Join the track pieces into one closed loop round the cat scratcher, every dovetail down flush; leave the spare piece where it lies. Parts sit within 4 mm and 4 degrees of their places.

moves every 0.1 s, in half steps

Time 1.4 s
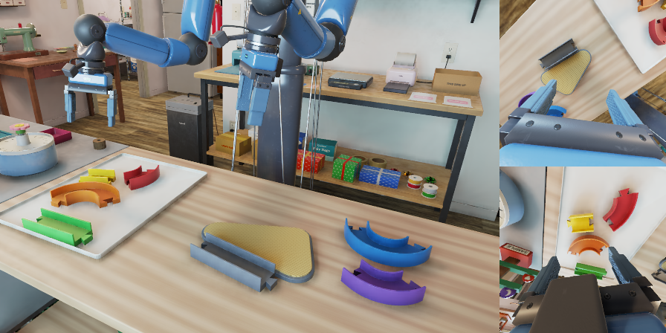C524 R397578487490599490599510502094e456538550 L500555435485599496475500597094e549525501

R500502500 L500502500
B502503504
B508511513
B515521525
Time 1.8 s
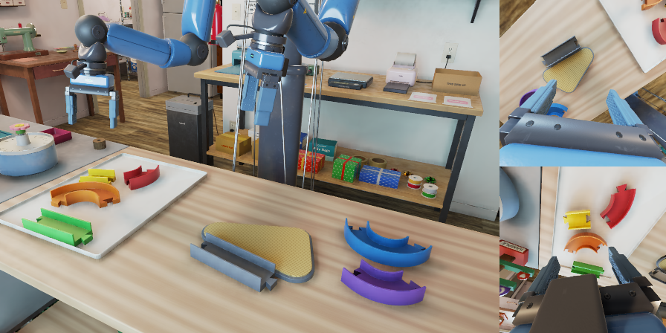C524 R401579482491599489599509505094e458538547 L505555433485599495473501596094e552525500

B521531535
B525538543
B528542547
B527542547
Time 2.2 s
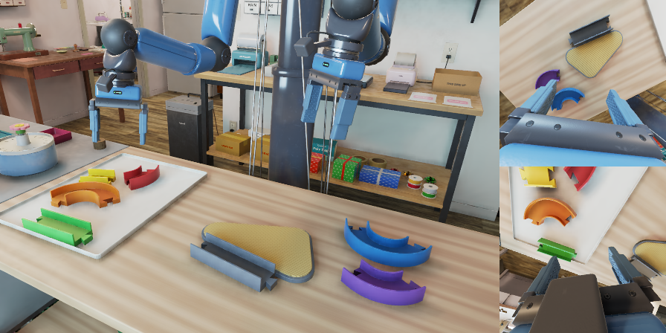C524 R426579455492599488598510516094e476538526 L536556418485599494462500592094e575525491

B525538543
B520531537
B515522527
B508512515
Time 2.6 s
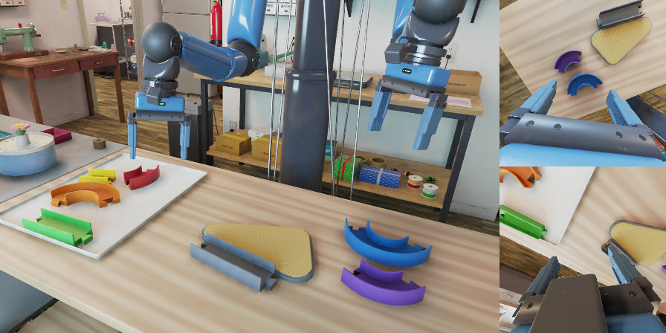C524 R455578431493599488595510528094e494538509 L569556408485599492451499587094e596525485

hold
hold
hold
hold
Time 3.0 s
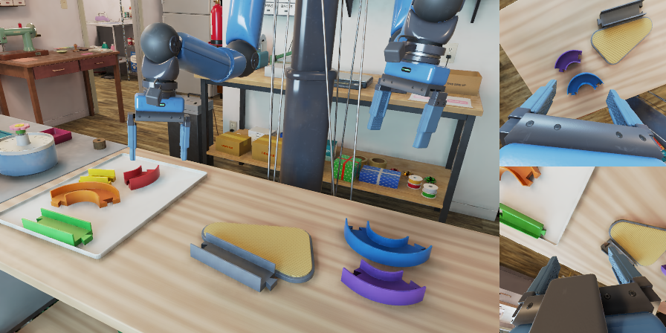C524 R453579432494599487596510528094e495538508 L567555409486599492451500587094e598525485

hold
hold
hold
hold
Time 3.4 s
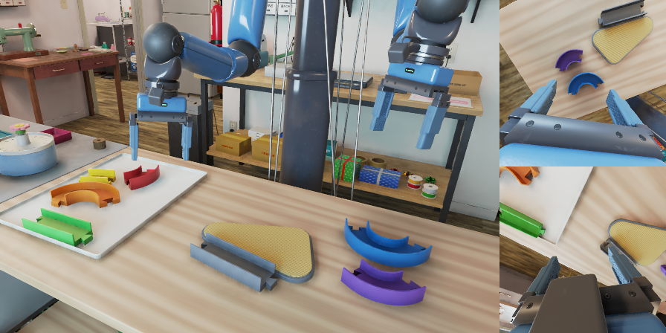C524 R455578431493599488595510528094e495538508 L569555408486599492451500587094e598525485

hold
hold
R480504513500494504482 L512500518497498499500
R462504527501488509500 L533498536494494499500
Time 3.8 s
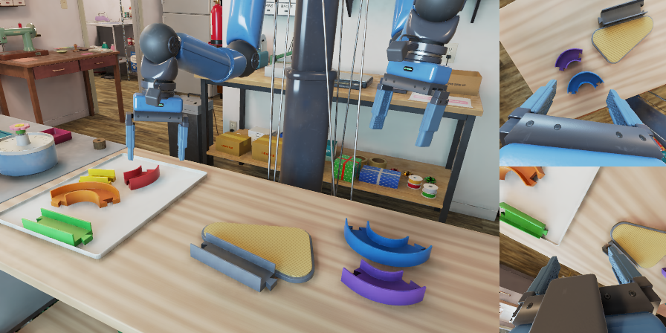C524 R451579433492599488594512531094e495538508 L570555411487599491450501586094e598526487

R443504541503482512500 L551496557491492497500
R426506555504476514500 L562492574488490496500
R414508563507472515500 L566492581488490496500
R412508566513472513500 L568492583487488494500
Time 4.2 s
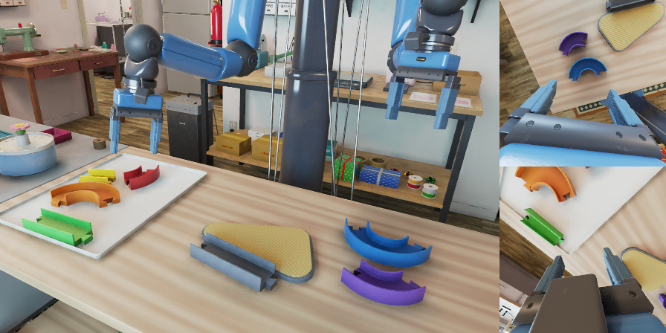C524 R435580445484598490585519549076e494538511 L583553427490598481444511582094e605535503

R411508565518472512500 L569492584485488495500
R411508562521472510500 L568494583486490497500
R423508557526476507500 L567494578488490496500
R434506552529482505500 L562494570489490498500
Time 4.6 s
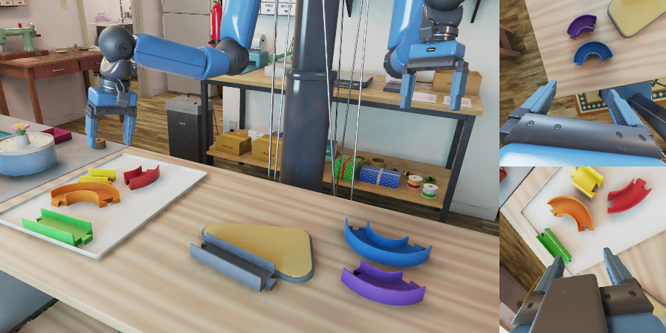C524 R417581458479598503573514567076e488537510 L598551444495595469437521575094e611540525

R442506547531484504500 L546496553492492498500
R451504541527486502500 L528498536494494499500
R463504531522490500500 L514500517
R474504519514492500500
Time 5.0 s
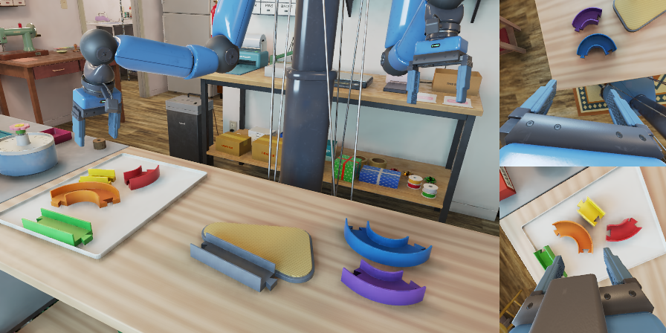C524 R407582466477596518566501575076e482535506 L603550451496594466435524572094e613540537

R487502509507496500500
hold
hold
hold
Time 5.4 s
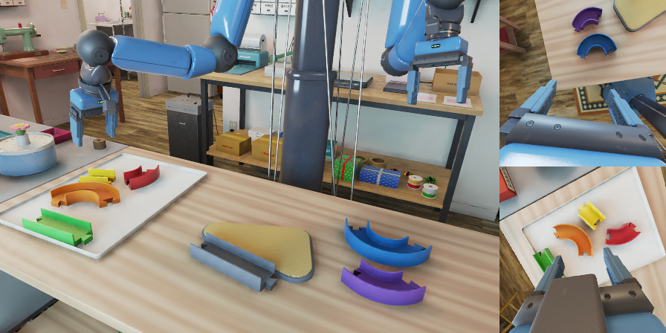C524 R406582467477595520565500576076e481535506 L603550451496594466435524572094e612540537

hold
hold
R502504499 L500504500
R501506497
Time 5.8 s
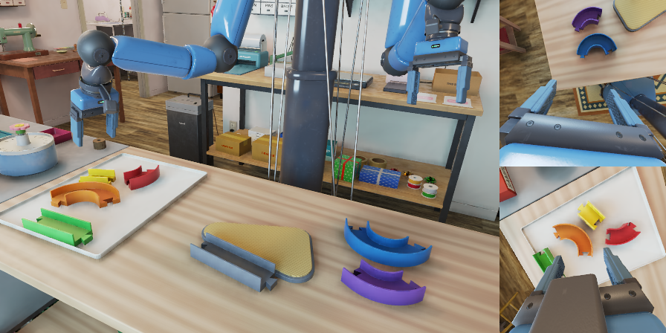C524 R406582467477595520565500576076e481535506 L603550451496594466435524572094e613540537

hold
R500502500
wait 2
R500506500 L500506500
R500516500e500514500 L500516500e499514498
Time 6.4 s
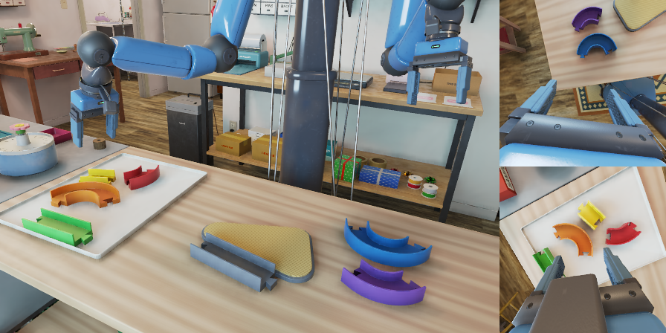C524 R406582467477595520565500576076e481535506 L603550451496594466435524572094e613540537

R500530500e500530500 L500530500e501530497
R500542500e500540500 L500544500e499540498
R500550500e501542502 L500552500e500542504
R500554500e501542502 L500554500e500542504
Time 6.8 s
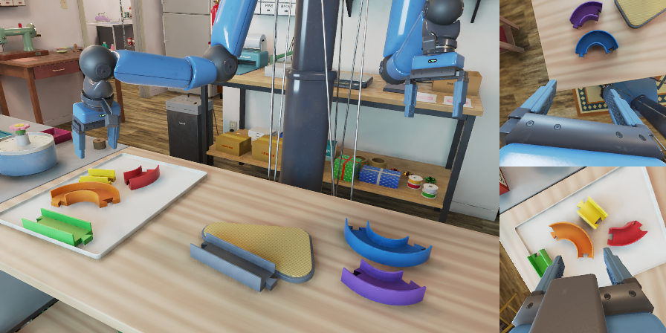C524 R406591467477595520565500576076e481543506 L603559451496594466435524572094e613548538

R500548500e500542500 L500546500e500540500
R500540500e500540500 L500542500e501540497
R500538500e500540500 L500540500e500540496
R500542500e500540500 L500542500e501540497
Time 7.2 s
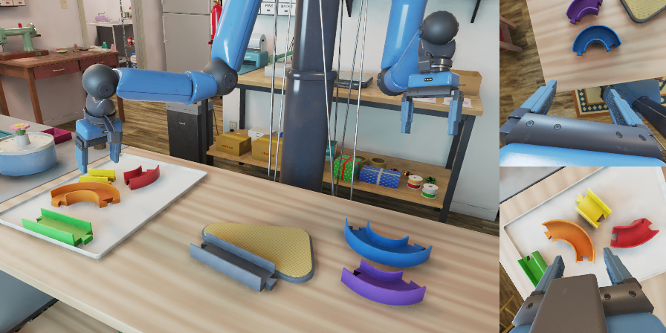C524 R406601467477595520565500576076e481552506 L603569451496594466435524572094e613557538

R500544500e500540500 L500542500e501540497
R500540500e500540500 L500540500e501540497
R500538500e500540500 L500540500e500540496
R500536500e500540500 L500536500e498540494
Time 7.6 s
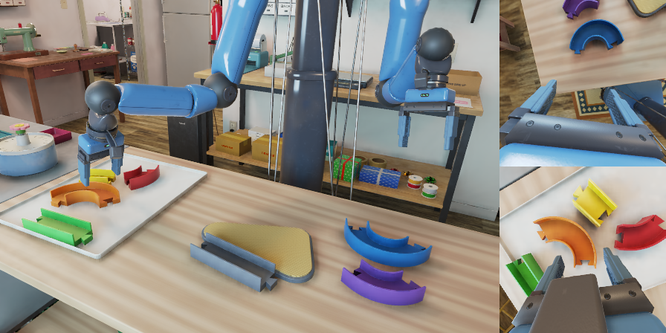C524 R406608467477595520565500576076e481560506 L603576451496594466435524572094e613565538

R500528500e500538500 L501526502e498540489
L501512502
hold
hold
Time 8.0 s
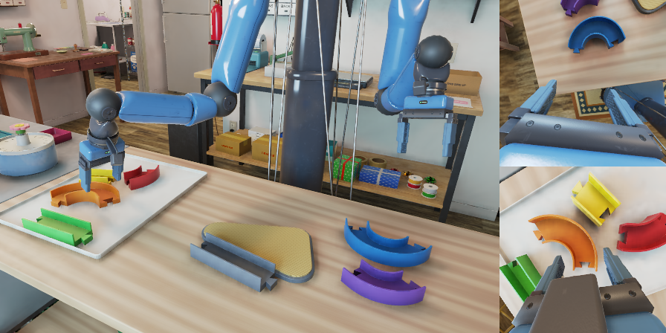C524 R406612467477595520565500576076e481565506 L603580451496594466435524572094e612570537

hold
R501504502 L500504500
R500506500
R500518500
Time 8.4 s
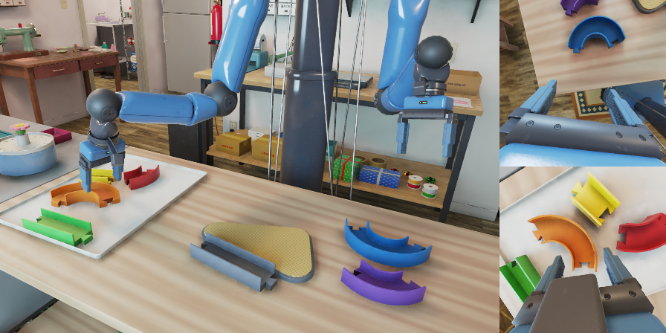C524 R406613467477595520565500576076e481565506 L603581451496594466435524572094e613570537

R500534500501500502500
R503538501
R503532501
R500520500
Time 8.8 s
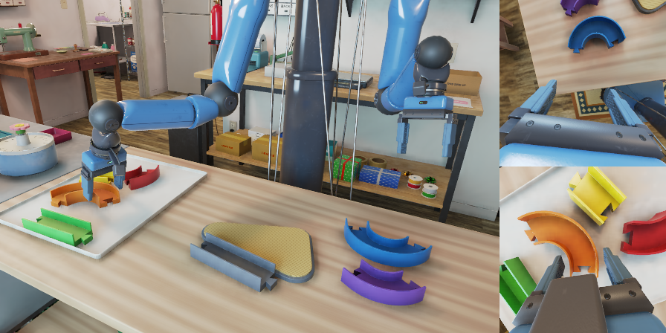C524 R406620467476595521565500576076e482565506 L603581451496594466435524572094e613570537

R500508500
hold
R500502500500500500460
R500502500500500500460
R500502500500500500460
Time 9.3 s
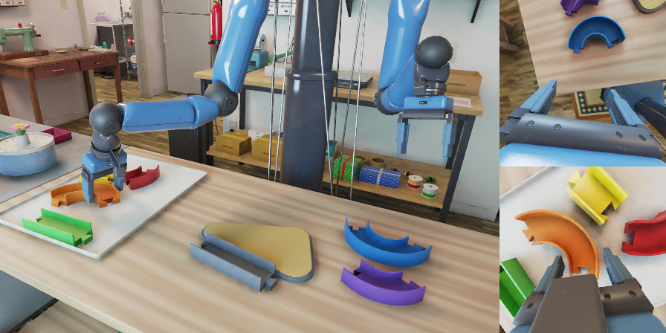C524 R406620467476595520565500576076e482565506 L603581451496594466435524572094e613570537

hold
R500502500500500500460
R500502500500500500460
R500500500500500500490
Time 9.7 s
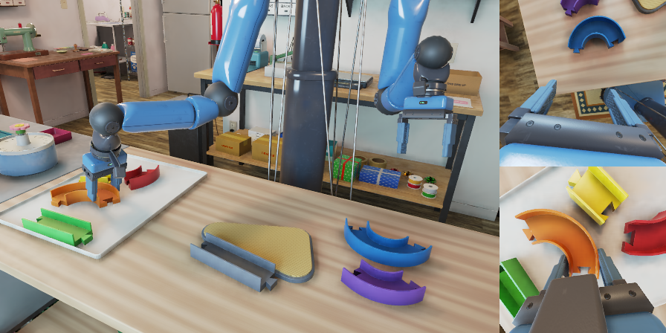C524 R406620467476595520565500576056e482565506 L603581451496594466435524572094e613570537

R500490500500500500490
R500476500500500500490
R500466500
R500458500
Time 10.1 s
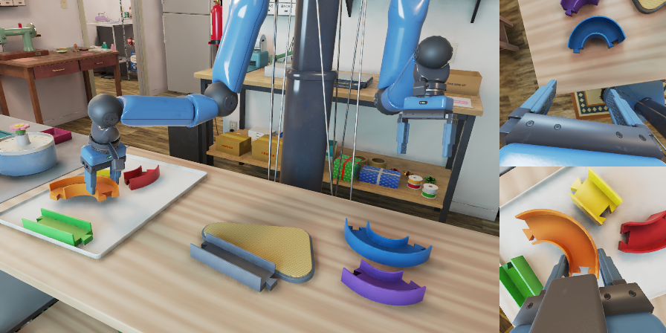C524 R406614467477595520565500576056e481565506 L603581451496594466435524572094e612570537

R500464500
R500476500
R500488500
hold
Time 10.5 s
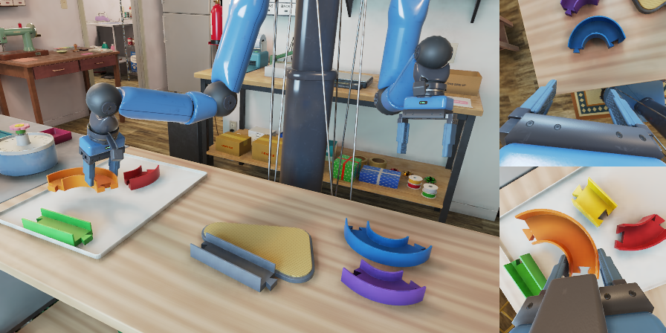C524 R406609467477595520565500576056e481565505 L603581451496594466435524572094e613570537

hold
hold
R507496496498492501500
R516490487498484501500
R527492480500476500500
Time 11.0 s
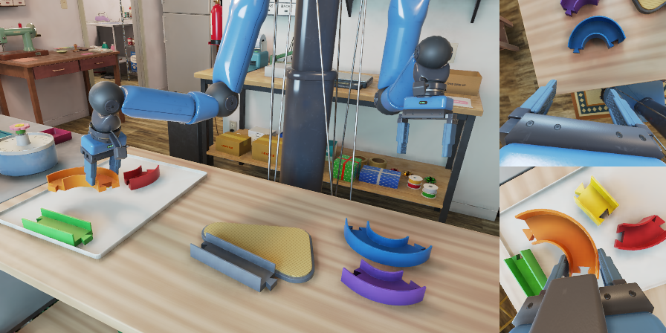C524 R408608465475595518560501580056e482566506 L603581451496594466435524572094e612570537

R535496473502470499500
R537500469500466500500
R539502468500464500500
R540502470500462500500
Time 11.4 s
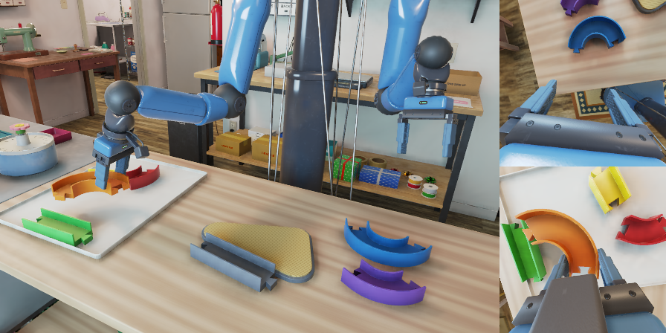C524 R416607459471595512538500592056e488567508 L603581451496594466435524572094e613570537

R540500470500462500500
R542502468500464500500
R540502467500464500500
R540502467500464500500
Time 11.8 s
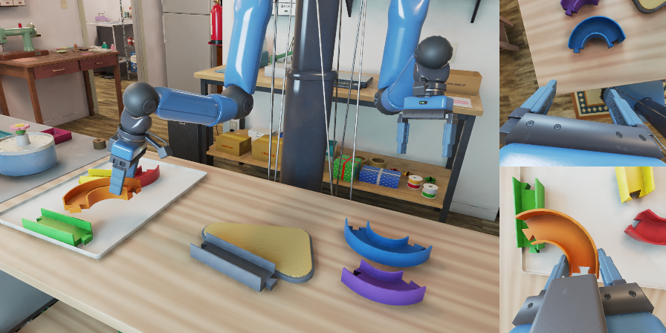C524 R425607452469595504511500599056e493568510 L603581451496594466435524572094e613570537

R540502467500464500500
R542502468500464500500
R542502468500464500500
R542502468500462500500
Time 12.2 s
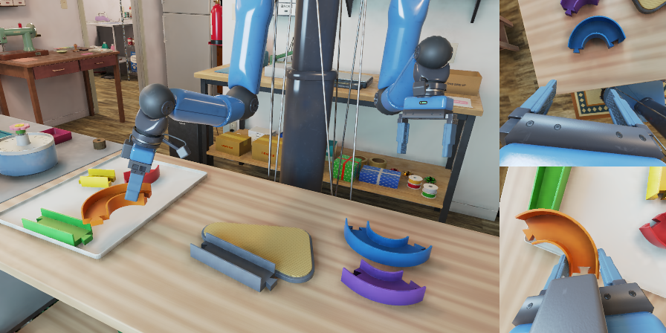C524 R434607445469595495483499599056e496569512 L603581451496594466435524572094e613570537

R542502468500462500500
R542502468499464498500
R542502468499464498500
R542502468500464500500
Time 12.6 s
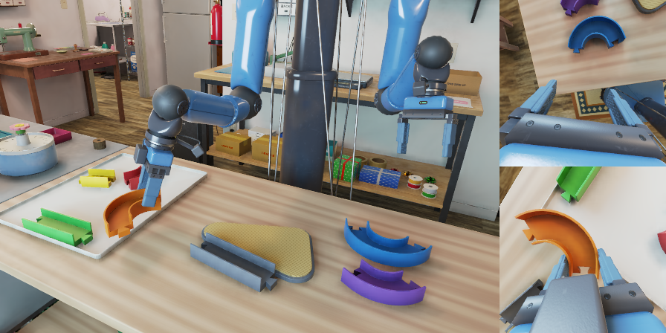C524 R443607438472595487456499590056e498569513 L603581451496594466435524572094e612570537

R543502467500464500500
R543502467498464501500
R543502467498462501500
R542502468500462500500
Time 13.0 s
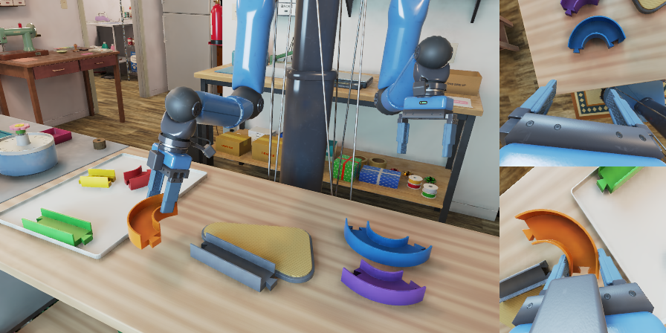C524 R452607431475595480435499576056e499570514 L603581451496594466435524572094e612570537

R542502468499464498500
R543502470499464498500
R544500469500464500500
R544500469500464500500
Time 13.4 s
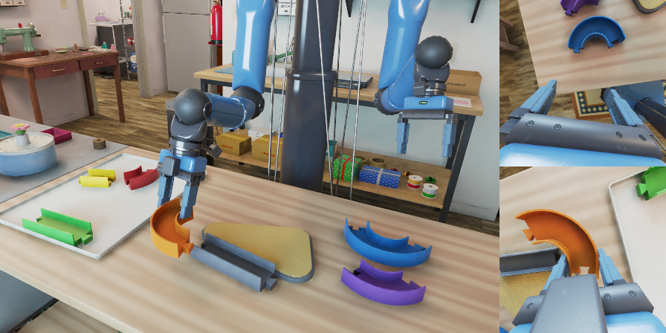C524 R463607424483595474414499552056e500569512 L603581451496594466435524572094e612570537

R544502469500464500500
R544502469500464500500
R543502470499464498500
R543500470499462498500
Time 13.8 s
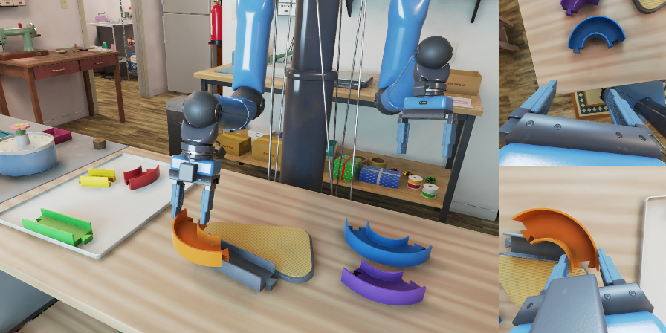C524 R471607418490595471404499529055e500569509 L603581451496594466435524572094e613570537

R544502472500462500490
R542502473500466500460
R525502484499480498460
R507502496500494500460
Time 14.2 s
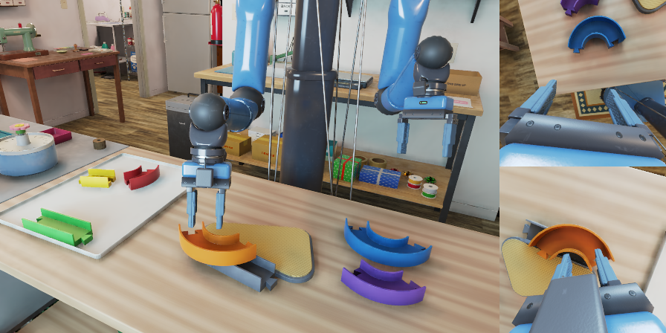C524 R480607411499595469400499503043e500568506 L604581451496594466435524572094e613570537

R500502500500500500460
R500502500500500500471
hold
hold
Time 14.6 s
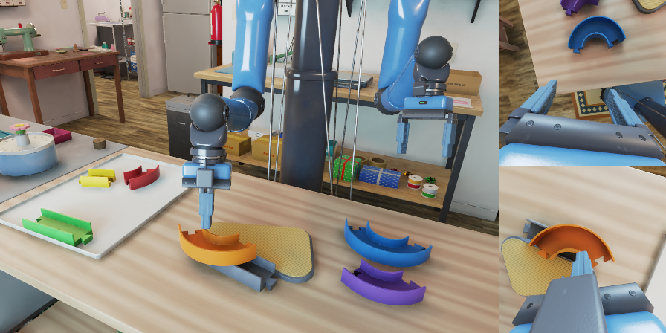C524 R480607411498595469400499502000e500568506 L603581451496594466435524572094e613570537

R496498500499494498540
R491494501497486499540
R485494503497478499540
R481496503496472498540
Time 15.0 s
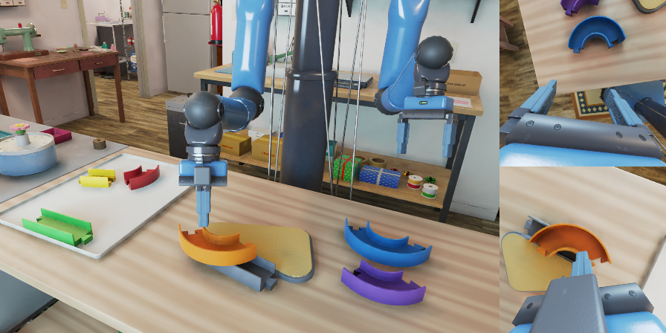C524 R479606411502595468400500492000e499568506 L604581451496594466435523572094e613570537

R479496501495468496540
R481496503494470499540
R485496503494476499540
R488496500494482499535
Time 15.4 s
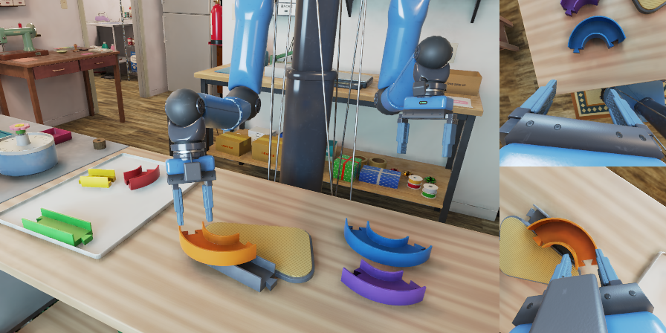C524 R475605412511593465404501471055e497568505 L603581451496594466435524572094e613570537

R493498500497488499500
hold
R498502501500498500500
hold
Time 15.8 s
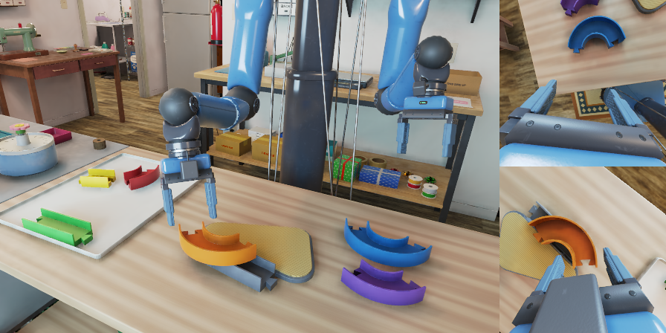C524 R474604412514593465406501465076e496568505 L603581451496594466435524572094e613570537

R500502500
hold
hold
R500520500
R502538499
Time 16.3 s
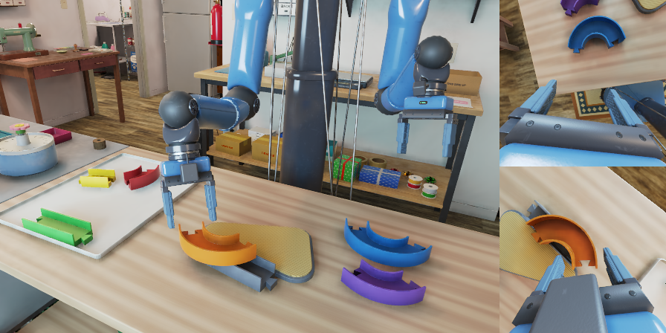C524 R474607412514593465406501465076e496568505 L604581451496594466435524572094e613570537

R502542499
R500532500
R500520500
hold
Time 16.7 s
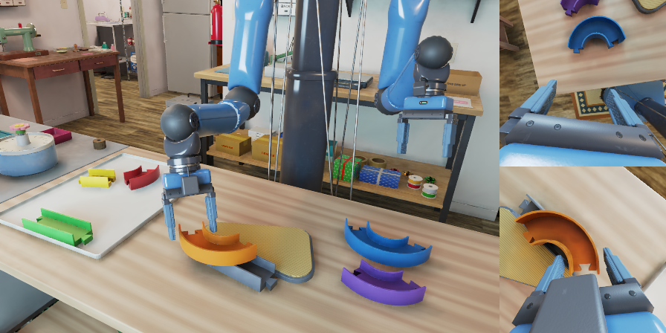C524 R474613412514593465406501465076e496568506 L603581451496594466435524572094e613570537

hold
R500500500498500501460
R500502500498500501460
R500502500500500500460
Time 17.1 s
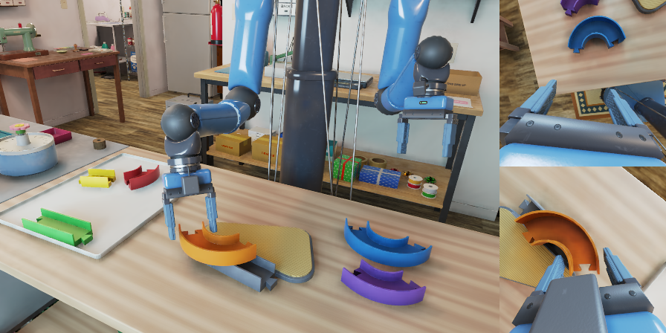C524 R474613412513592464406500465076e497568506 L603581451496594466435524572094e613570537

hold
R498502501500500500460
R498502501500500500460
R500500500500500500490
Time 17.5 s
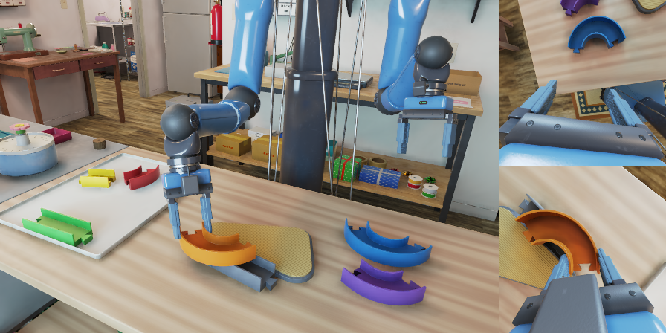C524 R474613412513592464406500465054e496568506 L604581451496594466435524572094e613570537

R500494500500500500490
R500484500500500500490
R500484500
R500488500
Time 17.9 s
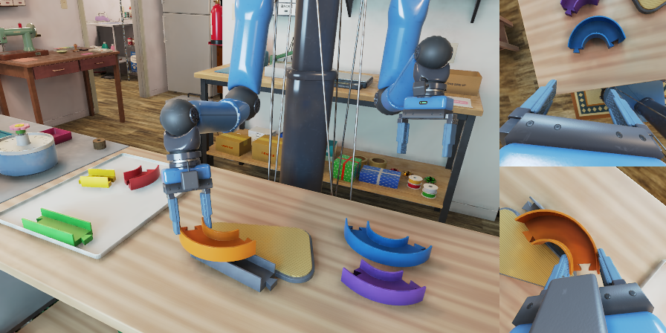C524 R474610412513593465406500465054e496568506 L603581451496594466435524572094e612570537

R500492500
hold
hold
hold
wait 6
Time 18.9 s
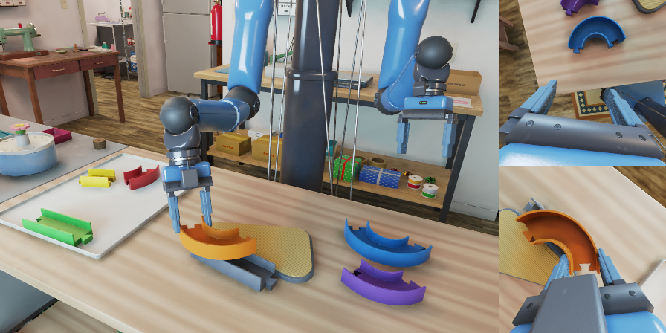C524 R474609412513593465406500465054e496568505 L603581451496594466435524572094e613570537

R515494493500494500500
R532490484500486500500
R553492471500476500500
R568496461500470500500
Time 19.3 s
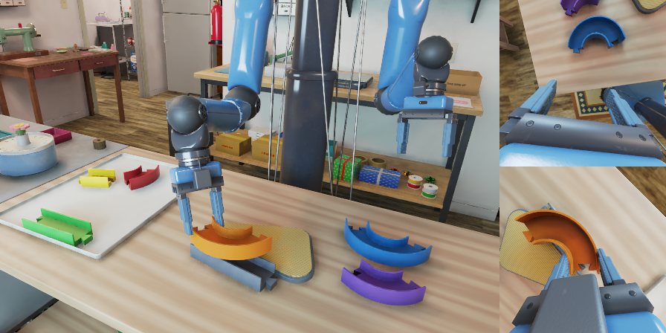C524 R482607407518593467412500453054e497567502 L603581451496594466435524572094e613570537

R576498456499466498500
R581500455499464498500
R579500456499462498500
R579500456500462500500
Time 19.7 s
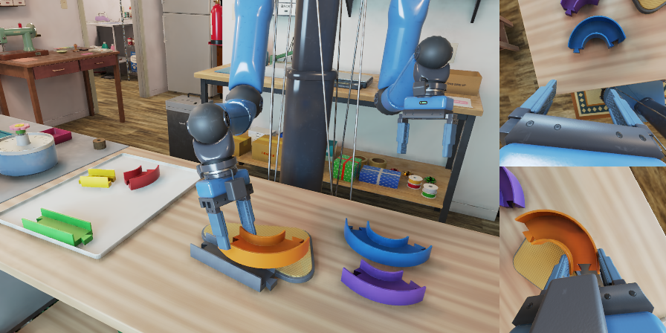C524 R497607398525593472426500433054e498564493 L603581451496594466435524572094e613570537

R579502456498464501500
R577504457497466499500
R569508463499468498500
R556516469500474500500
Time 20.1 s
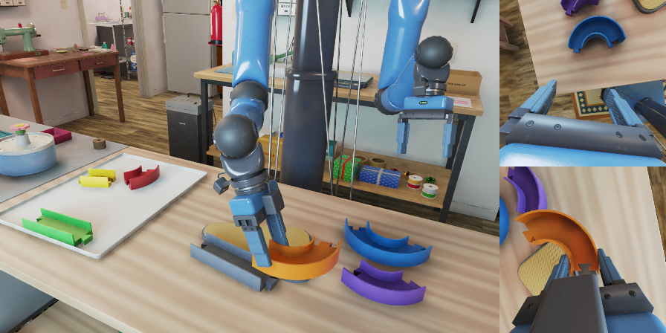C524 R516608388532593480448500414054e501559481 L604581451496594466435524572094e613570537

R535528480500484500500
R516534492
R504530500499498498500
R500520500
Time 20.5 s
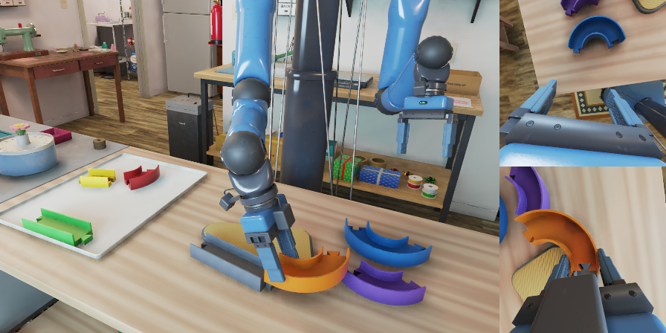C524 R520613386535592482453501412054e502557477 L604581451496594466435524572094e613570537

R496516500
R496514500
hold
hold
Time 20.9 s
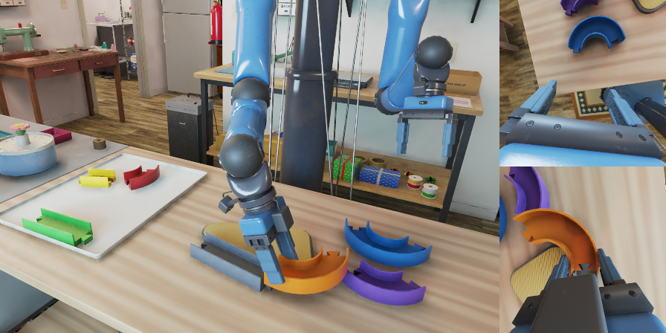C524 R520614386536592482453501411054e502556477 L604581451496594466435524572094e613570537

hold
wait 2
R497510502501502509500
R496510500500502512500
R496510500501500513500
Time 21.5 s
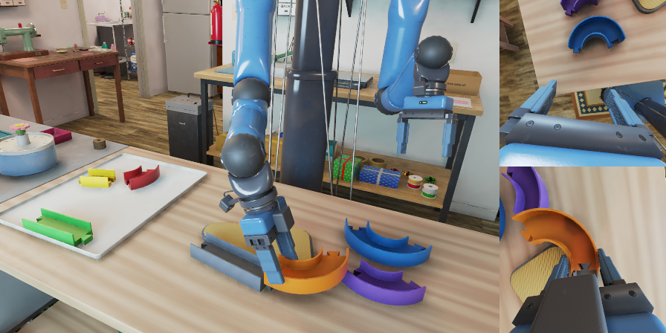C524 R520615387535592483453501412054e503556476 L603581451496594466435524572094e613570537

R496512500501500513500
R492516503
R489518505
R492520505
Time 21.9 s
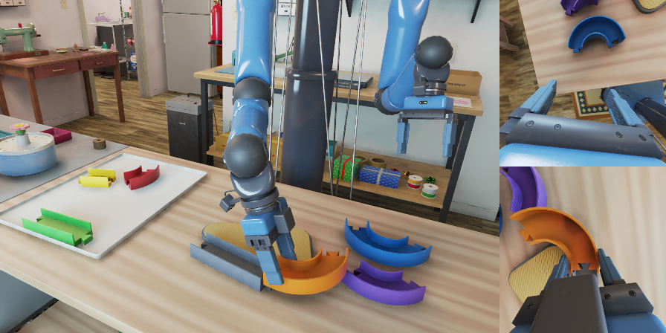C524 R519615387532593483453500412054e503556476 L604581451496594466435524572094e613570537

R495522503
R495524503
R495526503
hold
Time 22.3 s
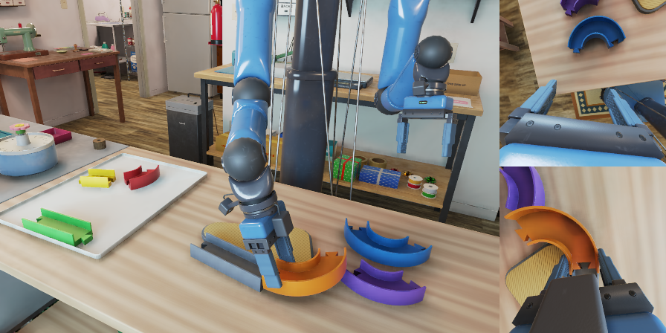C524 R519617387532593483453500412054e503556476 L603581451496594466435524572094e612570537

hold
hold
hold
hold
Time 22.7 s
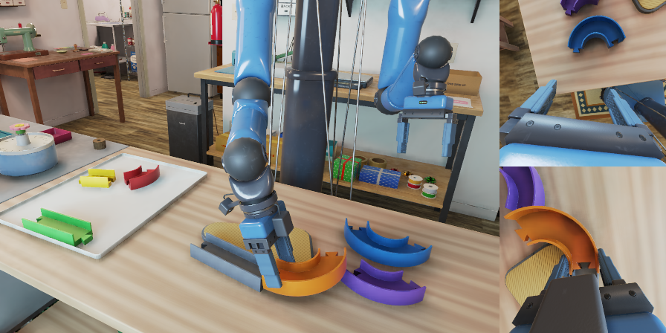C524 R519617387532593483453500412054e503556476 L604581451496594466435524572094e613570537

hold
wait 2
R495510503505500523500
R495502503508500535500
R497504499506500527500
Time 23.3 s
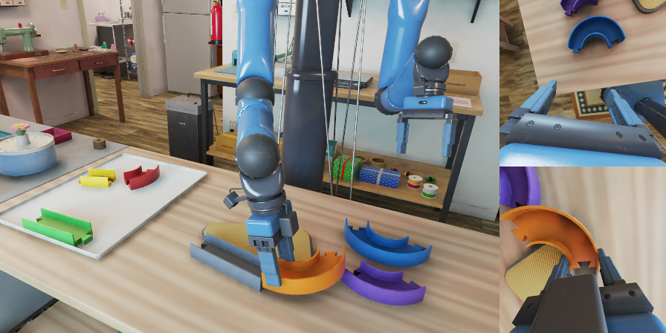C524 R518616387522597486453498412055e505556475 L603581451496594466435524572094e613570537

R498514501
R497522502
R495524503
hold
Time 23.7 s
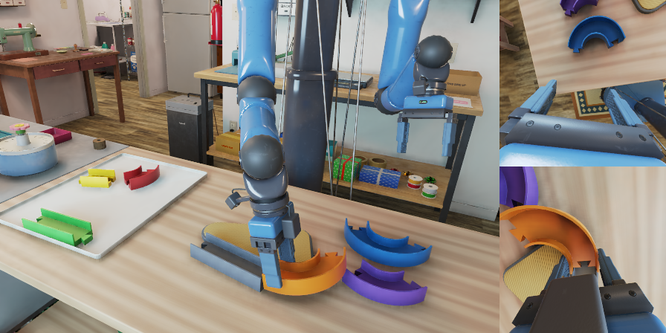C524 R518617387519597487453497412054e505555474 L604580451496594466435524572094e613570537

hold
hold
hold
R495522503500502507500
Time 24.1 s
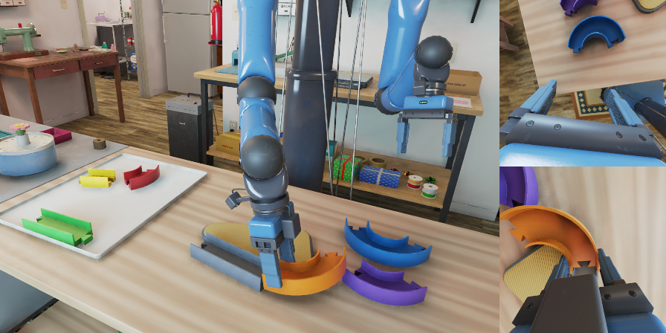C524 R518617387519597487453497412054e505555474 L604581451496594466435524572094e613570537

hold
hold
hold
R494516502505502516500
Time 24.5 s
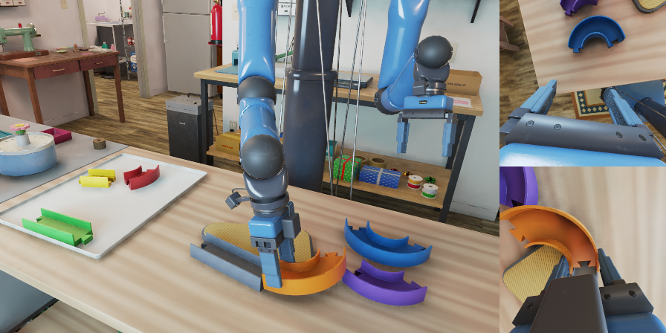C524 R518617387519597486453497412054e505555474 L604581451496594466435524572094e613570537

R494512502510502522500
R494506502512504526500
R495502503511504524500
R497506502505502518500
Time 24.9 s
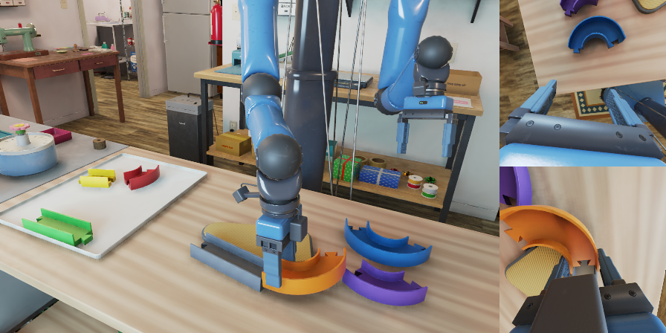C524 R518616387506600494452498412054e508552470 L603581451496594466435524572094e612570537

R497514502
R496518500
R493516500
R496514500
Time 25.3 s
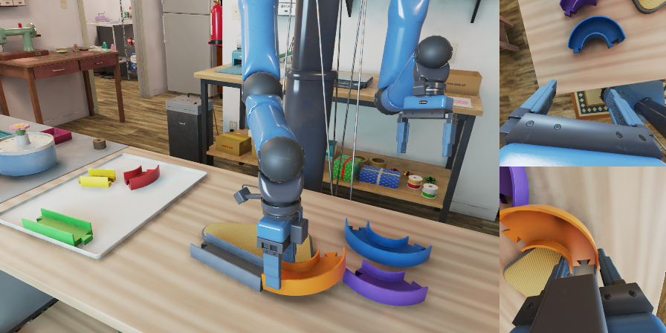C524 R518618387505600494453498412054e509551469 L603581451496594466435524572094e612570537

R498514504
R498518504
R497520502
hold
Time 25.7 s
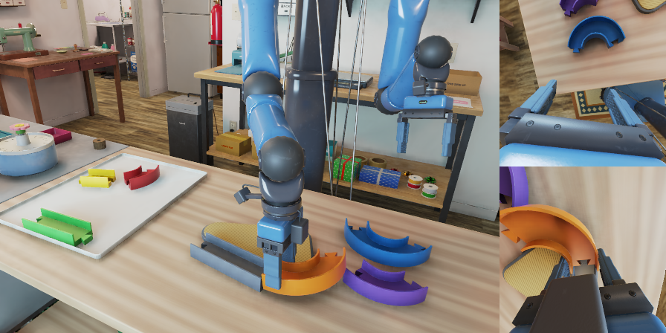C524 R518618387505600494452497412054e509551469 L603580451496594466435524572094e612570537

hold
hold
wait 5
R497504502503502508500
R498488501506504513500
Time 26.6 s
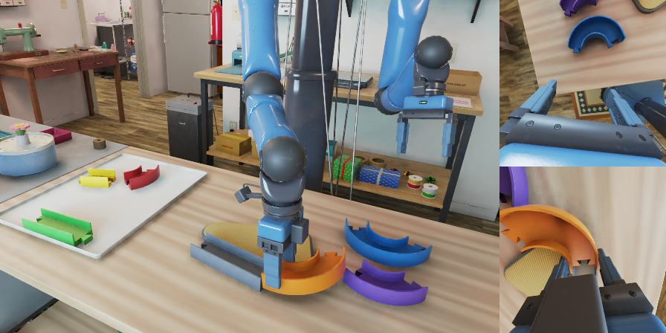C524 R518617387502600496452498412054e509551469 L603581451496594466435524572094e613570537

R499476498507504519500
R500472500511502517500
R496480505509500511500
R489492509505500508500
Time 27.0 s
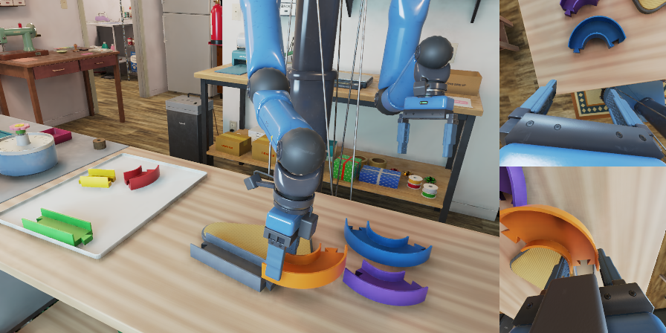C524 R517612388491600502451498413054e512548465 L604581451496594466435523572094e613570537

R487502509507500510500
R492506505509500511500
R497508502511500514500
R503510498513500516500
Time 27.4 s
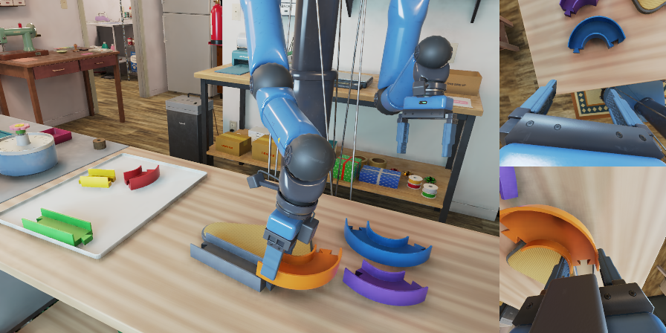C524 R515613389481598510451499413054e514545462 L603581451496594466435524572094e612570537

R510506493507500510500
R515502490
R517502489
R516504487498500497500
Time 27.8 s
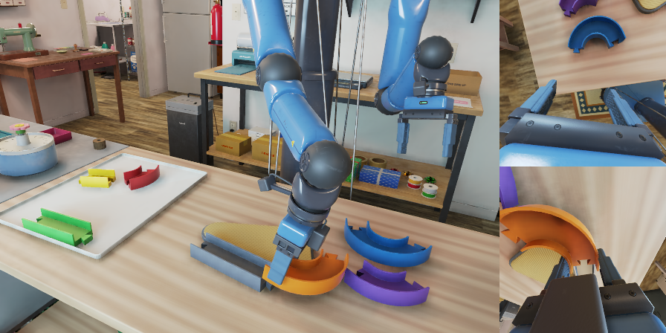C524 R519614387479597511452499413054e517539457 L604581451496594466435524572094e613570537

R512508490496500493500
R509510492493500490500
R503510498493500490500
R497510502493500490500
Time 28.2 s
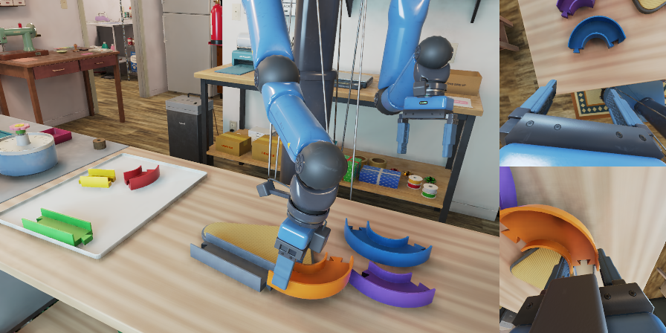C524 R520615385485599507451499413054e516540458 L604581451496594466435523572094e612570537

R490510507495500492500
R489508509495500492500
R493506507
hold
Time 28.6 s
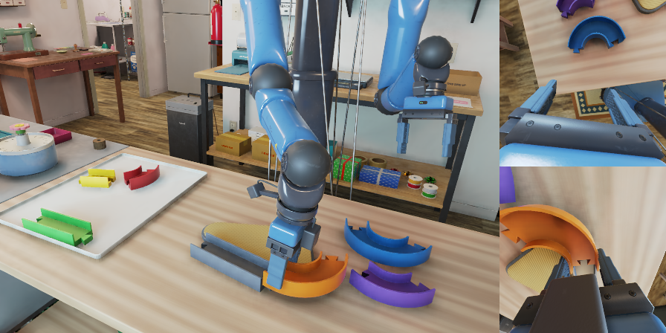C524 R518617387490599504451498413054e513545463 L603581451496594466435524572094e613570537

hold
R494506506497500499500
R488508510496500500500
R491510508
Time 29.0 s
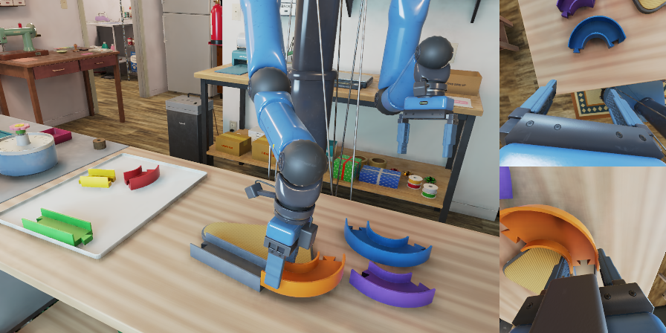C524 R517617388490599501452496413054e512548465 L604581451496594466435523572094e613570537

R495512503
R498516504
R498518504
hold
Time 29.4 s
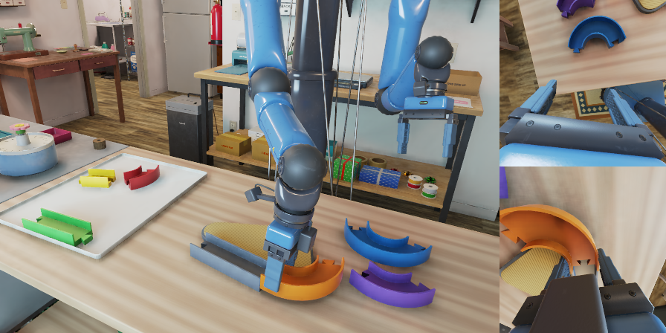C524 R517620388490599501452496413054e513548465 L604581451496594466435523572094e613570537

hold
hold
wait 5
R496518505
R495528503
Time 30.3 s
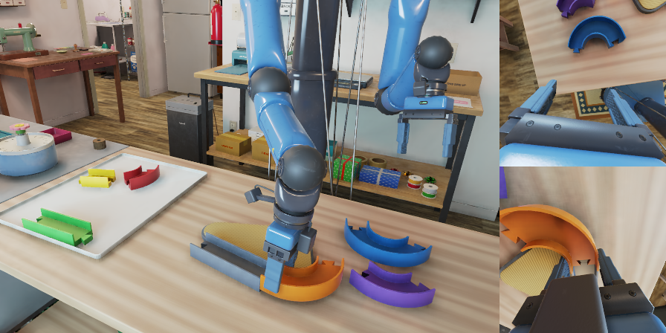C524 R517620388490599501452496413054e512547465 L604581451496594466435523572094e613570537

R495534503504502502500
R494534506
R494534506502502503500
hold
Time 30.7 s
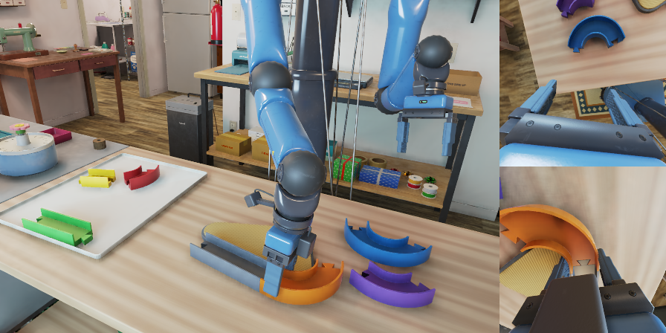C524 R517622388490599502451497413054e513544462 L604580452496594466435524572094e613570537

R494524506
R494514506
R494510506
R496506505
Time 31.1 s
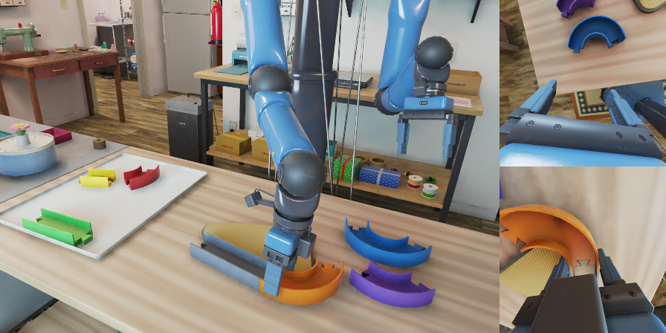C524 R517622388489599503451497413054e513546463 L604581451496594466435523572094e613570537

hold
hold
R496506505501500502514
hold
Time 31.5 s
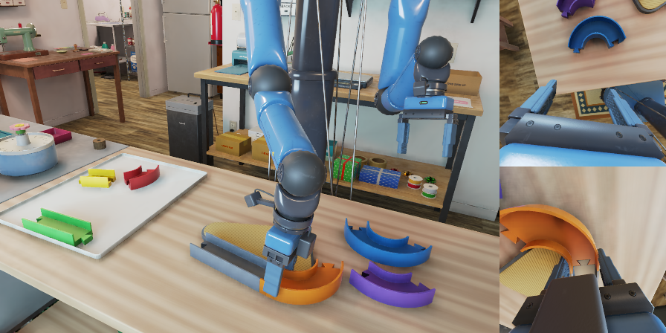C524 R517622388489599502451497413054e513546463 L604581451496594466435523572094e613570537

hold
hold
hold
R499504503501500502500
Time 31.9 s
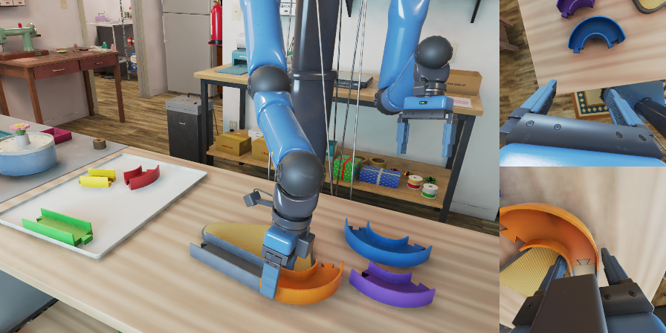C524 R516622388489599503451497413068e512546464 L603581451496594466435524572094e612570537

R499494503501500502508
R500472500
R506448498497504499500
R513434501491510497500
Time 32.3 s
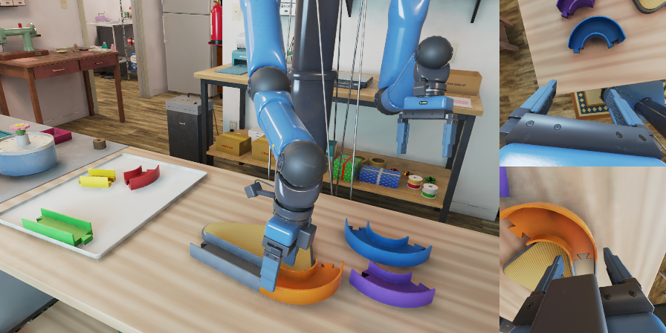C524 R517615388489599503450497414076e512548465 L603581451496594466435523572094e612570537

R520444506486518493500
R530468507484524489500
R535490506480528487500
R535500506480530487500
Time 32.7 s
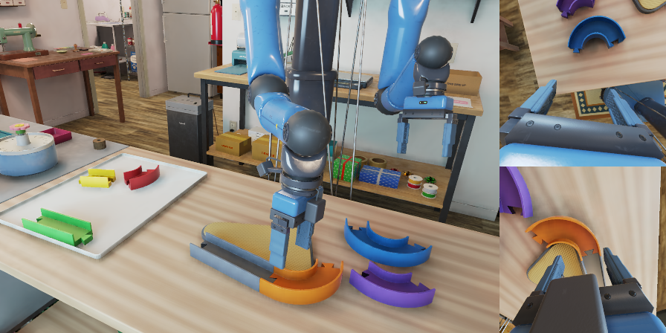C524 R523607389496599491435490424076e513554474 L604581451496594466435523572094e612570537

R535502506481528486500
R535502506483528485500
R534502509483530485500
R534502509483530485500
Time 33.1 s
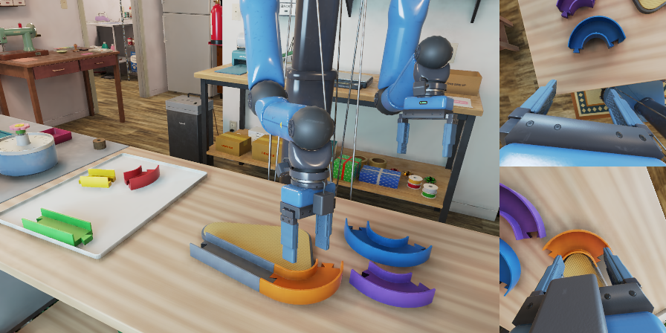C524 R530607391503597477419489442076e513559482 L603581451496594466435523572094e613570537

R536502508485530484500
R539502508488530482500
R540500510492532484500
R539502513496532483500
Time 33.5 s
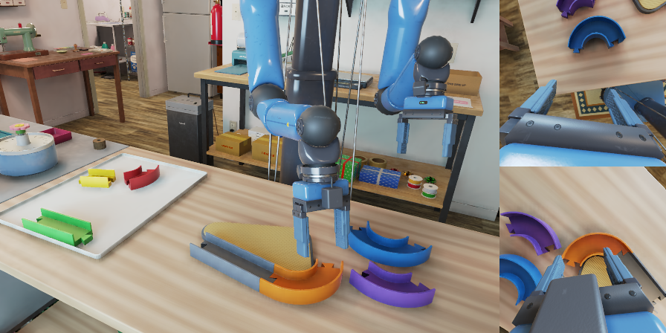C524 R539607393508594467407496464076e514563489 L603581451496594466435524572094e613570537

R539502513499534484500
R539502516504534483500
R540502514505532485500
R540502514505532485500
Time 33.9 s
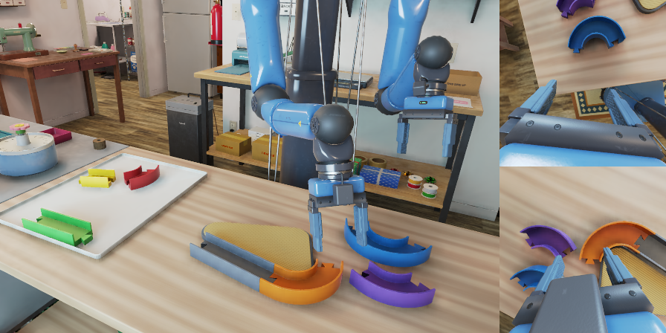C524 R547607396511593466401508489076e516563491 L603581451496594466435524572094e613570537

R540502514506534484500
R539502513506534484500
R540502514506534484500
R540502514506534484500
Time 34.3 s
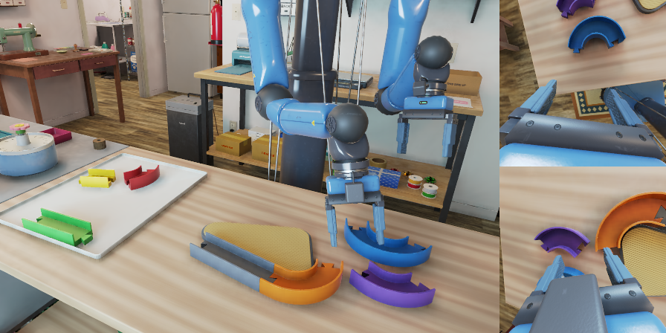C524 R556607399513593467403519516076e518563492 L604581451496594466435524572094e612570537

R540502514505532485500
R540502514505534485500
R539502516509534485500
R539502516512532485500
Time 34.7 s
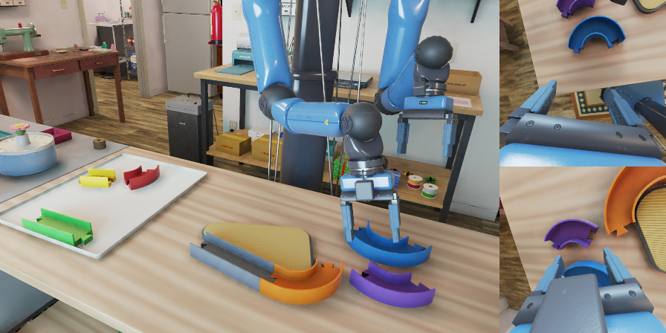C524 R565607403516593468413529541076e521563492 L604581451496594466435524572094e612570537

R536502515515530486500
R535504518518530488500
R534502516521528489500
R534502516521528489500
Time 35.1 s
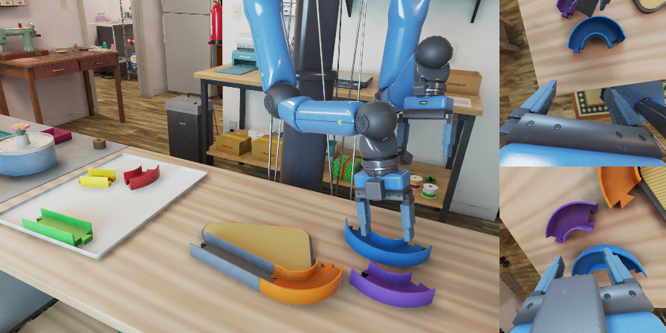C524 R573607406518596477428529563076e524561489 L604581451496594466435524572094e612570537

R534502516524526489500
R534502516527526490500
R533502514525526491500
R532502517525524491500
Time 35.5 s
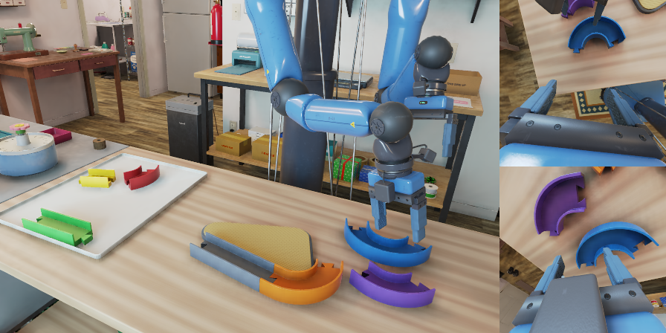C524 R581607410522597491445520581076e528557484 L604581451496594466435524572094e613570537

R532504517525524491500
R530506517526524493500
R526514514525522494500
R524522511520518494500
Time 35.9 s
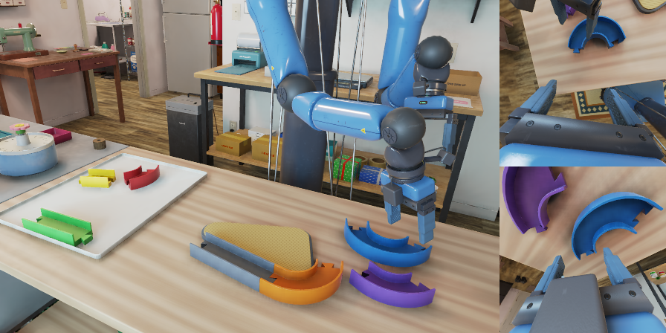C524 R587608413527596505462506592076e531554479 L604581451496594466435524572094e613570537

R514526507514512496500
R507522503
R501516502
R501510502500500500500
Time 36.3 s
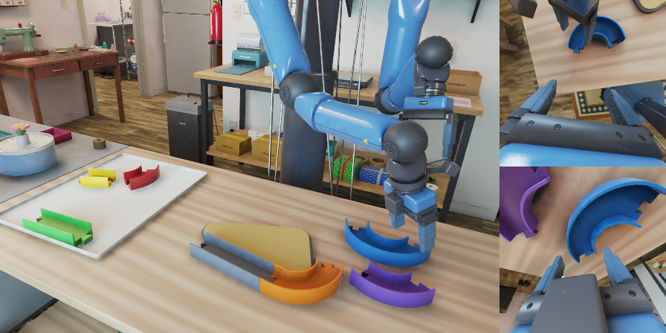C524 R589613414529595510467500594076e532552477 L604581451496594466435523572094e613570537

hold
hold
hold
hold
R502522499
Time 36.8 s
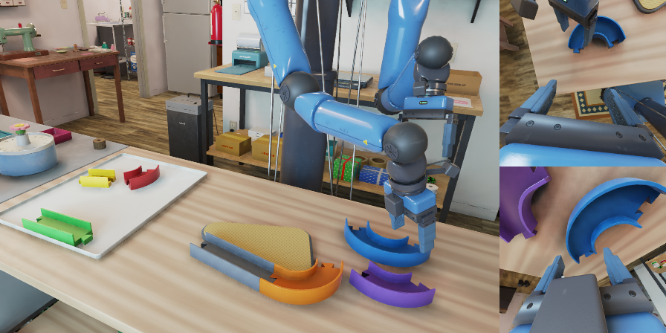C524 R590613414529595510467500594076e532552477 L604581451496594466435523572094e613570537

R503538498
R502540499
R500532500
R500520500
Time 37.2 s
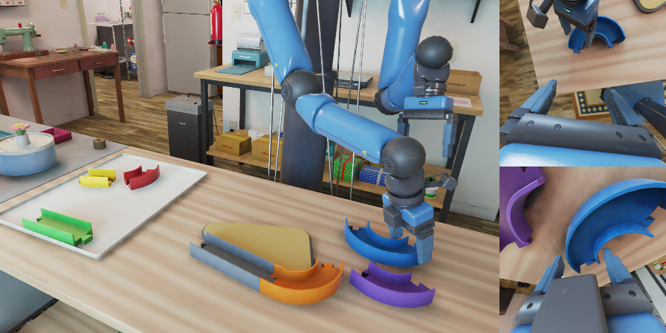C524 R590621414529595510467500594076e533551476 L604581451496594466435524572094e613570537

hold
hold
R500502500500502500460
R500502500500502500460
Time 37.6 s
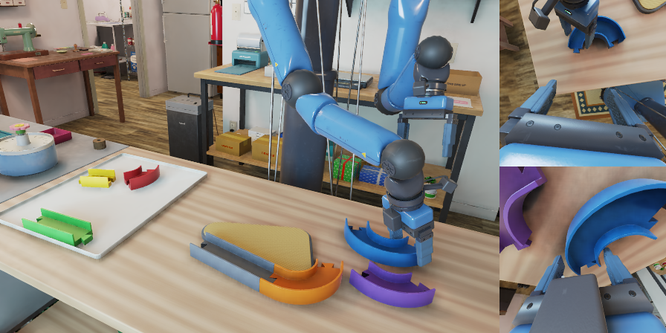C524 R590621414529595510467500595076e533551476 L603581451496594466435524572094e613570537

R500502500500500500460
hold
hold
R500502500500500500460
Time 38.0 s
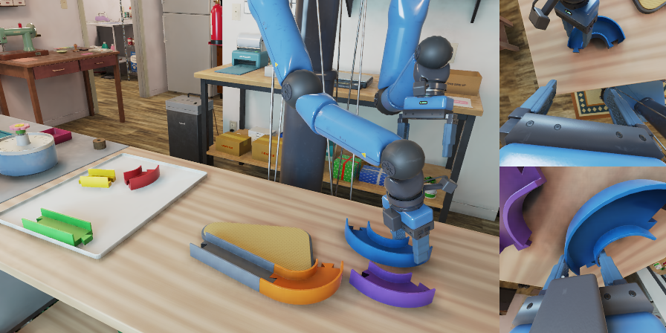C524 R590621414529595510467500595057e533551476 L604581451496594466435524572094e613570537

R500502500500500500490
R500502500500500500490
R500500500500500500490
R500488500
R500472500
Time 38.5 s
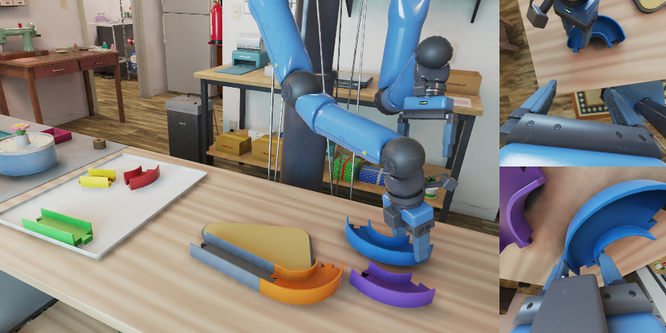C524 R590620414530595510467500595056e533551476 L604581451496594466435523572094e613570537

R498460501
R498454501
R500462500
R500474500
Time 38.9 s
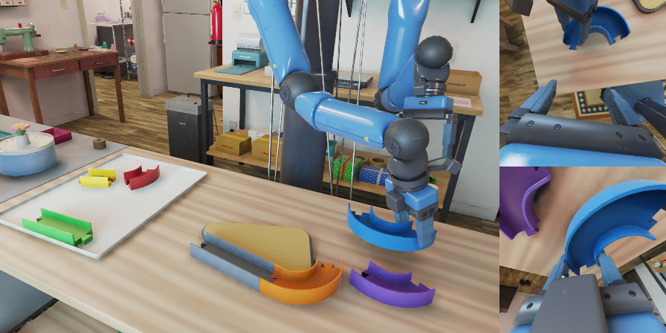C524 R590610414529595510467500595056e532552477 L603581451496594466435524572094e612570537

R500488500
hold
hold
R482494502501506502500
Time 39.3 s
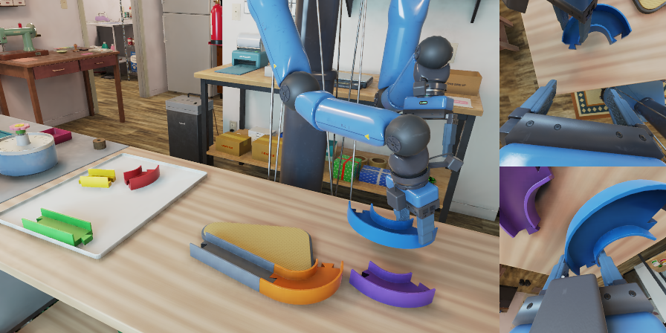C524 R589609414529595510468500595056e532552477 L604581451496594466435523572094e612570537

R459488503501514502500
R431492507500524500500
R410498508500532500500
R398500508500536500500
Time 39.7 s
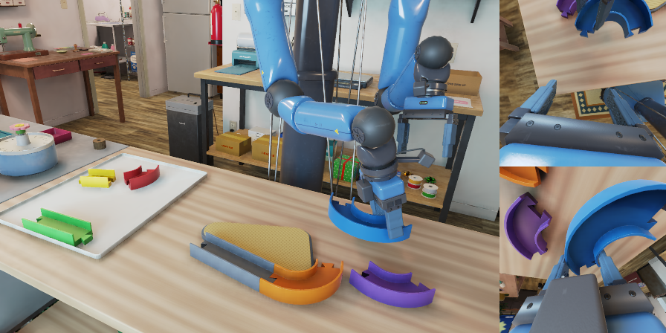C524 R573607415531595504488500599056e524559484 L604581451496594466435523572094e613570537

R397502510500536500500
R395504511498536501500
R396502508499536503500
R396502508501536502500
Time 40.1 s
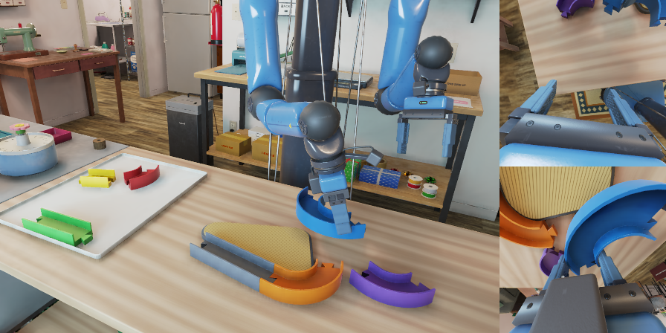C524 R550607417530595494516501599056e513565495 L604581451496594466435523572094e612570537

R396502508500536500500
R394504509500536500500
R394504509501536502500
R395502511501538502500
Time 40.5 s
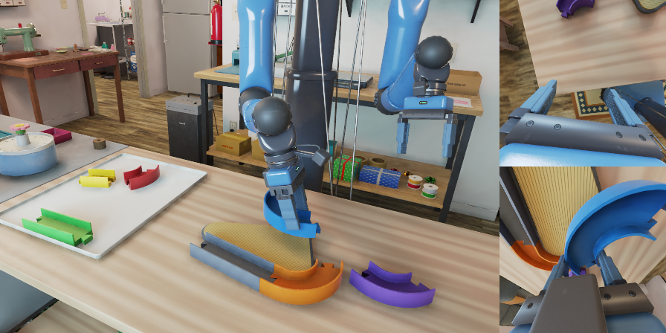C524 R529607419529595487539501592056e506568504 L603581451496594466435523572094e613570537

R394502509499538503500
R394502509499536503500
R394502509500536500500
R393502507500536500500
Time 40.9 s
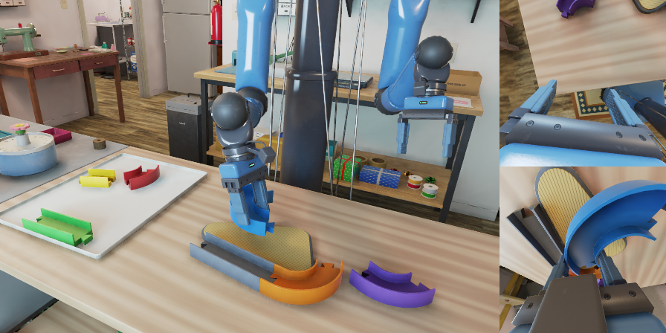C524 R503607421523595478566501575056e502569510 L604581451496594466435523572094e613570537

R393502507501538502500
R394504509501538502500
R395506511501536502500
R404510510501532502500
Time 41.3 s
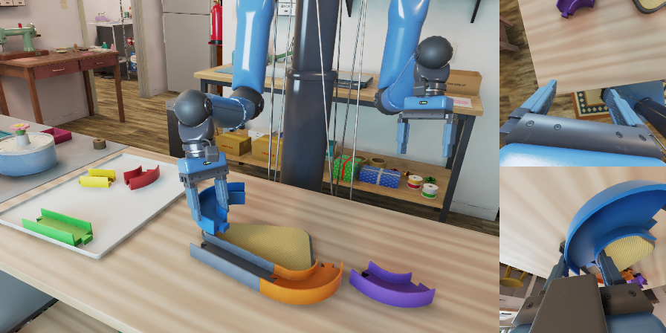C524 R479608423516595473584501554056e499569511 L603581451496594466435523572094e613570537

R421516506499526503500
R450528504499518503500
R477536501500508500500
R493530500500502500500
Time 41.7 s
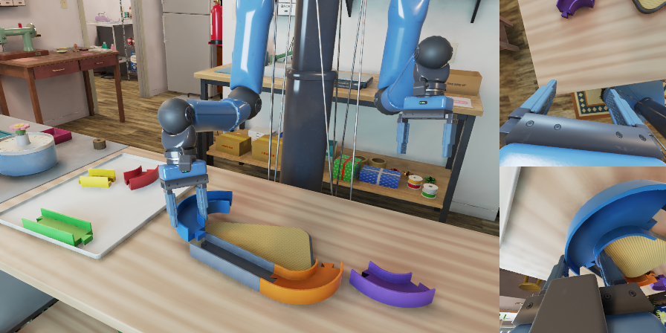C524 R470614424513595472590501544056e498569511 L603581451496594466435524572094e613570537

R500520500
R503512501
R501506502
hold
R500502500
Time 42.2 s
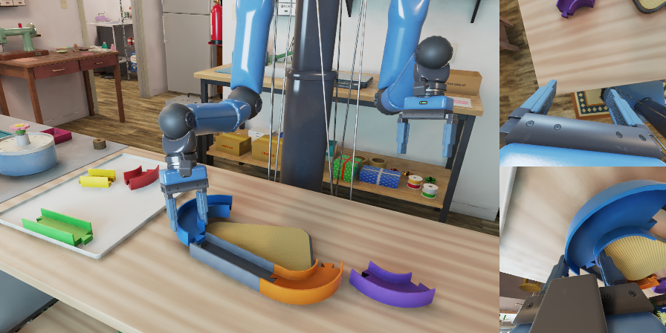C524 R470616424512595471590502544056e498569512 L603581451496594466435524572094e613570537

hold
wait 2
R503504498
R507506496
R505508497
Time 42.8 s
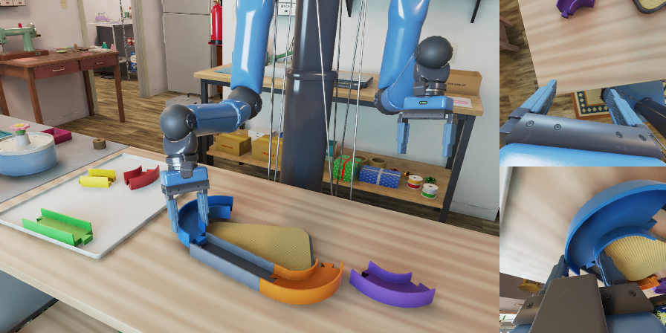C524 R471616423512595471590502544056e498569511 L603581451496594466435524572094e613570537

R502512499
R500516500
R500516500
R500510500
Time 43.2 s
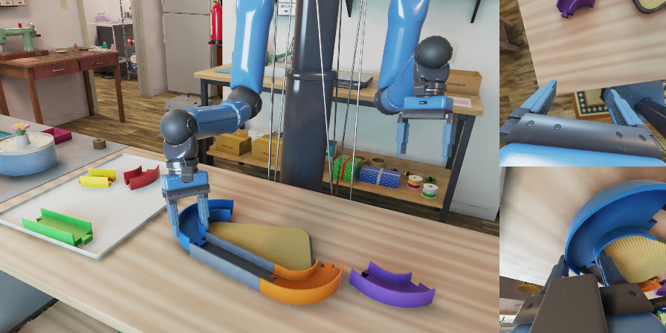C524 R471619423512595471590502544056e498569511 L603581451496594466435524572094e613570537

hold
hold
R503516501
R503526501501500497500
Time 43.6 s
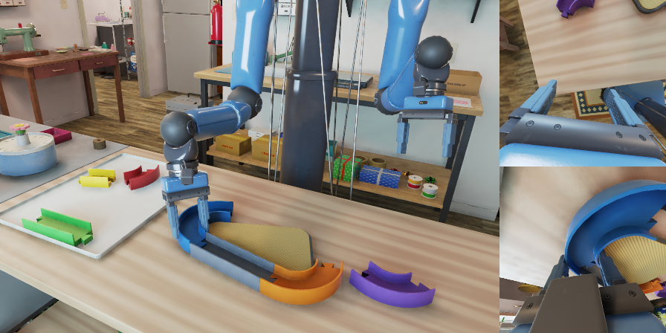C524 R471621423512595471590502544056e498569511 L603581451496594466435524572094e613570537

R503532501
R503532501
R503532501
hold
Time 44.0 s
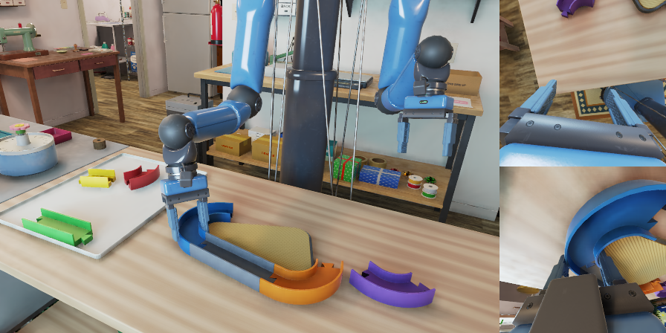C524 R471621423514595472590500544056e497569510 L604581452496594466435524572094e613570537

R503522501
R503512501
R503508501
R503504501
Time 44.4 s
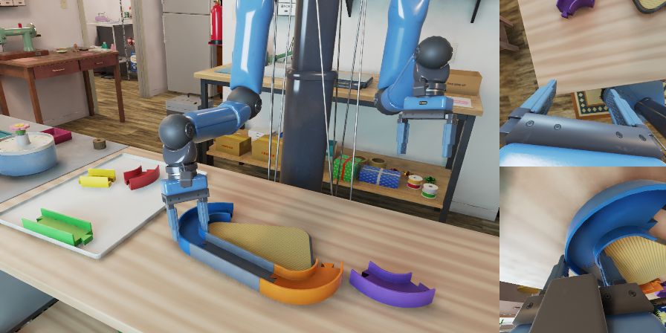C524 R471621423514595472590500544056e498569511 L603581451496594466435524572094e612570537

hold
R502502499
hold
hold
R502504499501500502511
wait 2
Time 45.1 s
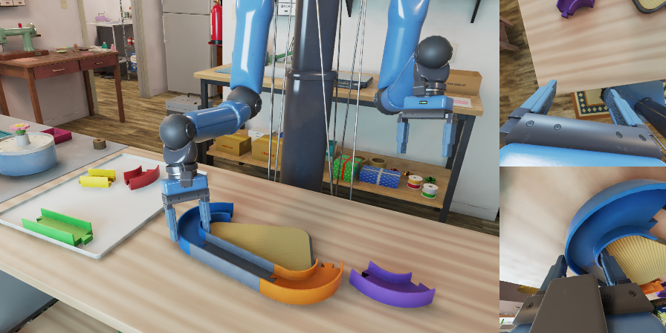C524 R471621423513595472590501544067e498569511 L603581451496594466435524572094e613570537

R503504501500500500500
R500492500500500500509
R500470500
R488448500499498506500
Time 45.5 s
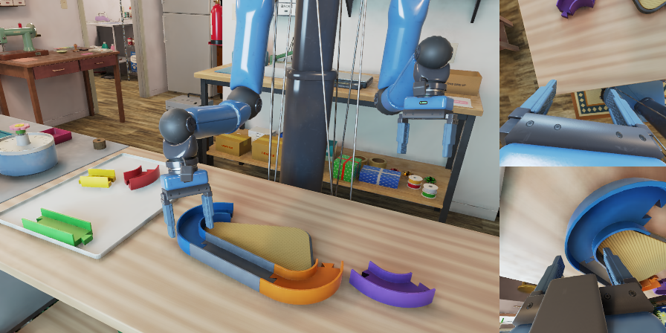C524 R471617423513595472590501544076e498569511 L604581451496594466435523572094e613570537

R469436501500492514500
R448446500502488522500
R432470498504484528500
R421492499505480530500
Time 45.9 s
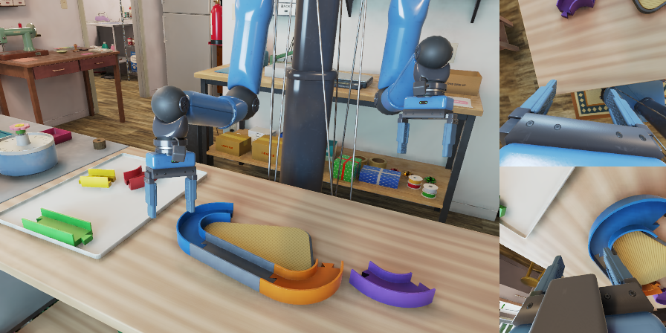C524 R458607423498597474583516553076e496568508 L604581451496594466435524572094e613570537

R412500497507476529500
R405502500509474525500
R399502499510472522500
R397502500513470520500
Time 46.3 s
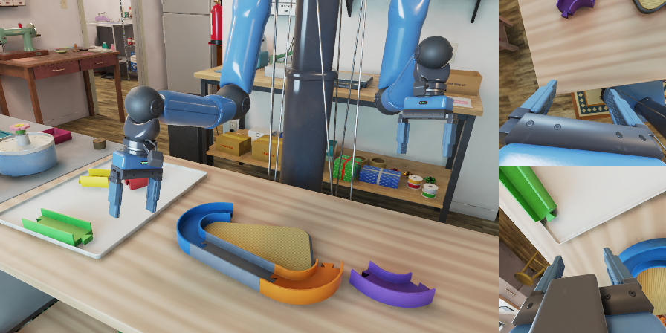C524 R437607422485597479566525571076e490566502 L604581451496594466435524572094e612570537

R398502501516470518500
R406502501520474516500
R417502504525478513500
R429502505529480512500
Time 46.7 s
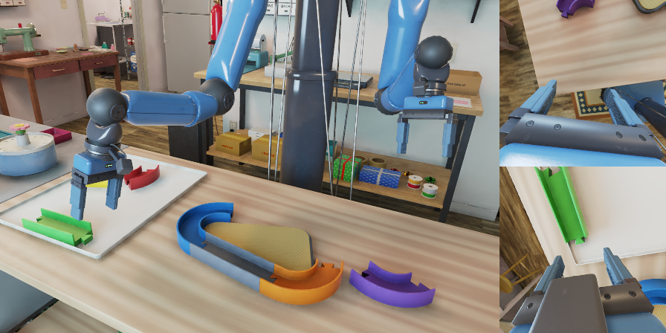C524 R417607423478597492549518586076e479560492 L603581451496594466435524572094e613570537

R438504504531484511500
R448508505530488509500
R458516505526490507500
R472520504517492504500
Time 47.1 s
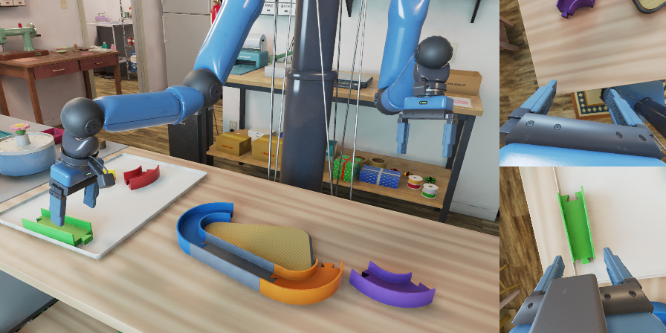C524 R406609424472596510539502592076e472553482 L603581451496594466435524572094e613570537

R484520501508496502500
R494516499
R500508500
R500504500
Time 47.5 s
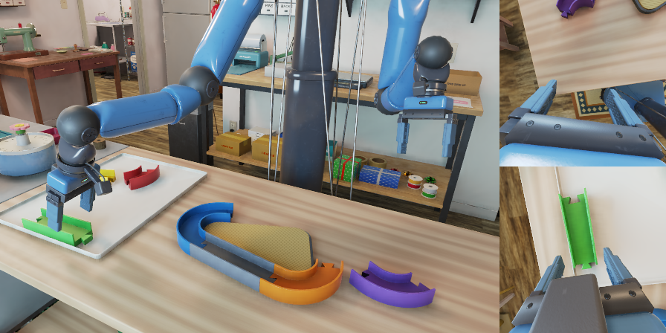C524 R405612424472595512538500592076e470551480 L603581451496594466435524572094e613570537

hold
hold
hold
R503522501
R503538501501500502500
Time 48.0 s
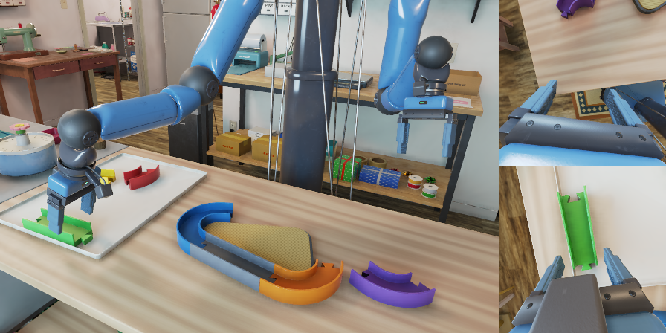C524 R405615424472595512539500592076e470551480 L603581451496594466435524572094e612570537

R502540499
R499532498
R500520500
hold
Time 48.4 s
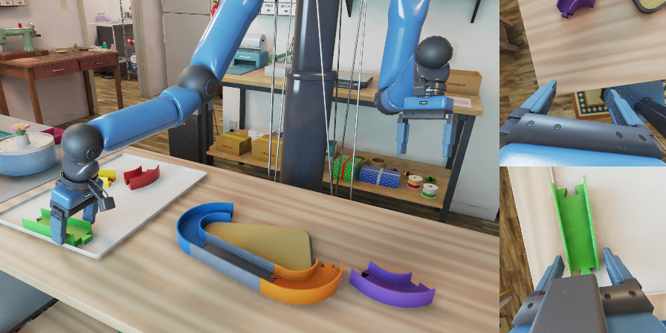C524 R405620424471595512539500592076e470550479 L603581451496594466435524572094e612570537

R500502500
R500502500500500500460
R500502500500500500460
R499502498500500500460
R500502500500500500460
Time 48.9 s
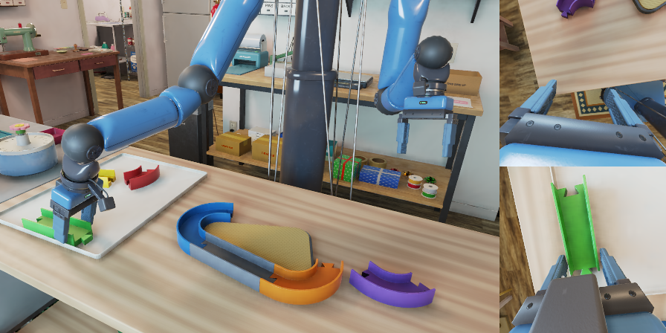C524 R405620424471595512539500592063e469550479 L603581451496594466435524572094e613570537

R500502500500500500460
R500502500500500500490
R500500500500500500490
R500488500500500500490
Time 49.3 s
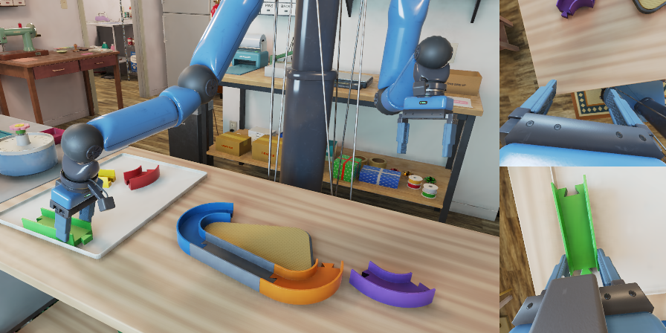C524 R405620424471595512539500592053e469550479 L603581451496594466435524572094e613570537

R500474500
R500464500
R500458500
R500466500
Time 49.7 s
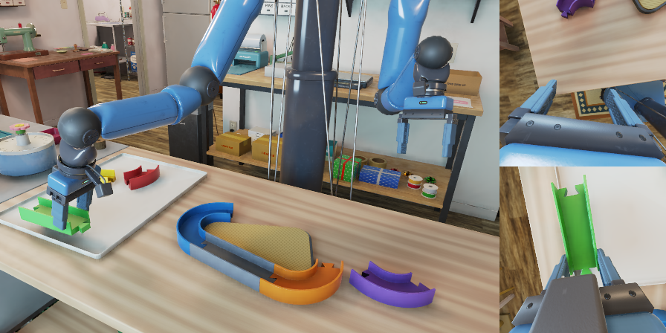C524 R405611423471595512539500592053e470551480 L603581451496594466435524572094e612570537

R501478502
R500490500
R500498500
hold
hold
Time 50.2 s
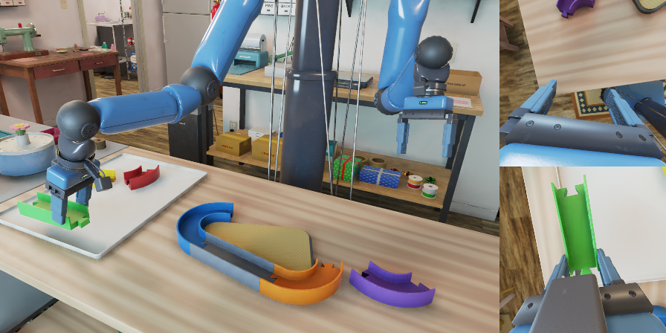C524 R405609424471595512539500592053e470551480 L603581451496594466435524572094e612570537

R506496501500494500500
R514490503500484500500
R522492505500476500500
R528496506500470500500
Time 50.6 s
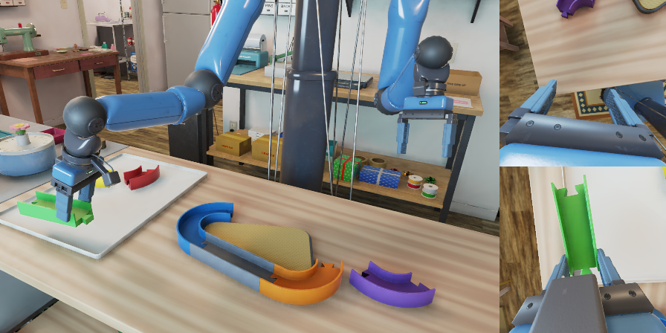C524 R408608424470595509528500596053e473554483 L603581451496594466435524572094e612570537

R530500507500464500500
R532502505500462500500
R532502505500464500500
R533502507500464500500
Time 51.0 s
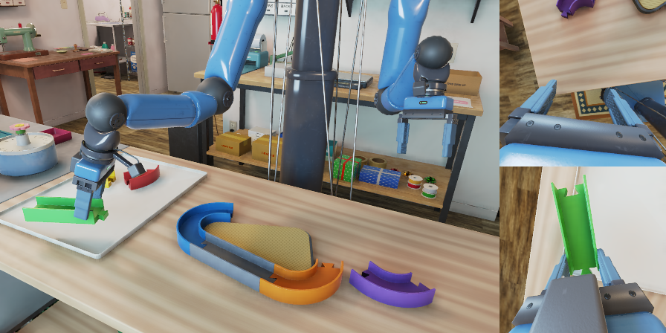C524 R415607425469595500501500600053e480560490 L603581451496594466435524572094e613570537

R535502506500464500500
R535502506500464500500
R533502507500464500500
R533502507500464500500
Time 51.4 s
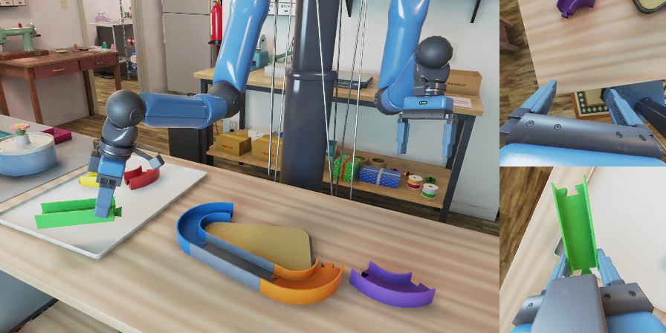C524 R423607427470595491473500596053e485564497 L603581451496594466435524572094e613570537

R533502507500464500500
R535502506500462500500
R535502506500462500500
R535502506500464500500
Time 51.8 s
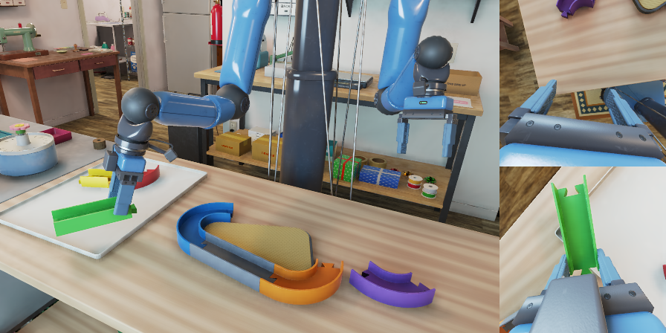C524 R429607428473595484450500586053e490567503 L603581451496594466435524572094e613570537

R535502506500464500500
R535502506500464500500
R536502508500464500500
R536502508500464500500
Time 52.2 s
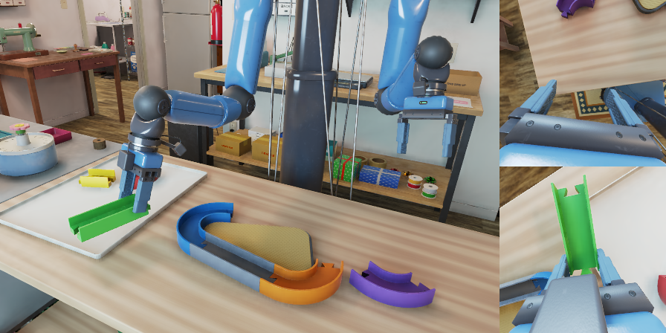C524 R437607430478595477428500569053e494568509 L603581451496594466435524572094e612570537

R536502508500464500500
R536502508500464500500
R536502508500462500500
R536502508500464500500
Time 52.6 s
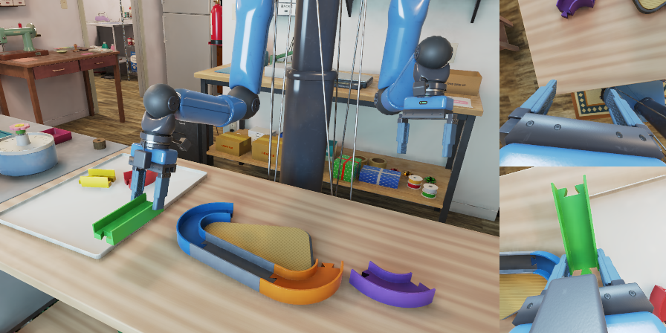C524 R446607432486595472410500543053e497569513 L603581451496594466435524572094e612570537

R536502508499464498500
R536502508499464498500
R537502509500464500500
R536502508500464500500
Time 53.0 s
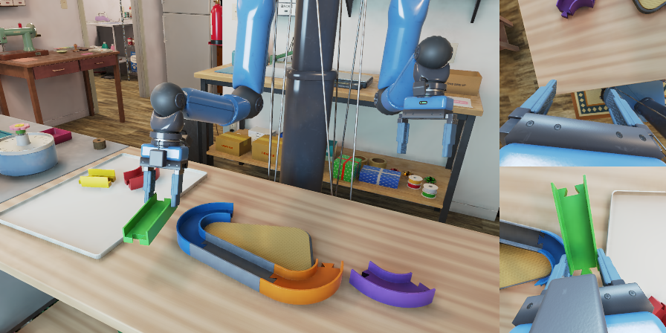C524 R453607433494595469402500520053e499570517 L603581451496594466435524572094e612570537

R536502508500462500500
R535502511500462500500
R535502511500464500500
R537502509502464499500
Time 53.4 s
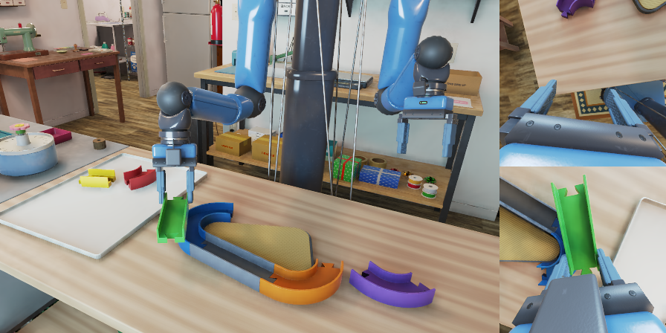C524 R462607435504595469401500488053e501570520 L603581451496594466435524572094e612570537

R537502509502464499500
R537502509500464500500
R535502511500464500500
R535502511500464500500
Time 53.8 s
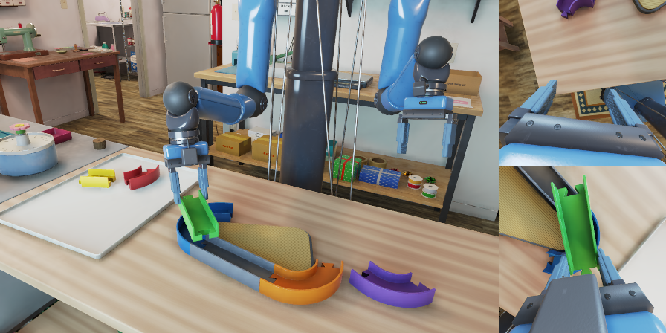C524 R470607438512595472408500461053e502570521 L603581451496594466435524572094e612570537

R537502509499464498500
R535502511499462498500
R535502511500462500500
R535500511500464500500
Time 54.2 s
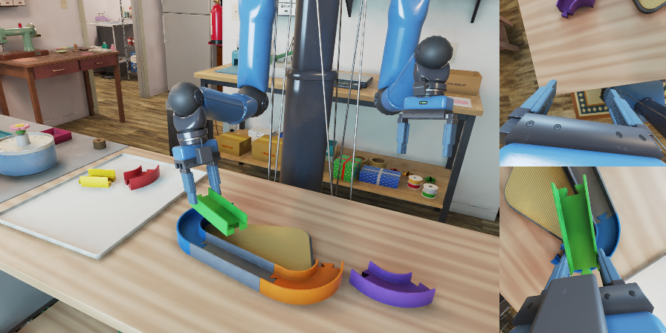C524 R478607440520595476423500436053e503570523 L603581451496594466435524572094e613570537

R536500512500464500500
R535502511500464500500
R535502511499464498500
R534502512499464498500
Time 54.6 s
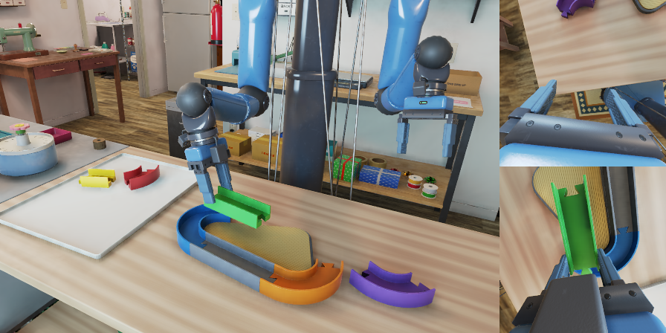C524 R486607442526595482444500417053e504570523 L604581451496594466435524572094e613570537

R535502513502464499500
R535502513502462499500
R534502512500462500500
R534504512500464500500
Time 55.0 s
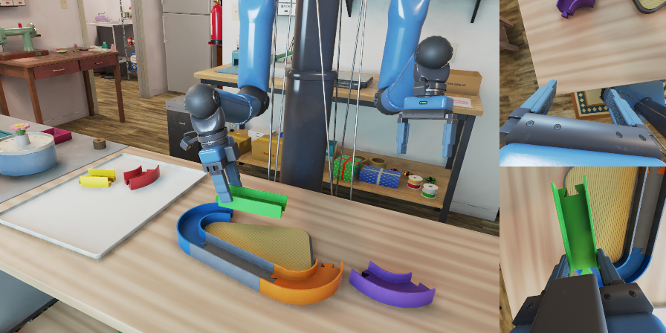C524 R493607445530595490466500406053e504570523 L603581451496594466435524572094e613570537

R531510511500468500500
R525516510500474500500
R516528506499482498500
R508538502
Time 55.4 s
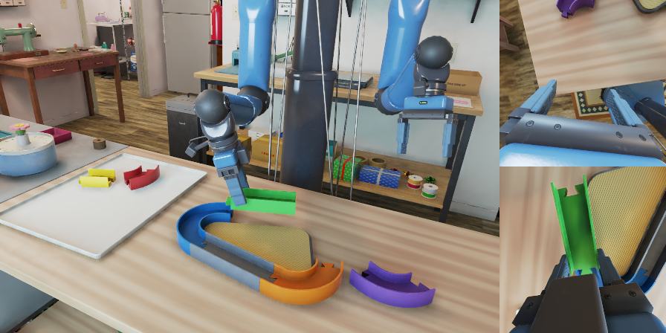C524 R499611447531595497490500401053e504570524 L604581451496594466435524572094e613570537

R503532501500498500500
R500520500
R500510500
R500506500
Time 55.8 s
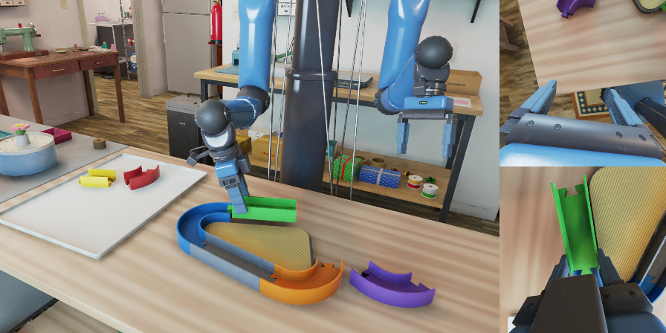C524 R500615447531595497491500400053e504570525 L603581451496594466435524572094e612570537

hold
hold
hold
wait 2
R497504502
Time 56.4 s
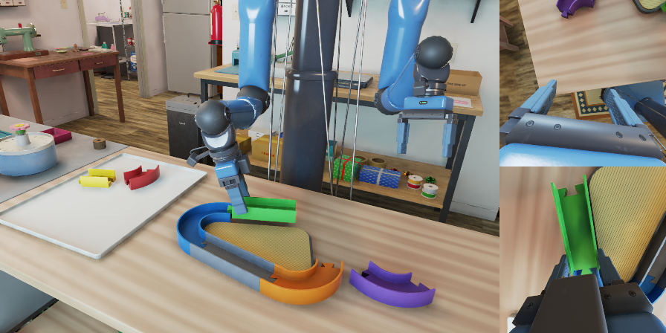C524 R499616447531595497491500400053e504570525 L603581451496594466435524572094e613570537

R492508503
R494510502
R498512501
R500514500
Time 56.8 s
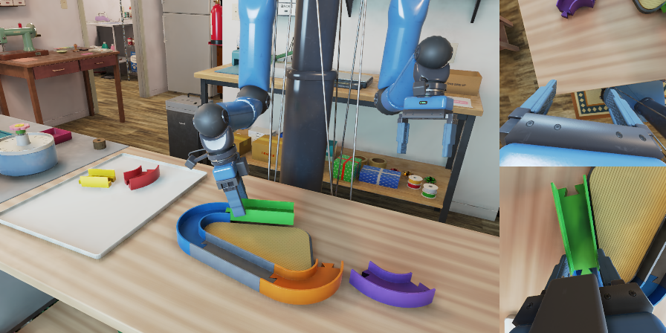C524 R498618447531595497491500400053e504570525 L603581451496594466435524572094e613570537

R500516500
hold
hold
hold
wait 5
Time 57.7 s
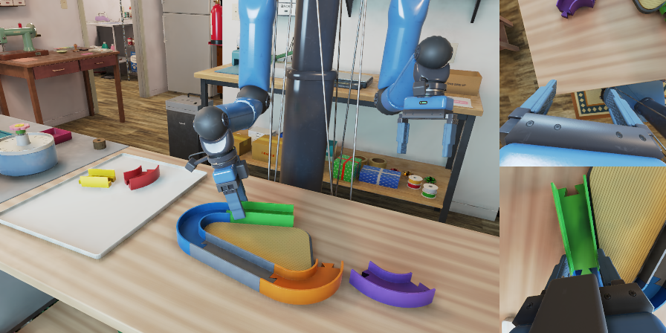C524 R498619447531595497491500400053e505570525 L603581451496594466435524572094e613570537

R501514502
R501524502
R501528502
R499530503
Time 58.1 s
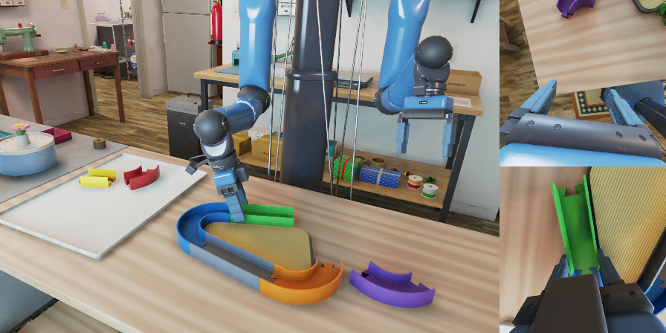C524 R498621447531595497490500400053e505570525 L604581451496594466435524572094e613570537

R499532503
hold
R499522503
R499512503
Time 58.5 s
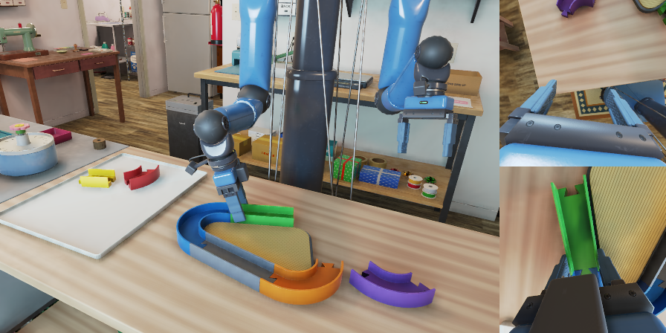C524 R498621447531595497491500400053e504570525 L604581451496594466435524572094e613570538

R501506502
R501502502
hold
hold
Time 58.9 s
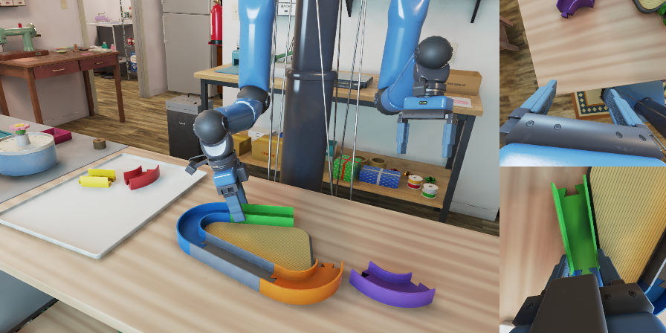C524 R498621447531595497490500400053e505571525 L603581451496594466435524572094e612570537

R500502500
hold
R500502500500500500515
hold
hold
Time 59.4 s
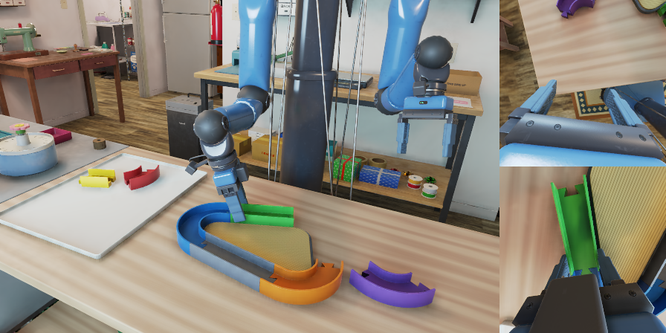C524 R499621447531595497491500400053e505570525 L603581451496594466435524572094e613570537

hold
hold
hold
R500500500500500500508
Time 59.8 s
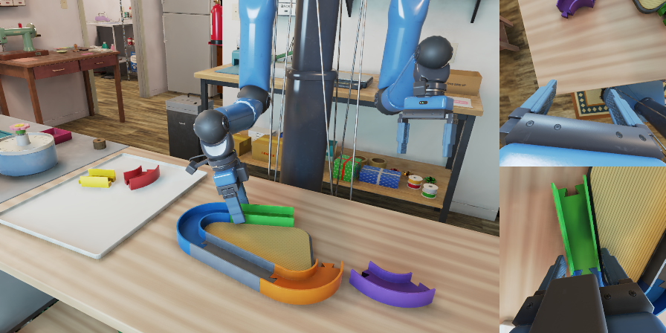C524 R499621447531595497491500400068e505570525 L604581451496594466435524572094e613570537

R500482500
R496460500
R480444499495500508500
R465438497492500517500
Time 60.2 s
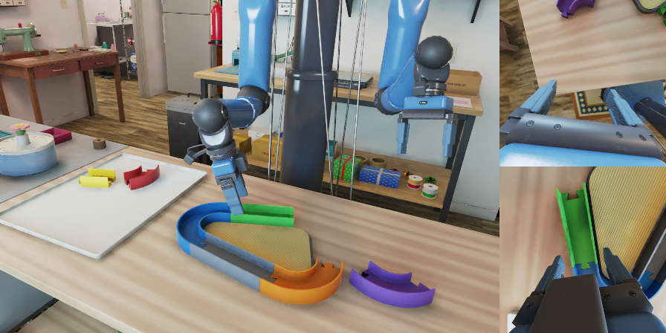C524 R497613447529596495491498400076e504570525 L603581451496594466435524572094e613570537

R447458499486502523500
R431482497484502527500
R423498499485502531500
R419502500483502532500
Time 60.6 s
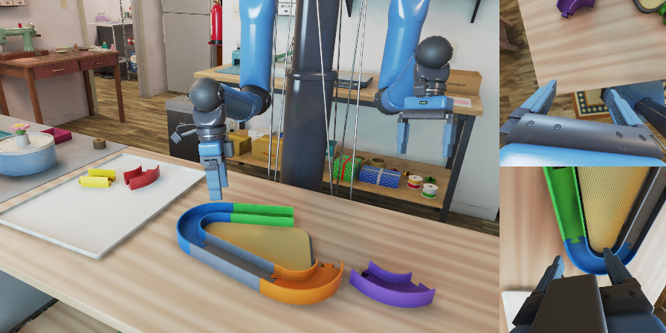C524 R483607447509598484491485402076e506570528 L604581451496594466435523572094e612570537

R414502503483502532500
R407502508485504531500
R402502514491502527500
R397502521499500520500
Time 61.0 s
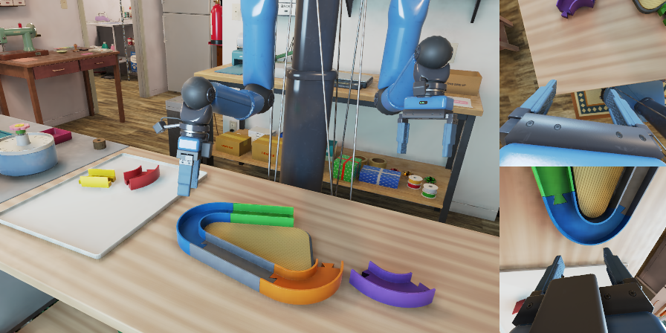C524 R463606448487596474494473404076e508570531 L604581451496594466435524572094e612570537

R394502528501502513500
R396504534505502511500
R399504539507500510500
R400502543505500508500
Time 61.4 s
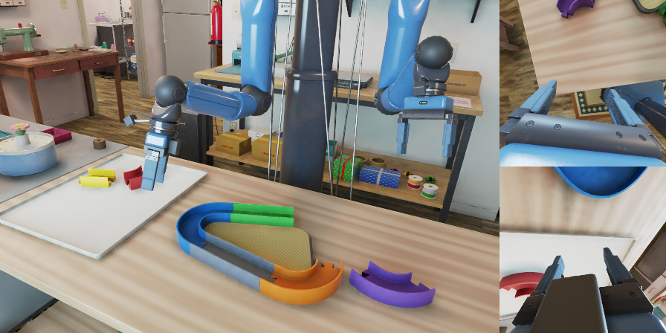C524 R440607455479595477496475403076e505570526 L603581451496594466435523572094e612570537

R403502548507502507500
R406504554509502503500
R410504556512500500500
R413504561513500494500
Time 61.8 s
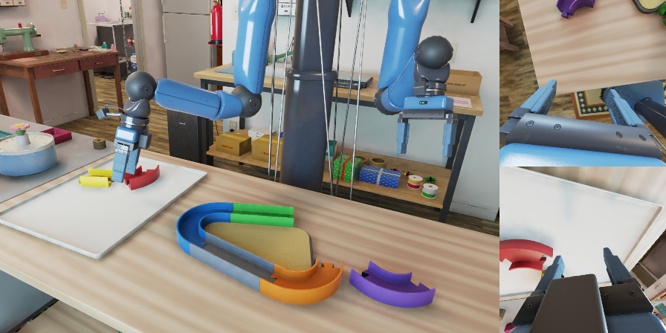C524 R419607467477596483496481402076e497570520 L604581451496594466435523572094e613570537

R418504565515500486500
R423504569516500480500
R428506573515500479500
R434512571515498479500
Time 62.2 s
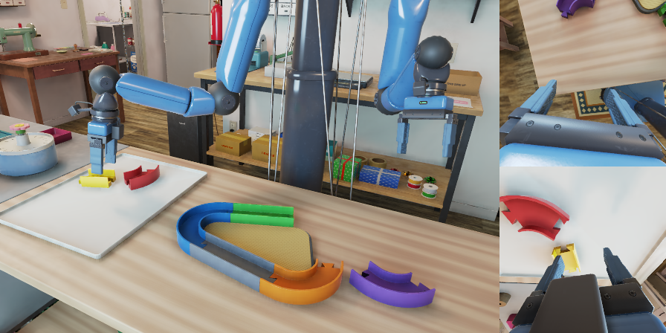C524 R402607482490599493495493400076e480567515 L603581451496594466435523572094e613570537

R451520558511498484500
R467524541508500490500
R482522521506500494500
R493516507
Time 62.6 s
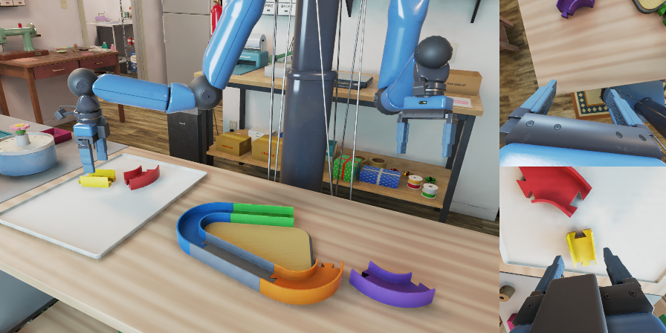C524 R394611491500600499495499400076e470563514 L603581451496594466435524572094e613570537

R498510501
R500506500
hold
hold
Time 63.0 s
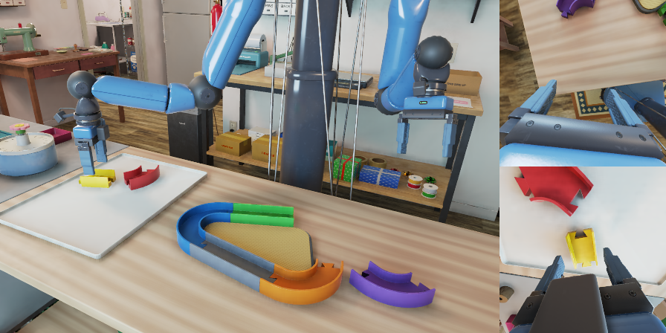C524 R393613491500600500495500400076e469563514 L603581451496594466435524572094e613570537

hold
R502522499
R502540499
R500542500
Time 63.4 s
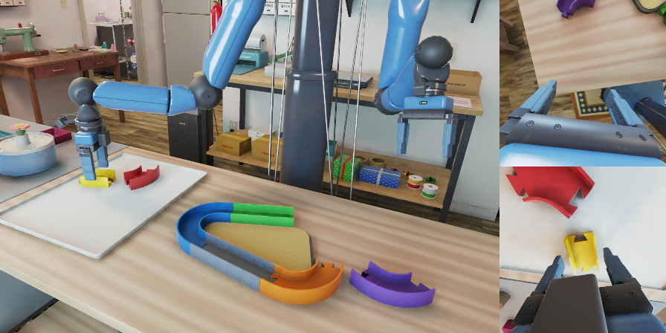C524 R394618491500600500495500400076e470563514 L604581451496594466435524572094e613570537

R500532500
R500518500
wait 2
R500502500500500500460
R500502500500500500460
R500502500500500500460
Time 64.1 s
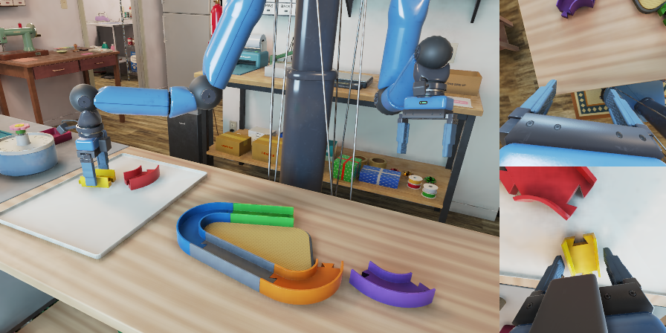C524 R393621491500600500495500400076e470563514 L604581451496594466435524572094e613570537

hold
hold
R500502500500500500460
R500502500500500500490
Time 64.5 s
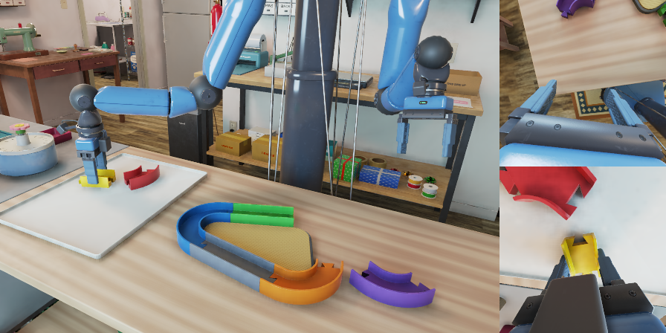C524 R393621491500600500495500400053e470563514 L603581451496594466435524572094e613570537

R500502500500500500490
R500500500500500500490
R500488500
R500476500
R500464500
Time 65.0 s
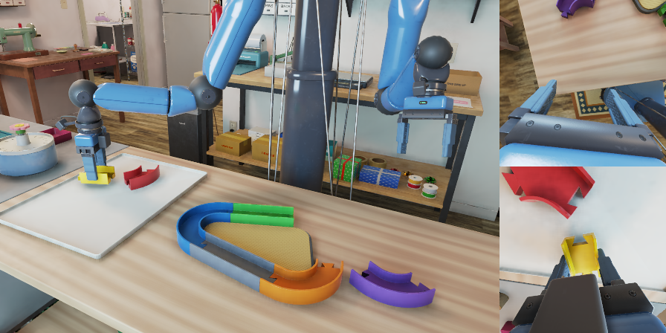C524 R393618491500600500495500400053e470563514 L603581451496594466435524572094e613570537

R500458500
R498466501
R500478500
R500490500
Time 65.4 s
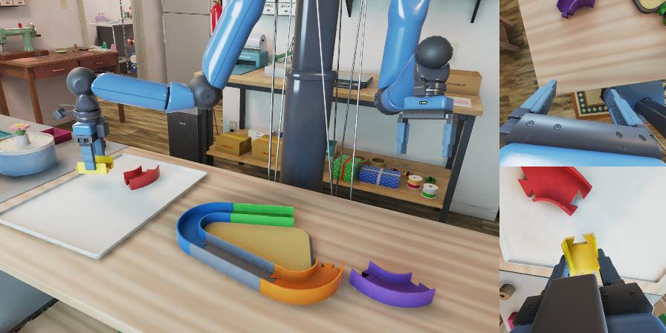C524 R393610491500600500495500400053e469563514 L603581451496594466435524572094e613570537

hold
hold
R517496489500506500500
R537490476500514500500
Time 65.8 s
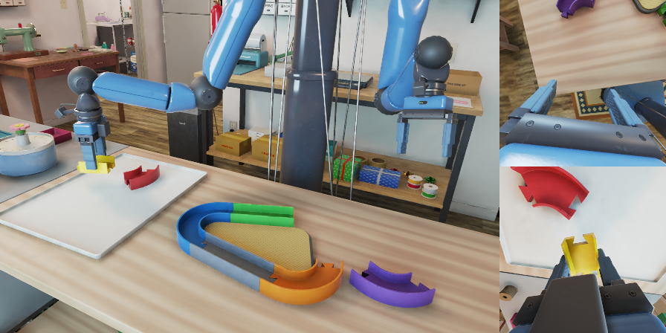C524 R396609489500600500492500400053e470563514 L603581451496594466435524572094e612570537

R560490461500522500500
R580496446500528500500
R587500439500530500500
R591502439499530498500
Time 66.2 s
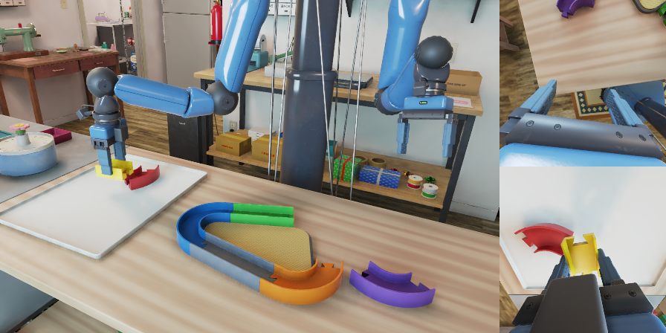C524 R413608478499600500471500404053e481567514 L604581451496594466435524572094e613570537

R591502439499532498500
R591502439499532498500
R591502439499532498500
R590502437499532498500
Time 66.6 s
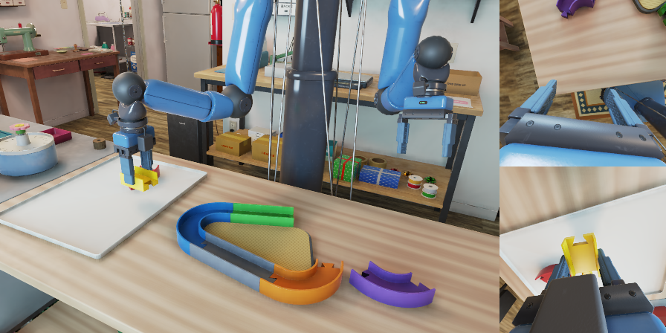C524 R434608464500600500449500414053e492569515 L603581451496594466435524572094e613570537

R590502437500532500500
R591502439500532500500
R591504439499532498500
R590502437499532498500
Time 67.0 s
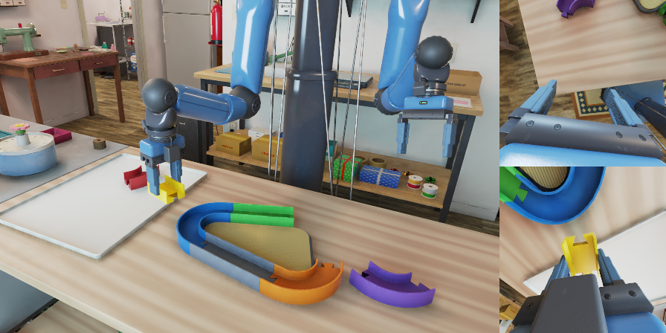C524 R454608451499600500429500429053e497570515 L604581451496594466435524572094e613570537

R592502436499532498500
R592502436499532498500
R590502437499532498500
R590502437499532498500
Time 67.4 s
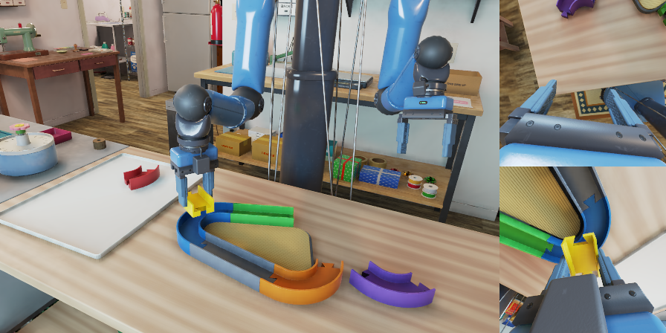C524 R474608437500600500414500449053e499569511 L603581451496594466435524572094e612570537

R592502436499532498500
R592502436499532498500
R591502434499532498500
R591502434499532498500
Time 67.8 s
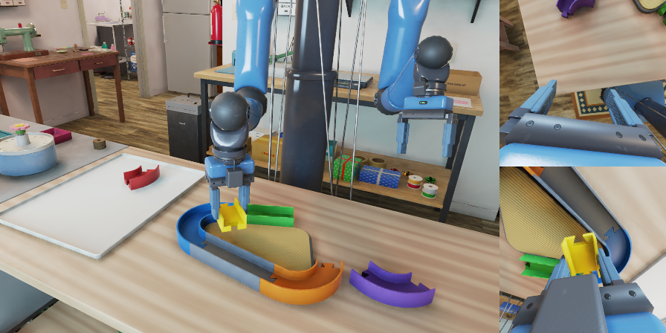C524 R494608424500600500404500471053e502568503 L603581451496594466435524572094e612570537

R592500436500532500500
R592500436500532500500
R590502437499532498500
R587502439499532498500
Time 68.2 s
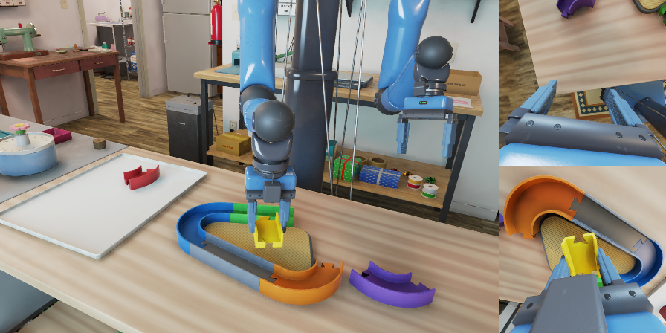C524 R514608410500600501400500495053e507564490 L604581451496594466435524572094e613570537

R573500448499526498500
R558500460499520498500
R536500474499512498500
R517500486500506500500
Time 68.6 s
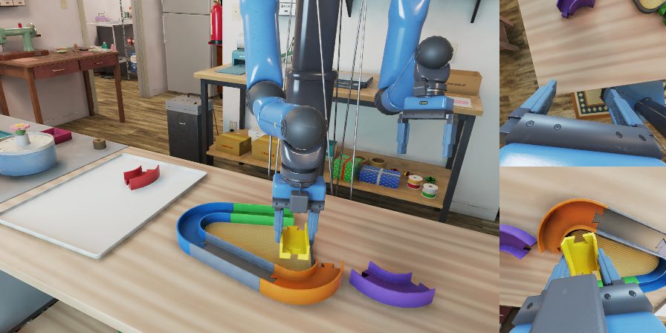C524 R525608403500600500400500508053e512559481 L604581451496594466435523572094e613570537

R508502495500504500500
R503502498
R502502499
hold
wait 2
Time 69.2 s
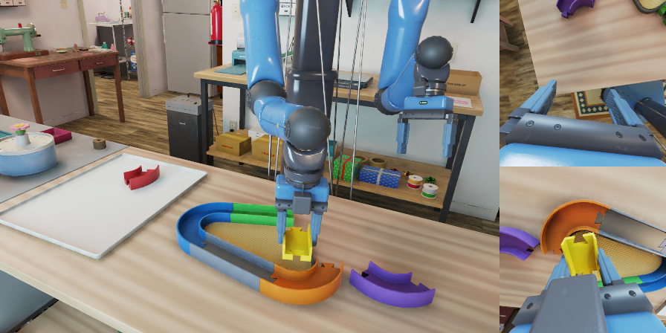C524 R526608402500600500400500510053e512558480 L604581451496594466435523572094e613570537

hold
R515504509
R535508518
R553512527
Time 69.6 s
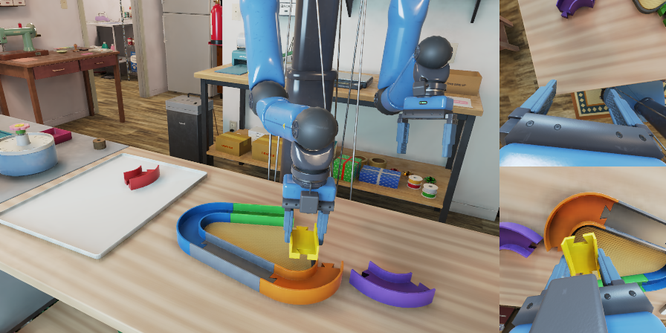C524 R531609405500600500400500510053e514559482 L603581451496594466435524572094e612570537

R565514534
R564514533
R553516527
R531524518
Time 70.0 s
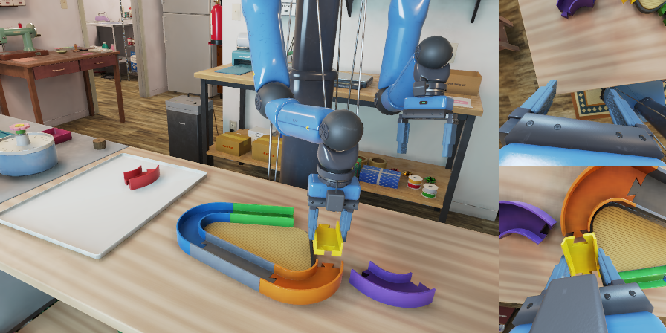C524 R543612411500600500400500510053e518561486 L604581451496594466435524572094e613570537

R512530507
R503524501
R500514500
R500508500
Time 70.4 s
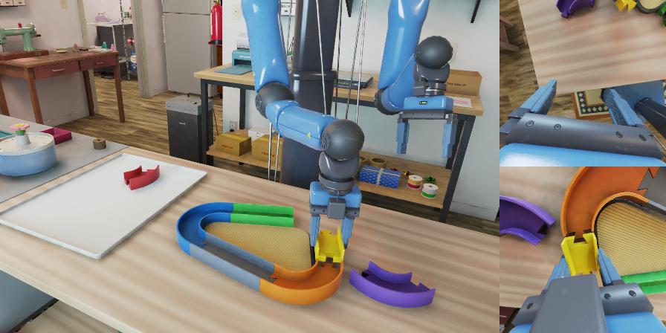C524 R545616412500600500400500510053e518561487 L603581451496594466435524572094e612570537

R500504500
R500502500
R500502500
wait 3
R501504497498500501500
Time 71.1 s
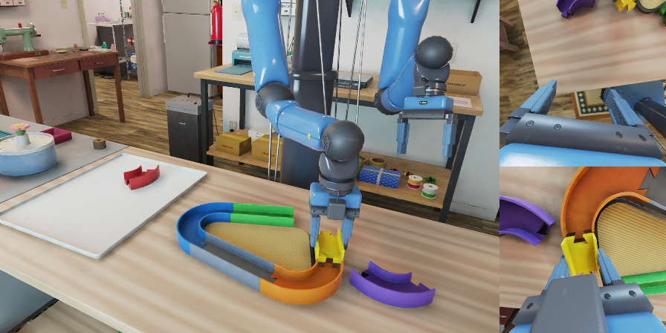C524 R545617412500600500400500510053e518561487 L603581451496594466435524572094e613570537

R498508494
R498510494
R499512498
R500514500
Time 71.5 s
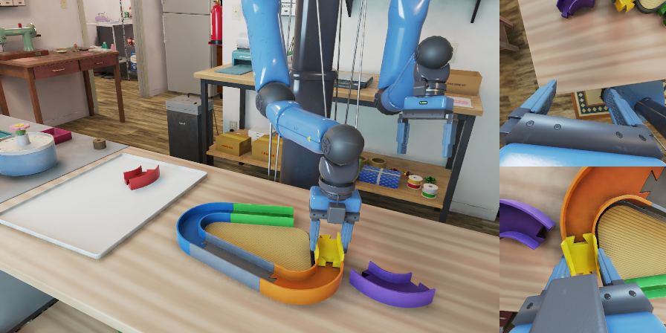C524 R545619411500600500400500510053e518561486 L604581451496594466435524572094e613570537

R500516500
R500510500
hold
hold
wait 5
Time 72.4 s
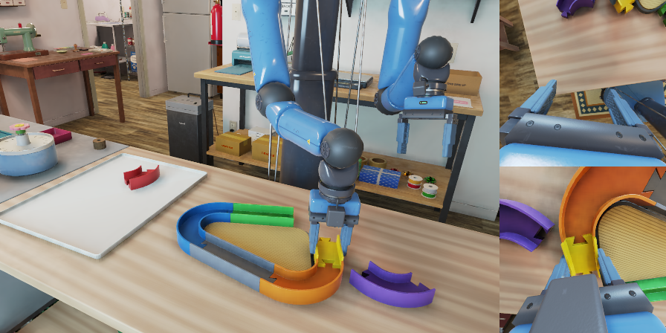C524 R545620411500600500400500510053e518561486 L603581451496594466435524572094e613570537

R500516500
R501528502
R499534503
R498538504
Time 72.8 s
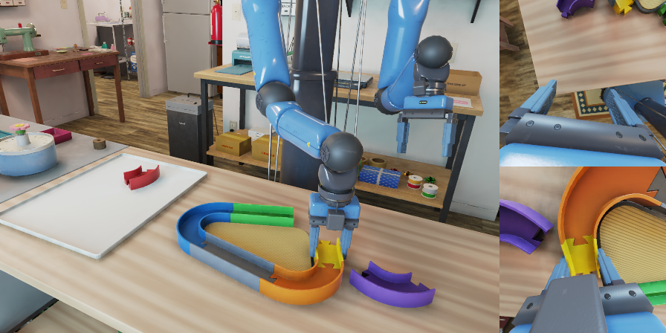C524 R545622410500600499400500510053e518560486 L603580451496594466435524572094e613570537

R498542504
R498540504
R498528504
R498516504
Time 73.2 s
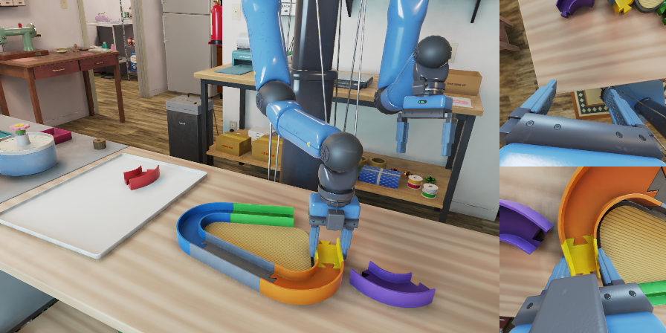C524 R545622410500600499400500510053e518560486 L603581452496594466435524572094e613570538

R498510504
R499504503
hold
hold
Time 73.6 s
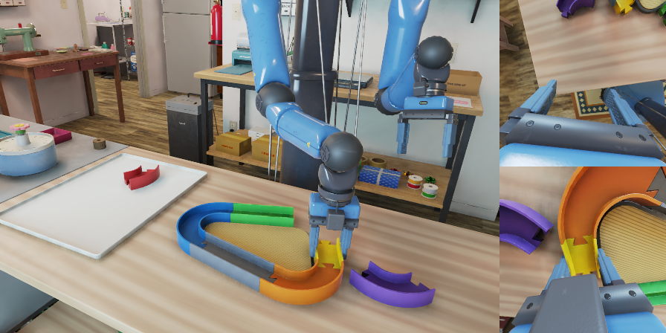C524 R545622411500600499400500510053e518561486 L604581451496594466435524572094e613570537

hold
hold
R498504501500500500515
hold
hold
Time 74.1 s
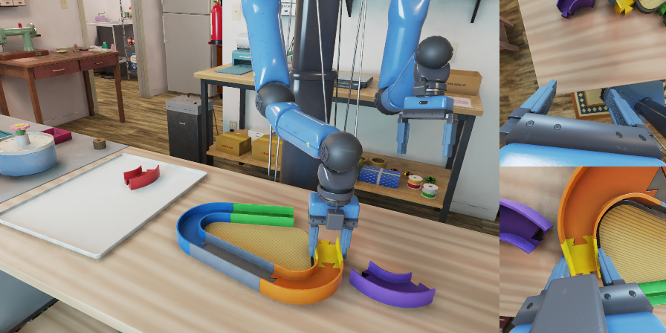C524 R544622411500600499400500510061e518561487 L604581451496594466435524572094e613570537

hold
hold
hold
R502490499500500500508
R502470499
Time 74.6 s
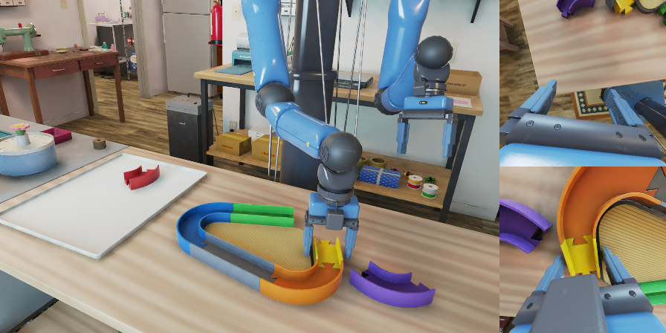C524 R544622411500600499400500510074e518561487 L604581451496594466435524572094e612570537

R501448497499504498500
R502432496496512498500
R505440492491520497500
R508468490486526493500
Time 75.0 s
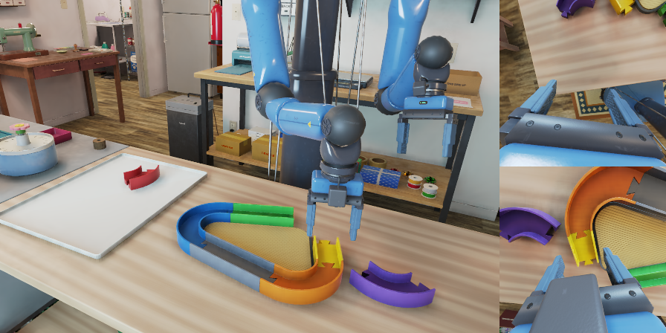C524 R545608410502600495402502518076e518561487 L603581451496594466435524572094e613570537

R510490489485530491500
R510500486485532491500
R510502486485532491500
R510502489485532488500
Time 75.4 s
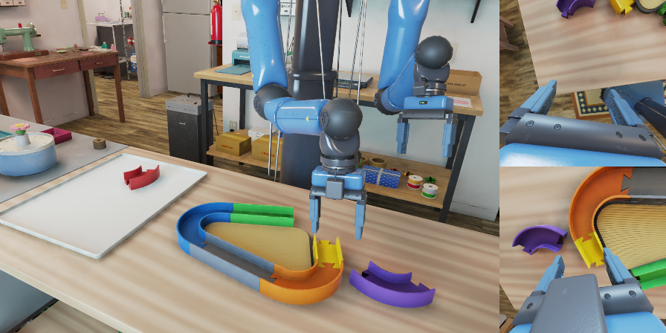C524 R547607407506598483409512540076e517563491 L603581451496594466435524572094e612570537

R510502489487532487500
R510502486489532486500
R510500486489532486500
R509500487490532485500
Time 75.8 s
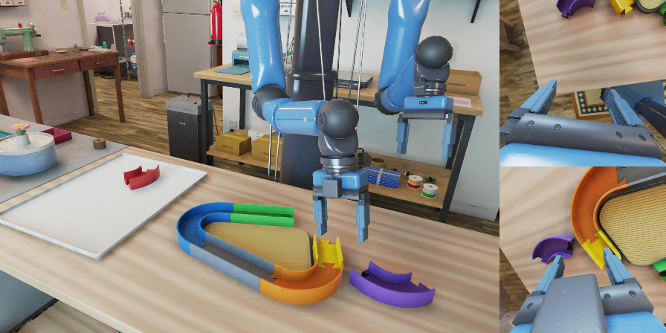C524 R549606404510595472424526559076e516565495 L603581451496594466435524572094e613570537

R510502489493532485500
R510502489499534487500
R508502490503534486500
R508502490503534486500
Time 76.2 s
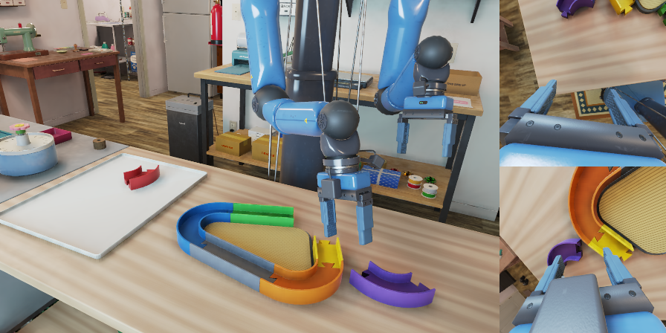C524 R551606402513594467445534576076e516565495 L604581451496594466435524572094e612570537

R508502490504534488500
R511502491504534488500
R511502491504534488500
R508502490504534488500
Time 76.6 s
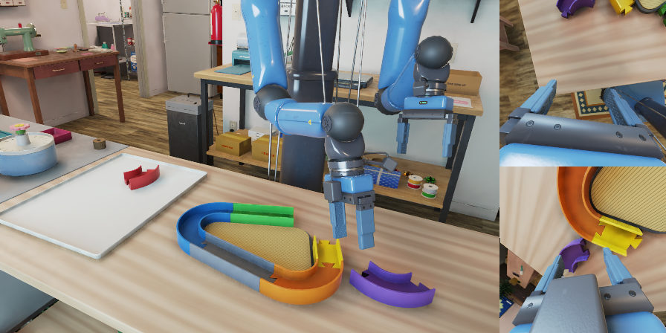C524 R554606399513593467470536589076e517564493 L603581451496594466435524572094e612570537

R508502490504534488500
R509502492506534487500
R511502491506534487500
R510502489503534486500
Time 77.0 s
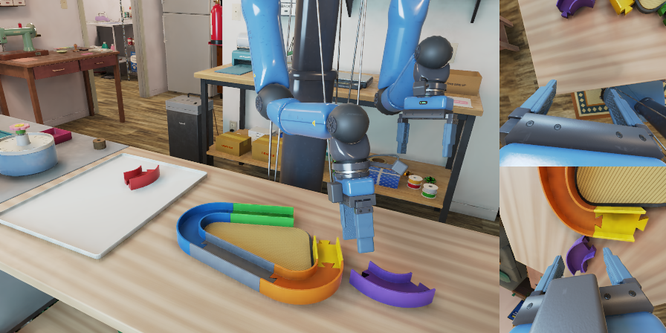C524 R555606398513594467495534594076e518562490 L604581451496594466435524572094e613570537

R508502490504534488500
R509500492504534488500
R509500492507534488500
R507504493513532491500
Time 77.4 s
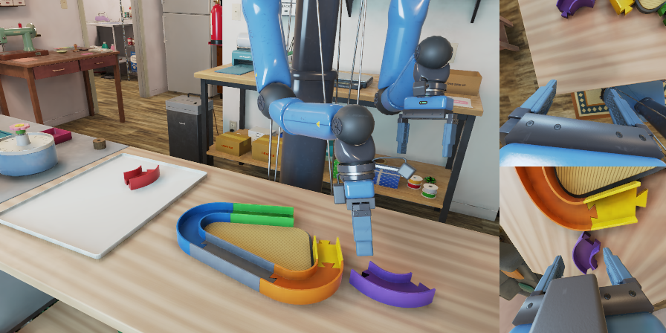C524 R557606395513594467526529592076e520561488 L603581451496594466435524572094e613570537

R507504493517532494500
R506502494517532496500
R507502496518532498500
R507504496519532500500
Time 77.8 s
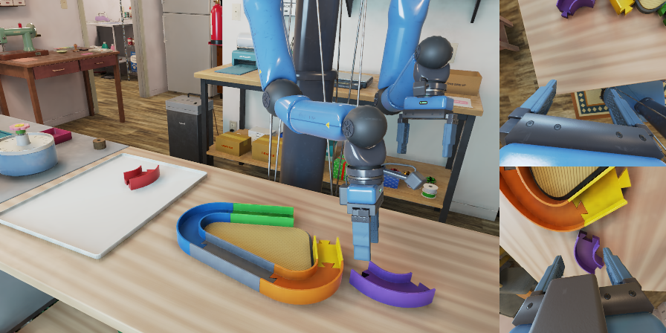C524 R559607394509597477549515586076e523557481 L604581451496594466435524572094e613570537

R507502496519532500500
R505502497518532502500
R505504497518530502500
R505506497519530504500
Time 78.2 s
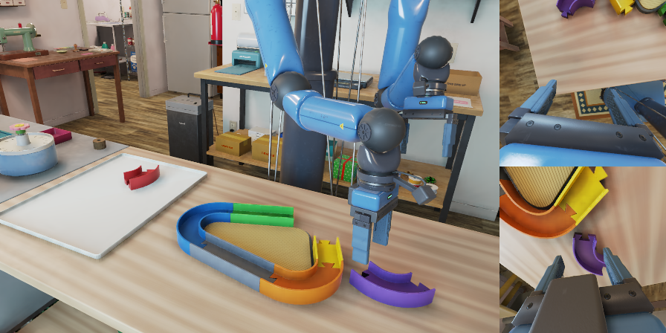C524 R560607393504599490568505573076e527551473 L604581451496594466435524572094e613570537

R505514497517528504500
R505524497512522504500
R502528499508514505500
R500522500504506502500
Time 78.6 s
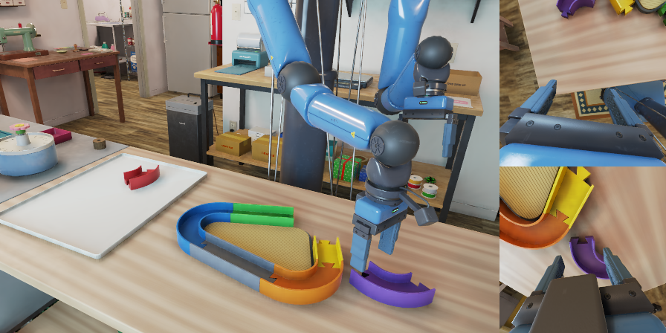C524 R561611392500600500580500560076e530544466 L604581451496594466435524572094e613570537

R500516500
R500510500
hold
hold
hold
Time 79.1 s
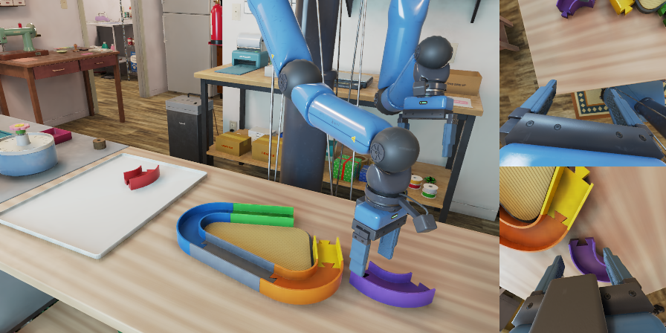C524 R561613392500600500580500560076e530543465 L603581451496594466435524572094e613570537

R500504500
hold
hold
hold
R502520499
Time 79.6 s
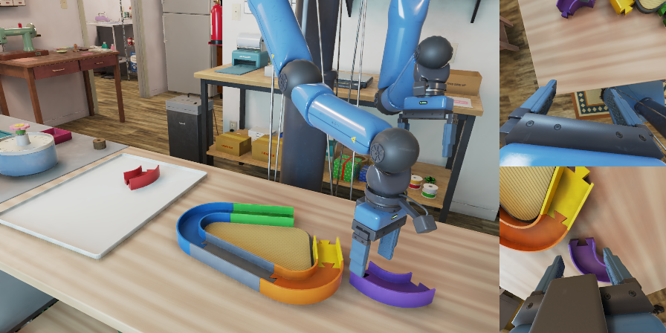C524 R561613392500600500580500560076e530543465 L603581451496594466435524572094e613570537

R502536496
R502538496
R501532497
R502520499
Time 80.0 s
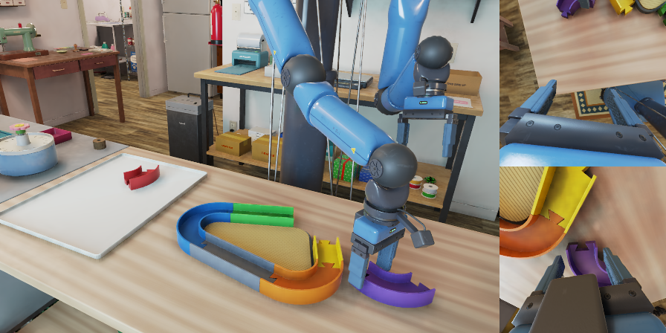C524 R561620392500600500580500560076e531540462 L604581451496594466435524572094e613570537

R500506500499500498500
R500502500
R500502500500500500460
R500502500500500500460
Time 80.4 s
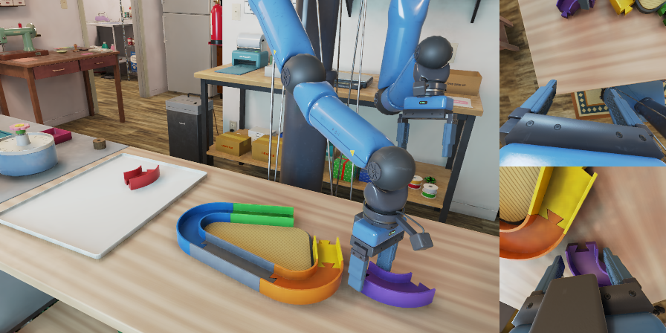C524 R562621392500600500580500560076e531539462 L603581451496594466435524572094e613570537

R500502500500500500460
hold
R500502500500500500460
R500502500500500500490
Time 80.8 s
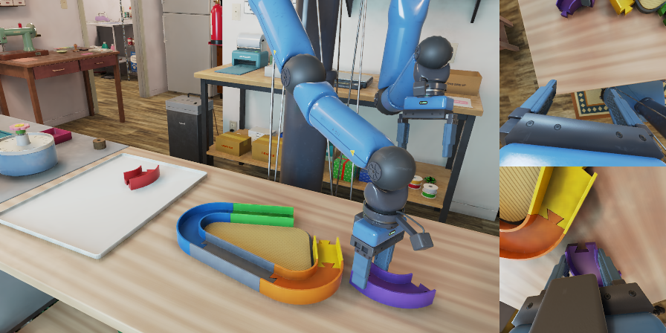C524 R562621392500600500580500560054e531540462 L604581451496594466435523572094e613570537

R500500500500500500490
R500488500500500500490
R500474500
R500460500
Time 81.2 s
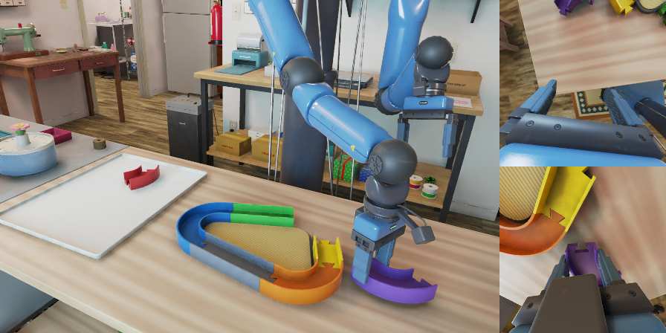C524 R562617392500600500580500560054e531541463 L604581451496594466435523572094e612570537

R500454500
R500462500
R500474500
hold
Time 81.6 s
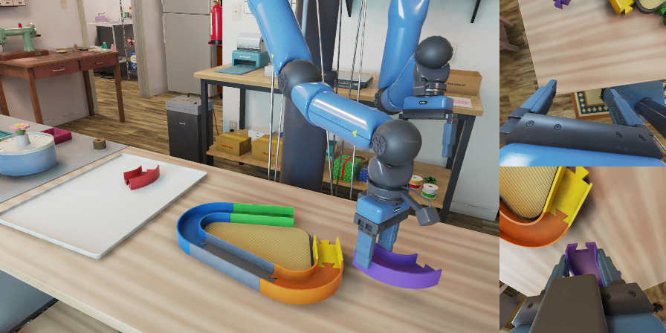C524 R561609392500600500580500560054e530543465 L603581451496594466435524572094e612570537

R500500500
hold
hold
R499494503500492500500
R496488505500484500500
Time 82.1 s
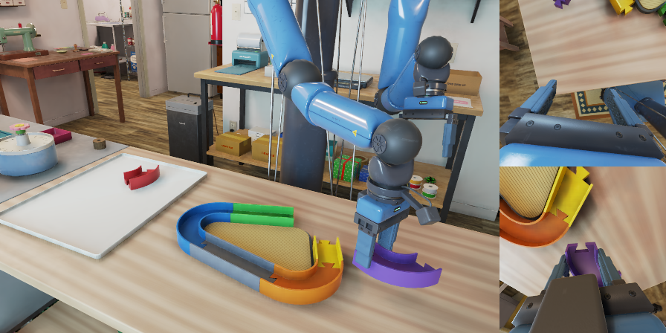C524 R561609392500600500579500562054e530543465 L604581451496594466435523572094e612570537

R491492508500474500500
R488498510500468500500
R487500513500464500500
R487500513500462500500
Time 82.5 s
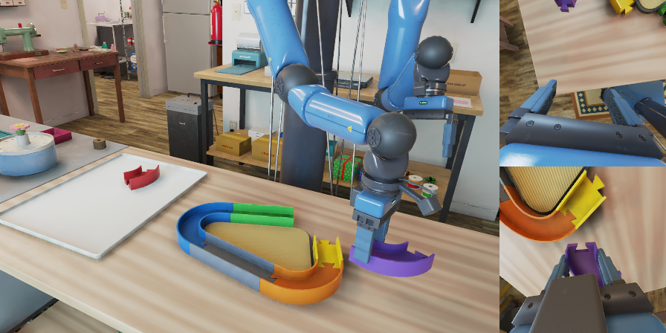C524 R559607394500600500562500578054e528546468 L604581451496594466435523572094e613570537

R487502513500462500500
R487502513500462500500
R487502513500462500500
R489502512500462500500
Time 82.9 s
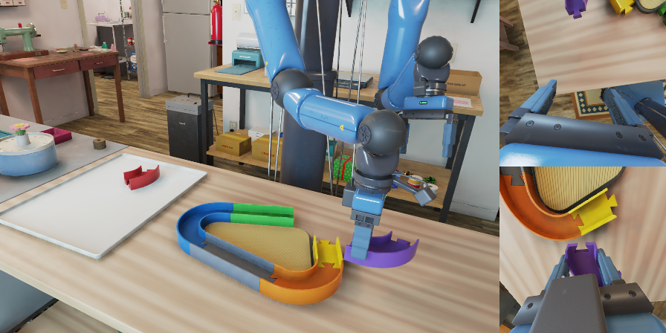C524 R556607397500600500537500593054e526550471 L604581451496594466435523572094e612570537

R488502515500462500500
R487500513500462500500
R487502513500464500500
R489502512500464500500
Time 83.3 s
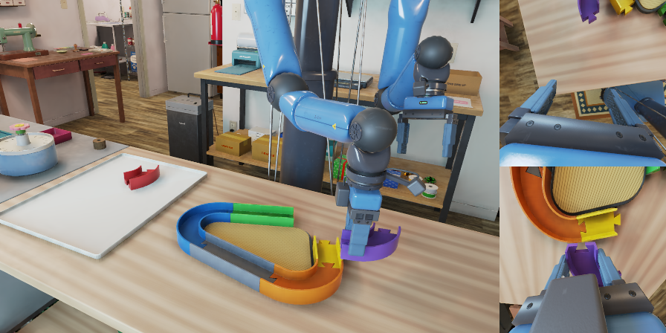C524 R553607400500600500508500600054e524553474 L604581451496594466435523572094e612570537

R487502513500462500500
R487502513500462500500
R487502513502462499500
R487502513503462501500
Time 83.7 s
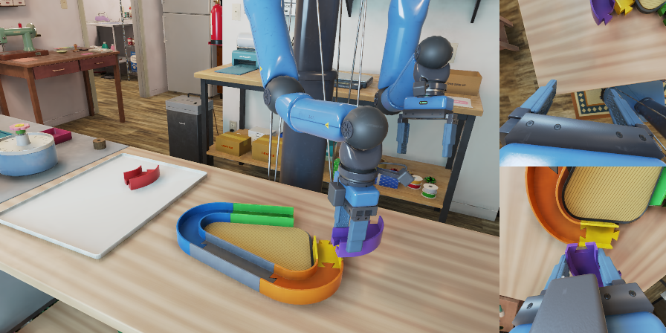C524 R551608403500600500479500598054e522555477 L604581451496594466435523572094e612570537

R487502513500462500500
R487502513500462500500
R487502513500462500500
R489500512500462500500
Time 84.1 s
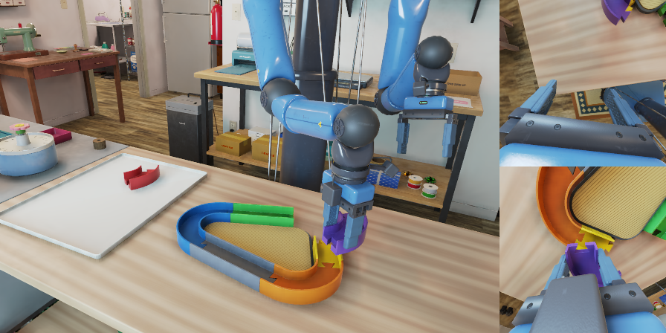C524 R548608405500600500452500588054e521557480 L604581451496594466435523572094e612570537

R487500513500462500500
R488502515500462500500
R487502513500464500500
R487502513500464500500
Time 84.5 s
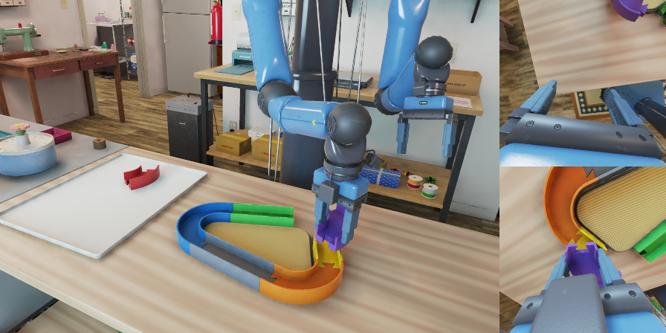C524 R545607408500600500431500572054e519559483 L604581451496594466435523572094e612570537

R487502513501462502500
R489502512501462502500
R487502513500462500500
R487502513500462500500
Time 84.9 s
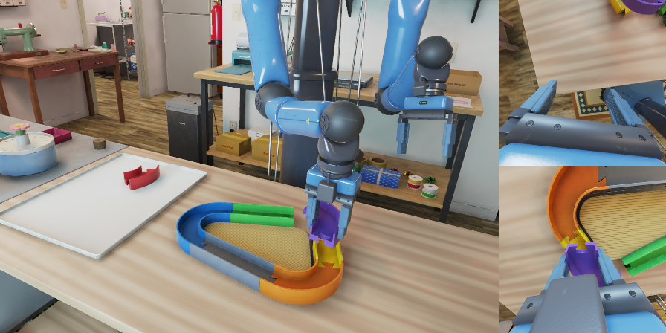C524 R542607411499600500411500546054e517561486 L604581451496594466435523572094e613570537

R487502513500462500500
R487502513500462500500
R487502513502462499500
R489500512500464500500
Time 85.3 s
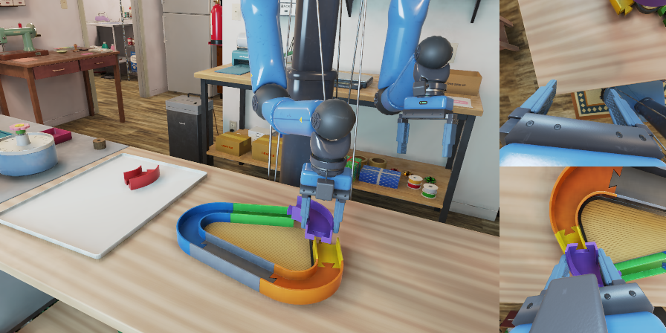C524 R540608414500600500402500522054e516562489 L603581451496594466435524572094e612570537

R490502511501470502500
R492502510501476502500
R494502506500486500500
R497502502500492500500
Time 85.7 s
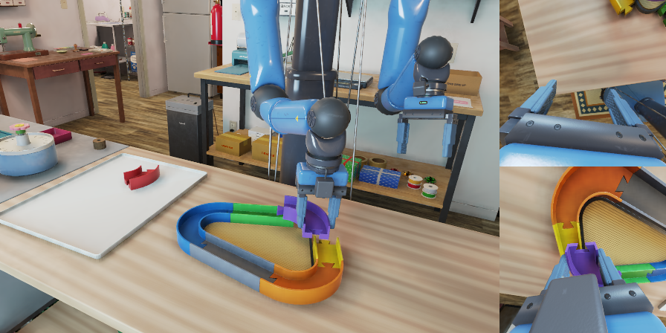C524 R538607416499600500400499501054e515563491 L604581451496594466435524572094e613570537

hold
R500500500500498500500
hold
hold
R500502500
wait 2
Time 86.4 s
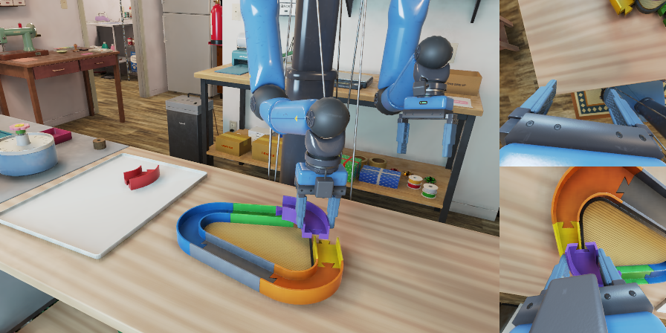C524 R537607416499600500400499498054e515563491 L603581451496594466435524572094e613570537

R513506516
R528510532
R539516546
R543520551
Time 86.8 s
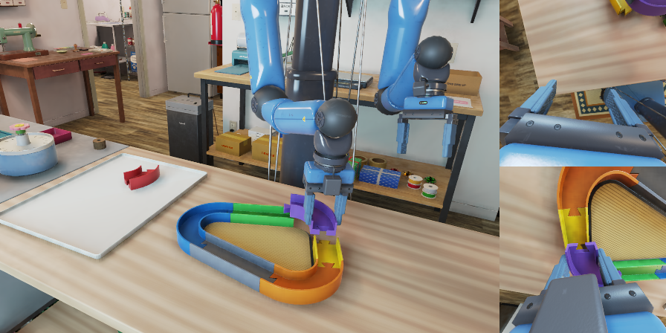C524 R544610423499600500400499498054e515565496 L603581451496594466435523572094e612570537

R531526537
R517530520
R505526508
R501518502
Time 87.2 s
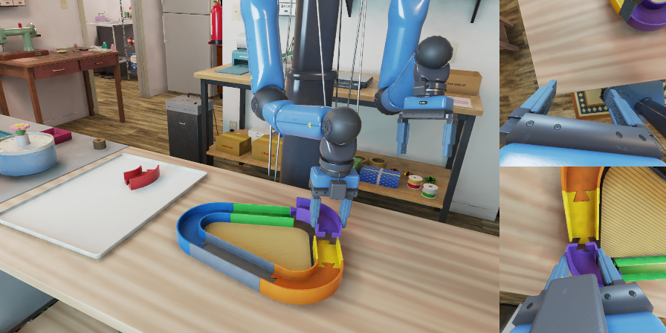C524 R547615427499600500400499498054e515566500 L604581451496594466435524572094e613570537

R500512500
hold
hold
hold
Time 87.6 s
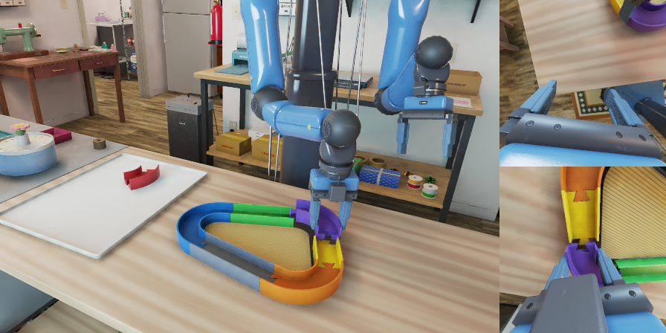C524 R547616427499600500400499498054e515566500 L604581451496594466435524572094e612570537

R500502500
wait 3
R495504496500502504500
R491508494501502509500
R494510494501500509500
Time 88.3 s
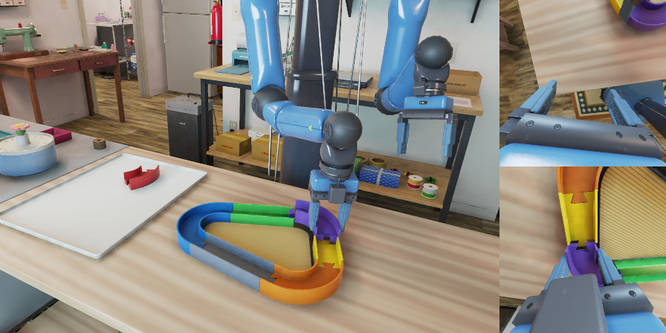C524 R546617427496600500400496499054e516566499 L603581451496594466435524572094e613570537

R499510498500500507500
R500512500500500507500
R500512500502500506500
R500510500501500502500
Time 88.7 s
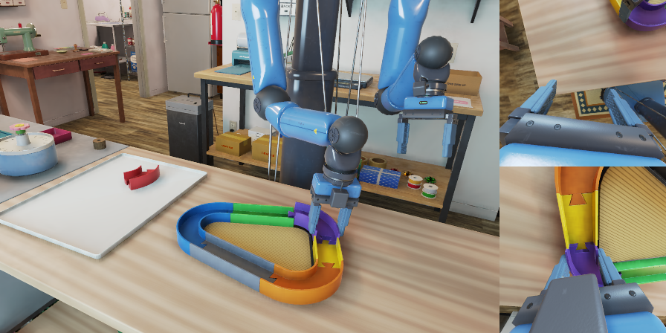C524 R546619426491600501400491499054e517566498 L604581451496594466435524572094e613570537

R500504500500500496500
R498502501498500489500
R498502501499500487500
R498504501499500491500
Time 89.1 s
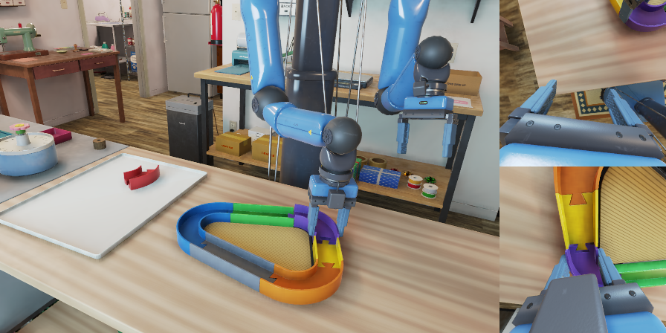C524 R546620426497600500400497499054e515566500 L604581451496594466435523572094e612570537

R500504500500500496500
hold
hold
R500510500
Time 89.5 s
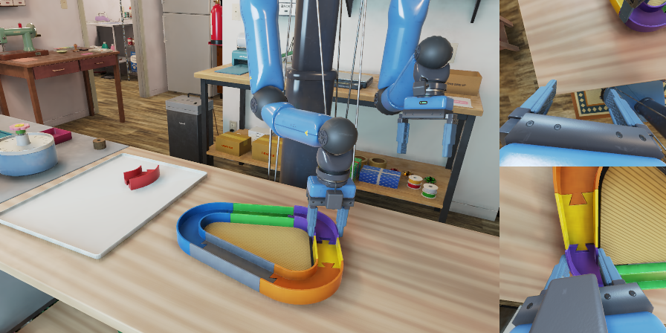C524 R546620426499600500400499499054e515566500 L604581451496594466435523572094e613570537

R498518501
R498522501
R498524501
R499526503
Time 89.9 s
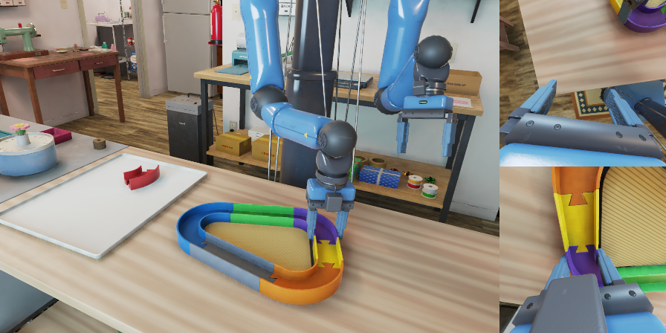C524 R546621426500600499400500499054e515566500 L603580451496594466435524572094e613570537

hold
R498518501
R498510501
R498506501
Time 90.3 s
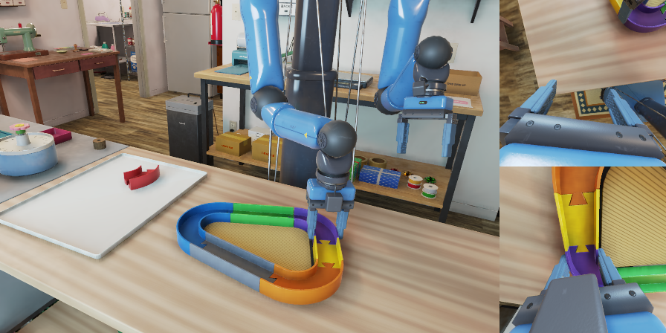C524 R546621426500600499400500499054e515566500 L604581451496594466435524572094e613570537

R499504503
hold
hold
R498504501
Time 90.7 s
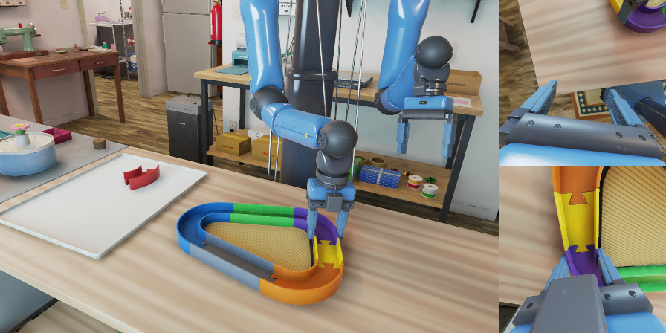C524 R546621426500600499400500499054e515566500 L604581451496594466435524572094e613570537

hold
R500504500501500502514
hold
hold
hold
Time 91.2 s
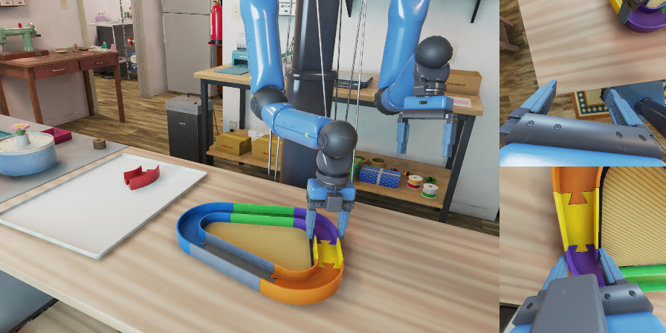C524 R546622426499600499400499499067e515566500 L603581451496594466435524572094e612570537

hold
hold
R500498500500500500508
R498480501
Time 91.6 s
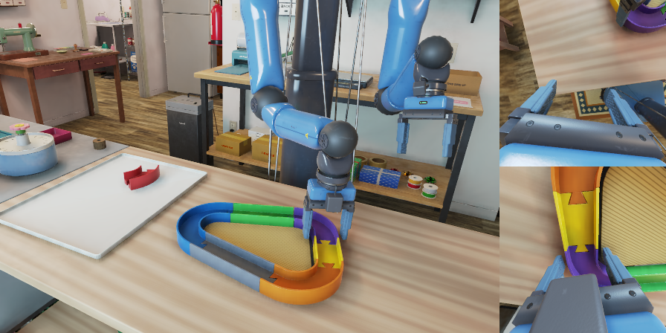C524 R546621426499600500400499499076e515566500 L604581451496594466435524572094e612570537

R500460500497500499500
R501440497490500495500
R501430494480500491500
R503432493474500489500
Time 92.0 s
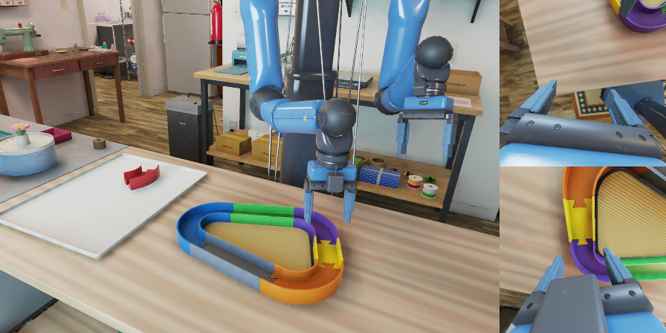C524 R546609426503600492400502499076e514567503 L604581451496594466435523572094e613570537

R505440492471500488500
R503452493474500489500
R502464496480498491500
R501480497488500493500
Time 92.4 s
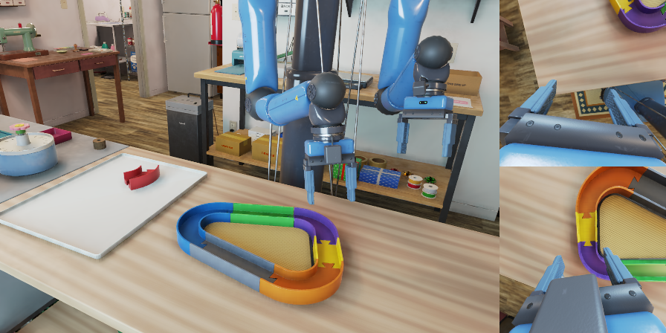C524 R547598425510596474401510497076e511569510 L603581451496594466435524572094e612570537

R501492497493500497500
R502496499496500498500
hold
R500502500
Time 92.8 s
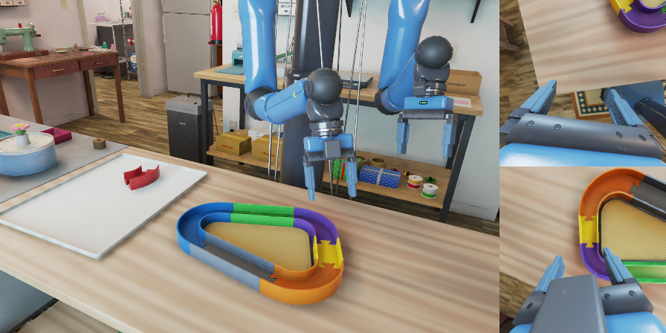C524 R547596424513594470401512497076e510569511 L604581451496594466435524572094e613570537

hold
hold
hold
hold
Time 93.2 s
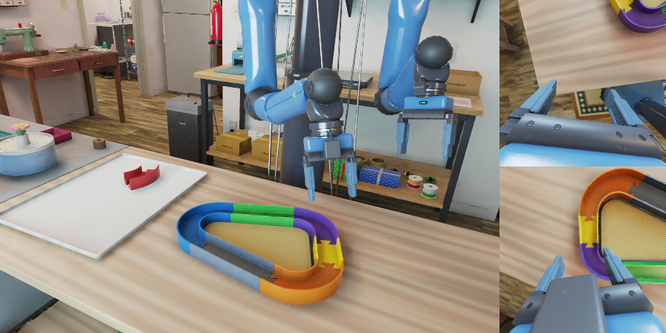C524 R547596424513594470401512497076e510569511 L603581451496594466435524572094e612570537

hold
hold
hold
hold
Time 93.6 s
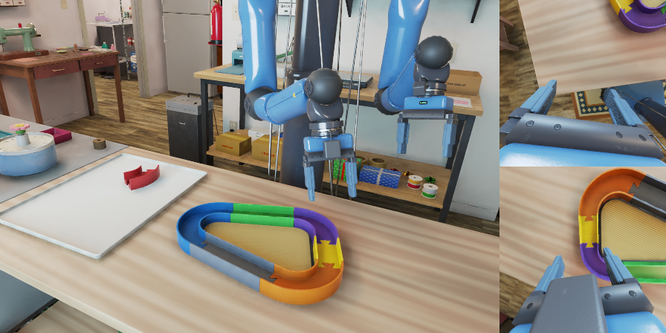C524 R547596424513594470401512497076e510569511 L604581451496594466435524572094e612570537

done
